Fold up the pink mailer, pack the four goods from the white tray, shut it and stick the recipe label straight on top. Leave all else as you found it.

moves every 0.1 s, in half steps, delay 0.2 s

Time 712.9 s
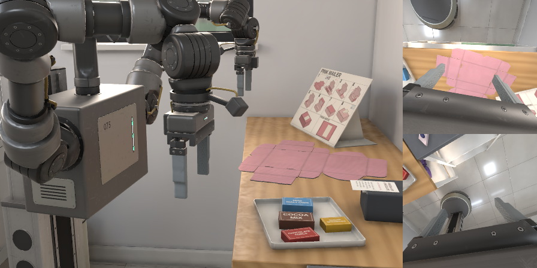C514 R495572446500600500469500405110e432501440 L537570666500600500531500595110e474498677

hold
R500496500 L500496500
R500486500e500486500 L500486500e500486500
R500472500e500472500 L500472500e501472502
R500458500e500460500 L498460501e500460500
R500450500e500454504 L498450501e498454494
R500450500e500454504 L500448500e498452494
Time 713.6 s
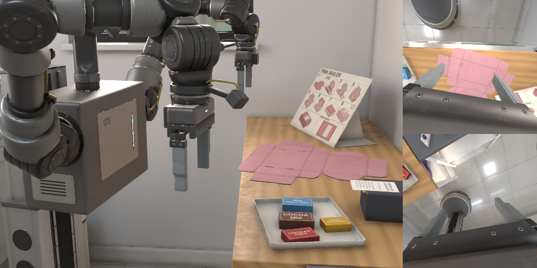C514 R495567446500600500470500405110e432496440 L537565666500600500531500595110e474493677

R498452501e499454503 L499450498e500454496
R500456500e500458500 L500456500e500458500
R500460500e500458500 L500460500e501460502
R500460500e499458498 L500462500e501460502
R500458500e499458498 L500460500e501458502
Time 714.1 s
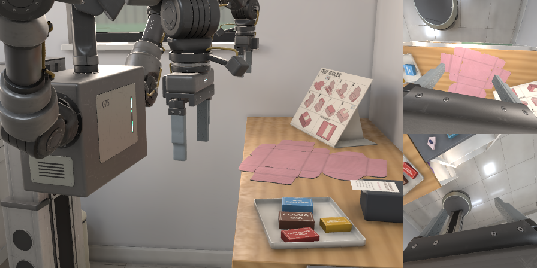C514 R495554446500600500470500405110e432485441 L537552666500600500531500595110e473482676

R500456500e500456500 L500456500e500456500
R499458498e500458500 L500456500e500456500
R500458500e500456500 L500456500e500456500
R500458500e499458498 L500458500e500456500
R498460501e501458497 L500460500e501458502
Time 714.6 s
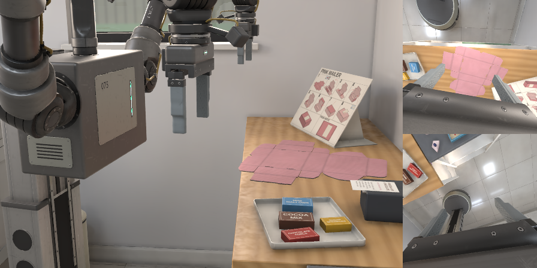C514 R495543446500600500470500405110e432473441 L537541666500600500531500595110e473470676

R498466501e500462493 L500466500e503462508
R500480500e501474494 L500480500e503476508
hold
hold
hold
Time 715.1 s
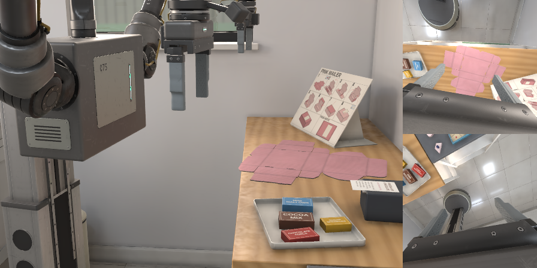C514 R495537446500600500470500405110e432466440 L537534666500600500531500595110e474463677

hold
hold
hold
L498502504
L495506510497500499500
L490510518494498499500
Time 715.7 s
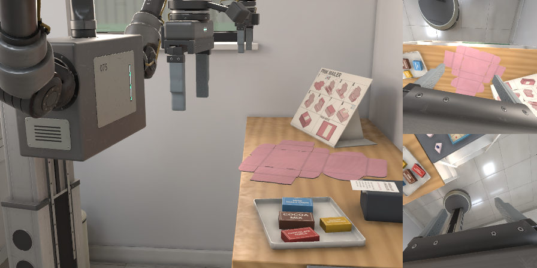C514 R495537446500600500470500405110e432466440 L537534666500600500531500595110e474463677

L486514523494498499500
L483520530492498498500
L480528532489498497500
L478536533487498499500
L475546532485500498500
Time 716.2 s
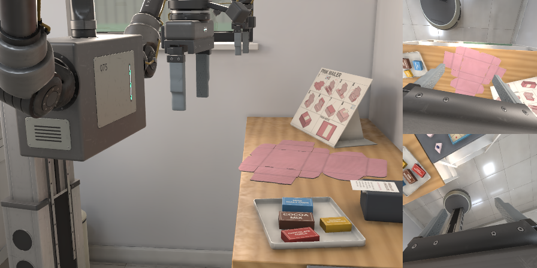C514 R495537446500600500470500405110e432466440 L534538671501600495529505595110e469469686

L476554529483500499500
L476562522480502498500
L478572514480506498500
L479578501478510499500
L483584487477512500500
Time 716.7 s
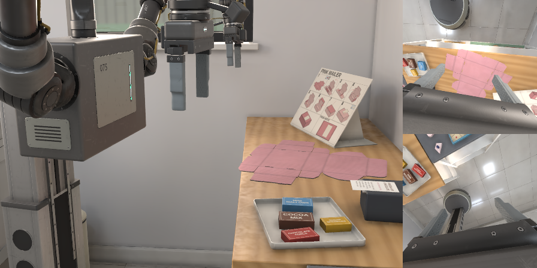C514 R495537446500600500470500405110e432466440 L528552679503598479530519593110e462485701

L489588471476516499500e502598548
L496590455476520496500e513606544
L499588439476526496500e527610535
L504582424476530496500e541606524
L509574409478534495500e555602513
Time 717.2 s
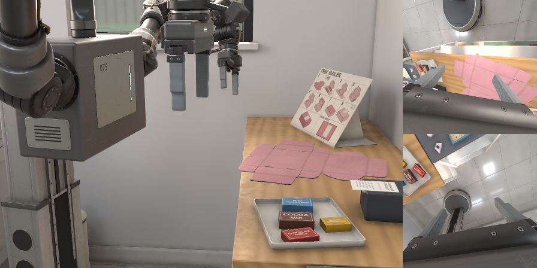C514 R495536446500600500470500405110e432466440 L525575672500591458543538582110e464510713

L510566397481538493500e566594503
L511552389485542491500e577582491
L509542383486546490500e588568478
L506532383490548488500e592560470
L505522388493548485500e594544462
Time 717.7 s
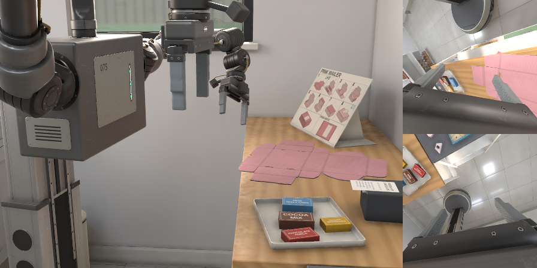C514 R495536446500600500470500405110e432466440 L527592646488583445570547555110e482534712

Re501500497 L504512394495550482500e595520452
L500504403499550479500e593498449
Re499502503 L498498411503550479500e590486441
L496496422508550479500e588470437
L498492437511548476500e579460434
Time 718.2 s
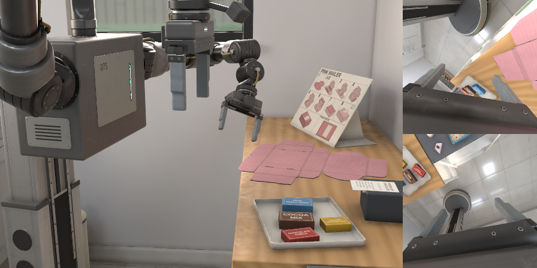C514 R495536446500600500470500405110e432465439 L528596619476583450592536516110e507538699

L500488451513544475500e567450437
L500488462514542477500e557440436
L503488475516538476500e544436439
L507486484518534477500e536434442
L509486492519530478500e528430442
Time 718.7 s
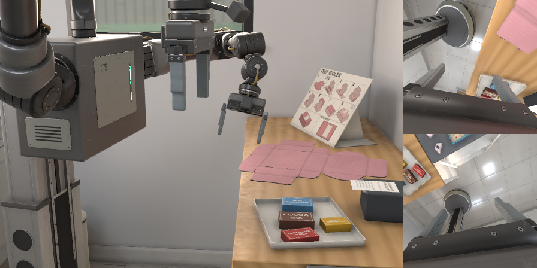C514 R495536446500600500470500405110e432466440 L527594605478593470596517479110e524524682

L510484496518528479500e518432451
L511484503517524482500e512436455
L511484507515520483500e505442459
L511484507515516486500e502448466
L510486508513514487500e500456469
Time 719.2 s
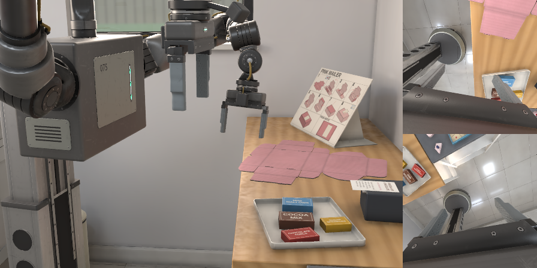C514 R495536446500600500470500405110e432465440 L530590604492599491589503455110e528508670

L510488508511510491500e498464478
L507490507507508493500e497474483
L505492504506506494500e498482489
Le498490494
hold
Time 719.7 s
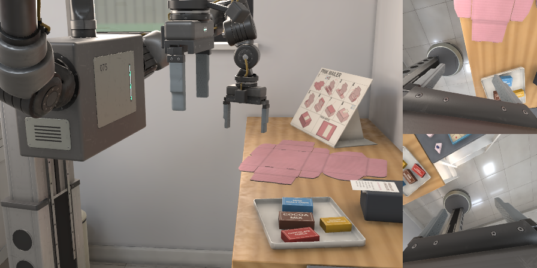C514 R495537446500600500470500405110e432466440 L532587605499600499585500448110e527499664

hold
hold
B500500501
B500500505
B500500511
B500500519
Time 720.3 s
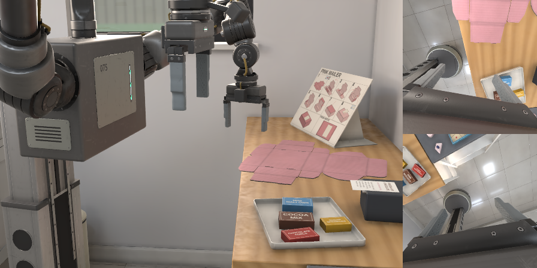C514 R496537446500600500470500405110e432466440 L532587606500600500585500447110e527499664

B500500525
L500500504 B501500531
B501500537
R501500502 B500500543
R501500502 B500500548
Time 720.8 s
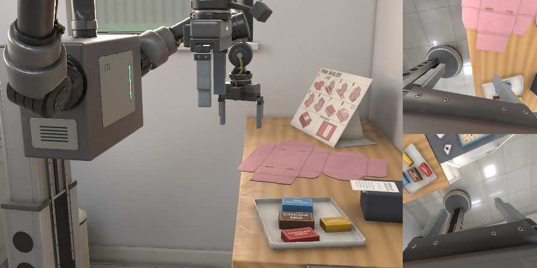C514 R507537455500600500480500402110e445466442 L528587618500600500590500456110e517499675

B501500552
L498500501 B501500558
R501500502 B501500563
B501500567
L498500501 B501500571
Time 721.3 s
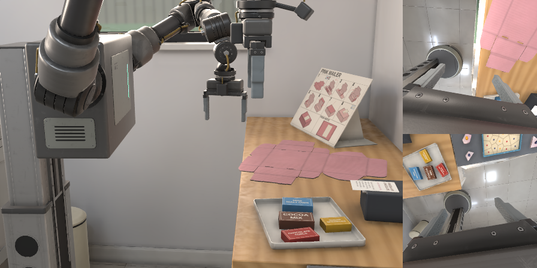C514 R529537477500600500500500400110e470466451 L515587640500600500597500475110e493499694

B500500574
L498500501 B501500578
R498498501 L498500501500498500500 B501500581
B501500582
R501500502 B501500583
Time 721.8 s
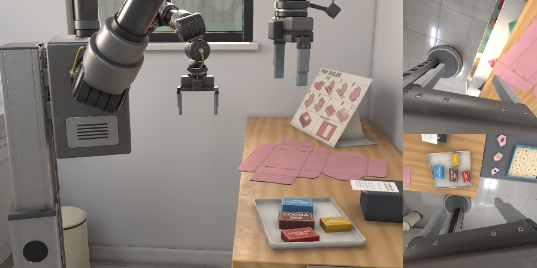C514 R549537512500600500528500404110e501466472 L491587665500600500600500504110e454499710

B501500585
B501500587
B501500585
B501500586
B501500584
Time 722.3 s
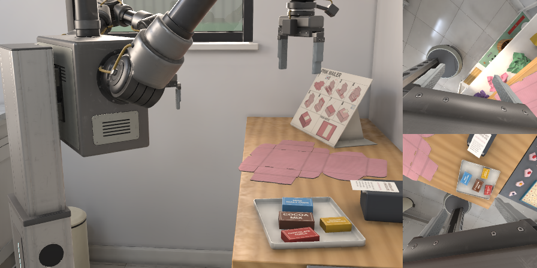C514 R560537558500600500557500418110e526466504 L456587684500600500593500536110e407499715

B501500584
B501500582
B501500579
B501500578
B501500574
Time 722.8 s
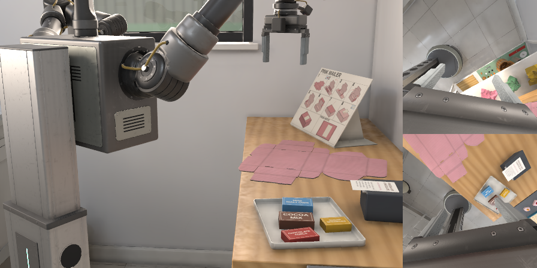C514 R555537607500600500581500441110e541466541 L415587691500600500576500565110e362499706

B501500570
B501500565
B501500562
B500500557
B500500551
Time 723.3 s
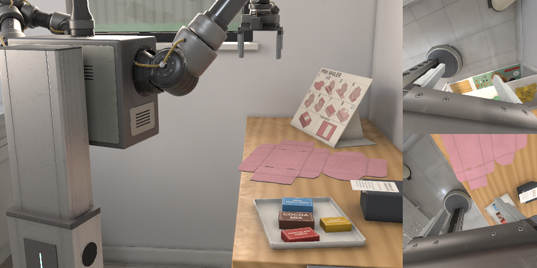C514 R542537638500600500592500462110e543466574 L386587688500600500559500581110e328499688

B501500546
R501500497 B501500541
L503500501 B500500536
R502500499 B500500529
L502498499500502500500 B501500523
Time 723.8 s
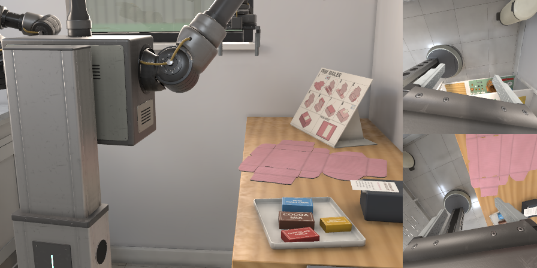C514 R529537658500600500598500478110e540466596 L367587682500600500545500589110e309499671

B501500517
R503500498 L503500501 B500500511
hold
B506500499
B516500497
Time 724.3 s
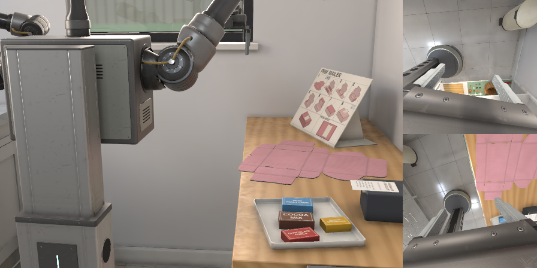C514 R524536664500600500599500483110e539466602 L361587679500600500541500591110e304499665

B527500496
B537500494
B547500493
B554500492
B560500491
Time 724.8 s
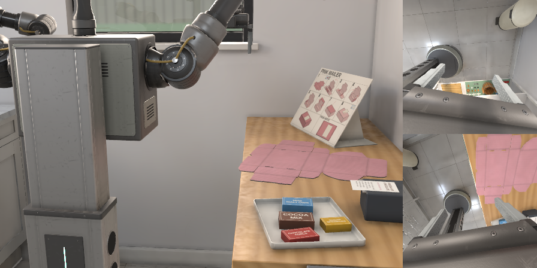C514 R528536678500600500598500482110e542466616 L365587695500600500542500591110e308499683

B564499490
B566499490
L501500502 B568499491
B566500492
B561500492
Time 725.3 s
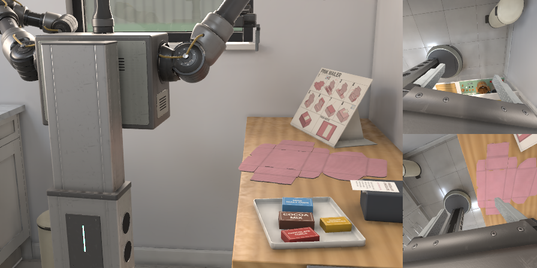C514 R538536708500600500598500478110e550466645 L376587731500600500545500589110e319499721

B555500491
B548500491
B539500494
B530500495
B519500497
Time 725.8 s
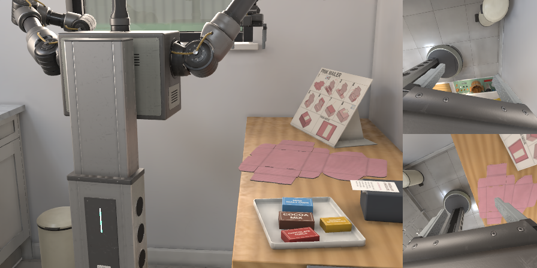C514 R547537733500600500597500476110e557466670 L386587760500600500548500588110e328499751

hold
B501500496
B500500490
B501500481
B501500473
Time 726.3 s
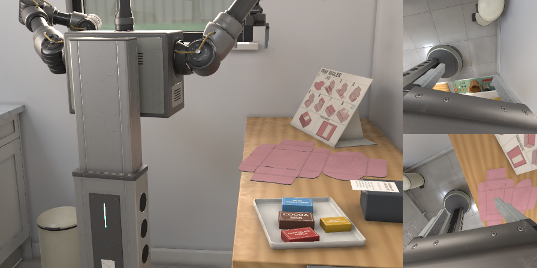C514 R550536735500600500596500474110e559466672 L389587765500600500549500587110e332499758

R505504504 B501500465
L503500501 B501500459
B501500452
L501498497 B502500444
R501500497 B502500438
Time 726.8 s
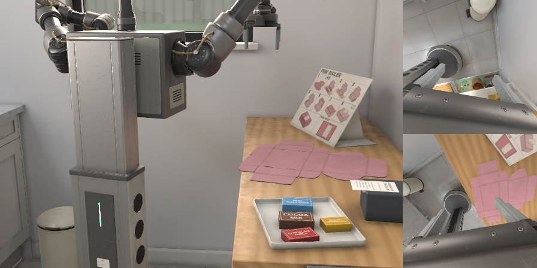C514 R561537719500600500592500461110e561466655 L406587771500600500561500579110e348499772

B502500433
L503500501 B502500430
R501498497 B503500426
B503500423
B503500420
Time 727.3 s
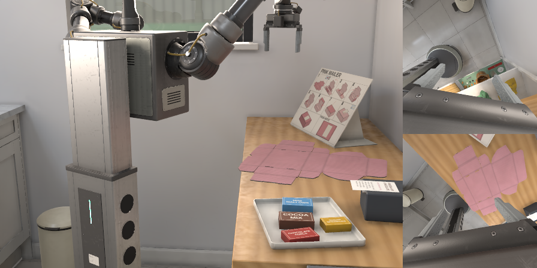C514 R575537685500600500579500439110e559466623 L439587776500600500579500561110e382499791

B503500418
L502500499 B503500416
B503500417
B503500416
B503500418
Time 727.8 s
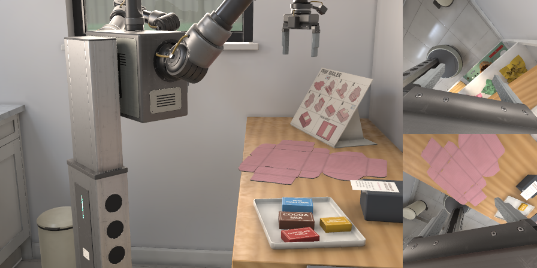C514 R580537637500600500554500416110e546466588 L482587768500600500595500531110e429499801

B503500419
B502500423
B502500427
B503500431
B503500436
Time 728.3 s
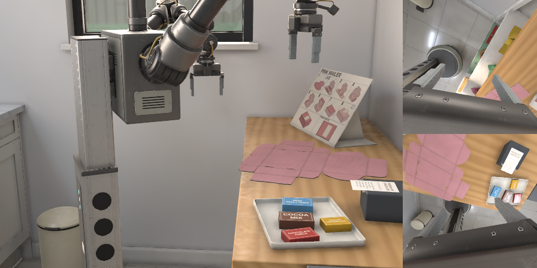C514 R572537601500600500530500405110e524466559 L512587753500600500600500505110e474499797

L498500501 B502500443
B502500448
B502500454
R499500503 B501500462
L499500503 B501500469
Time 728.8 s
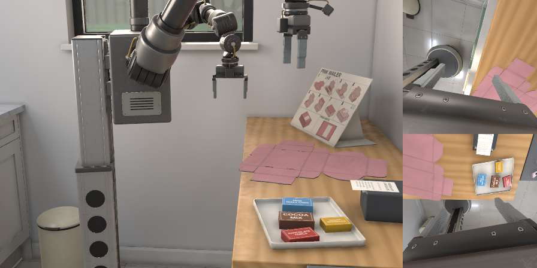C514 R559536573500600500509500400110e503466543 L532587735500600500599500484110e505499787

B501500477
L499500503 B501500485
R502498503 L499500503 B500500493
hold
hold
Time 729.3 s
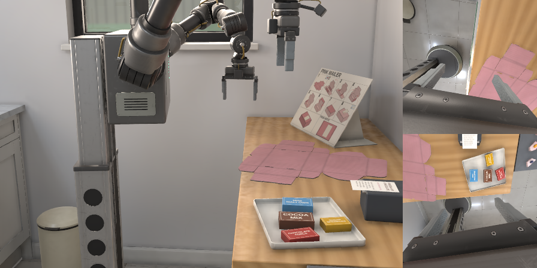C514 R553537565500600500501500400110e495466539 L538587728500600500597500477110e515499781

R498500501
hold
hold
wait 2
R514536529500494500460 L511516495500492500460
R528574556500490500460 L524530492500484500460
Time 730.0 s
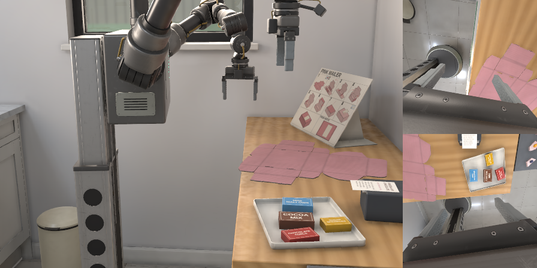C514 R553537565500600500501500400110e495466539 L538587728500600500597500477110e515499781

R538594568500488500460 L533540489500480500460
R540594572500488500460e580546518 L536540489500480500460
R536592572500488500460e581550524 L531538490500480500460
R532592570502488499460 L529536489500480500460
R532590570502488499464e580560533 L529536489499480498462
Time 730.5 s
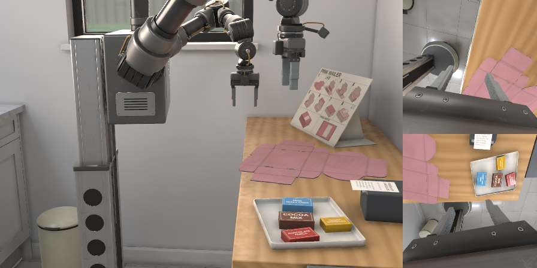C514 R561556580500600499511499401057e513476543 L545595726500600500600500491059e522505777

R535592570502486499500 L529536489499480498500
R538594571500486500500 L531538490500480500500
R536592569500488500500e567564554 L531538490500480500500
R535592570502488499500e565574554 L531536490500480500500
R534592569502488499500e559572560 L529536489500480500500
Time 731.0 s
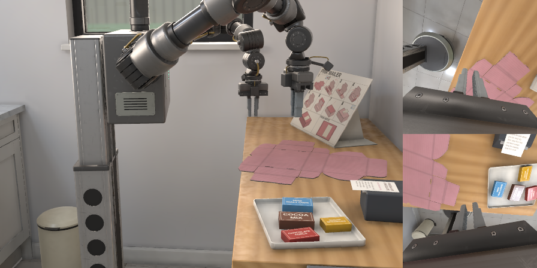C514 R570580597499600499522500402014e533491555 L552605723499600500600501509014e529512772

R535592570502488499500 L529536486499480498500
R535592570499488498500 L529538489499480498500
R536592572499486498500 L530538491500480500500
R538590571501486497500 L530536491500480500500
R536592569502488499500e529584576 L530536488502480499500
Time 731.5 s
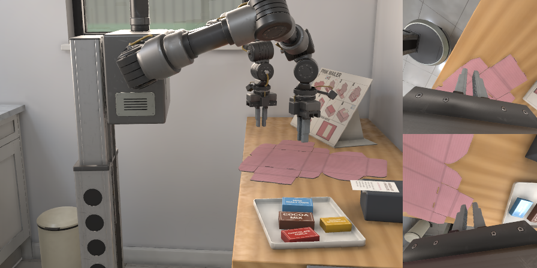C514 R579603615499600499532500405014e546509573 L560615720500600500596500527014e534519767

R532586562502488499500e522582576 L528534487502482499500
R521556541e511554552 L518522491499488498500
hold
hold
hold
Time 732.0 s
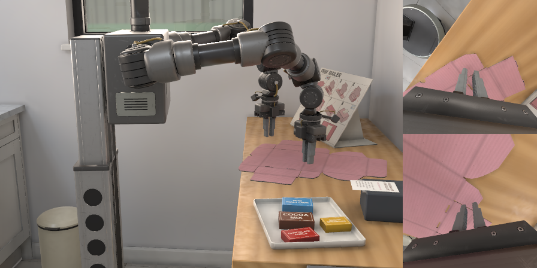C514 R587623630499600500541500409014e551524588 L567623718500600500591500541014e538524763

hold
hold
hold
R500500500 L501500502
hold
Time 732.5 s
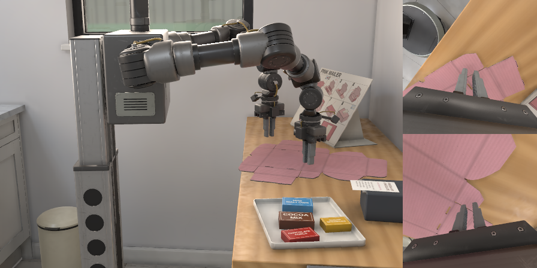C514 R587622630500600500541500409014e551524588 L567622718500600500591500541014e537524763

hold
hold
R499534498 L499534498501500502500e508516490
R496564498498500501500 L497564499e511536488
R496568498 L497568499
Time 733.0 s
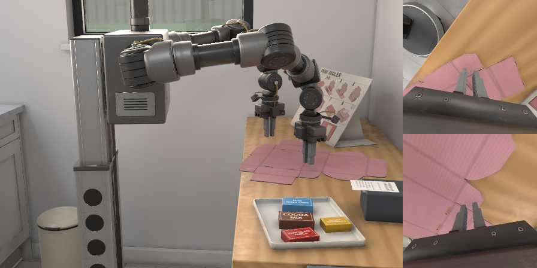C514 R587623630500600500541500409014e551526588 L567623718500600500591500541014e538525763

R500546500 L499546498
R500500500 L500500500500500500500
hold
R503502501 L503500501
hold
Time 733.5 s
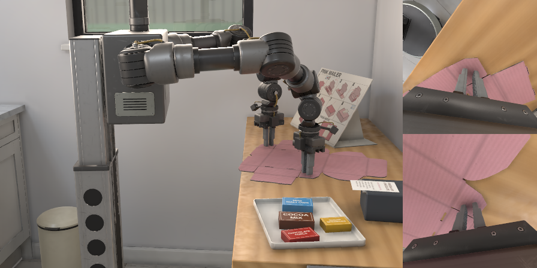C514 R586632629500600500541500409014e552531589 L566632718499600500591501541014e539530761

hold
R500500500 L500502500
R500506500 L500506500
R500510500 L500510500
R500512500 L500512500
hold
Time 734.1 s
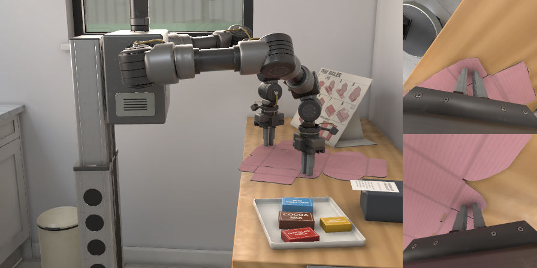C514 R586632630500600500541500409014e552531589 L566632718500600500591500541013e539530761

hold
R511510491499494503500 L493510488501494502500
R522510482499488503500 L485510472501488502500
R537510469500480500500 L474510450498482501500
R547510461500476500500e501516497 L468510435498476501500
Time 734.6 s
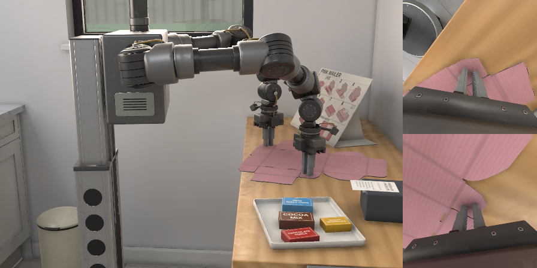C514 R588632628499600500545500410014e552531589 L565632716500600501589500545012e540531760

R552510458500474500500e502526496 L468510426499472503500
R549510462500474500500e503528501 L468510426499474503500
R538510471500478500500e502524506 L471510435498478501500
R528510477498484501500 L477510453498484501500
R496502505500504500500 L504502502500500500500
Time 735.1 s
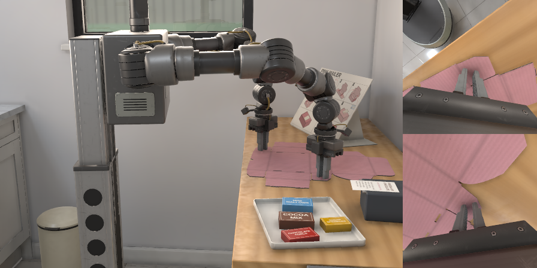C514 R598632620500600500563501422012e552536589 L558632701500600500579500561014e544533752

hold
R493502507500506500500 L503502501
R498502501
hold
R501504502 L502502499500498500500
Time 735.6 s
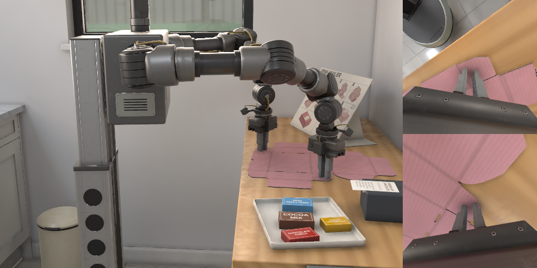C514 R598632620500600500561500421014e552536588 L558632701500600500579500561013e544533752

R503506498500498500500 L498504494500496500500
R508508495500494500500 L494506487500494500500
R515508490500490500500 L490508476500492500500
R519508488500490500500 L488508470500490500500
R521508484500490500500 L489508467500490500500
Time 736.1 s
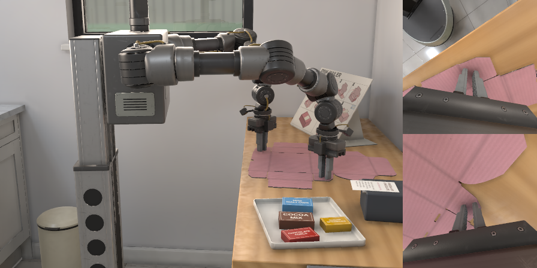C514 R599632620500600500564500423014e552536589 L557632699500600500577500564013e544533750

R521508484500488500500 L488508465499490503500
R520508487500488500500 L487508464499490503500
R519508488500490500500 L489508467500488500500
R515508490500492500500e500518507 L490508473500490500500
R514510491500494500500 L494508480
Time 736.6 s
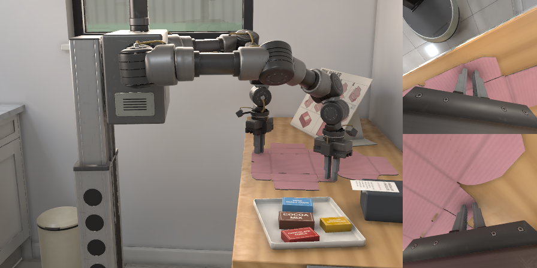C514 R603632617500600500571500430013e552537591 L553632692500600500570500571013e546535744

L497508488
hold
hold
R500478500500498500540 L513466501500500500487
R494448506500494500540 L528432506
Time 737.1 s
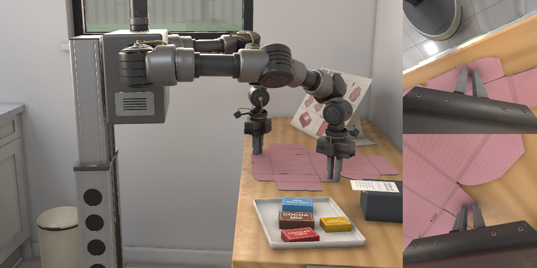C514 R604632616500600500573500432013e552539592 L552632689500600500568500573013e547535742

R480436520500484500540 L557430519503502501500e493442511
R460446537500472500540 L578458534506504501500e496460498
R448468549500466500540 L594482540504506500500e500476488
R449488554500464500540 L600494539504506500500e504494483
R447498555500464500536 L604498538506508498500e508502471
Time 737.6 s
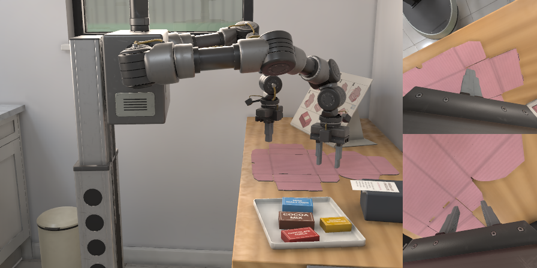C514 R597620623500600500584500446064e551527588 L567620695499600503570499571000e546525743

R444498557501464502500 L602500538506508498500e510504460
R441496553501464502500 L600498539506506498500e511504450
R441496553500464500500 L600498539506506498500e513510438
R444498554500466500500 L597500538506506498500e513520423
R448498552500468500500 L592502534506506498500
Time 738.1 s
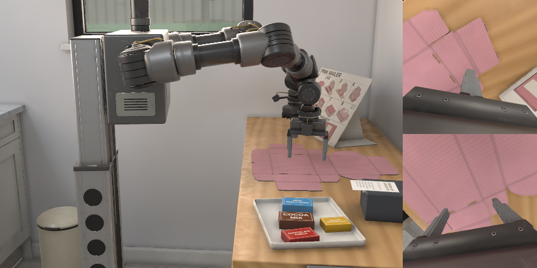C514 R583619637500600500597500476100e551523591 L594619705499600507574496567000e548526732

R466498533501478502500 L562500523505504497500
L526498507
R498500501
hold
hold
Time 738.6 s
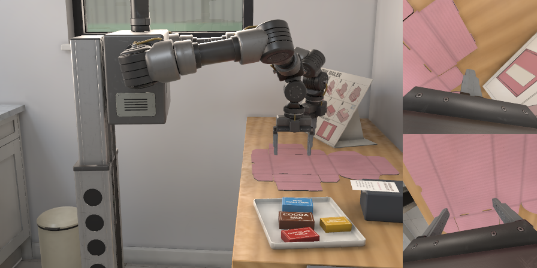C514 R576619644500600500600500491100e550522595 L607619710500599510576493564000e550531720

R500500500
hold
hold
R497498499
hold
hold
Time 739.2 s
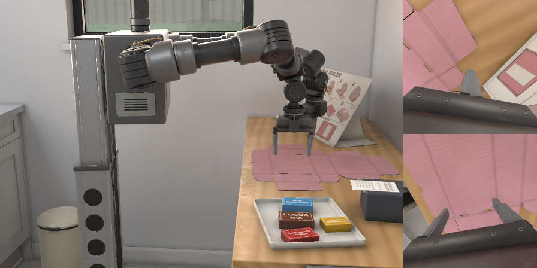C514 R576619644500600500600500491100e550522595 L607619710501599510576493564000e550531720

hold
R500540500 L498514501
R502576499499498498500e505548516 L498528501
R502578499 L500536500
R503552501 L500534500
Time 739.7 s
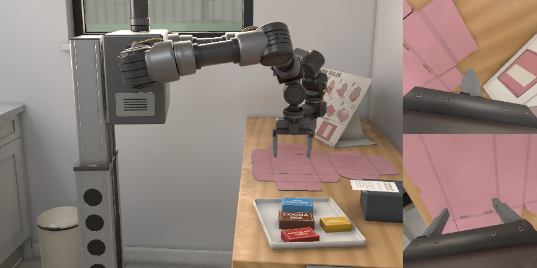C514 R576627644500600500600500492100e551527596 L607622710501599510576493564000e550533720

R500526500 L497522499
hold
hold
R497514499
hold
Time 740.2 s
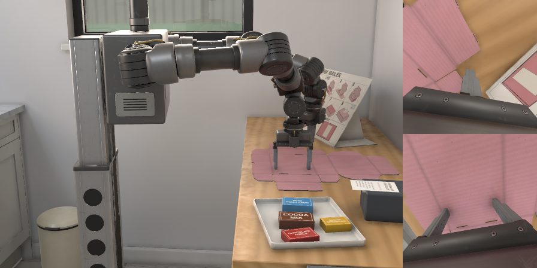C514 R576632644500600500600500492099e551531597 L606627710501599510576493564000e550536719

R497516499 L501510497
R497518499 L501528490
L500536486
L502528485
L502514485
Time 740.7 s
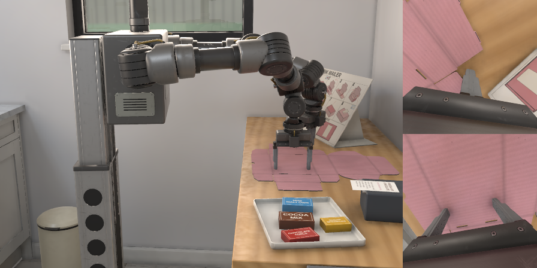C514 R576632644500600500600500492099e551531597 L606631708501599510576493564000e550539717

L501504483
L500502486
L501498490
L501494494
L501488494
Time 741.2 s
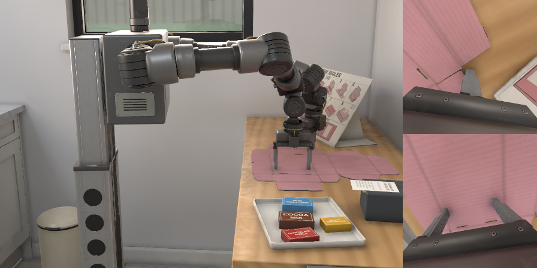C514 R576632644500600500600500492099e551531597 L606632705501599511576492564000e550541715

L500482493
L501476490
L500472486
L500470481
L500470477
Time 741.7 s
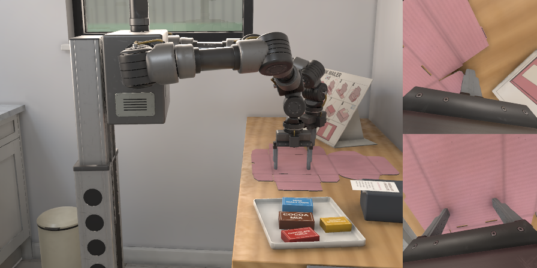C514 R576632644500600500600500492099e551531597 L606627705501599511576492564000e550537715

L501474471
L498476459494502502500
L498478440487502501500
L495490428478502502500
L494506423472500504500
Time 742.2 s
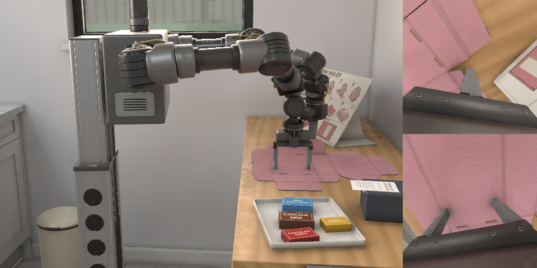C514 R576632644500600500600500492099e551531597 L605619698501600508576494565000e550532713

L499514434471500502500
L499524442469500503500
L499524458476500503500
L502514477
hold
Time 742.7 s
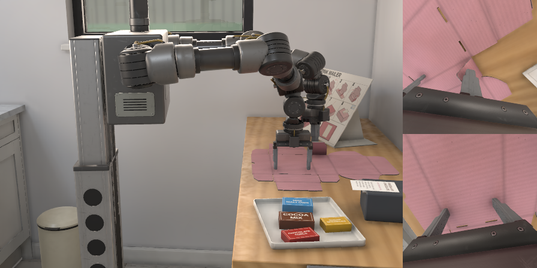C514 R576632644500600500600500492099e551531597 L604623681498599483576512564000e550536716

hold
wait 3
L503504501
hold
hold
hold
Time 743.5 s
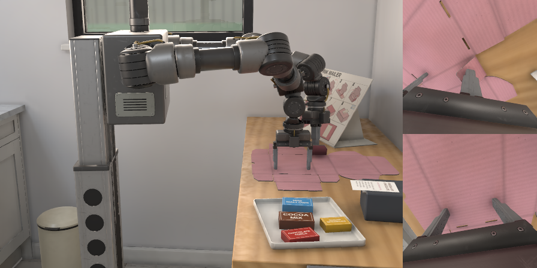C514 R576632644500600500600500492099e551531597 L604623680498599483576512563000e550537716

L475494535504500500500
L444486568512500500500
L429486587515500498500
L423496584516500499500
L420506576516500499500
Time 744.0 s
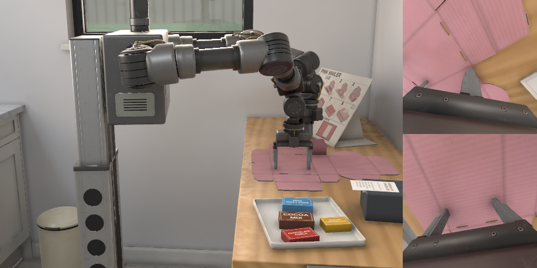C514 R576632644500600500600500492099e551531597 L595621691500599489576507564000e549533733

L416512565514500500500e476488579
L407520559514500500500e477476562
L404522554517500501500e482484547
L401524548517500501500e484494538
L408526541514500500500
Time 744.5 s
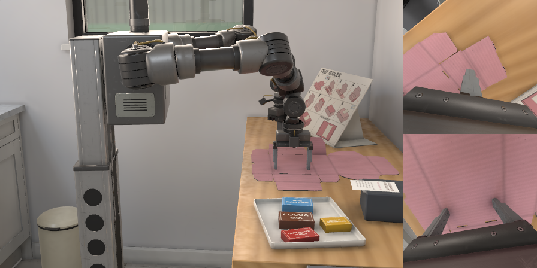C514 R576632644500600500600500492099e551531597 L572624708501600503576497564000e543529752

L442534520508500502500
L478540499504500502500
L499536487
L502522485
L502508485
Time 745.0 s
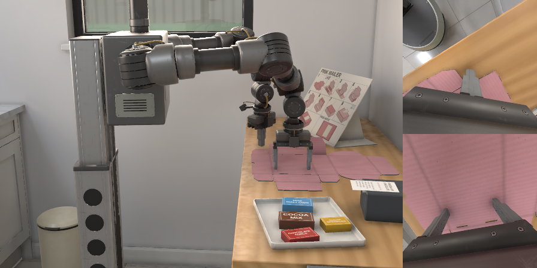C514 R576632644500600500600500492099e551531597 L558632712501599510577493564000e543533755

L500504481
L501502483
L501498490
L501492494
L501486494
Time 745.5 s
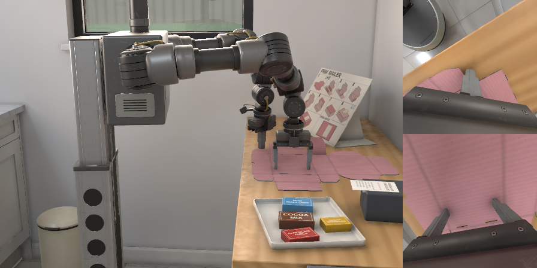C514 R576632644500600500600500492099e551531597 L558632709501599511576492564000e544534752

L502480492
R497518499500500500500 L503474489
L501470483
L501468478e503462482
L502470473e504454476
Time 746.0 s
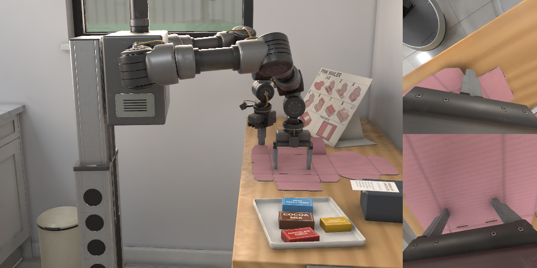C514 R576632644500600500600500492099e551531597 L558627708501599511576492564000e543530752

L500472467e504462476
L499476449491500501500e503482486
L498482433482500502500e502494492
L497496424473502503500e500510504
L497512428471502502500e500528514
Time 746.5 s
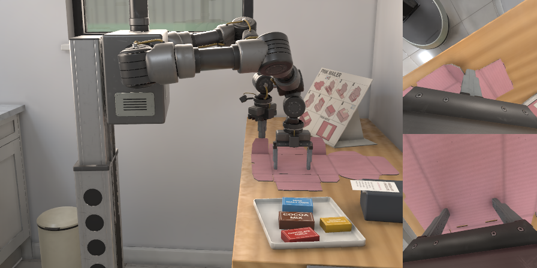C514 R576632644500600500600500492099e551531597 L557618699501600506576496565000e544522747

L498520437469500503500e498538523
L499526446471500502500e497540518
L500520467482500502500
L501508487493500500500
L502502496
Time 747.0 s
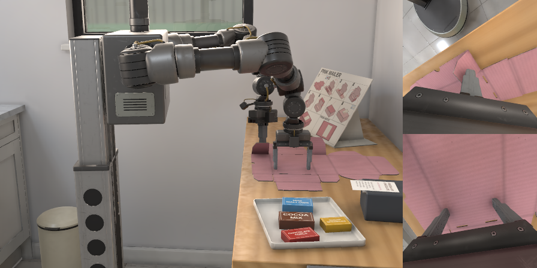C514 R576632644500600500600500492099e551531597 L556623685499599484577512563000e544529750

hold
hold
L533492526
L562484553500504500500
L573486563504528500500
L565494554508556497500
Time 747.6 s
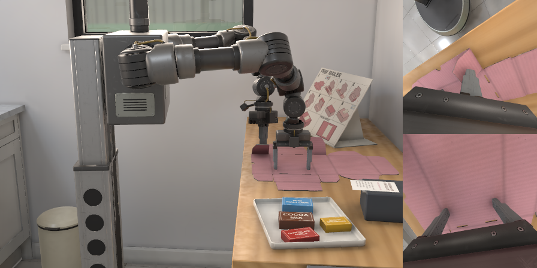C514 R576632644500600500600500492099e551531597 L562621689499598483577512562000e543528754

L559500545510570496500e508474471
L556504548510576496500e510474463
L549508555511576495500
L539512563511576495500
L530514566511576495500e503502493
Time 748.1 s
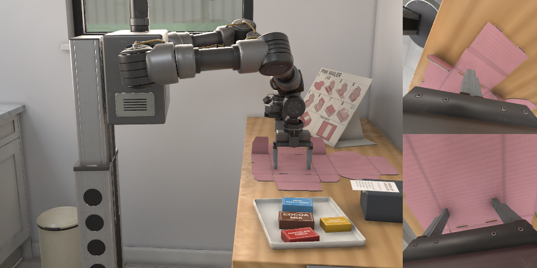C514 R576632644500600500600500492099e551531597 L576621702494599491599507515000e544523748

L521516572512578497500e497508511
L514518571512576497500e496514519
L514516571511574495500e492516529
L516516575510570496500e490512532
L514520571508558497500e488512534
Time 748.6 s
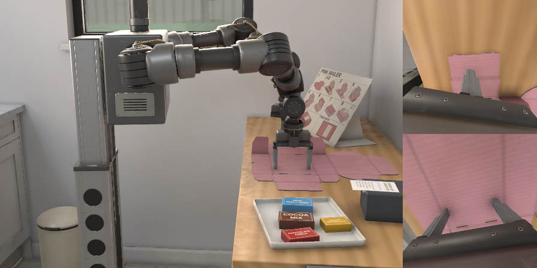C514 R576632644500600500600500492099e551531597 L582625721497600506583506444000e543525751

L509532541506536498500e496528519
L503540505
L502534485
L503520482
L501508483
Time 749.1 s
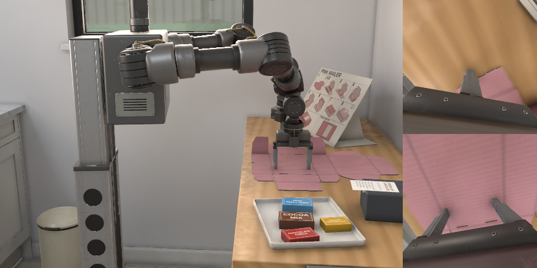C514 R576632644500600500600500492099e551531597 L584632729501599511564508424000e543531754

L500504481
L499502484
L501498490
L501484490
L501468490
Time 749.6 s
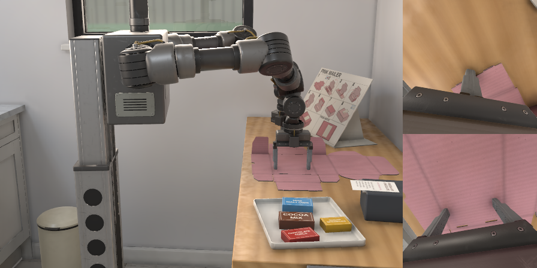C514 R576632644500600500600500492099e551531597 L584632727501599512565508424000e543531752

L499450484
L500438477
L499432468
L500432462
L501440460e498450478
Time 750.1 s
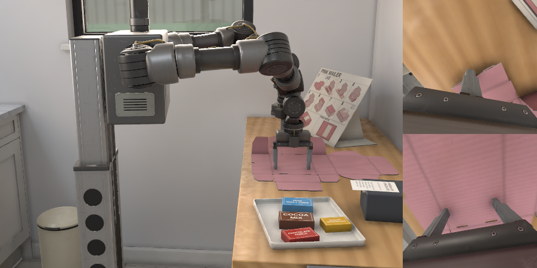C514 R576632644500600500600500492099e551531597 L583621725501599511565508424000e542523752

L499454465e497456481
L503474498e494476502
L506496532496504500540e488494529
L501522532481530496540
L496542509465558489540
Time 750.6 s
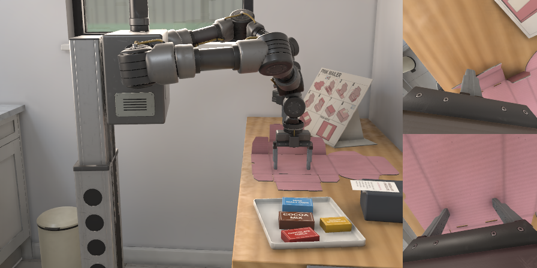C514 R576632644500600500600500492099e551531597 L583610721501599510564507423000e541515751

L493550493458572486540
L495552489455574486535
L499554487456572487500
L501554490462564488500
L501536494476538492500
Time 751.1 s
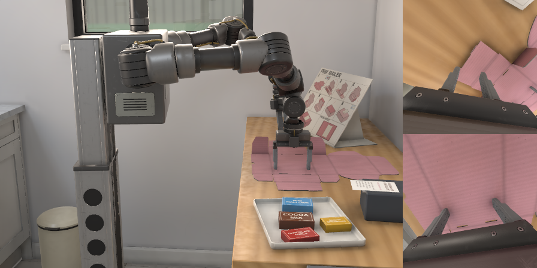C514 R576632644500600500600500492099e551531597 L582620721507597477516476404059e533526772

L502514499490514495500
L502502499
hold
hold
hold
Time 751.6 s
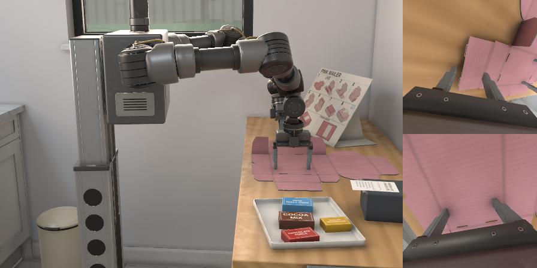C514 R576632644500600500600500492099e551531597 L581626720505592462492462408060e531531775

L501512490
L500518481e511502484
L500510477e511496484
L502492480e505496492
L503468482e498484501
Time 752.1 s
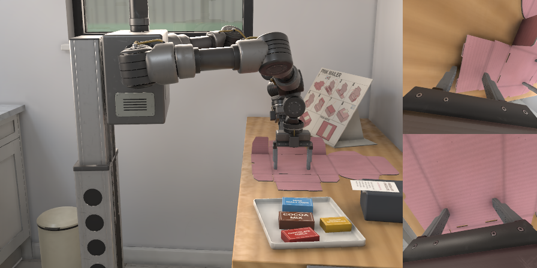C514 R576632644500600500600500492099e551531597 L581628717504592462492462408060e532531773

L502448477499500498494e495470503
L501432464498498494500e494462502
L500428455499496491485e493456500
L500434448504496491500e502456485
L501446445511498491484
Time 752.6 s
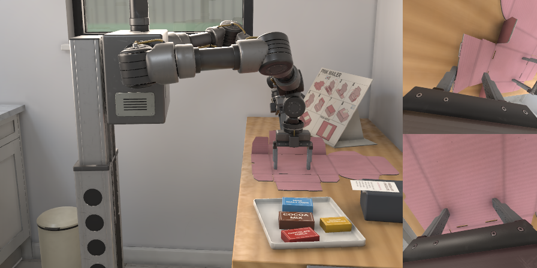C514 R576632644500600500600500492099e551531597 L581614710509592462492463407046e531523773

L502460440517498489500
L502476440522498491468
L497486443526498493500
L494496445529500494500
L493502443532500494500
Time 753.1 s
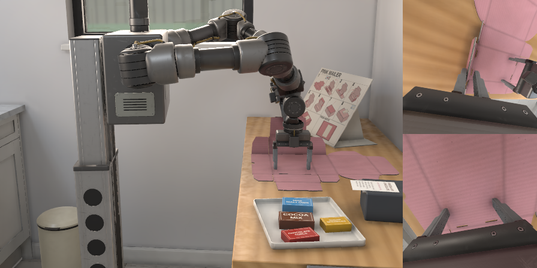C514 R576632644500600500600500492099e551531597 L580604696518596478492479403005e537513759

L494508438533500496500
L494518438529500498500
L494524445525500498500
L494524461519500500500
L497520483
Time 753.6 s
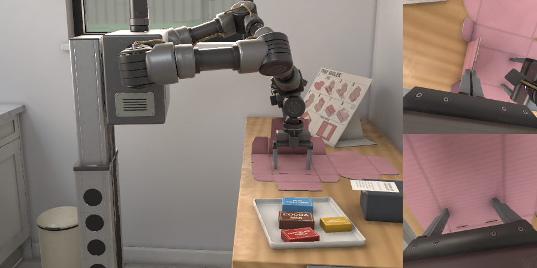C514 R576632644500600500600500492099e551531597 L579604681522598504492506401002e545508728

L500504526487500501500e495502553
L503494569464500504518e478502646
L506498596454500505500
L506512596454500505528
L506514558471500502500
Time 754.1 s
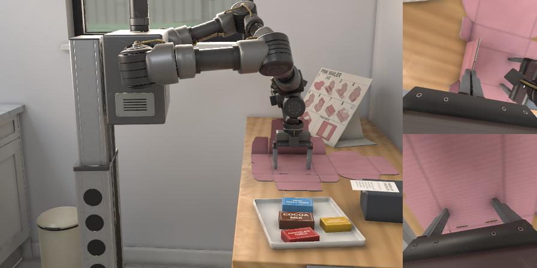C514 R576632644500600500600500492099e551531597 L579604689520597489491491401007e541509746

L506502520488500500500
L503500498
L502494499
L494458513
L488424522
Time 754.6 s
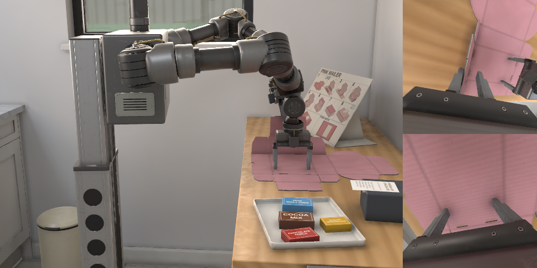C514 R576632644500600500600500492099e551531597 L579605696519595476491478403030e536513761

L489436516
hold
hold
hold
L503502501
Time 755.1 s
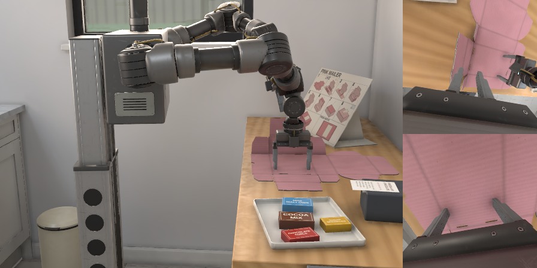C514 R576632644500600500600500492099e551531597 L577594699519595476492477403030e532507764

L503510489500480504500
L506524468501444513500e529504449
L507536451503418519540e543510421
L506538442503410519540e546516407
L504538443503410519540e543524407
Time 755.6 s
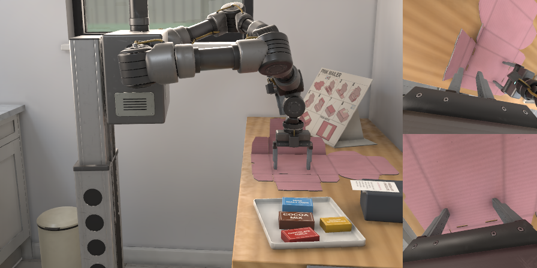C514 R576632644500600500600500492099e551531597 L578598693518597483526479406030e537508755

L505538447501408521540e538530410
L505544452501408521540e533538413
L503550456503408519534
L503558463503414519500
L502568473502426518500
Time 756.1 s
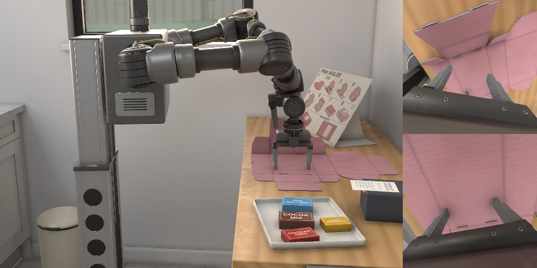C514 R576632644500600500600500492099e551531597 L578608680508600497589491455094e547517732

L502578480500450512500
L500588481500476504500
L502580485
L502560492
R493500493500500500460 L503538498
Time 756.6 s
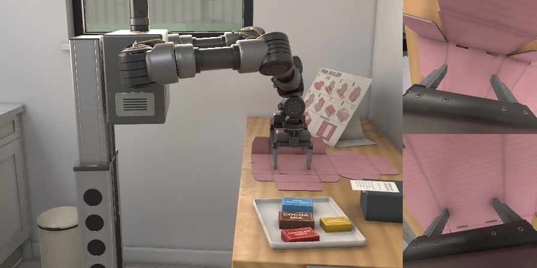C514 R576632644500600500600500492099e551531597 L578628674500600500600500493100e550534722

R483466477500500500460 L501526502
R470446460498488501460 L500518500
R455450441495466503460
R446474430493450504460e492452446
R443490425493442504460e491462449
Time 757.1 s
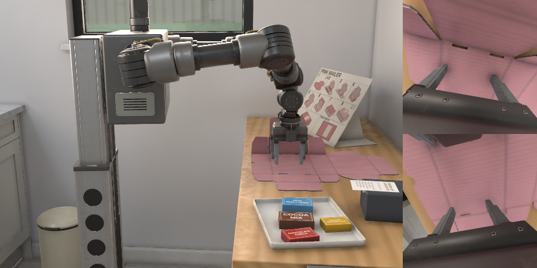C514 R570624637500600498600500503059e551523588 L578632674500600500600500492100e550537721

R442502423492442505460e492472453
R443508418492442505460
R448514417493444504500
R455522417493450504500e493510440
R468532438495464503500e498534452
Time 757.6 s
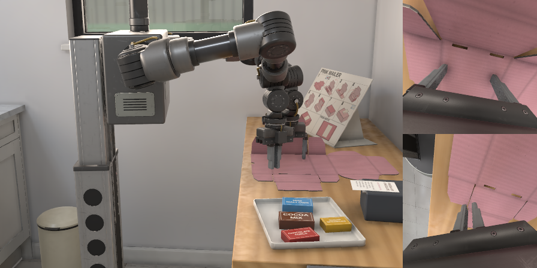C514 R553624614500600491583505556000e549516575 L578632674500600500600500492100e550537721

R485542476
R499540506498496501500
R503528517
R505514518
R503504517
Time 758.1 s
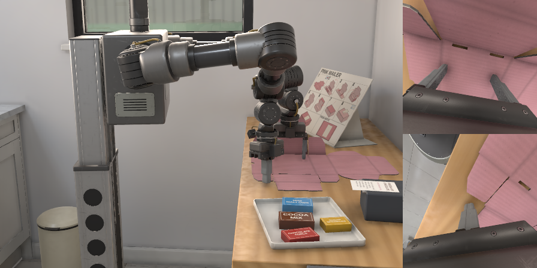C514 R550632610500599489576508565000e549524571 L578632674500600500600500492100e550537721

R503502517
R504500510
R503496505
R504488502
R503482505
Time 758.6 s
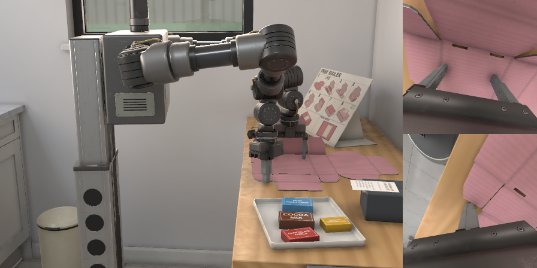C514 R550632613500599489576508565000e550525573 L578632674500600500600500492100e550537721

R504476507
R505472511
R505468516
R504470521
R505472527
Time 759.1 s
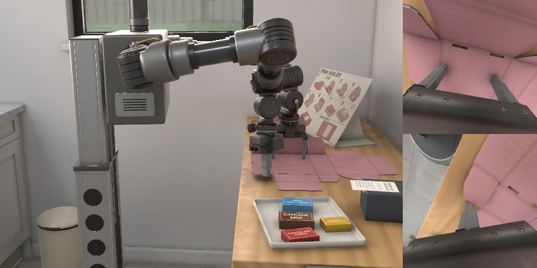C514 R550626614500599488576508565000e549520574 L578632674500600500600500492100e550537721

R507474541506500501500
R507478557514500500500
R509488570522500498500e499496503
R509504577527500497500
R509516567529500498500
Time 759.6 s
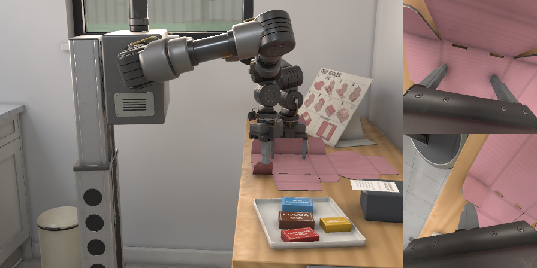C514 R551619624500600496576503565000e549516576 L578632674500600500600500492100e550537721

R507524560532500499500
R506524543525500498500
R505514523
hold
hold
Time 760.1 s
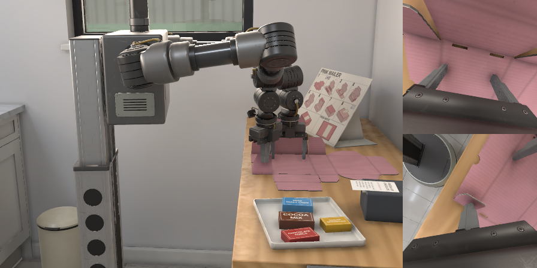C514 R552623637502599516576488564000e550524573 L578632674500600500600500492100e550537721

hold
hold
hold
R504504500
R504506500
hold
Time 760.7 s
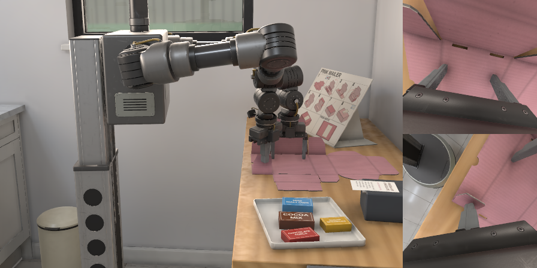C514 R552623637502599517576488564000e550524573 L578632674500600500600500492100e550537721

hold
R503502501
hold
R502498499500498500540
R499478487498490497540
R494458475494480490540
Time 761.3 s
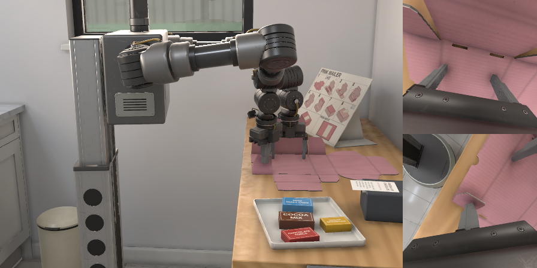C514 R552623637502599517576488564000e550524572 L578632674500600500600500492100e550537721

R483452473487460480540
R473458477481442474530e489432531
R466468479478434469500
R466478479477434467500
R482510483480440472500
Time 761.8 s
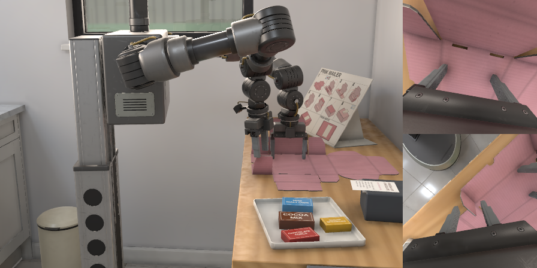C514 R546612631516598508543486589050e547510576 L578632674500600500600500492100e550537721

R501542487482452478500
R516564495490472488500
R520566502497490495460
R515542509500500500460
R509516514500500500460
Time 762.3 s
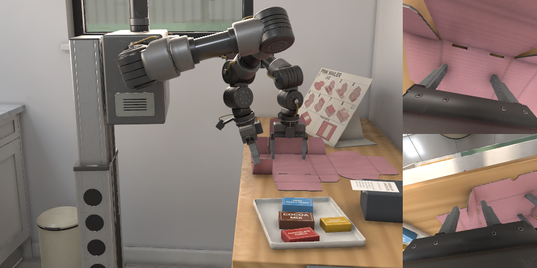C514 R546622629530595504507493600050e550518585 L578632674500600500600500492100e550537721

R505502516500500500460
R503502512
R503502508
R503502498499500503500
R505498497500500514500
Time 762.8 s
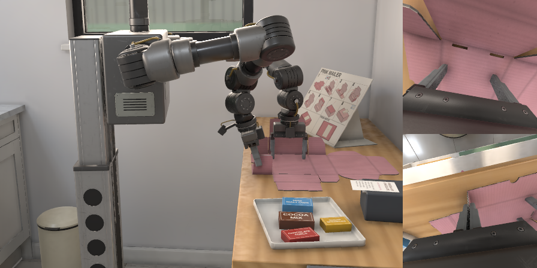C514 R547624632530595504507493599002e550520588 L578632674500600500600500492100e550537721

R510494496500500526500e497490457
R516490495502500541500e494488445
R523486495503500553500e494496442
R527486495504502559500e497508462
R530488495504502559500
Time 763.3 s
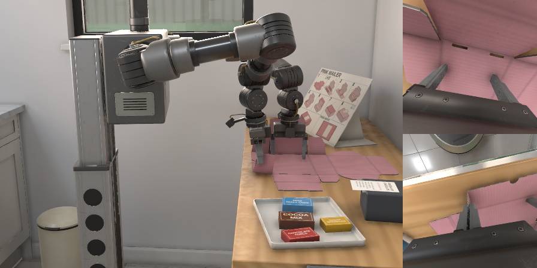C514 R549621632503600506509494599002e549518577 L578632674500600500600500493100e550537721

R533492496504502559500
R534494498503502557500
R533500496504502554500
R529502498502502548500
R522504501501502528500
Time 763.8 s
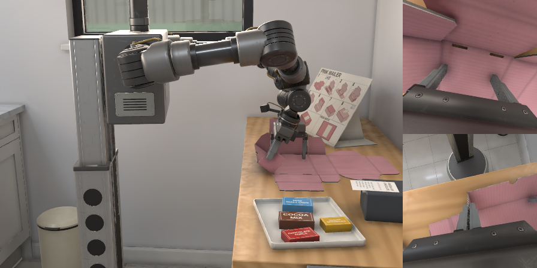C514 R556618631451587510512495599002e551524583 L578632674500600500600500493099e550537721

hold
hold
R507508500
hold
R507508500499500498533
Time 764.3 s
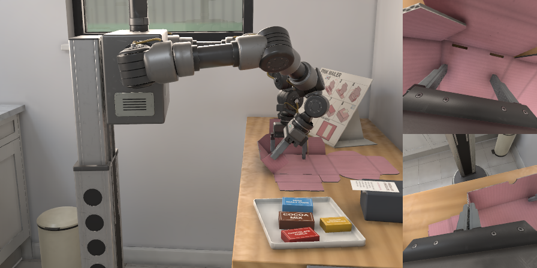C514 R557617631440580511513496599002e551527592 L578632674500600500600500493099e550537721

hold
hold
hold
hold
hold
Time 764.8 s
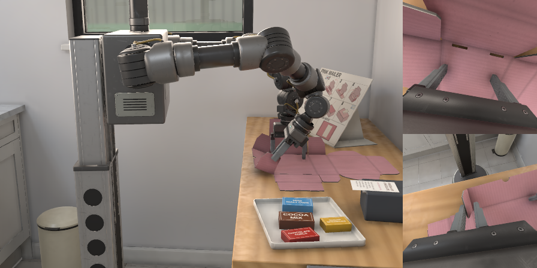C514 R558618631441580511513496599033e551528592 L578632674500600500600500493099e550537721

R518490491497506495500
R542470473491514489500
R566470458483526477465
R580494450475536468500
R585518447471544462500
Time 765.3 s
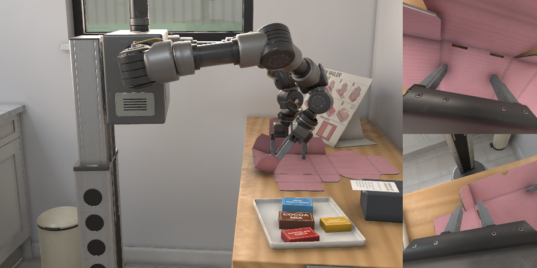C514 R565614626449585511523501597035e551523588 L578632674500600499600500493099e550537721

R587526447469546458500
R586532448469546458500
R584538449469546458500
R584542449473542460500
R582544451478532469500
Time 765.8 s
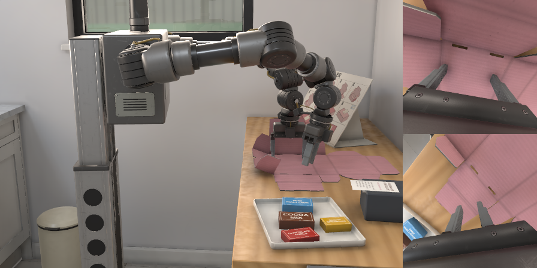C514 R587620612485599499562510578019e551524581 L578632674500600500600500493099e550537721

R565548464484520479500
R535552492492510491500
R512544511
R503530517
R502516515
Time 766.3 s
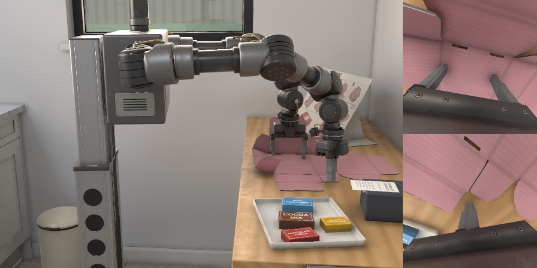C514 R599631606499599489575508565000e552534586 L578632674500600500600500493099e550537721

R503506517
R503504519
R502502515
R503498508
R503490505
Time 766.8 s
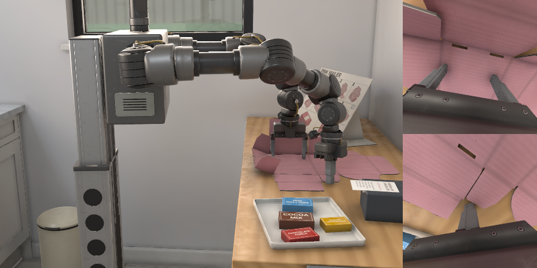C514 R599632608499599489575508565000e552535589 L578632674500600500600500493099e550537721

R502482506
R504476510
R504474514
R503472519
R503470524
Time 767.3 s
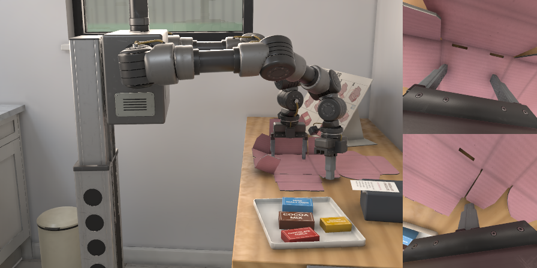C514 R599627609499599489575508565000e552532589 L578632674500600500600500493099e550537721

R505472530
R503476543506498498500
R505478561513498499500
R506490574522498501500
R507508578529498501500
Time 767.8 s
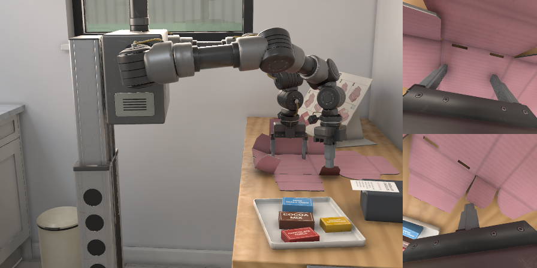C514 R600619616500600492576505565000e551527592 L578632674500600500600500493099e550537721

R508520568529500498500
R507524560529500498500
R504524545523500500500
R505514523
R503506508504500500500
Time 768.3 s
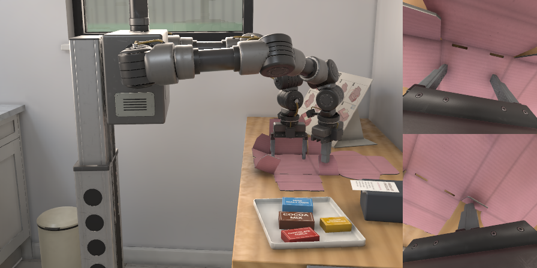C514 R601623633501599515575489565000e552533589 L578632674500600500600500493099e550537721

hold
hold
hold
hold
R504482488502490499540
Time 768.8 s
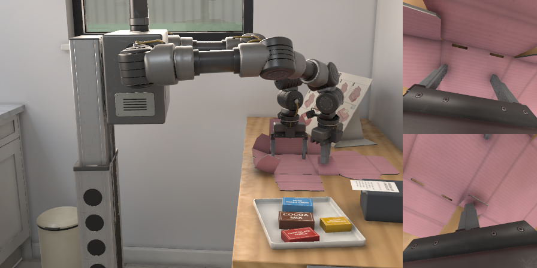C514 R601623634502599517575488565000e552533588 L578632674500600500600500493099e550537721

R506460472503478498540
R515450464505458497540
R524458466506438494540
R532468468507428493528
R532480468509426492500
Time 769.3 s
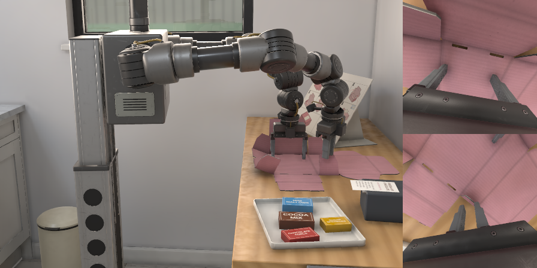C514 R604613626499598521547482586043e551526584 L578632674500600500600500493099e550537721

R522512479508436495500
R507546493507450496500
R500566507503472498500
R500566512501490497460
R500542512500500500460
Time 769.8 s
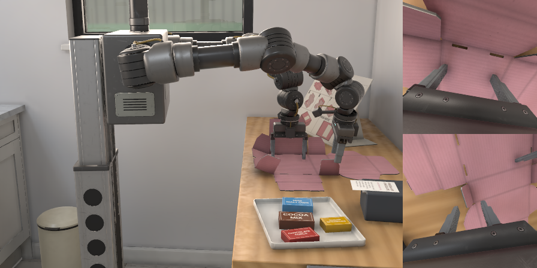C514 R607619623493597524506476597050e552530588 L578632674500600500600500493099e550537721

R501518509500500500460
R503504508
R503502508
hold
R501502502499502498464
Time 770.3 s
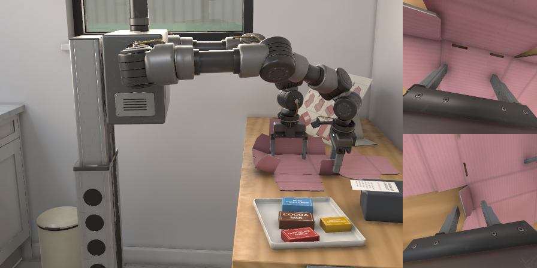C514 R607624626493597524505476597036e552534591 L578632674500600500600500493099e550537721

R497500499500500488500
R493494500498500475500e498476421
R487488499497500457500e490478386
R481482500496498446500e484482385 Le500504500
R477482500498498440500
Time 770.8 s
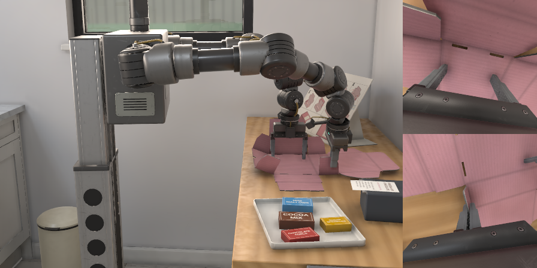C514 R605622626511597523502477597002e551530577 L578632674500600499600500493099e550537721

R472484501497498438500
R471488502497496438500
R469492503495496439500
R470496505495496444500
R472500504497496450500e500534493
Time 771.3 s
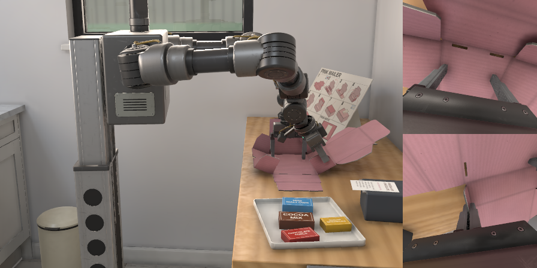C514 R598618626566573519490483598002e547530560 L578632674500600500600500492099e550536721

R481502503498496471500e501522494
Re501510494
hold
hold
hold
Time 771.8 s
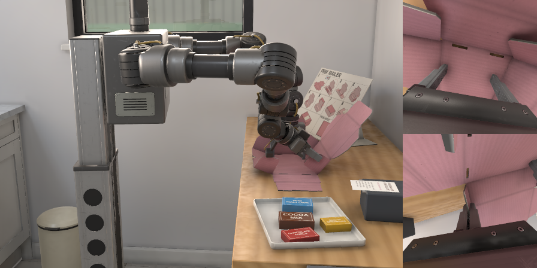C514 R595617626578559519487486598002e547536559 L578632674500600500600500491099e550536721

R498504501498496501538
hold
R498504501497498502500
R499504503
hold
hold
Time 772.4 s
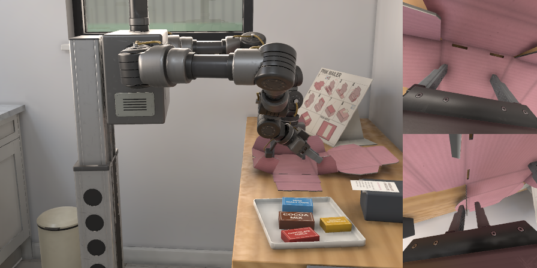C514 R594617627578560519486487598038e547536559 L578632674500600500600500491099e550536721

R491490496500504504500
R464466492501512513500e504466521
R447456479504524526460e507442538
R445466457503538538500e504430540
R452486435504550547500e498438523
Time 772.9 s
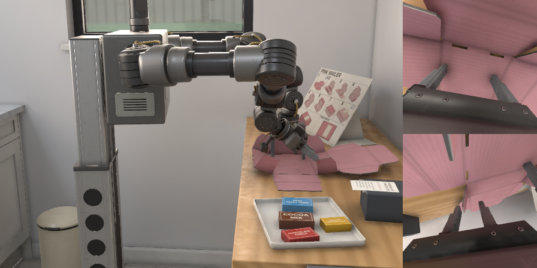C514 R587612625573566515495484599040e548529562 L578632674500600500600500491099e550536721

R459502424503554550500
R466518420504554552500
R475530419505554553500
R484540418505554553500
R489548422505552553500
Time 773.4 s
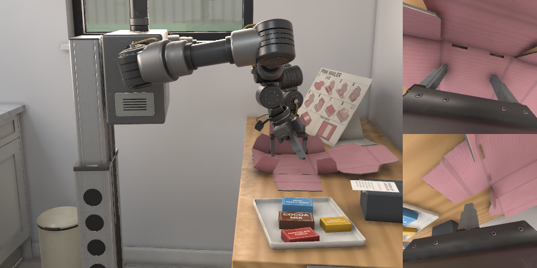C514 R576613606540591492545488589000e546521559 L578632674500600500600500492099e550536721

R491552425507546548500
R495556428504536536500
R499558442502524522500
R500556477500510512500
R502544506
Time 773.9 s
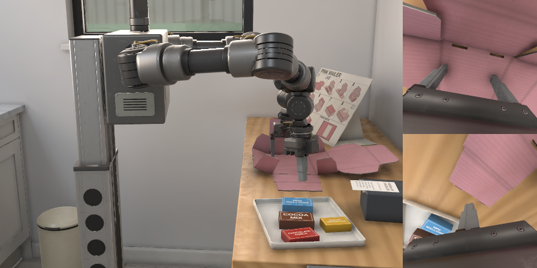C514 R574626587501599489574506567000e544530550 L578632674500600500600500492099e550536721

R505530518500500500500
R506514517e506504517
R505506518
R505504518
R503502517
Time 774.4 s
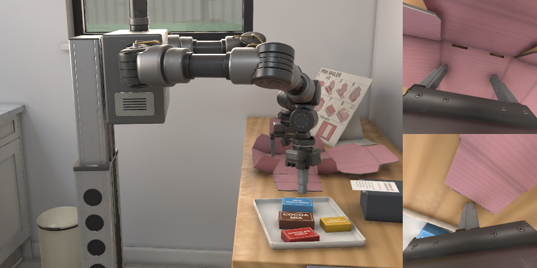C514 R574632589499599489575508565000e545534554 L578632674500600500600500492099e550536721

R504494510
R503478508
R505460511e498466501
R505444518e498444508
R504436526e498438515
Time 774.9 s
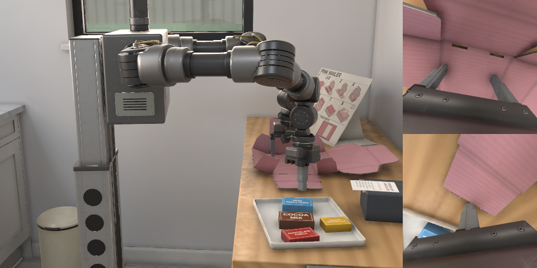C514 R574628591499599489575508566000e546531554 L578632674500600500600500492099e550536721

R505430535e498444520
R504434540e499440532
R505444542e499444536
R503462524
R502484485
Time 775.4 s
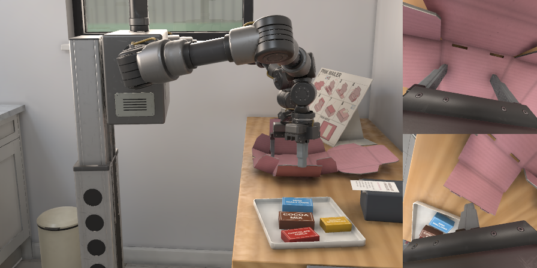C514 R574612598499599489575508566000e545516561 L578632674500600500600500492099e550536721

R499508465508486497540
R496530479524458490540
R496546500537434484540
R497550511540426482540e459550398
R499554513540426482534e459556412
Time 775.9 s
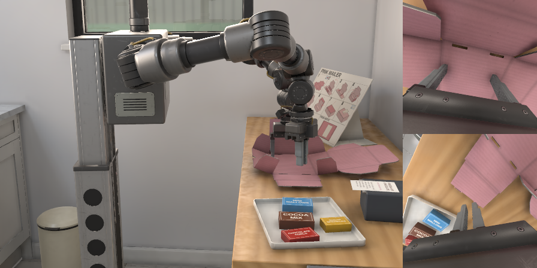C514 R573614595507600504555493583026e540518546 L578632674500600500600500492099e550536721

R500556512539430480500e461560427
R503548508531446485500e470556445
R505528504518472491500e484530470
Re495510492
hold
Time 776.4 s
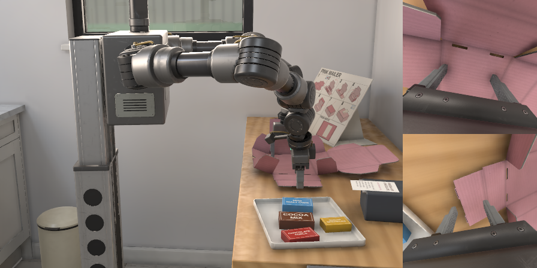C514 R573626597510593536506463593060e532531531 L578632674500600500600500492099e550536721

R503500501500500500500
hold
R503504501
R502512511
R498518520501502502500
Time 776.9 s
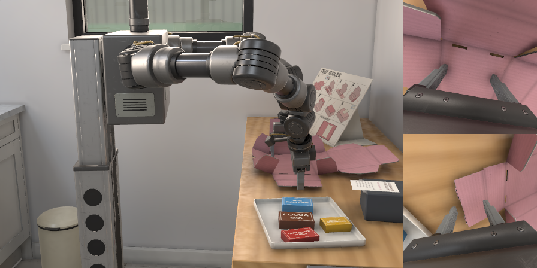C514 R573626597510593537506463593060e532531530 L578632674500600500600500492099e550536721

R499510522
R501494521
R506470520499500498500
R505450523498502497495
R507434533500502493500
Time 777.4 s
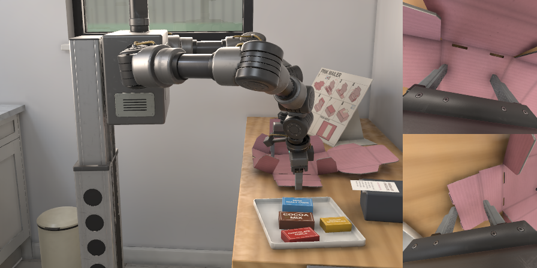C514 R572624602511593536507463593061e534531533 L578632674500600500600500492099e550536721

R507428545500502493484
R510434553495502492500
R510446557489502493485e527444561
R511460562483504492500
R511474562477504493468
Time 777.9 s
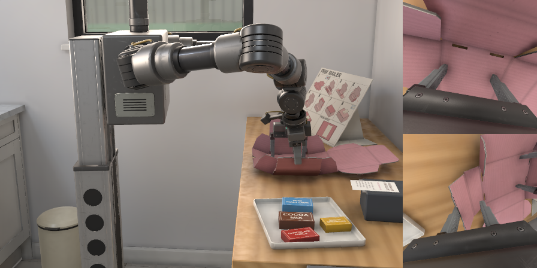C514 R574609612517593532507467594031e537519540 L578632674500600500600500492099e550536721

R506486558472502494500
R503496553469500496500
R501500558467500500500
R503508564466500502500
R501516566469498503500
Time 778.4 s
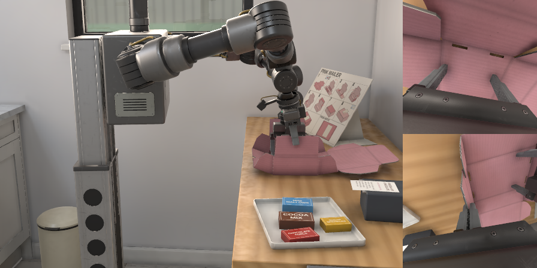C514 R575603626522597507508491599002e545508569 L578632674500600500600500492099e550536721

R502524560473498503500
R500526545482498502500
R498522523491498501500
R496510479512498500500
R492496439532498499518e498494355
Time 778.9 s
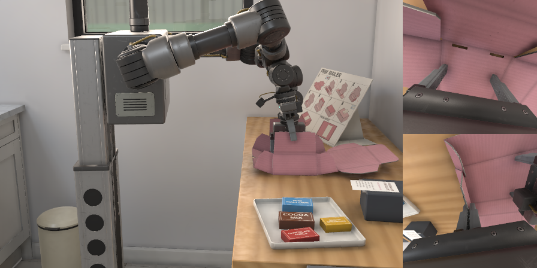C514 R576605639520597488508511599002e547509596 L578632674500600499600500492099e550536721

R490500409546500497500e485508297
R492512408547500499528
R497514438531500500500
hold
hold
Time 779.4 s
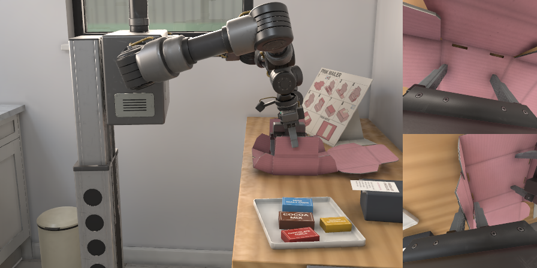C514 R574605621523595519507479597030e543512556 L578632674500600500600500492099e550536721

R500498504
R495464492501500502500
R486426481
R488436484
R495472496
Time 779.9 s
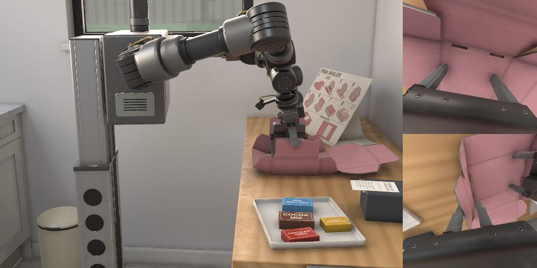C514 R572597620523595520507478597030e539508552 L578632674500600500600500492099e550536721

hold
R506504501
hold
hold
R483510525503512501540
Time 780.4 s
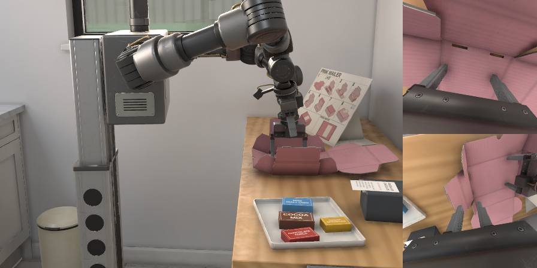C514 R571594619523595520507478597030e538505551 L578632674500600500600500492099e550536721

R464516548506528501500e517496546
R460518556507548500500
R464516551510562501500
R466516547513570501500
R470514542514572500500
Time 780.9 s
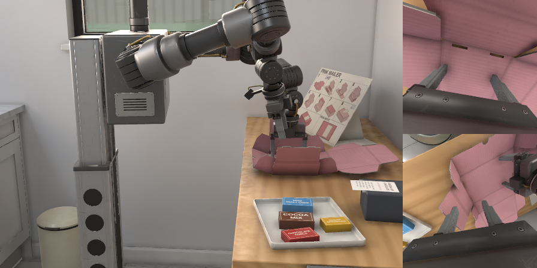C514 R563597629528594517536473589069e542505562 L578632674500600500600500492099e550536721

R468514544514574500500e512488599
R468516544513572501500e508486606
R468518544513572501500
R468524539513572501500
R471534533514572500500
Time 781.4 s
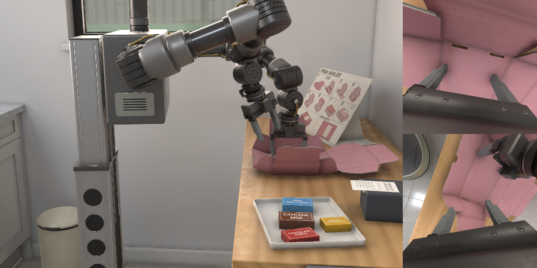C514 R554600640537593508581464546070e545503587 L578632674500600500600500492099e550536721

R475544525514570500500e493516594
R481560514510554501500e497530578
R485576507506536501500e506554555
R498590501e515578531
R513592499e516580514
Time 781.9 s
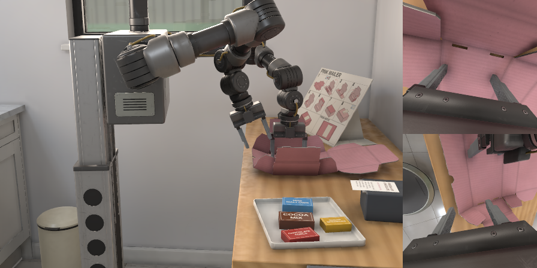C514 R547613646538593497592462495070e546511608 L578632674500600499600500492099e550536721

R524564497500500500500
R527526497
R528504499
R527496497
R525492498500500504500
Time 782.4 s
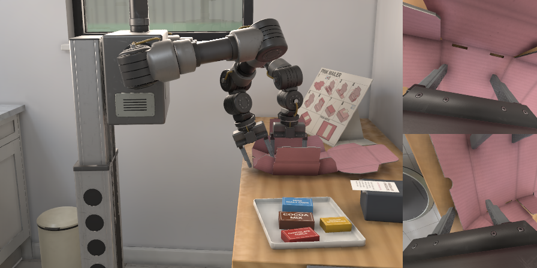C514 R552626645538593496592462493070e548522608 L578632674500600500600500492099e550536721

R521488499501500509494
R521484499502500515500
R523482500501500521484
R528484499503500527500
R528486499503500531484
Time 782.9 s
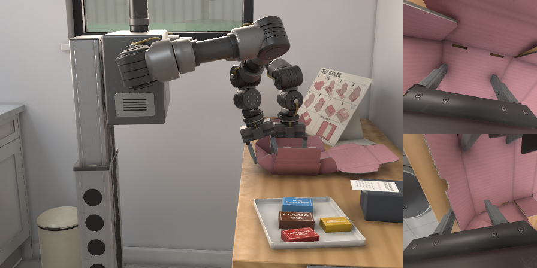C514 R556623645528596497596472493056e549519600 L578632674500600500600500492099e550536721

R524490501503500531500
R519496500504502528485
R510504501504502521500
R503512501501500513471
hold
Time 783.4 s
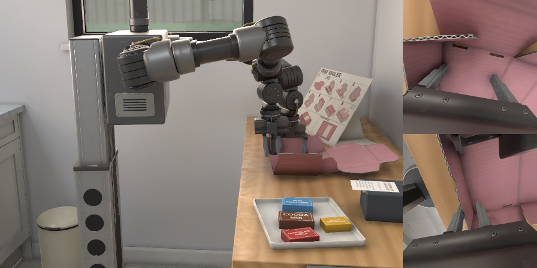C514 R560620645503600500600497492029e550520593 L578632674500600500600500493099e550536721

hold
hold
R501506502
R501512502
R500518500
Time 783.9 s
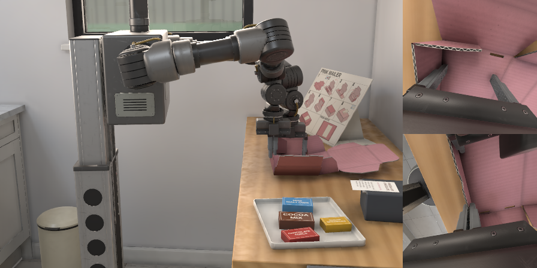C514 R559621645501600500600499493003e550521593 L578632674500600500600500493099e550536721

hold
hold
hold
L502478503496502500483
L508438505493502500500
L525408506491500501500
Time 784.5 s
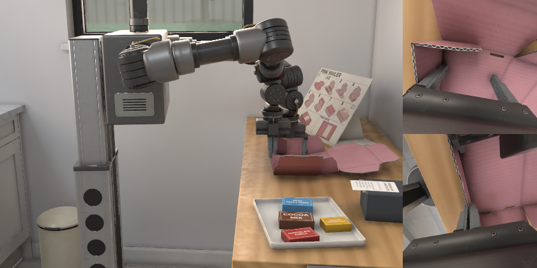C514 R559621645502600500600498493003e550521593 L578632674500600499600500493099e550536722

L540408510491500501500
L558418518489500502500
L569436527489500502500
L578462541489498502500e498480497
L581488550491498501500e501498490
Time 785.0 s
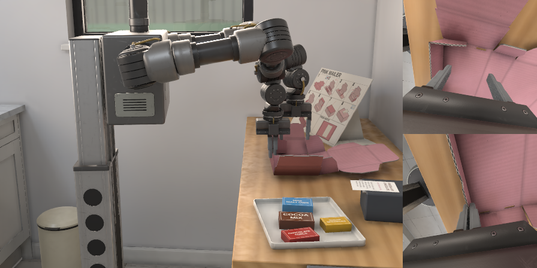C514 R560621645502600500600498493003e550521593 L587611677499600491600500492082e548523727

L576522554491500501500e504520488
L562550546490500499500e506546487
L537576529490500499500e507562500
L510588512491498501500e505564511
L489562505
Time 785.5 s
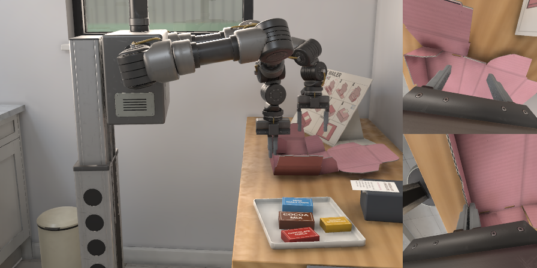C514 R560621645502600500600498493003e550521593 L605613688499598482600500493082e550530724

L481522503
L481492503499500498500
L482484505500502500497
L477480505
L473476505
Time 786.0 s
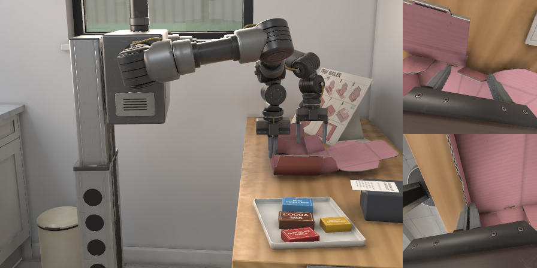C514 R560621645502600500600498493003e550521593 L601621690500598479600499493083e549533732

L468476506499500503495
L464478504499500503491
R500518500499502503500 L464486499
L463492497501500502495
L464500495
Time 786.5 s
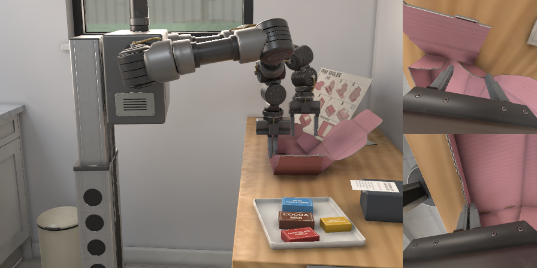C514 R559621645501600500600499493003e550521593 L594615691499598479600499493072e547528741

L465504494499500503496
L469508491
L472512489499500503496
L477514491
L481516493e499504503
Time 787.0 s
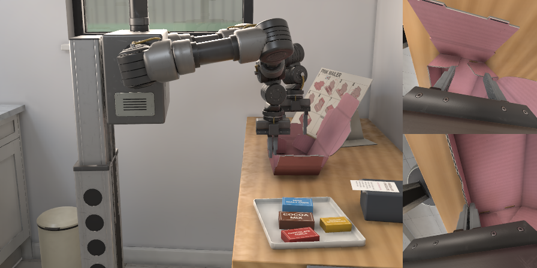C514 R559621645501600500600499493003e550521593 L584614689500598479600499493062e545528747

L485516495e500502500
L488516496
L491520496
L493522497
hold
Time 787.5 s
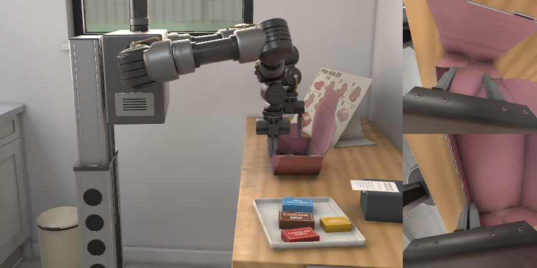C514 R559621645501600500600499493003e550521593 L580615687500598479600498494061e545529748

L497518499
hold
hold
hold
L500508500
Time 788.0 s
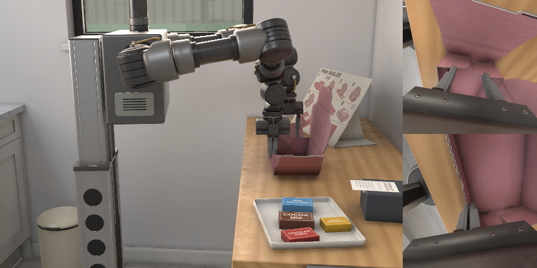C514 R559621645502600500600498493003e550521593 L580615687500598479600498494060e545529749

L502494499
L511474498
L521458499
L516468499
hold
hold
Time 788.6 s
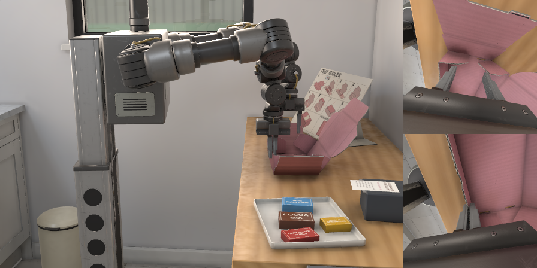C514 R559621645501600500600499493003e550521593 L581609687499598479600499493061e545525747

hold
hold
L540498508500500500521
L581494515
L600500520500498500500
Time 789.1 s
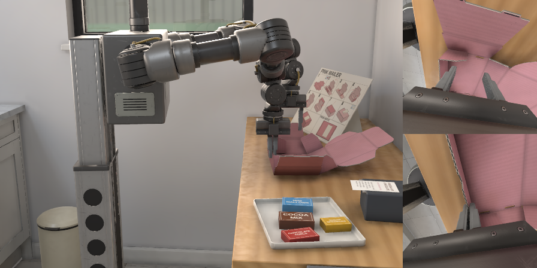C514 R559621645501600500600499493003e550521593 L582609687499598479600500493061e545525746

L593518517
L560552512
L523578507
L493560504500498500500
L482522505e494500525
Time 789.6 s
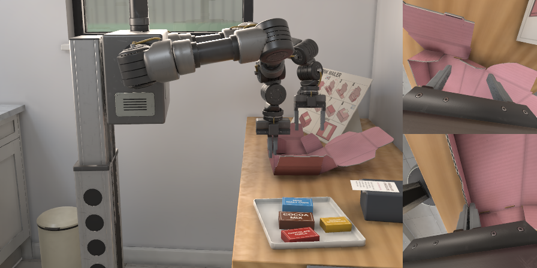C514 R559621645501600500600499493003e550521593 L601616691498598479600500494082e549531732

L477492505500500500497e494486535
L479486504e493484530
Re500508504 L473484503501500502494
L471484502501500502492
L466486498
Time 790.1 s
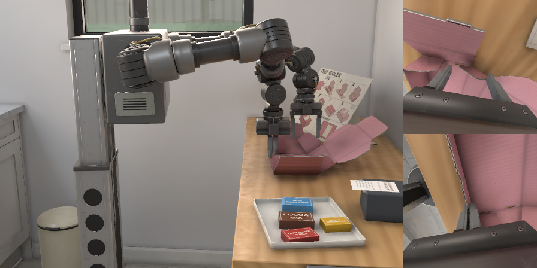C514 R559621645501600500600499493003e550521593 L596617692499598479600499495076e547529740

L465492496498500501496
L465498494
L467502492501500502496
L470506490
L475510490499500503497
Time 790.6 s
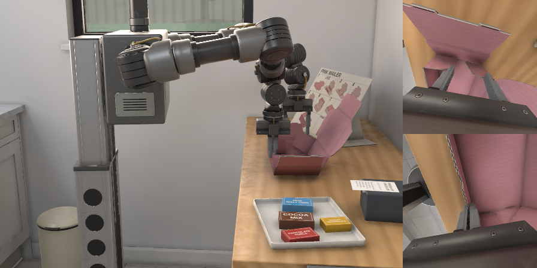C514 R559621645501600500600499493003e550521593 L586614691500598479600499495065e545527747

L479514492
L481514493
L487514494
L490514495
L491518496
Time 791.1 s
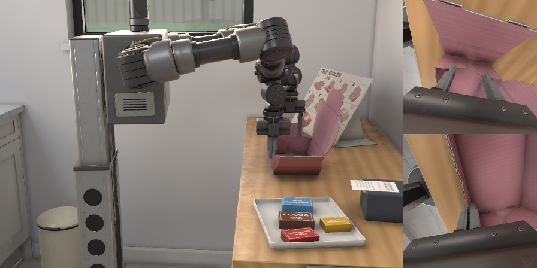C514 R559621645501600500600499493003e550521593 L581615689500598479600499495062e544529749

L492520498501500502497
L497518499
hold
hold
hold
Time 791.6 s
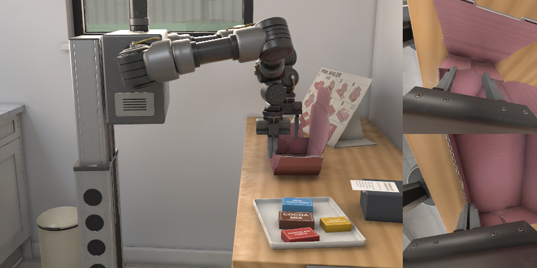C514 R560621645501600500600499493003e550521593 L579616688500598479600499495059e544529750

hold
R500512500
R500508500499502503521
R500506500
hold
R501504502
L500516500501500502500
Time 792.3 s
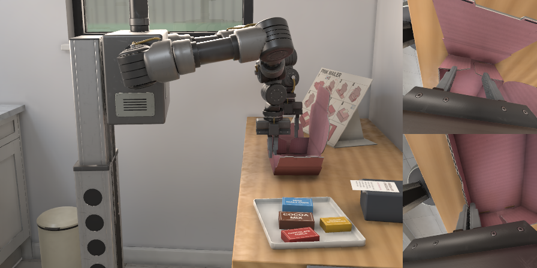C514 R559622645501600500600499493018e550521593 L579616688500598479600499495059e544529750

hold
R502492499500500500511
R503450493
R504408483500498500500
R507402455499486498500e479418452
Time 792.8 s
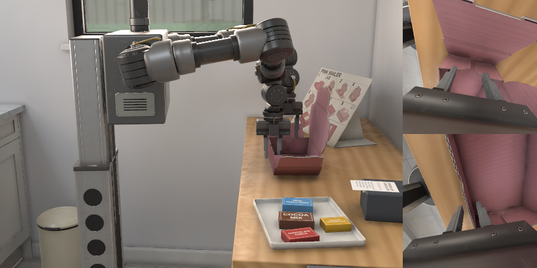C514 R559618644500600500600500492035e550518592 L579616688499598479600500495059e544529750

R510422433496468498500
R514446420493446497500
R516462421492430495500
R521480421491422494500
R523492420490422492500e480472449
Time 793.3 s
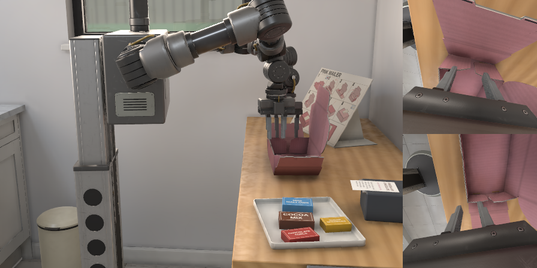C514 R561600630504600497598497521035e544501578 L579616688500598479600499495059e544529750

R524502419490422492500
R524504419490420492500
R525506420491422494500
R525508420491422494500e480514420
R526518422490420492500e481528417
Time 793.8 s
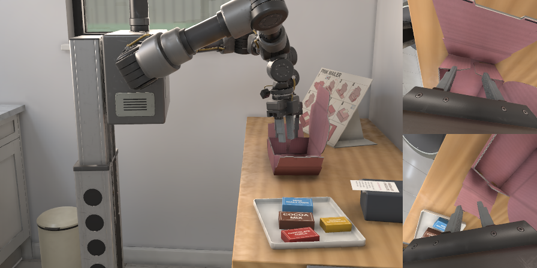C514 R567599607515599495554496584035e539497562 L579616688499598479600499495059e544529750

R524532428490426492500e487550419
R517568452492450495500e503574441
R509594477497478499500e519594469
R505572508500492500500e521574496
R505522530e516526518
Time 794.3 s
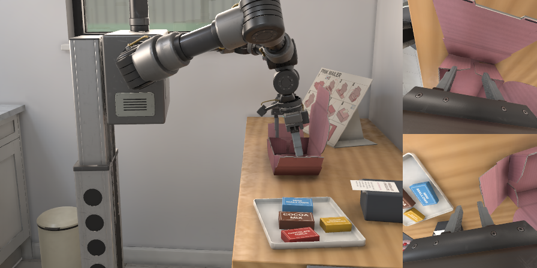C514 R571608593521598498507500600035e538512545 L579616688500598479600499495059e544529750

R504478552499500498500
R504456566499500498534
R504456573
R504466571
R505480575
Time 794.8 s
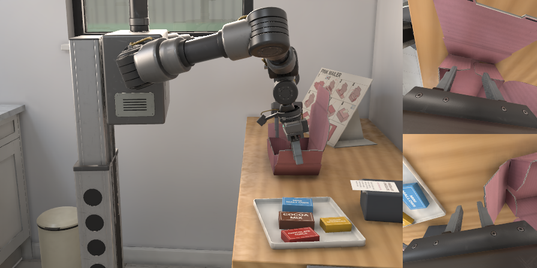C514 R572608603522598499505500600035e541511554 L579616688500598479600499495059e544529749

R505492582
R503508581
R504522571e519510575
R506532558e516516563
R504540545
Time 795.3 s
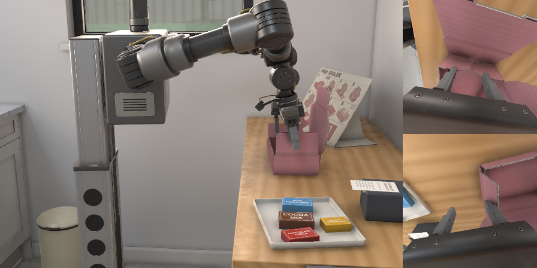C514 R573605622521598499505500600067e546510572 L579616688499598478600500495059e544529749

R504542528
R504540514501500502491
R502542506
R502544503500500500482
R501550502
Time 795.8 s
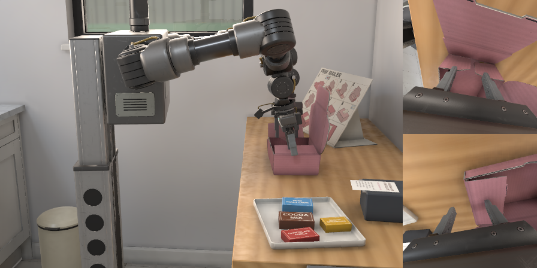C514 R574614630521598499505500600058e549517579 L579616688499598478600500495059e544529749

R502554496
R502562499 L501516502501500502503
R502562499498500501460 L501516502501500502503
R502542499498502501460 L501516502502500499503
R501520494498500501467 L501516502502500499500
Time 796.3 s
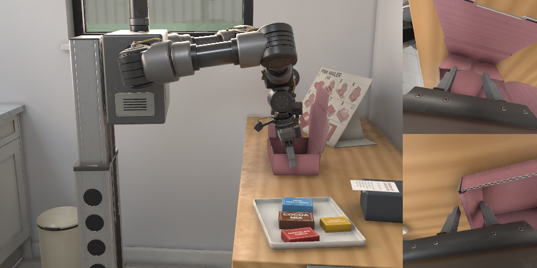C514 R574627631521598499505500600039e551527581 L578616688499598478600500495059e544529749

hold
R503512493
hold
L504518502
R503510501500500500500
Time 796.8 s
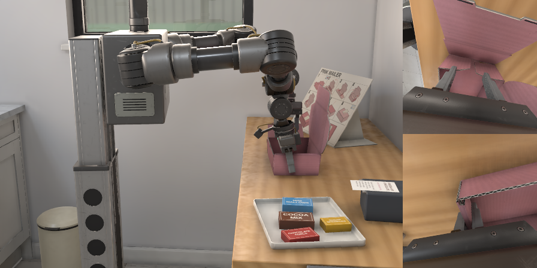C514 R574629630521598499505500600009e551528581 L578616688499598479600500495061e544529749

hold
hold
R504514502500500500506
R504516502
R504524502
R502526503
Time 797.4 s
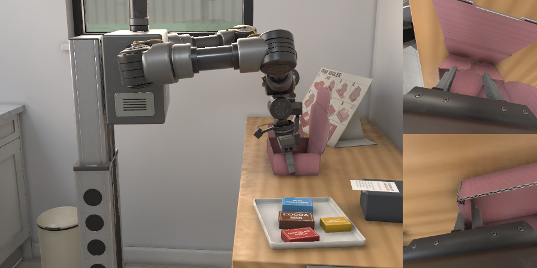C514 R574629630521598498505500600009e551529581 L578616688499598479600500495060e544529749

R501524502501500502506
hold
hold
L504468502500500500475
L503424508502504499500
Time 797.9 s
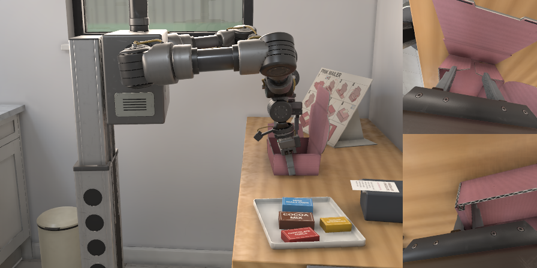C514 R574631630521598498505500600009e551530581 L578616688499598479600500495060e544529749

L506412525504520495500
L503438546509540492500
L504470559513558487500e484452515
L504492563514568484500e483460518
L503502564514572484500
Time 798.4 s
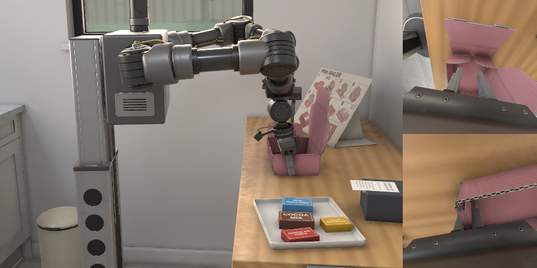C514 R574631630521598499505500600009e551530581 L578600694500599483597496475035e541517753

L502502563514572484500
L502502563516572485500
L502502563516570485500
L503502564515572483500
L502506563514572484500e472486539
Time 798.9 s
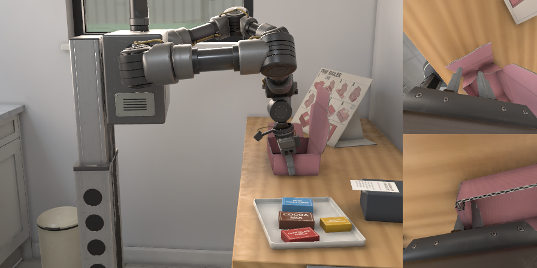C514 R574631630521598498505500600009e551530581 L578600711507600494561491421035e536510760

Re502502506 L503520557514570484500e476494534
L504538547515566486500
L502568529510550489500
L502586511506530494500e511572517
L501562490
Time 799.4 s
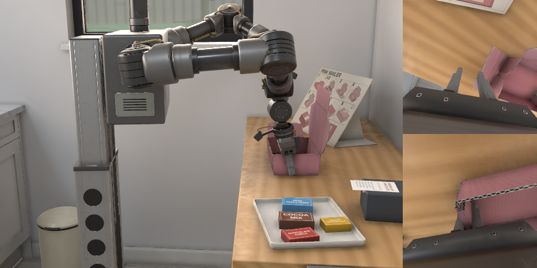C514 R574631630521598499505500600009e551529581 L578605725519598499503498400035e531512769

L501520468
L500476448
L500454436500500500533
L499450434
L499460439
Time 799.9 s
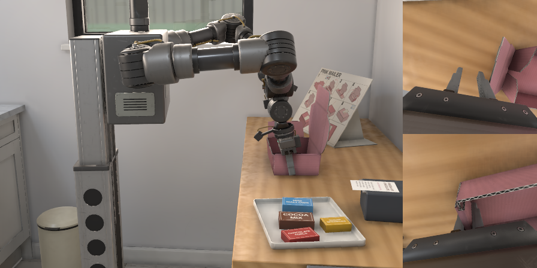C514 R574631630521598499505500600009e551529582 L578612718521598499495500400035e535516764

L499476430
L499488420
L499502420
L500516429e524504437
L500532443e523516446
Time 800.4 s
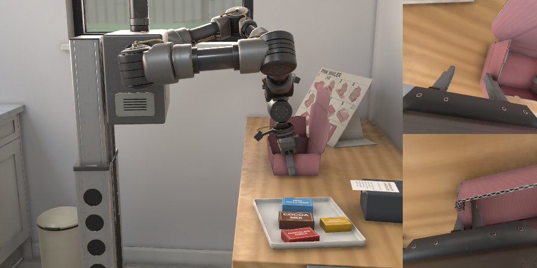C514 R574631630521598499505500600009e551529582 L577604700521598499495500400068e541512750

L501542457e518522458
L502544473e514530477
L501542487500500500491e510528489
L502542496
L502546496500500500479
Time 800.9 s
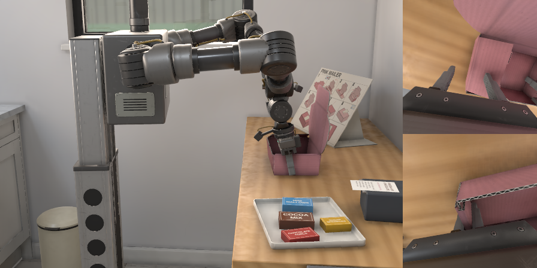C514 R574631630521598499505500600009e551529582 L576612688521598499495500400067e545517740

L502550499
L503554505501500502495
L502560503
L501562502500500500460
L501542502500500500460
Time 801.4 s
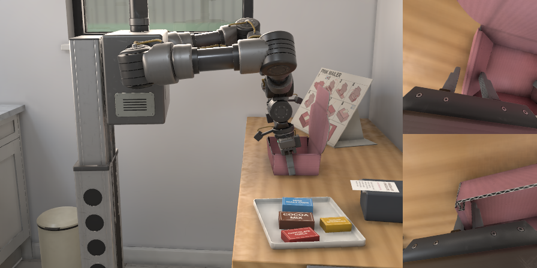C514 R574631630521598499505500600009e551529581 L576623687521598499495500400044e547526738

L502518503502500499469
hold
hold
hold
hold
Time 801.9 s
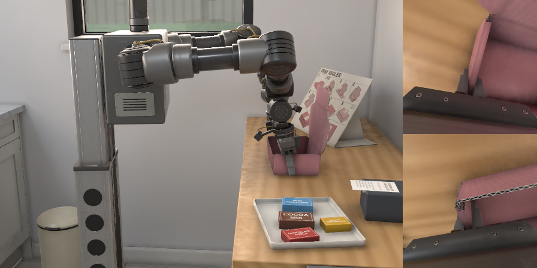C514 R574631630521598498505500600009e551529582 L576629688521598499495500400009e547529738

hold
L503514498498500501506
L503518498
L503524498
L502528496498500501506
L501522497
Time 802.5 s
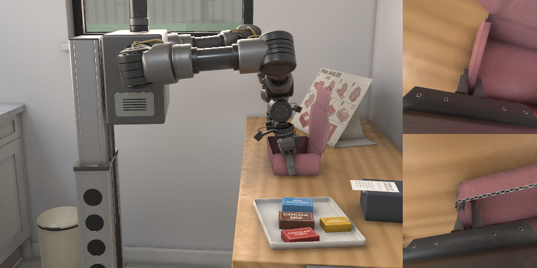C514 R574631630521598499505500600009e551529582 L576629688521598499495500400009e548530738

hold
hold
hold
hold
hold
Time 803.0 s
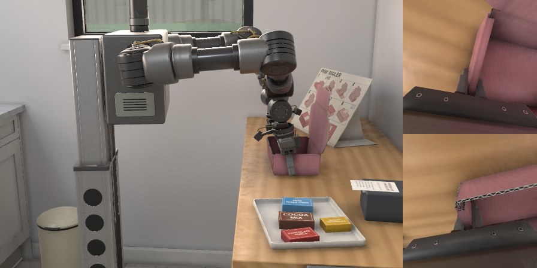C514 R574631630521598499505500600009e551529581 L576631687522598499495500400009e548531738

R503508501500500500490 L501506497499500503490
R503502501500500500521 L501500497499500503521
hold
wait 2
R500502500
L501500502
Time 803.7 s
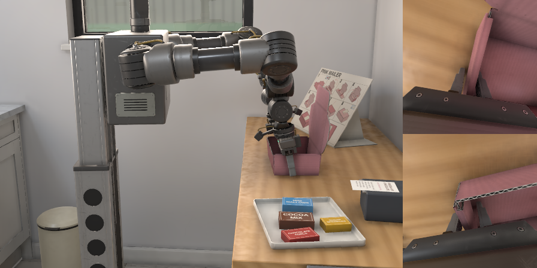C514 R574631630521598499505500600030e551529581 L576631687521598499495500400030e548531738

R500496500 L501494502
R502468499 L503468501
R504438500498500501500 L503438501e494448499
R503420501494500506500 L503420501507500503500e494434487
R502422499490500511500 L502422503513500509500
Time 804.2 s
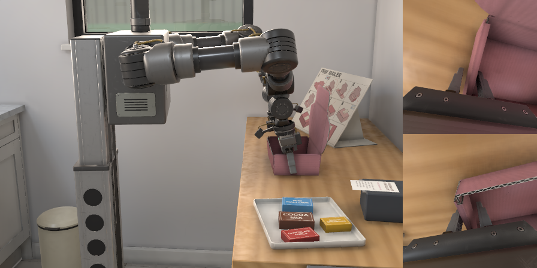C514 R575625630521598498505501600030e551524581 L577625687520598499495500400030e547526738

R508442483483502518500 L511442517518498517500
R514466470479502523500 L515466528523498521500
R511494476485502517500 L512494523517498515500
R505512490 L505514508
R498522497 L499522503
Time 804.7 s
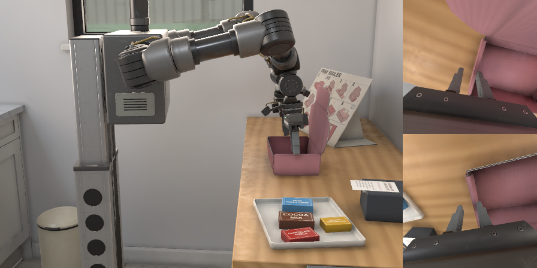C514 R577613626507599486505514599030e549515587 L579612691508599513495513401030e547516730

R497524499500500500500 L498522501500500500500
R497524499 L498522501
L498522501
R499524498
hold
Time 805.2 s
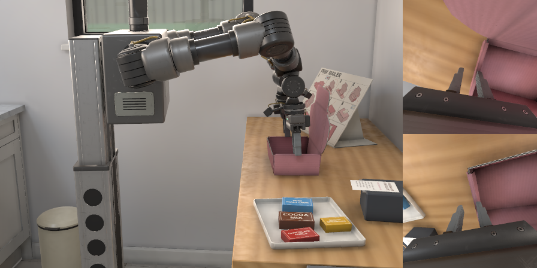C514 R577614626507599486506513599029e550517587 L579614691509599513496513401029e547518729

R499524498 L499522503
hold
hold
hold
R494478475 L498496504
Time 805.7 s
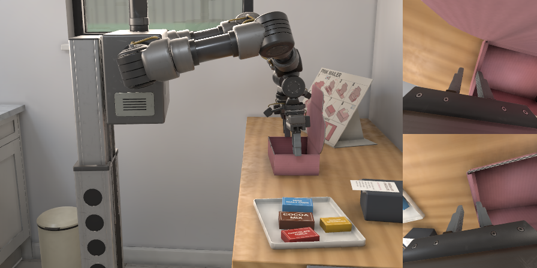C514 R577614626507599486506513599030e550517587 L579614691508599512496513401030e547518730

R489442448498500501540 L493472504502502503505
R485438412501500502540e477444411 L487452506501506502500
R475468386504502502538e474466387 L473444505498510501500
R472492369506502501500 L461450510497514502500
R475504369507502503500 L456460513494516506500
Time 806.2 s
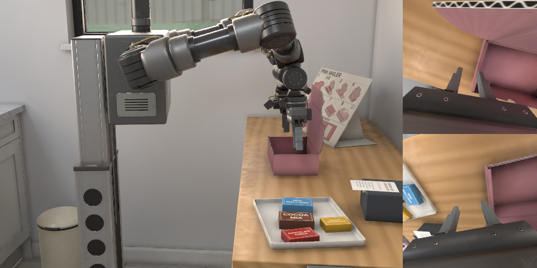C514 R573605610506599487506513599064e545509570 L577606693507599512492512401035e545512733

R477508370505504504500 L454472517494518506500
R477508370505504504500 L451478519494518506500
R474506372507504503500e435506385 L446480520494516506500e480478543
R472506369507502503500 L443478519494516506500
R473504368507502503500 L444478516494516506500
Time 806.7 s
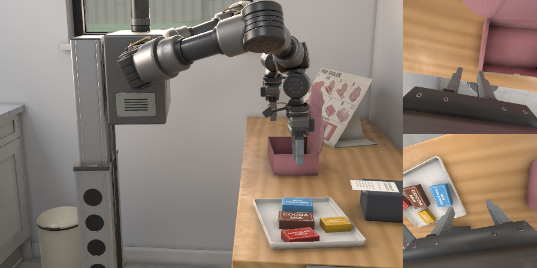C514 R567606576503600493509507599073e532510537 L564598697504600506476507403035e540505745

R475506367507504503500 L445480518494518506500
R478508372506504501500 L448482519494518506500
R477518377504504502500 L446482520496516505500
R480548401504502502500 L446480520497510502500
R485578427e470560464 L448480519497506502500
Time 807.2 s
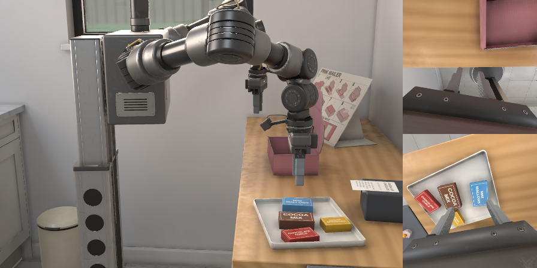C514 R560608543501600499511501599073e512516514 L550593702501600501461501408035e534502756

R492562460e488550481 L469488510
L489498505
L501502502501500502500
hold
hold
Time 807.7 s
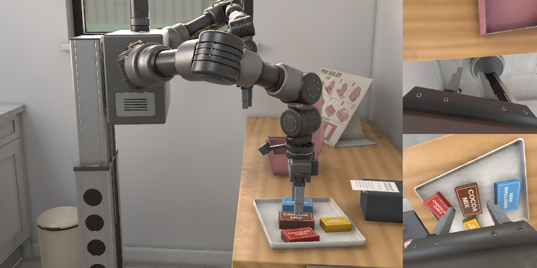C514 R558619533500600500511500599073e508524509 L543590704500600500459500409035e531500761

hold
L499500498
R500500500 L497498499
R498498501 L497498499
hold
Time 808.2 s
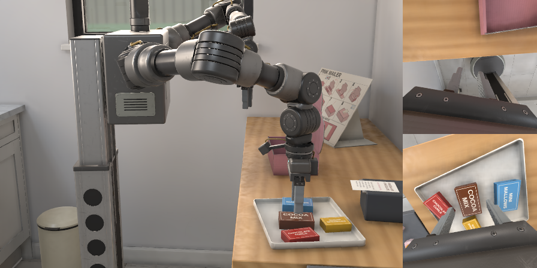C514 R558619533500600500511500599073e508524509 L543590704500600500459500409035e531500760

hold
hold
R502526499
R502550496e506538498
R501558497
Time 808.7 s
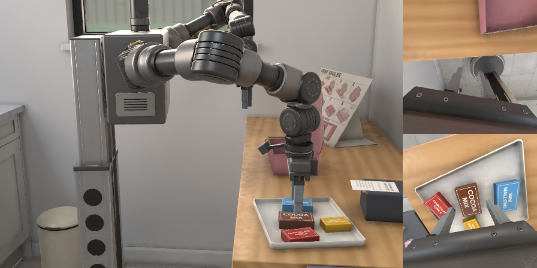C514 R558621533500600500511500599073e508525509 L543590704500600500459500409035e531499760

R501550497
R502528499
hold
hold
R498498501500500500492
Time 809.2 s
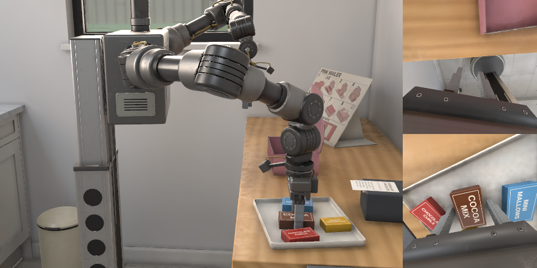C514 R559631532500600500511500599073e510532510 L543590704500600500459500409035e531499760

hold
hold
hold
R500500500500500500492
hold
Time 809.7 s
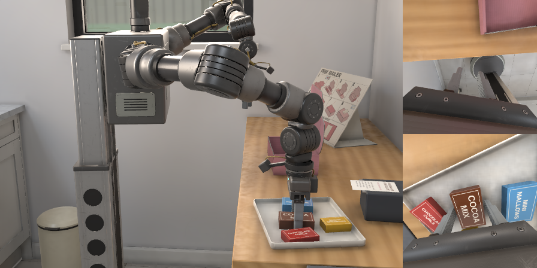C514 R558630532500600500511500599059e510532510 L543590704500600500459500409035e531499760

R500500500500500500492
hold
hold
hold
R501444502500500500492
R501392509500502500500
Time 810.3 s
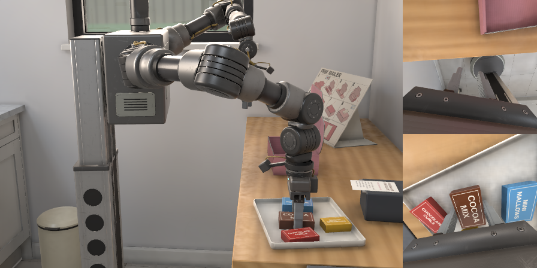C514 R558630532500600500511500599055e510532510 L543590704500600500459500409035e531500760

R505380542500516500500
R508406580500530500500e527450528
R515444614500542500500e551450548
R518478630499552503500e568458563
R518494638501556502500e578478576
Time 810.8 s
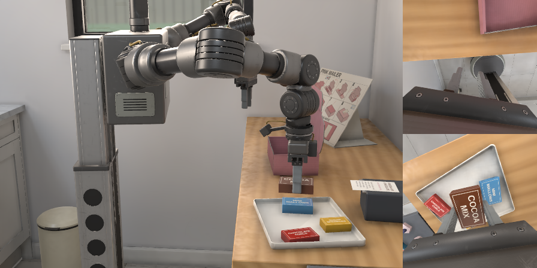C514 R560607546501600500530500595055e513520513 L543590704500600500459500409035e531500760

R517496640500556500500e579492580
R514496638500556500500e575496585
R516496639502556499500e571486597
R517498636502556499500e563480604
R517496640502556499500e560486614
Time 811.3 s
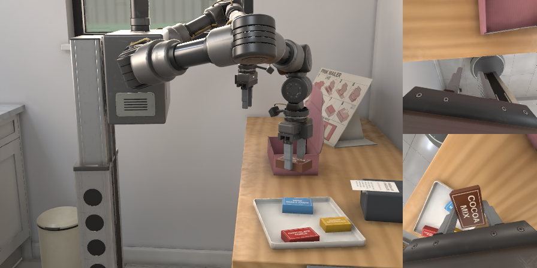C514 R565607582500600499572500569055e533516535 L543590704500600500459500409035e531500760

R517496636500554500500e553498613
R517496636500554500500e546506615
R515498637503556501500e538504620
R517496636502556499500e526492628
R517496636500552500500e518498630
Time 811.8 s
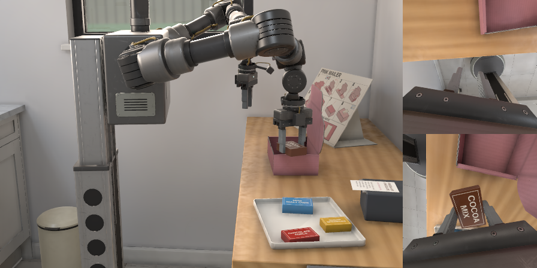C514 R570606618500600500596500526055e546514566 L543590704500600500459500409035e531499760

R518496638500544500500e512510632
R518504638502526499500e504518634
R517512636501510497500
R518520633
R518526626
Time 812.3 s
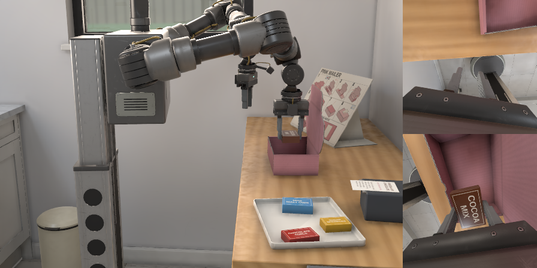C514 R575607653499600500600501495055e549517601 L543590704500600500459500409035e531499760

R512518580
R505508527
R503500498
hold
hold
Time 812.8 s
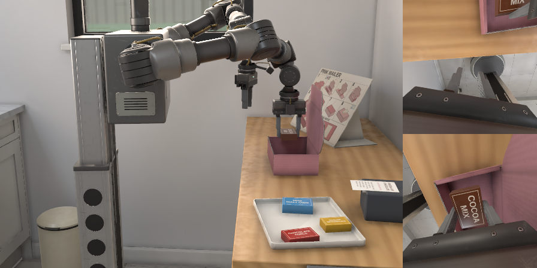C514 R577610671500600499600500495055e545522621 L543590704500600500459500409035e531499760

hold
hold
R501498502
hold
hold
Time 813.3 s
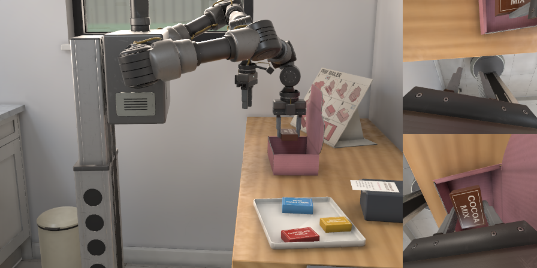C514 R577610671500600500600500495055e545522621 L543590704500600500459500409035e531499760

hold
hold
R498530501
R497562499501502502500
R497578499
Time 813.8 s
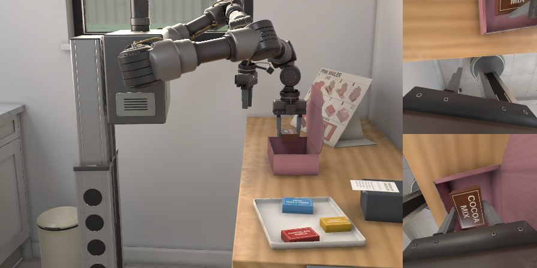C514 R577612671500600500600500495055e545524621 L543590704500600500459500409035e531499760

R500574500
R497560502
R497546502499500498515
R498524501
hold
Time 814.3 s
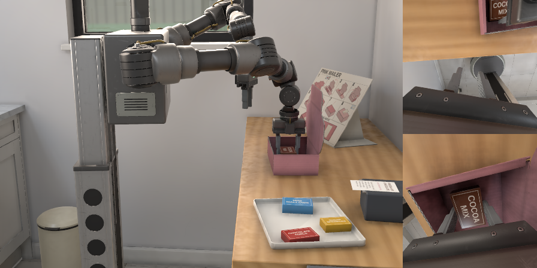C514 R577629671499600500600501494055e545536623 L543590704500600500459500409035e531499760

hold
hold
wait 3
R499500498
hold
hold
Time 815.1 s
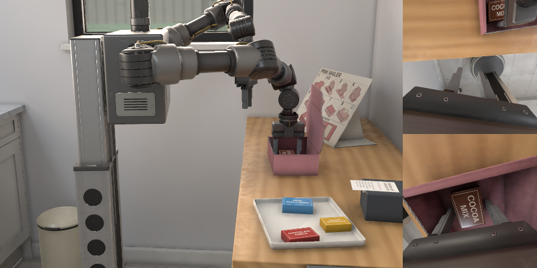C514 R577630671500600500600500494070e545537623 L543590704500600500459500409035e531499760

R499498498
hold
hold
R500444500e502452492
R496392498500502500503
R480370487500508500500
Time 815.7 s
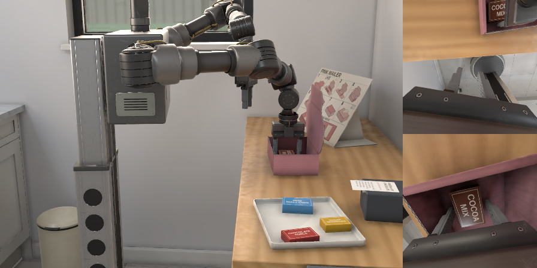C514 R576630670500600500600500494070e545534622 L543590704500600500459500409035e531500760

R455388469500518500500e505410440
R430426442500534500500e511428413
R413468418501548502500e513448393
R423492393501556502500e513470381
R444498374499558503500e509486371
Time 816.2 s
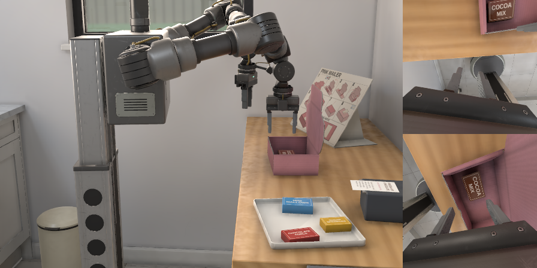C514 R566604663501600500597499477073e547514604 L543590704500600500459500409035e531500760

R466500363499558503500e503502366
R478500360499558503500e494504362
R484500359499558503500e480492364
R485500360498558501500e468480374
R484500361498558501500e459486375
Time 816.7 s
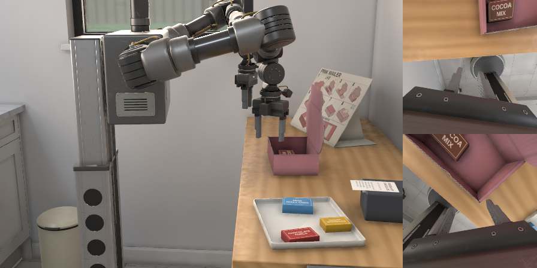C514 R555604630500600500574500432073e546511570 L543590704500600500459500409035e531499760

R484500361498558501500e452496374
R485500363500556500500e443506375
R489502363500556500500e434512376
R502506364498556501500e432518389
R521510368498558501500e435520408
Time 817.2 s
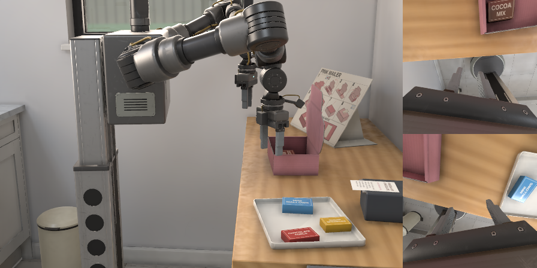C514 R551604594500600500530500405073e532511537 L543590704500600500459500409035e531500760

R544516375498556501500e447522431
R559528387500550500500
R558560412500530500500
R542584438
R524566466497500499500
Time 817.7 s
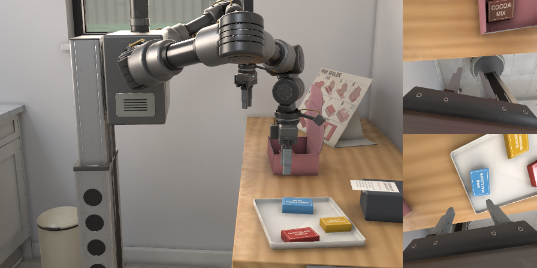C514 R560609562500600501483501401073e521519521 L543590704500600500459500409035e531500760

hold
R502502503
hold
R499500503
hold
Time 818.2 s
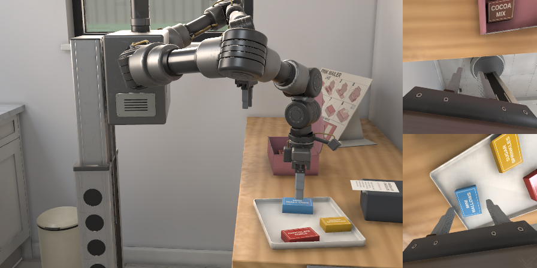C514 R564619556500600500482500402073e522524520 L543590704500600500459500409035e531500760

hold
R501502502
hold
hold
hold
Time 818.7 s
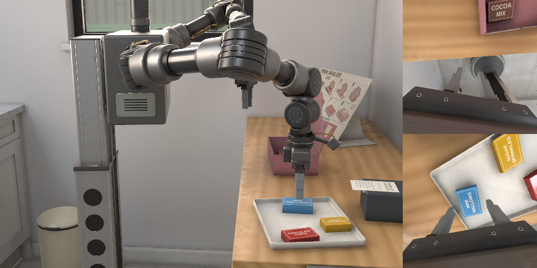C514 R564620556500600500482500402073e522524521 L543590704500600500459500409035e531500760

R497524502
R493546504500496500500
R492554503
R497546502
R497528499
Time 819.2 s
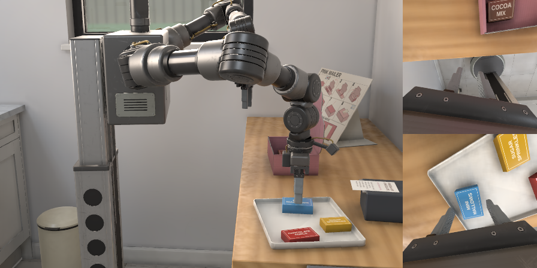C514 R563625557500600500483500401073e524528521 L543590704500600500459500409035e531500760

R500510500
R500500500
R500498500500500500492
hold
R500500500
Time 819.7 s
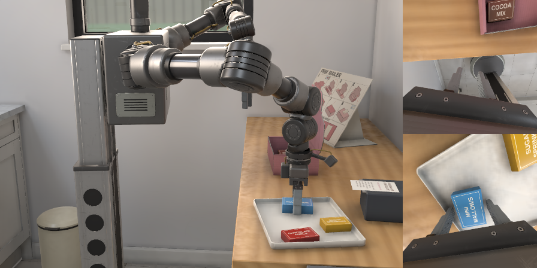C514 R563631557500600500484500401073e524531521 L543590704500600500459500409035e531500760

hold
R498500501500500500492
hold
R500500500500500500492
hold
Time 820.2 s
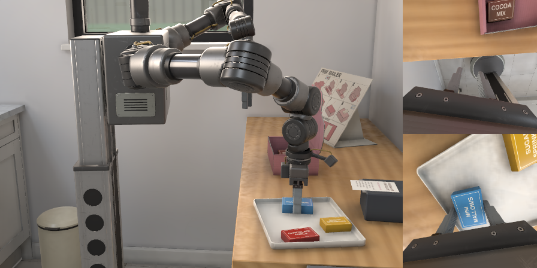C514 R563631557500600500484500401057e524531521 L543590704500600500459500409035e531500760

R500500500500500500492
hold
R500500500500500500492
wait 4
R499498498
hold
hold
hold
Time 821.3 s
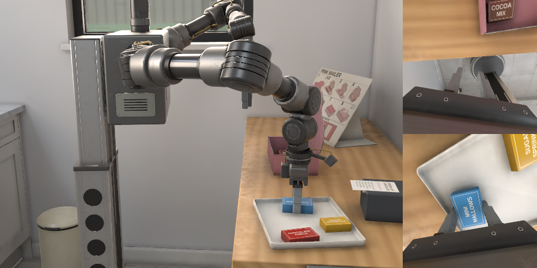C514 R563630557500600500484500401053e524531521 L543590704500600500459500409035e531500760

R499446503
R501396509502492499500
R504382536502464499500
R506404570500434500500e523432540
R513440603498418501500
R518474623498414501500
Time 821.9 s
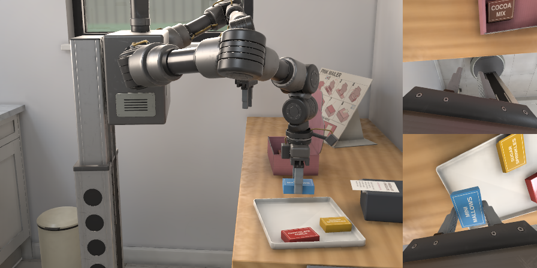C514 R563610563501600501507501400053e524519523 L543590704500600500459500409035e531500760

R518494633498414501500
R517496631500414500500e561482604
R515494632502414499500e553480611
R515492630502416499500
R517494631502416499500
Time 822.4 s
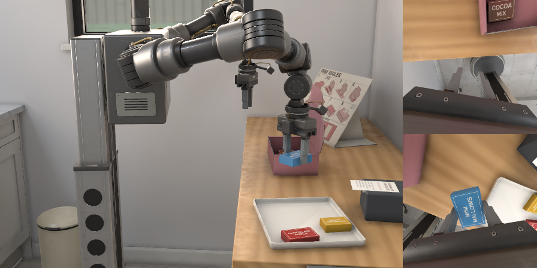C514 R568606597500600499575500434053e540512549 L543590704500600500459500409035e531500760

R518496633500418500500
R518502630500436500500e526496623
R517508631502456499500e519504628
R519520628502478499500e513518626
R518526619
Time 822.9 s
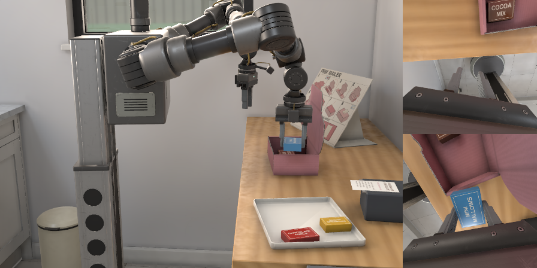C514 R572606627500600500599500488053e548511580 L543590704500600500459500409035e531500760

R512518575
R505508527
R502500499
hold
R498498497500500500500
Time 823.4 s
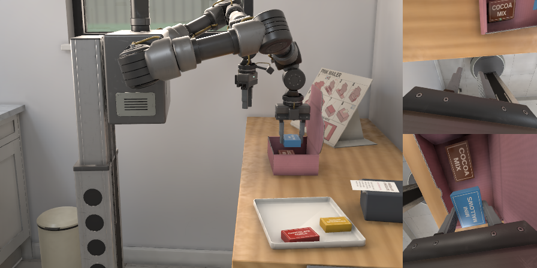C514 R576610648500600500600500494053e549515597 L543590704500600500459500409035e531500760

R500500500
R501506502
R500532500
R499560498
R498574497
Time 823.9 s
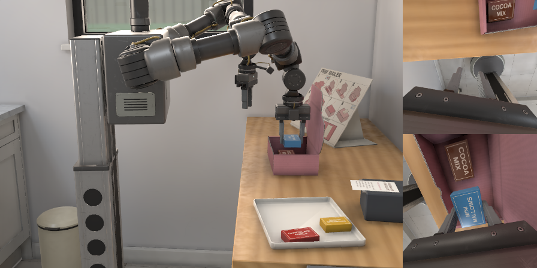C514 R576611647500600500600500494053e549517597 L543590704500600500459500409035e531500760

R499574498
R500562500
R500546500499498498516
R500524500
R498510501500500500500
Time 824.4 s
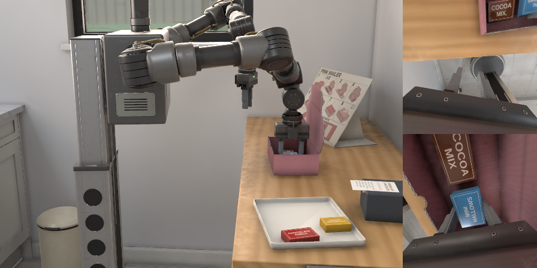C514 R575628647500600500600500494053e551530599 L543590704500600500459500409035e531500760

R500500500
hold
hold
hold
R500444500e496454493
R498390497500500500497e490416485
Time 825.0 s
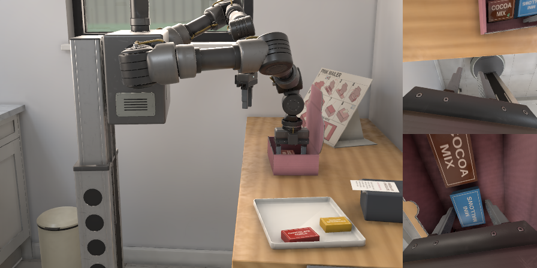C514 R575630647500600500600500495069e551531599 L543590704500600500459500409035e531500760

R486370481500504500500e487402464
R471386457500508500500
R457428421500520500500
R448470391499532503500
R455496372499538503500e484492373
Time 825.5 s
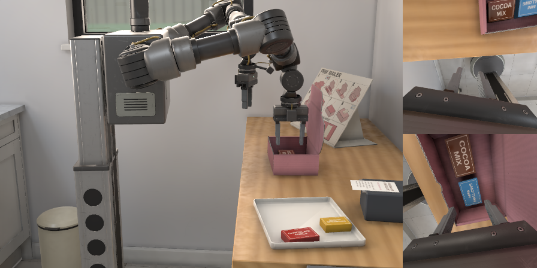C514 R570604639501600500599499488066e548511586 L543590704500600500459500409035e531500760

R467500365500540500500e475494369
R475500362500540500500
R476498364499540503500
R479500362499540503500
R480500364498538501500e440504386
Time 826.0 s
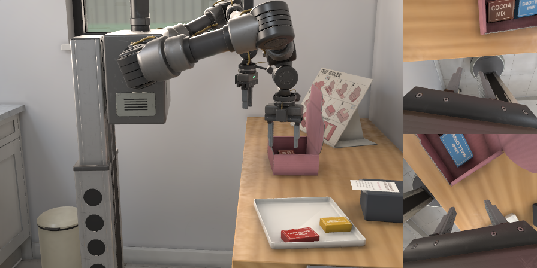C514 R562603608501600500590499457066e541510552 L543590704500600500459500409035e531499760

R481500365498538501500e433504393
R482498367500540500500e426508398
R482500367500540500500e422514403
R481500365498538501500e420520411
R481500365498538501500e418520422
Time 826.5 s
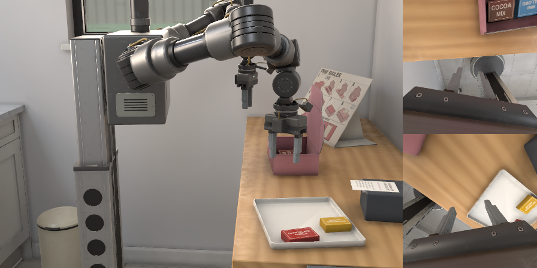C514 R557603573500600500570500428066e522513524 L543590704500600500459500409035e531499760

R485500363500540500500e416520430
R490504364499540498500e423522442
R497508365497538499500
R510516369498536501500
R518528371498532501500
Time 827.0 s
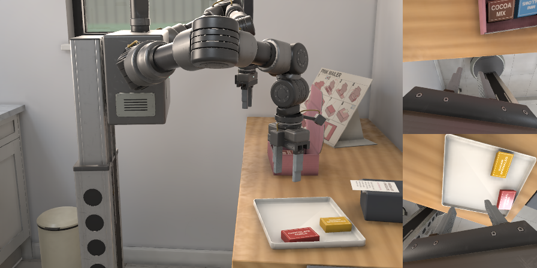C514 R553604534500600500538500407066e502519507 L543590704500600500459500409035e531500760

R519560398497518499500
R516584428e513530501
R509564461
R507524489
R504502502
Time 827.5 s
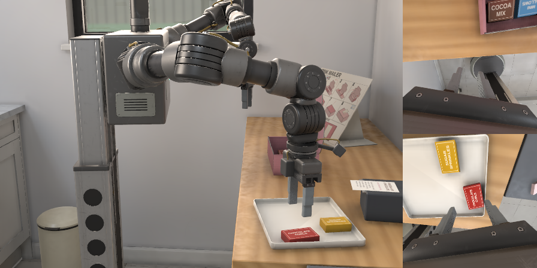C514 R556618511499600500523500403066e500526504 L543590704500600500459500409035e531499760

hold
hold
hold
hold
R501500502
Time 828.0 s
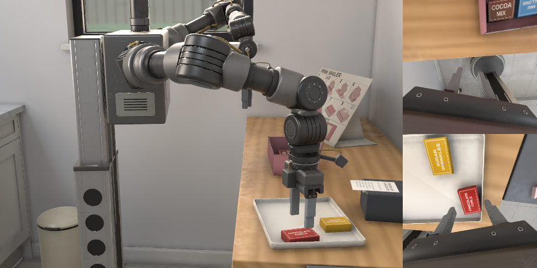C514 R557619510500600499524499403066e501526505 L543590704500600500459500409035e531500760

hold
hold
hold
R496524500e498518497
R491548501503502501500e501532497
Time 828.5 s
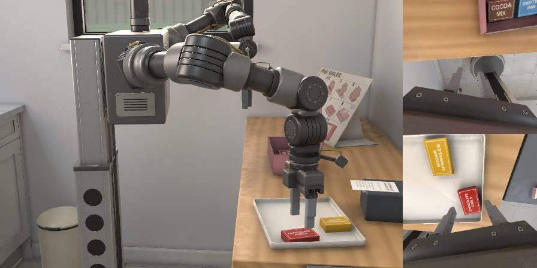C514 R557619511500600499524499403066e501526505 L543590704500600500459500409035e531500760

R490558499e500536496
R497548499e506532501
R498530501
R498518501500500500492
hold
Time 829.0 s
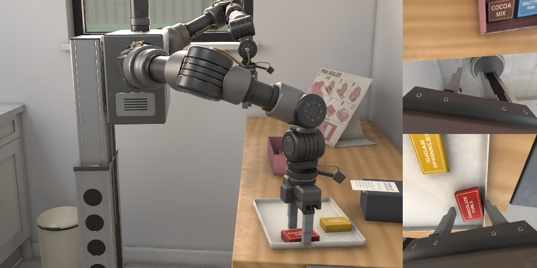C514 R555628511500600500523500403067e501533504 L543590704500600500459500409035e531499760

hold
R498518501506500501492
hold
R497518502505498504492
hold
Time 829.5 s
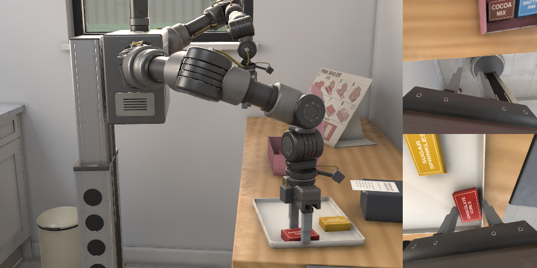C514 R556628510501600498522498402054e501533504 L543590704500600500459500409035e531500760

R497518499506498501492
hold
R497518502506500501492
hold
hold
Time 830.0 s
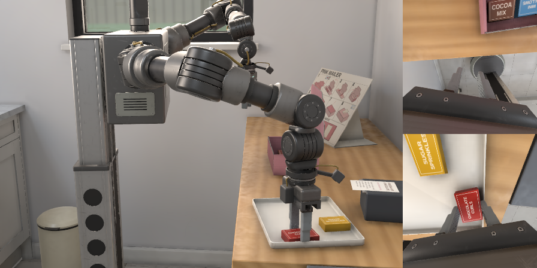C514 R556628511501600498523498403049e501533504 L543590704500600500459500409035e531500760

hold
R498460504
R499406513506498501500
R507386545503490501500
R508406587501480502500e521448518
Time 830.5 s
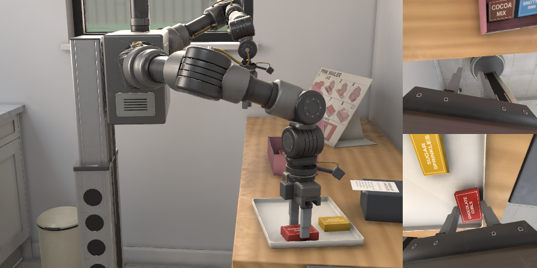C514 R556620511501600500523500403049e499530503 L543590704500600500459500409035e531500760

R514442624498468501500e545446533
R518476638498460501500e561456544
R520494644501456502500e571470552
R517498643503456501500e576480561
R516496646503456501500e580484570
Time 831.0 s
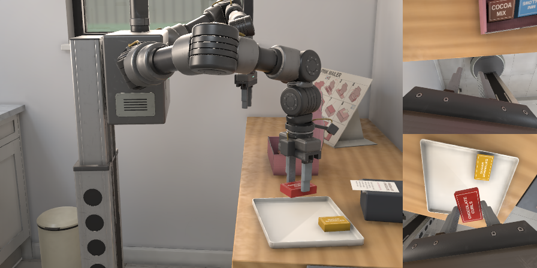C514 R560607541500600499549499413049e510519512 L543590704500600500459500409035e531499760

R516494646502456499500e578480579
R517494647502456499500
R518496645500456500500
R518498642501456502500
R517498643500456500500e567488614
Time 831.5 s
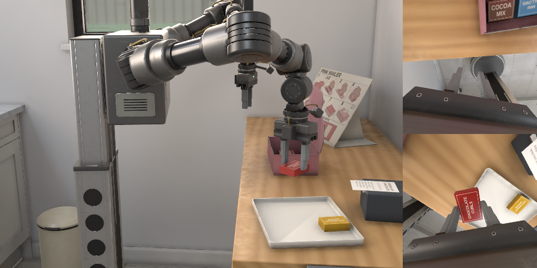C514 R564606578500600500579500438049e530515533 L543590704500600500459500409035e531500760

R516498641502456499500e557488617
R518494645502456499500e550490624
R518496642500458500500e542496630
R517498643500458500500e532498633
R517498643502464499500e522500633
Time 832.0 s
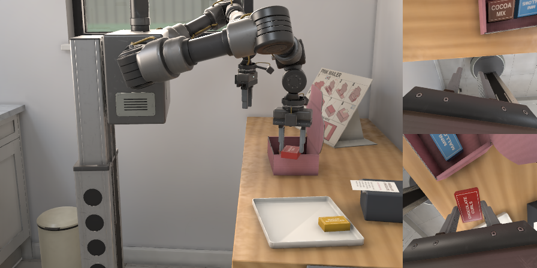C514 R569605615500600500596500474049e545512565 L543590704500600500459500409035e531499760

R518496642502472499500
R518502642502484499500
R518510642
R520520641
R520526629
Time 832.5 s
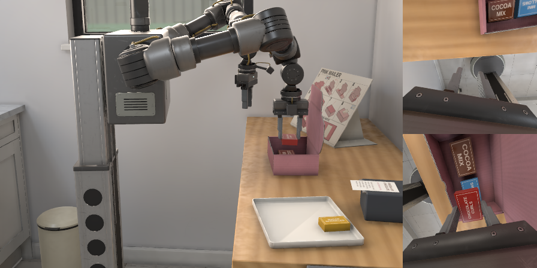C514 R574606652499600500600501495049e548515601 L543590704500600500459500409035e531499760

R513520581
hold
R503500498
hold
hold
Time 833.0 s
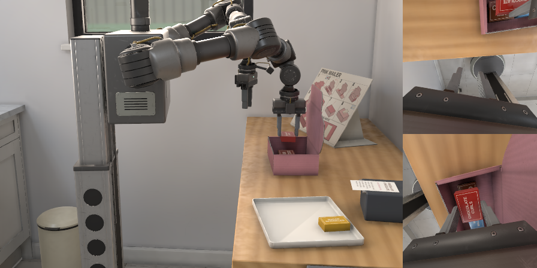C514 R577610671500600500600500494049e545521621 L543590704500600500459500409035e531499760

hold
L499500503
R498500501
hold
hold
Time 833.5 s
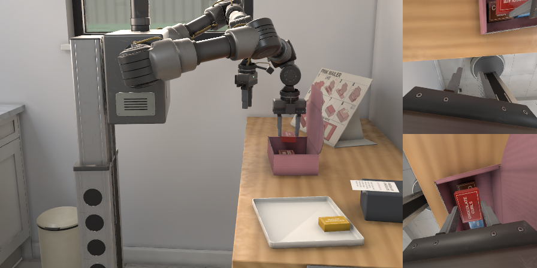C514 R577610671500600500600500494049e545521621 L543590704500600500459500409035e531499760

hold
hold
R500522500
R499546498e501524509
R498554501499498498500
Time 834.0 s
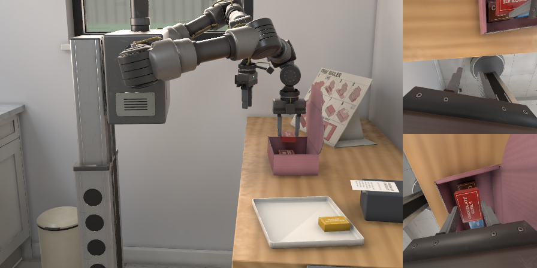C514 R577611671500600500600500494049e545522621 L543590704500600500459500409035e531499760

R500546500
R500538500500500500500
R498532501500500500513
R498520501500500500500
hold
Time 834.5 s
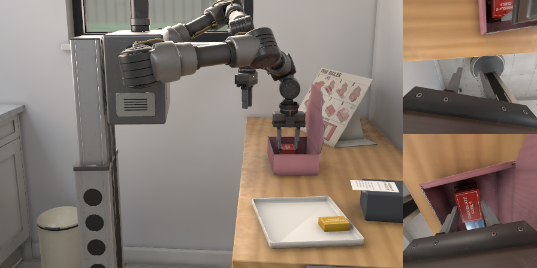C514 R577623671500600500600500495049e545529623 L543590704500600500459500409035e531499760

hold
hold
hold
hold
hold
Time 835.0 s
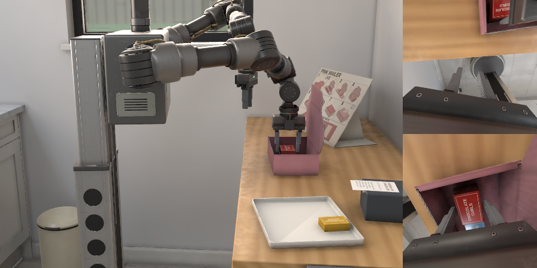C514 R577624671500600500600500495062e545530623 L543590704500600500459500409035e531500760

hold
R501500497
hold
R499498498
hold
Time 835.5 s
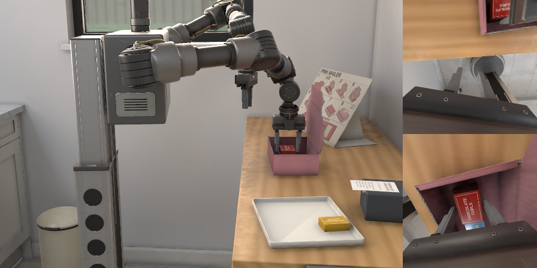C514 R577624670500600500600500495062e545530623 L543590704500600500459500409035e531499760

hold
hold
R495444496
R487392487
R460390459500504500500
R433426427500510500500e515432396
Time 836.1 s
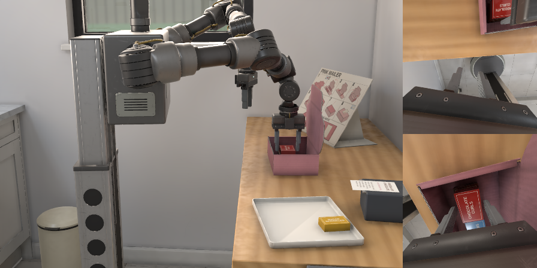C514 R576617670500600500600500495062e545522619 L543590704500600500459500409035e531499760

R432464396500522500500e518458371
R444486374501534502500e510466366
R469500364499542503500e503478366
R489500358499546503500e496488366
R499500356499546503500e487498364
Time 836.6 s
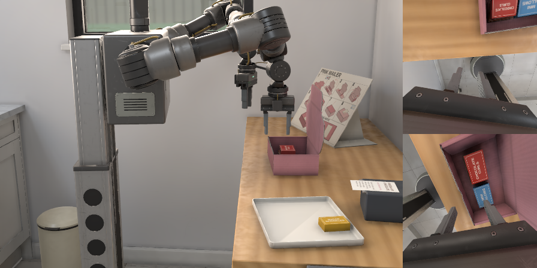C514 R562603647501600500597499477062e548511588 L543590704500600500459500409035e531500760

R502500357500544500500e478500367
R504500356500544500500
R505498358498544501500
R505500358498544501500
R504500360498542501500e446506388
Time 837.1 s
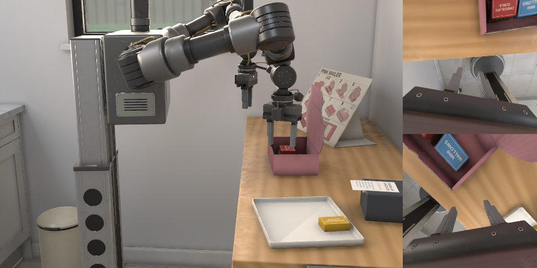C514 R562603610501600500580500440062e541511554 L543590704500600500459500409035e531500760

R504500360500542500500e438504395
R504500360500544500500
R508500358500544500500
R511502360498544501500
R526506365498542501500e454510449
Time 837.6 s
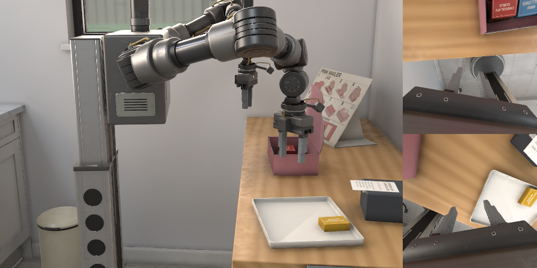C514 R564603573500600500550500414062e525514526 L543590704500600500459500409035e531500760

R545510368498542501500
R562514376499540498500
R569526384499536498500
R559558406497522499500
R544584435
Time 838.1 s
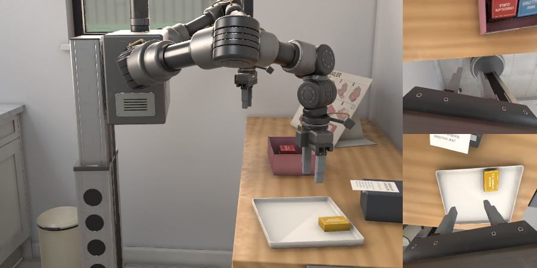C514 R574606539500600501515501401062e520519519 L543590704500600500459500409035e531499760

R525566465
hold
R502500503
hold
R501500502
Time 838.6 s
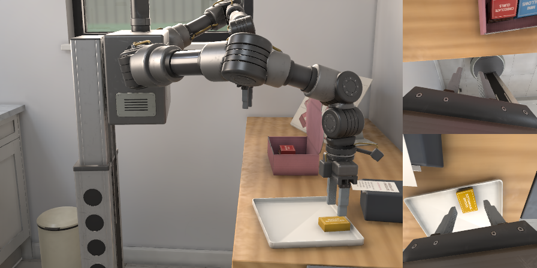C514 R581619526499600500509500400062e524527522 L543590704500600500459500409035e531499760

R500516504502498499500
R496538509502496499500
R495552510
R496554505
R498540501
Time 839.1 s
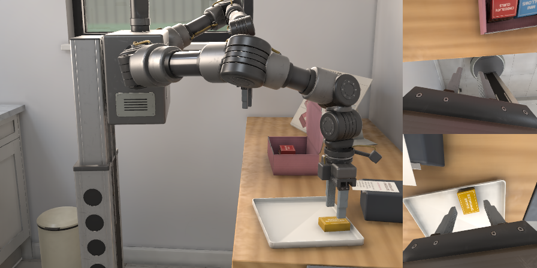C514 R580624528500600500511500401062e525530522 L543590704500600500459500409035e531500760

R500520500
hold
hold
R498498501500500500492
hold
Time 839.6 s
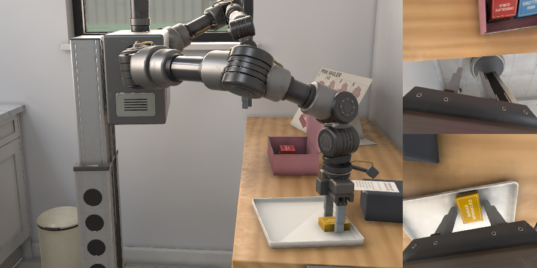C514 R580630528500600500511500401062e525534522 L543590704500600500459500409035e531499760

hold
R500500500500500500492
hold
R500500500500500500492
hold
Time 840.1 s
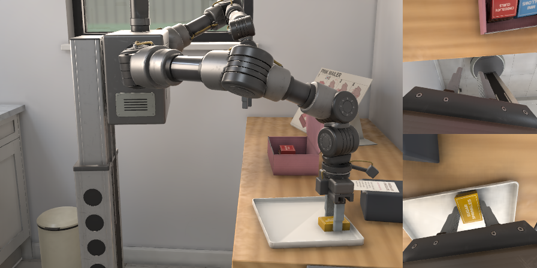C514 R580630528500600500511500401046e525534522 L543590704500600500459500409035e531500760

hold
hold
R500500500500500500492
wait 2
R499446503
R498396508500496500500
R497380537499482498500e487426499
R491402572500464500500e497434511
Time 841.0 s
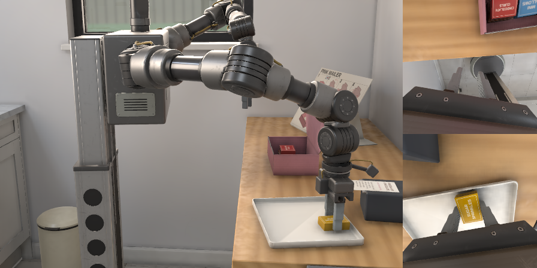C514 R581624528500600500511500401044e523528521 L543590704500600500459500409035e531499760

R491440605498450501500e513454525
R491474624499444503500e528474537
R490494631501442502500e535482544
R489496632501442502500e536482550
R487494633500442500500
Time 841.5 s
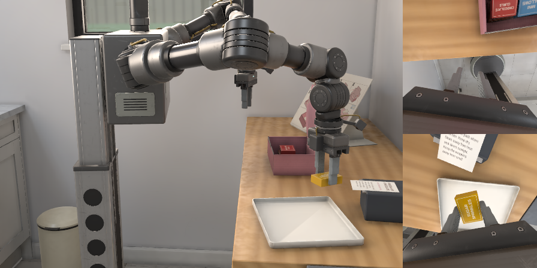C514 R578607552500600499547499412044e527517528 L543590704500600500459500409035e531499760

R488494635500442500500
R489496632501444502500
R489498632503444501500e542486582
R489498632502442499500
R489496632500444500500
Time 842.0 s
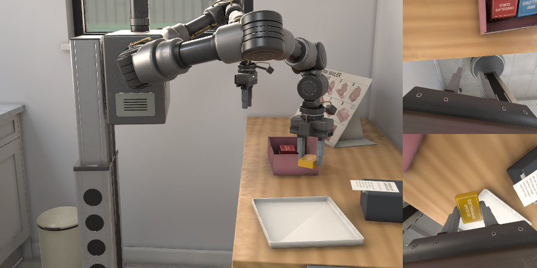C514 R576606586500600499584500446044e539514546 L543590704500600500459500409035e531499760

R488496635500444500500
R490498634500446500500
R495502631500466500500e523498611
R499510630e518506619
R507520628e513520622
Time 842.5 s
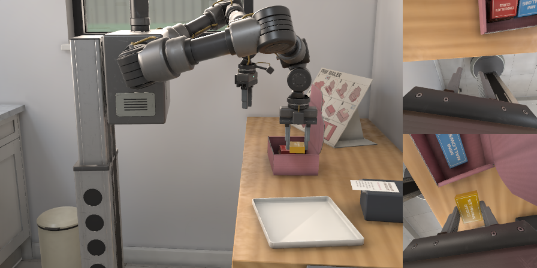C514 R573605621500600499600500493044e547513574 L543590704500600500459500409035e531499760

R512526620502500499500e507528616
R510518576
R504506528
hold
hold
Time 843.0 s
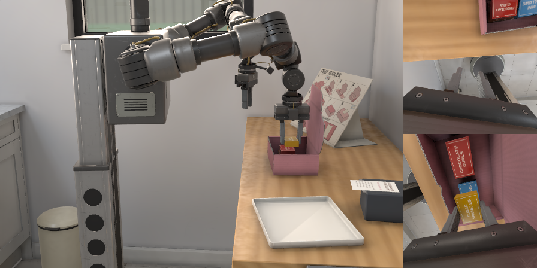C514 R575610648500600499600500495044e549517597 L543590705500600500459500409035e531500760

hold
R501500502
R501506502
R500534500
R501562497
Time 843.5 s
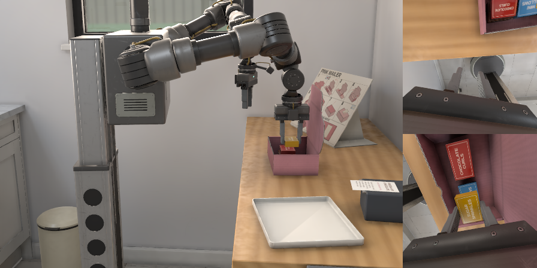C514 R575610647501600500600499495044e549517596 L543590704500600500459500409035e531500760

R501568497
R502554499500502500514
R500530500
R500510500500500500500
hold
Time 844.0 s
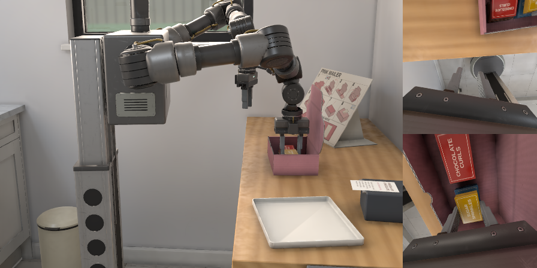C514 R575624647500600500600500494045e551527598 L543590704500600500459500409035e531500760

R499498498
hold
hold
hold
R500442500 L523490502
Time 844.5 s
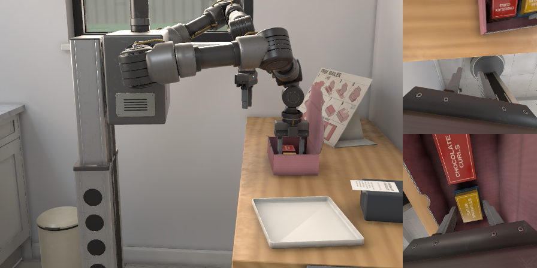C514 R575624647500600500600500495058e551527598 L543590704500600500459500409035e531500760

R497386499500500500477e486416490 L547480503e498488494
R490358499500494500500 L557476504e498484489
R477370498498482501500 L554476504499502498500
R472388496496448500500 L553478505496512498500
R469412496492414503500 L550480504494524494500
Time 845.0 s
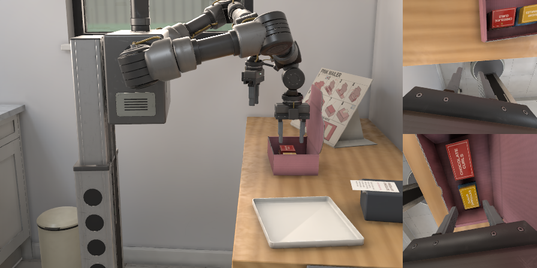C514 R574602647501600500600499498050e547509595 L552586705500600500459500409035e531497759

R466426498489396502500 L548482505490534492500
R465428496489392502500e459420514 L545482505487542491500
R464428495489390502500e453418508 L545480505487544491500
R465430486489390502500e452422499 L544480503487546491500
R474438469491392501500e456432478 L543482501487546491500
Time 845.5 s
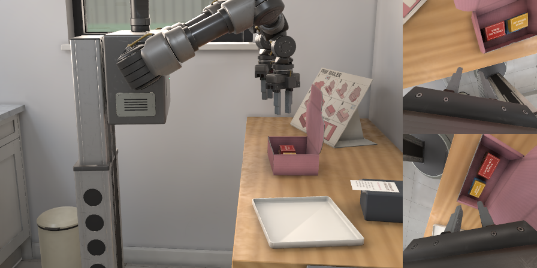C514 R566580646503600493571503571035e537488597 L565581706503600491436495424035e529497762

R484446451494390502500e457438454 L546484502486546490500
R497466436500390500500 L546484502486544490500
R511482427507390500500 L546486502487544491500
R526496425510392501500 L547490499487546491500
R539500431510392501500 L547496496487546491500
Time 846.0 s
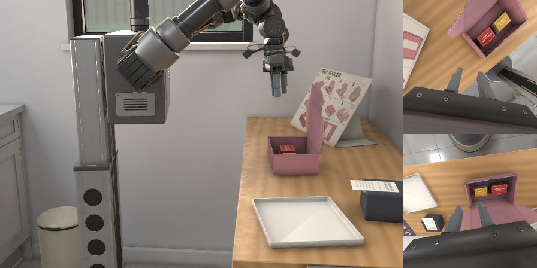C514 R561567635510599495480507598035e528475582 L577577707505597478410494456035e528498764

R554502443509390499500e492510432 L548504498486546492500
R565502457509392499500e501516457 L547512499486542492500
R575508472509396499500e521534477 L546518497489536493500
R583522481509406499500e543554497 L546524495491530494500
R595550490506442498500e558572525 L547532489495518496500
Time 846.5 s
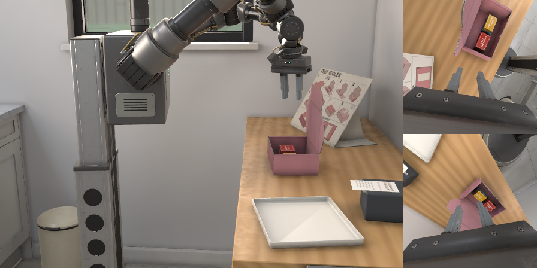C514 R574567620506599513408500539035e529480566 L589577706500594465400498495035e533502759

R599568499502478499500e561580544 L545536488
R566550503e541556535 L529526494
R525518506
hold
hold
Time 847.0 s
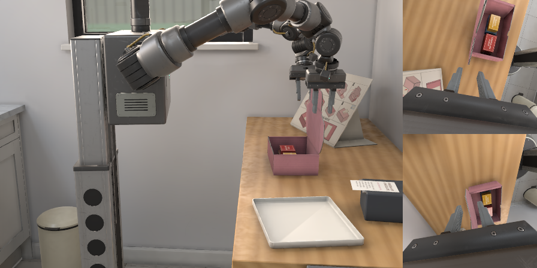C514 R595579618500598517400499505035e540494573 L599585704497593462400500506035e539506751

hold
hold
hold
R503502501 L503502501
R501502502 L501500502
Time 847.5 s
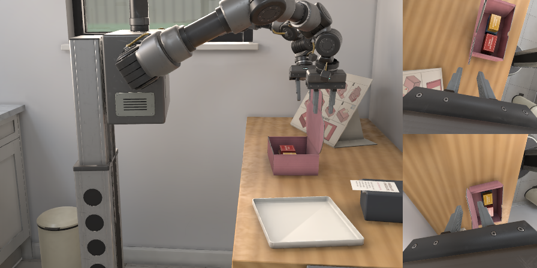C514 R594578619501599517400500505035e540494573 L598584704498593463400500506035e538506751

hold
hold
R502502499 L501504497
R503514501 L499520491
R502526503 L499540484
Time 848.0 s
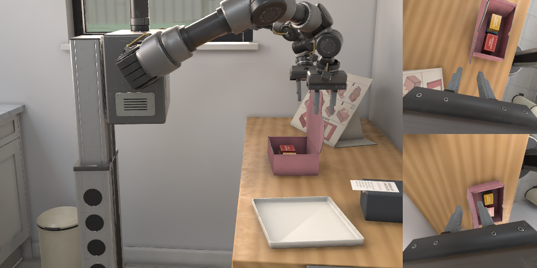C514 R594578619501599517400500505035e540494573 L599584704498593463400500506035e539507751

R502534506 L499550479
R502536506 L501554478500498500500
R500536504 L499552479
R500530504500498500465 L497546481500498500465
R498518504 L497528488
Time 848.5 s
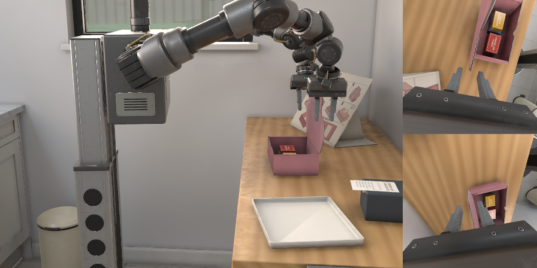C514 R595586620501599517400500505035e543499573 L599595700498593463400500505035e542514749

L500510496
R500500500 L500500500
hold
R500500500
R498500501500504500500 L499500498500498500500
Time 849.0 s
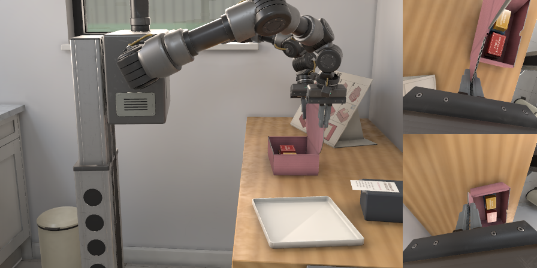C514 R595589620501599517400500504002e543501574 L598601698498593463400500504002e542517749

R491500501500524500500 L490500499500478500500
R483500503500546500500 L479500497500454500500
R478500507500564500500 L470500493500436500500
R476500510500574500500 L468500490500428500500
R475500516500578500500 L466500484498422501500e484504534
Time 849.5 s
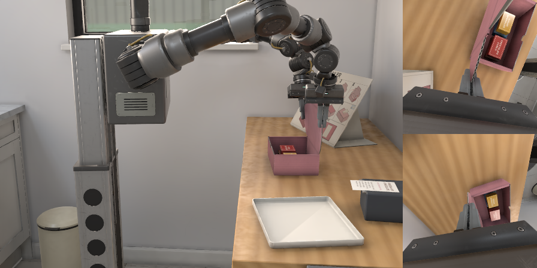C514 R593589621505599516404500526002e543501570 L596601697507593464402500482002e539518757

R476500518501582502500 L467500478498418501500e493498511
R478500521501582502500 L471500473500418500500
R480500524500582500500 L475500471500420500500
R487500527500580500500 L480500468500420500500
R489500528501578502500e509502544 L484500467500422500500
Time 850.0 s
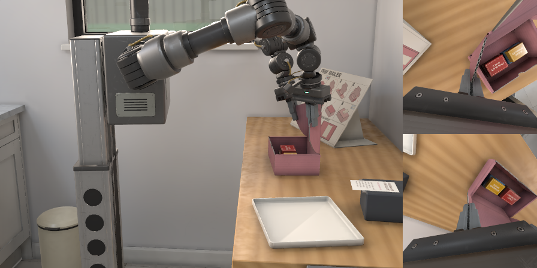C514 R587589625515598509444500583002e543503570 L588600693529593477437500422002e539518758

R494500528501574502500e507500548 L490500466500426500500
R494502525501564497500e504494547 L492502469499436498500
R486508516500542486500e497486525 L490510480499460487500
R476516508500516474500e495486503 L487518494498484475500
R469520503499502468500 L484522501499498468500
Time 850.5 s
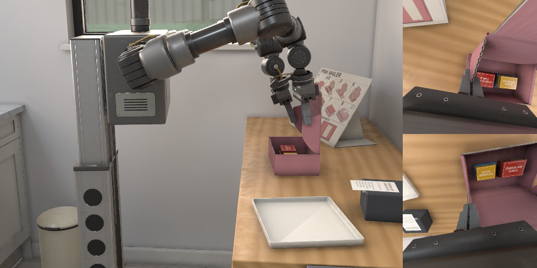C514 R585589631519598499505500600002e545502581 L585601685539592498496500400002e545516740

R469522500498500466500 L484522501500500467500e507504477
R471524499498500466500 L487524501500500467500e508496457
R474524500499500468500 L488524500500500467500e511504443
R474524500498498471500 L488522500500500469500e512510433
R478522499497496473500e498500558 L489520502502502473500e512506426
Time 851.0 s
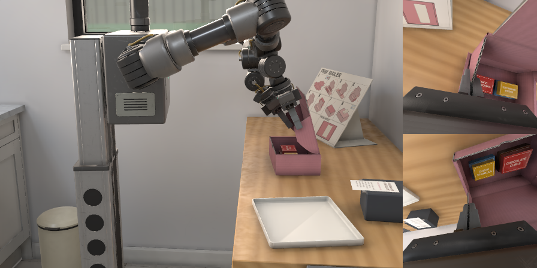C514 R577594632548587497509499600002e545502585 L581606685566575498499499400002e547518733

R484516493491482482500e493486542 L494514509510518482500e504506476
R488508489484470493500e494486509 L495508515516530492500e497518552
R493502493487476499500 L497502514513522499500e495518567
L498502508e496512535
R501502497 L499502503503502501500e497500514
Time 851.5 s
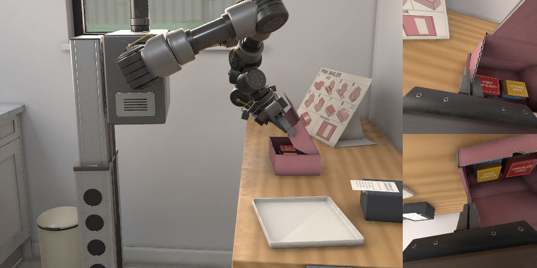C514 R573598631563578499494505600002e544500592 L579609686578563492485506401002e548522732

R500502496498498501500
hold
hold
hold
R500502496498500501520
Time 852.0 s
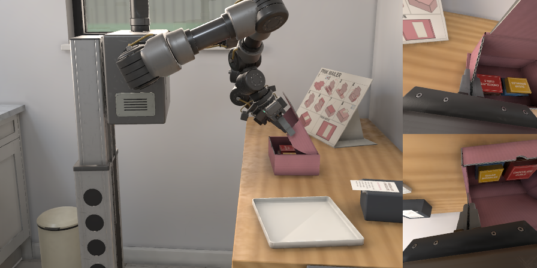C514 R573598631563578500493506600002e544500591 L579609687577563491484507402002e547522733

hold
hold
hold
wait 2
R487480501
R462446500
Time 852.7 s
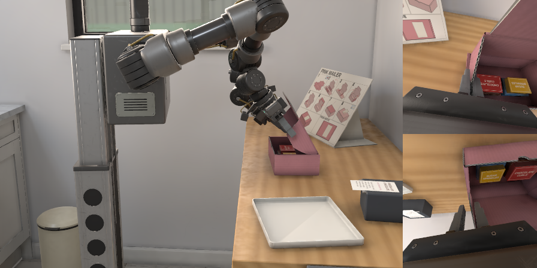C514 R573598630563578499493506600022e544500591 L579609687577563492484507402002e547522733

R451418498503504501500
R460406492507512503500
R476410489515528509500
R488422489528548518500e454436449
R495430492537562522530
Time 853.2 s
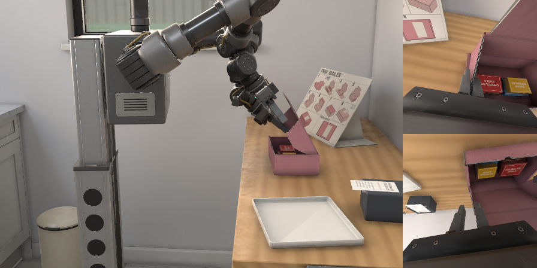C514 R564581629562579499498503600022e535483588 L579609687577563491484507402002e547522733

R497432495538566523500
R510442508538566523500
R530460526538566523500
R546478539540568522500
R554490544540568522500
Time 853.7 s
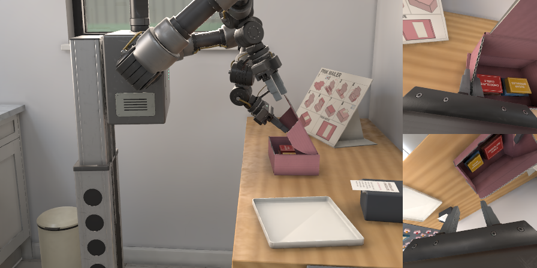C514 R564564629544590497552477582052e528476577 L579609687577563492484507402002e547522733

R553498547540566522500e527534509
R553498547539564520500e526534512
R553498547539564520500
R551502548539564520500
R535522549530550517500
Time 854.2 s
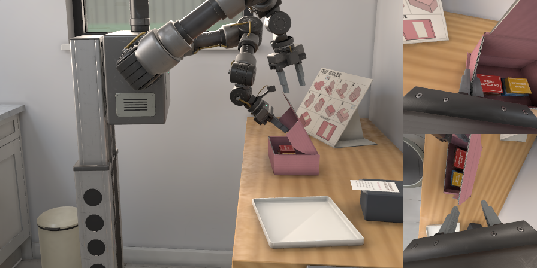C514 R579562642525596512594473520052e535485579 L579609687577563492484507402002e547522733

R508550550515526509500
R483562541
R471550525
R469536510
R474534504
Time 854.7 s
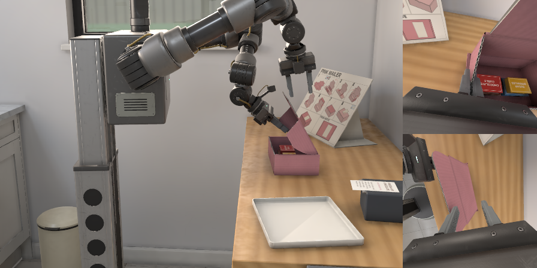C514 R581571652521596519598480494052e542495583 L579609687577563491484507402002e547522733

R481542503e508516497
R490548504
R497550502
R503550501501500502500
R507548500500500504496
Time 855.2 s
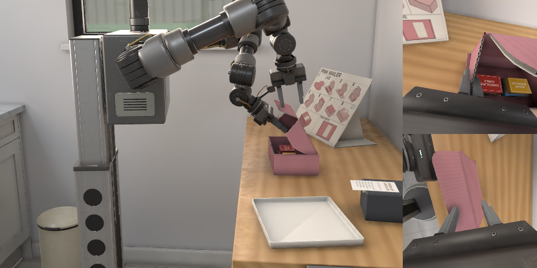C514 R576580653520596519598480494052e544500583 L579609687578562492484507402002e548522733

R513542499501500509500
R516536499500500512491
R515530498501500516500
R515526493501500516494
R509524485502500515500
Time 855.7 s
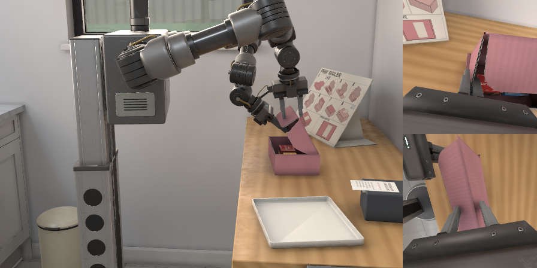C514 R578590653513597520599488494043e547507584 L579609687578563492484507402002e548522732

R505522482499500510500
R504518483499500506500
hold
hold
hold
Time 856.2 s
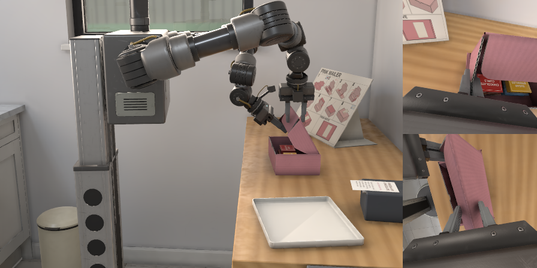C514 R579592652504598522600497494039e548510584 L579609687578562492484507402002e548522732

L500500500499502503520
hold
hold
hold
hold
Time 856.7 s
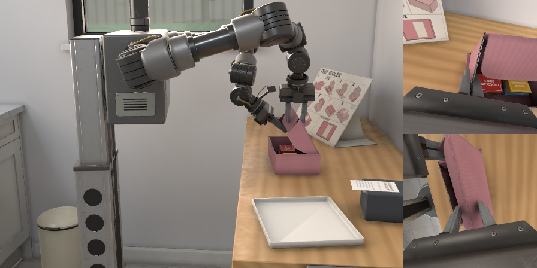C514 R579593652504598522600497494039e548510583 L579609687577563491484507402021e547522734

hold
L497500499501500502500
L473488503500496519500
L451476512500492538518
L457468537502490548500
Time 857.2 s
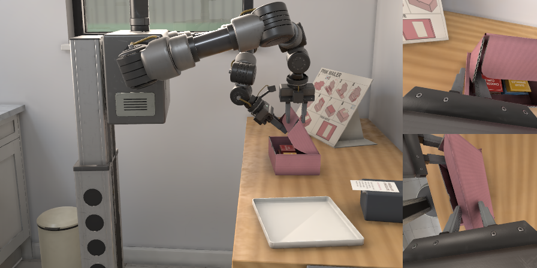C514 R579593652504598522600498493039e548510583 L577608687574567492484506401022e547520734

R498510494496498498500 L476468560501490551500
R490518499496498486500 L490468570500490552500
R481528500496500472500 L495464571499490550500
R477532498499500465500e499500487 L494454563501490551500
R477532498499500465500e501502497 L491448550499490548500
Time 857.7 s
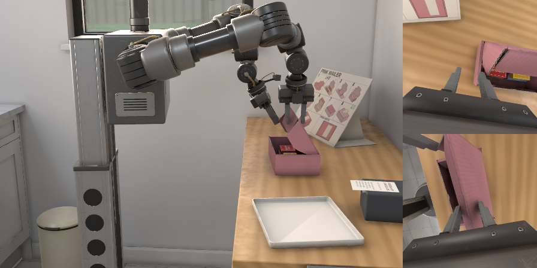C514 R578594651510597520599491494039e548510582 L570601700543590498490502400040e537507756

R479536497497500462497e503508512 L493464530500494531500
R479542497497498457500 L499486513
R482542497497498457500
R485540498498500459500 L502500499500498500500
R489536497498500463500
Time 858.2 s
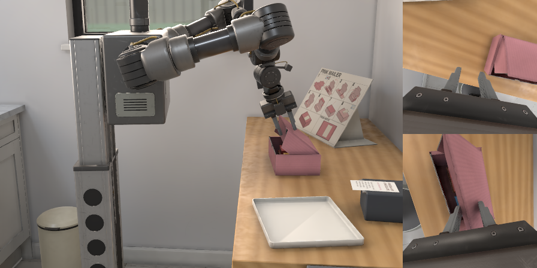C514 R572603651544588519590456494038e548513586 L569593709518598499495500400040e532502760

R490530499497500476512
R487518499496498509500
R482508497499496543530e502494442
R479500497502498560500e500490422
R473502498503498564512e500502441
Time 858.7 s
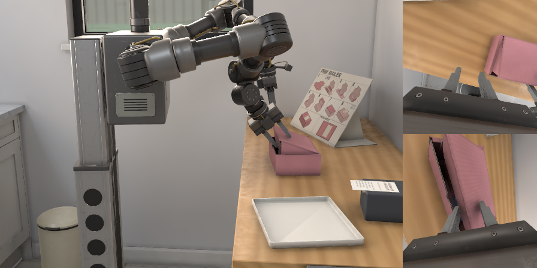C514 R569609652555581518583445495055e549516591 L569593709518598499496500400040e532502760

R477502500503498562500e501512457
R481508503503498557500e503518475
R485514502502498548500
R488518500503498538500
R493520500501500528500
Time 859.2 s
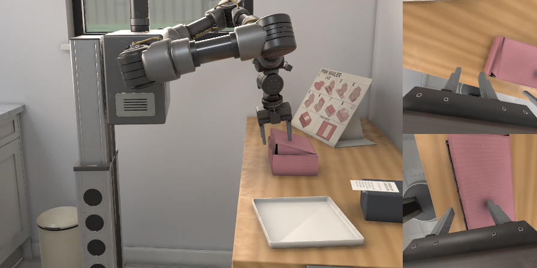C514 R563610652504598521600497496075e550519581 L569593709518598499496500400040e532502760

R497518499500500519500
R499516498499500510500
R499516498
R499512498
hold
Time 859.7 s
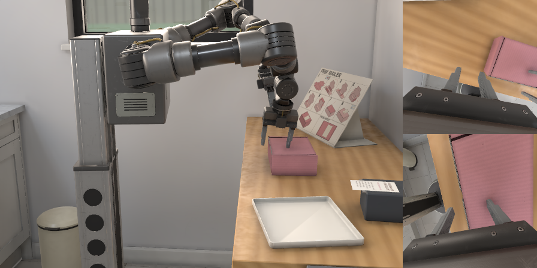C514 R563614652490597521599511495074e551523582 L569593709518598499496500400040e532502760

hold
hold
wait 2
L500498500
hold
hold
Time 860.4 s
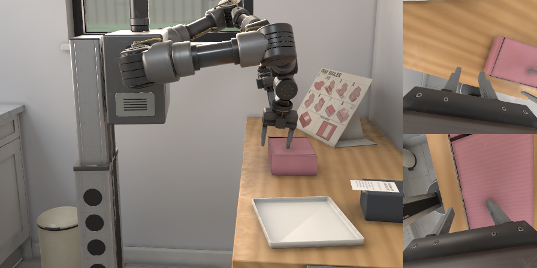C514 R563614652491597521599510495074e551523582 L569593709518598499496500400040e532502760

hold
R499482498 L454496491502520511495e493484500
R499452498 L406492481505540518500e487474499
R500430500 L378488475505552523500e490474495
R496430498 L382488477506550525500e495480489
R497456499 L423492487503534517500e498486489
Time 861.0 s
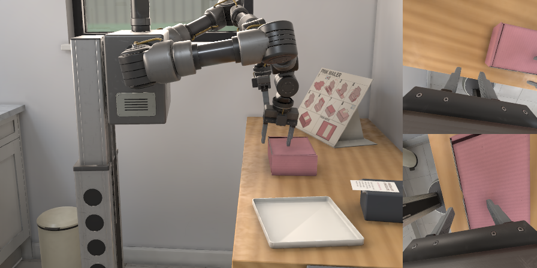C514 R563608652490597521599512495075e550518581 L557592706510600499478501402035e530498760

R500486500 Le501496494
hold
hold
hold
hold
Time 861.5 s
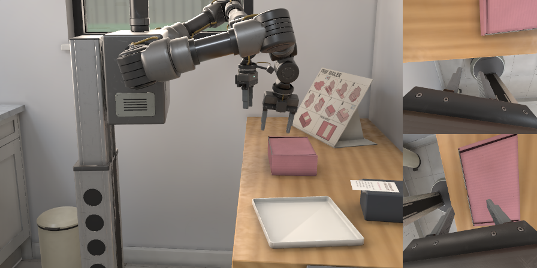C514 R563600652489597521599512495075e549514581 L544590704500600500459500409035e530497759

hold
hold
hold
hold
L497500499
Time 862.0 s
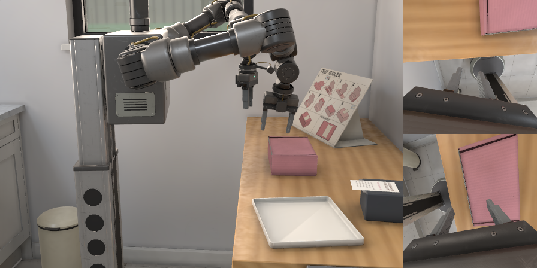C514 R562600652489597521599512496075e549514581 L544590704500600500459500409035e530497759

R494498499 L496500498
hold
hold
hold
B498500498
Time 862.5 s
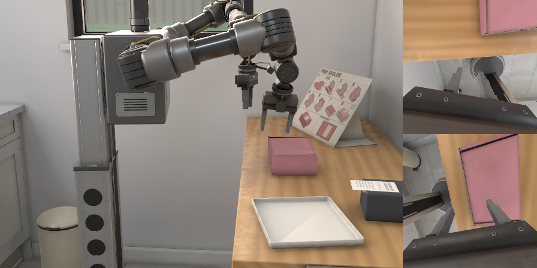C514 R562600652489597521599512496075e549514581 L543590704500600500459500409035e530497759

B491500487
L497498499 B480501469
R495496496 L495496496 B469501451
L492494491 B462502442
R491494494 B460502440
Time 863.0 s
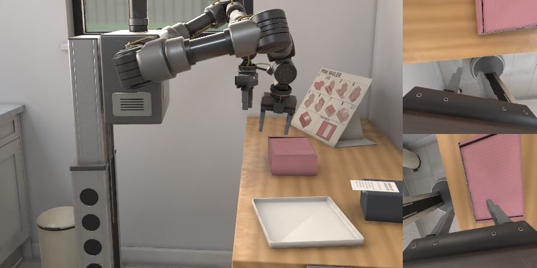C514 R557601645490597521599512489075e534514572 L542591698500600499454499411035e531497751

B465502447
B473501460
B486500480
R508504505 L508504505
R508504505
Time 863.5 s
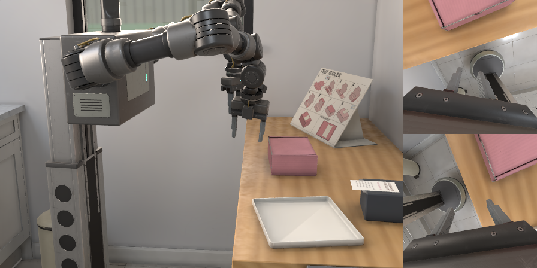C514 R533599623495597523595511471075e503514558 L529590678501600500438500422035e530497735

L504502502
hold
hold
hold
hold
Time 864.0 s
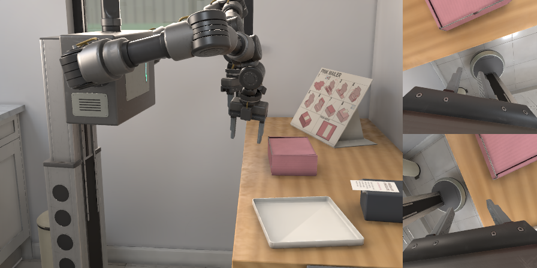C514 R534600624495597523595512471075e504514558 L529590679500600500438500422035e530497735

hold
hold
hold
R528498459
R559498421503506501465
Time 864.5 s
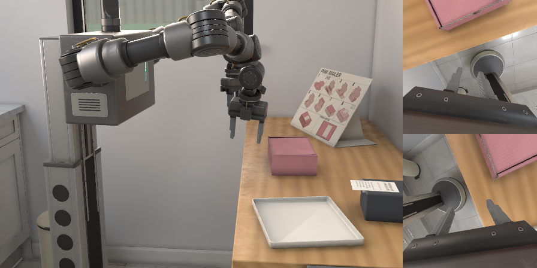C514 R534600624495597523595512471075e504514558 L529590679500600500438500422035e530497735

R567500408524532504500
R559500418545560507500
R556500420556576507500
R553498422561582507500e421592368
R553498426562584508500
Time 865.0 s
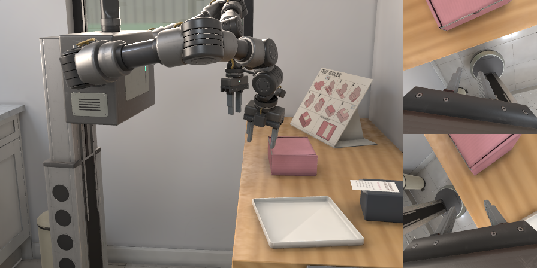C514 R548600606501590543583523449049e495525536 L530590679500600499438500422035e530497735

R554496428562584508500
R555498430559584508500
R556498427561582507500
R554498428562584508500
R555498425562584508500e430580471
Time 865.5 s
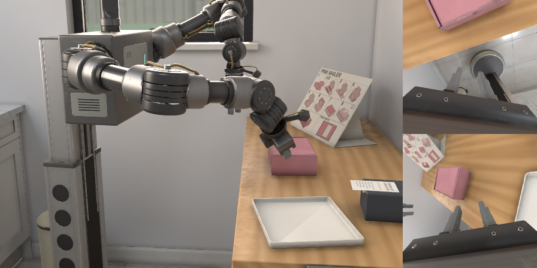C514 R562599586541560569530563428040e473550513 L529590679500600500438500422035e530497736

R556496427564586507500
R556498432563584506500
R559512437563584506500
R561526443559582508500
R565552457545562505500
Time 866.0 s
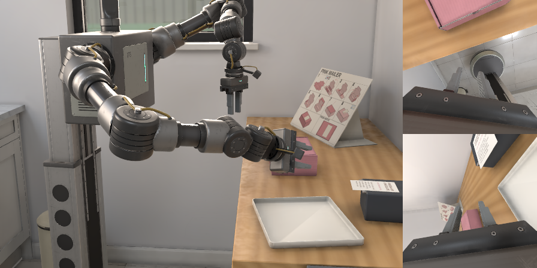C514 R576599566583530546483593469040e461571511 L529590679500600500438500422035e530497735

R565566471527538502500
R541550486513518501500e522548546
R517520497e509524522
R502502503502502499500
hold
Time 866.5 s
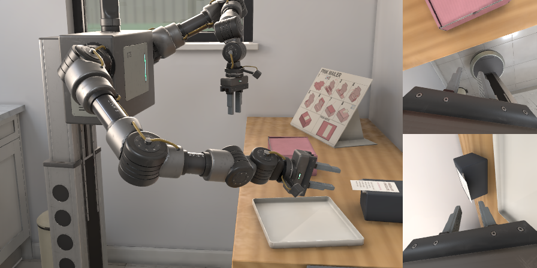C514 R590611557595525519474596505040e465584521 L530590679500600500438500422035e530497735

R499498503
hold
hold
R501500502
hold
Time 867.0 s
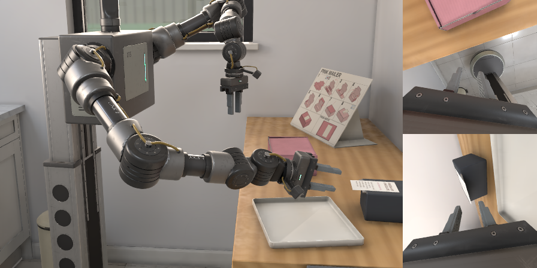C514 R590611558595524519475597505040e465585521 L529590679500600500438500422035e530497735

hold
hold
R516502499
R530504495e519514526
R539502494e523520533
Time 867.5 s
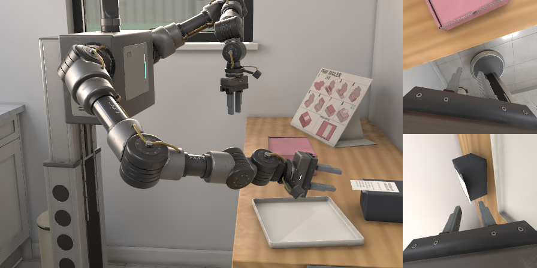C514 R591611558595524518475597505040e466585522 L529590679500600500438500422035e530497735

R538504493e523516533
R538502493
R533500493
R521498496
hold
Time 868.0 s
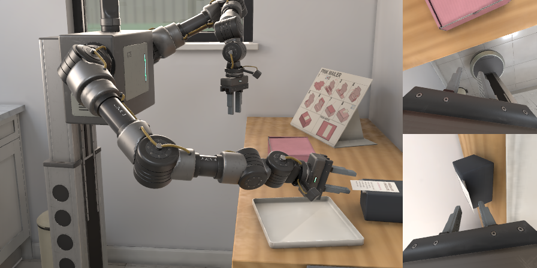C514 R601612556595524519475597505040e473587530 L529590679500600500438500422035e530497735

hold
R500500500500502500492
R500500500
R500500500500500500500
R500498500500500500492
R500498500500500500492
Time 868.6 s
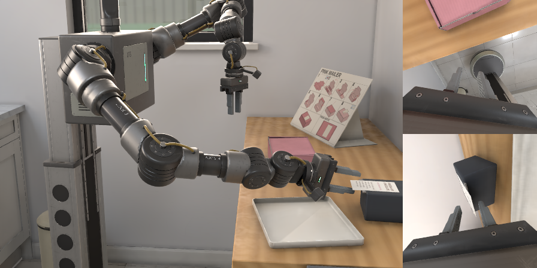C514 R602612556595524518475597505032e474587531 L529590679500600500438500422035e530497735

R498498501500500500492
R500500500500500500492
R500500500500500500492
R500500500500500500493
R500500500500500500495
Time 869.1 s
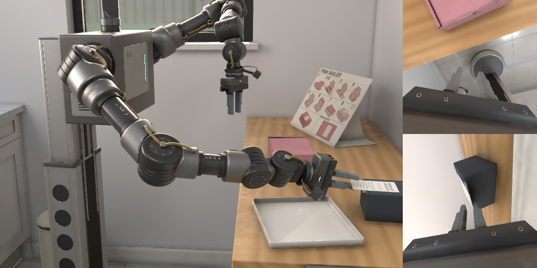C514 R602612556595524518475597505012e474587531 L529590679500600500438500422035e530497735

R500500500500500500497
hold
hold
hold
hold
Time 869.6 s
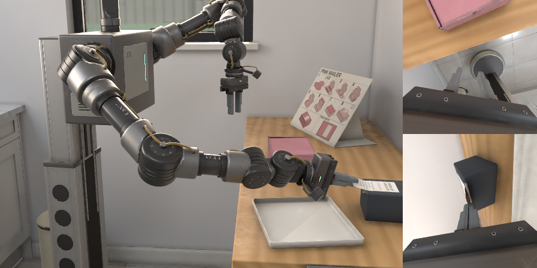C514 R602612555595524518475597505000e474587531 L529590679500600500438500422035e530497735

R489458502 L520502502
R479414508 L542504502
R463396523500498504500e479478463 L550502501500494500500
R452410540501496509500e482490476 L549502502500488500500
R447428559502496511500e488508496 L550504501500482500500
R446446576501494513500e500524519 L553506502500478500500
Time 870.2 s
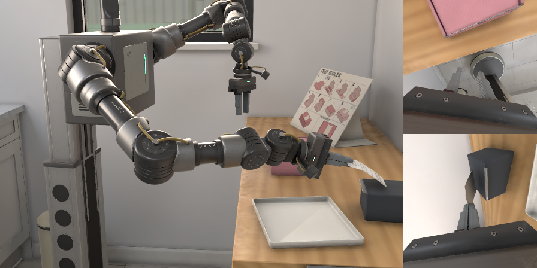C514 R595594560595527519472596506000e470584525 L539591679500600500441500419035e531499736

R452466592502494515500e513538544 L553504502499478498500
R458476602502494515500e529544565 L552504503501478497500
R467486608502496515500e539546584 L550504501502478499500
R474494609501496513500e542544601 L550504501500478500500
R476500612502494515500e544540614 L552504500500478500500
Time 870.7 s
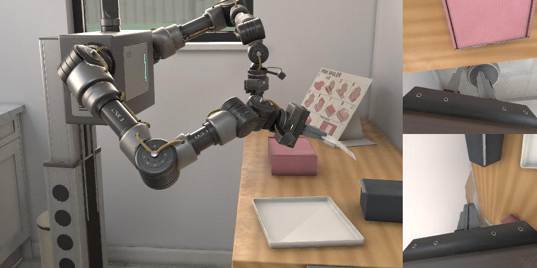C514 R583585583590537524460592506000e475593537 L552592679500600500458500409035e533501733

R477502614502494515500e545534628 L553504502500478500500
R477500614502496515500e542526639 L550504501500478500500
R477500614501496516500e538516644 L550504501499478498500
R476500612501496516500e532504648 L550502501501478497500
R478502611502496515500e521496654 L550502501502478499500
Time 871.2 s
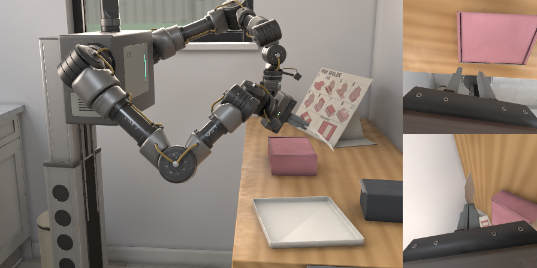C514 R577585612583548528449586505000e485601569 L566593679500600500477500403035e535504729

R480500612501496513500e509494650 L552504500500480500500
R485500611500496512500 L552504500499484498500
R499500612500496507500 L552504500499490498500
R514506605e506494498 L549502500
R514530593e498504482 L548504498
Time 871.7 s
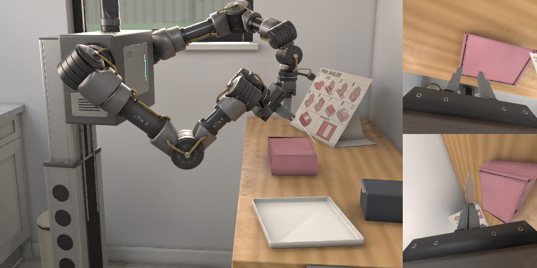C514 R574585641576556532440580504000e488599598 L579594680500600500492500400035e537507721

R503550583e491512482 L547504499
R496540554e492512484 L532502501
R497518521
R498502501 L502498499
hold
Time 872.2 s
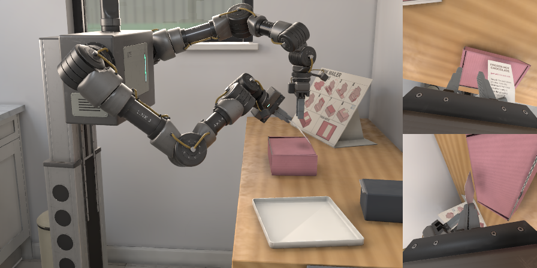C514 R575592659576557532439579504000e488600596 L589595680500600500492500400035e538510714

hold
hold
hold
R499500498
hold
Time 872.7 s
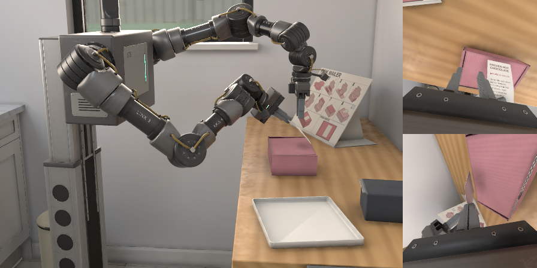C514 R575592658576556532440580504000e488600595 L589595679500600500492500400035e538510714

hold
hold
R496512505500504500500e495506496
R492524510500506500500e490512492
R486526509e486516492
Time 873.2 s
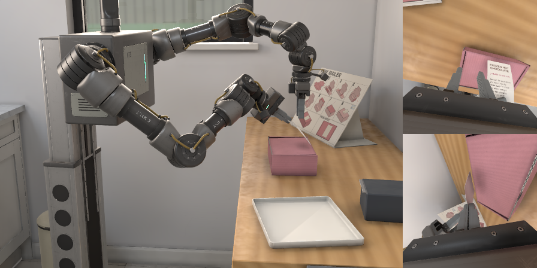C514 R575594659577556531440580505000e487601595 L589595679500600500492500400035e538510714

R483518503e484516493 L498502497
R479520501e482518495 L496512474
R479526501e484518489 L495524451
R483528499 L496530437
R484532501 L496530434
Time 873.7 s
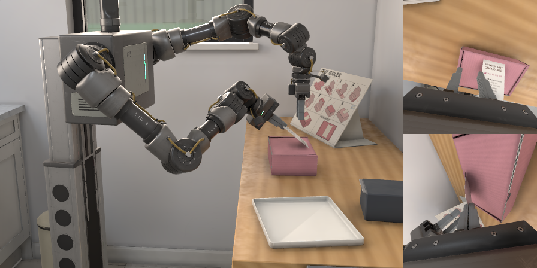C514 R570600660577556530440580506000e483605593 L588598673500600500492500400035e539512710

R487534501 L494536438
R489532502e485514491 L495540447
R494528502e485514495 L495548458
R496524500 L498552471
R499514498 L499550484502500499500
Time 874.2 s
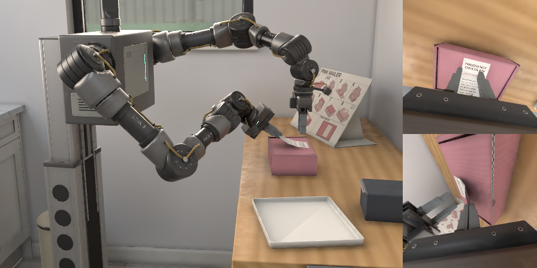C514 R568608660577556530440580506000e480609589 L587607660500600500492500400035e539520697

L500542493
R500496500 L500522500500500500500
R500494500500502500513 L499508503
hold
R500498500
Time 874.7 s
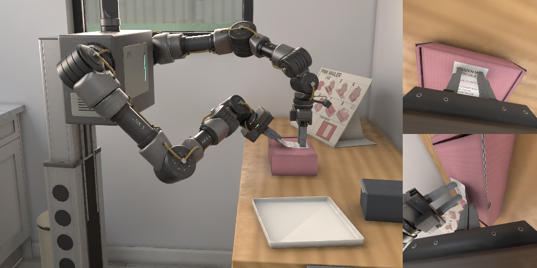C514 R567609660577556529440580506001e480609589 L587615658500600500492500400035e539526694

hold
R498500501
R488500496
R475498487
R461490472502500499500
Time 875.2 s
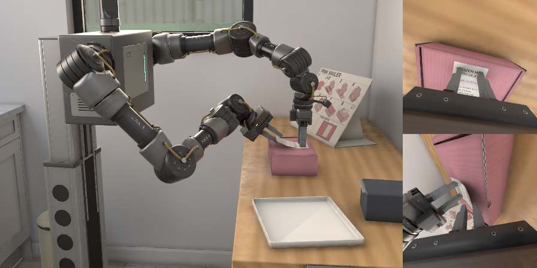C514 R566609660577556529440580506013e479609588 L587615658500600500492500400035e539526694

R454482458503502493537 L498504501
R459476446503506489500 L482494502
R467472436505510485500 L464484504
R470470434505510482500e514464387 L455486504
R471470435505510482500e529438380 L455498504
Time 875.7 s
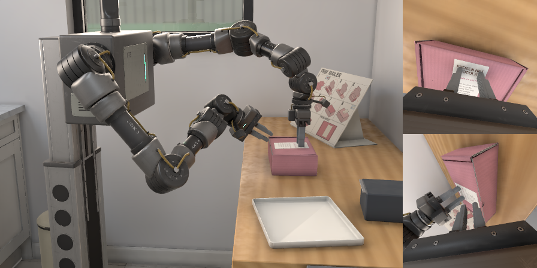C514 R556604648582550528446583510029e475612574 L583614658500600500492500400035e540523698

R475474442505508485500e540422395 L471510502
R482478450504506488500e549410420 L491514501
R486484455504506491500e556402446 L500516500
R492490469501506494500e542428473 L501510502
Re522468493 L497506502
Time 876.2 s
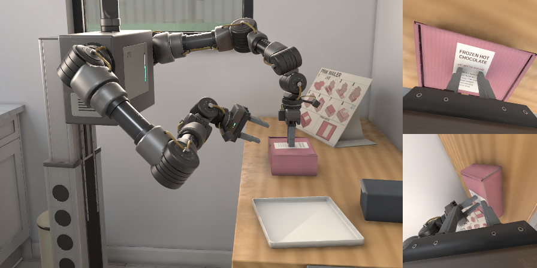C514 R550597634589538524458589518050e485592550 L577615658500600500493500400035e540523703

L481494503
L464482504
L455486504
L455500504
L471516502
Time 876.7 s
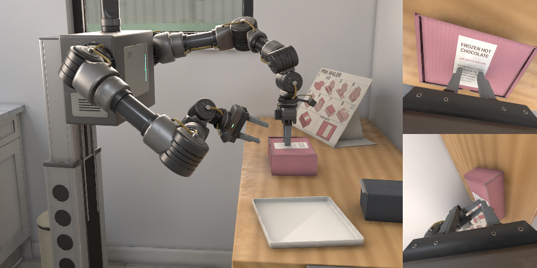C514 R550597633590537523459589518050e488588549 L572613659500600500492500400035e540521707

L490520499
R502502499 L500514500
L500508500
hold
hold
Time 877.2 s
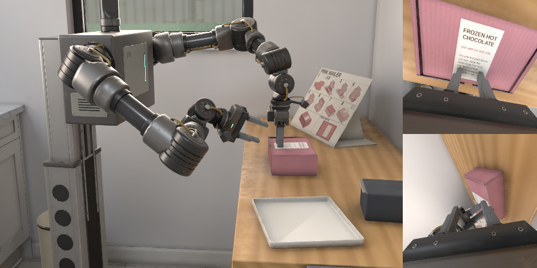C514 R549597633590537523459589518050e488587549 L568615659500600500492500400035e541522709

hold
R497488492500500500529 L500468500501500502540
R495476484 L500428504501500502540e489446505
R493470481 L502404518500500500540
R491470482e466530484 L497410537500500500540
R492470484e451556493 L497432563500500500526
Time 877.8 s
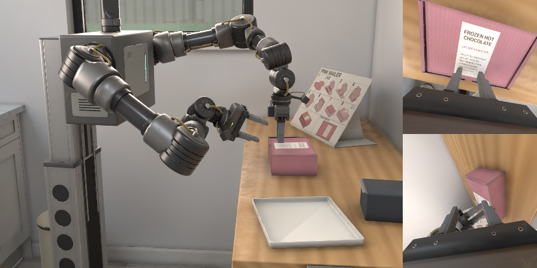C514 R549594630590537522459589518069e487587547 L568606660500600500492500400046e539514711

R495472484500500500500e440578514 L499456585
R495470484e435594543 L500468597
R495470482e432598569 L500470597
R496472479e445580577 L497472596e471466575
R496472479e465552565 L497474589e471464566
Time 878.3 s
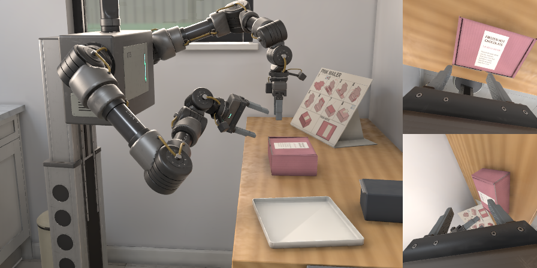C514 R547587626590538523458589518079e472607555 L568592679500600500492500400080e535505731

R499482484e485522536 L498482558
hold
hold
hold
hold
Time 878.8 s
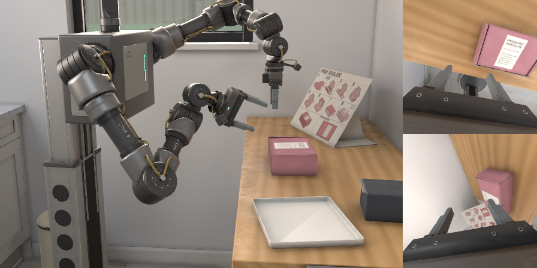C514 R546582623590537523459589518079e467614564 L567587694500600500492500400080e531500740

hold
L499500503
hold
hold
hold
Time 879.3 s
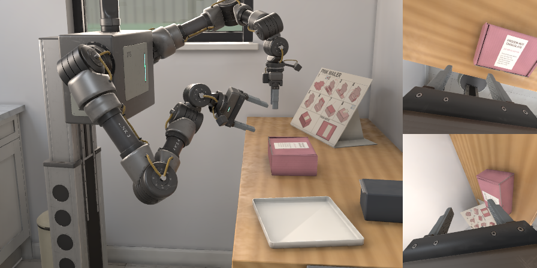C514 R546582623590537523459589518079e467614564 L567588694500600500492500400080e531500740

hold
hold
hold
hold
hold
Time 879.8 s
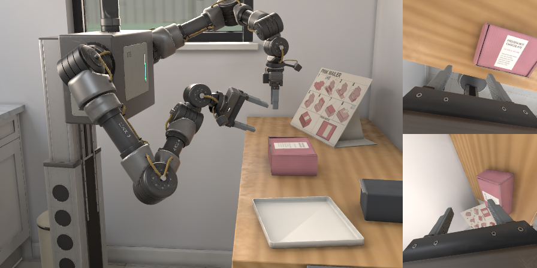C514 R546582623590537523459589518079e467614564 L567588694500600500492500400080e531500740

hold
hold
hold
hold
hold
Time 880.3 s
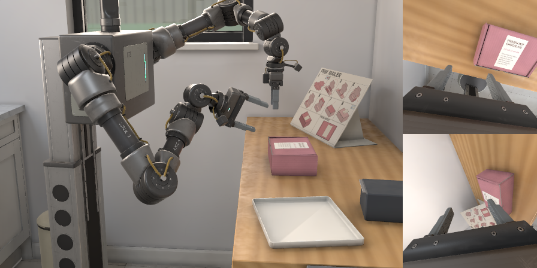C514 R546582623590537523459589518079e467614564 L568588694500600500492500400080e531500740

done
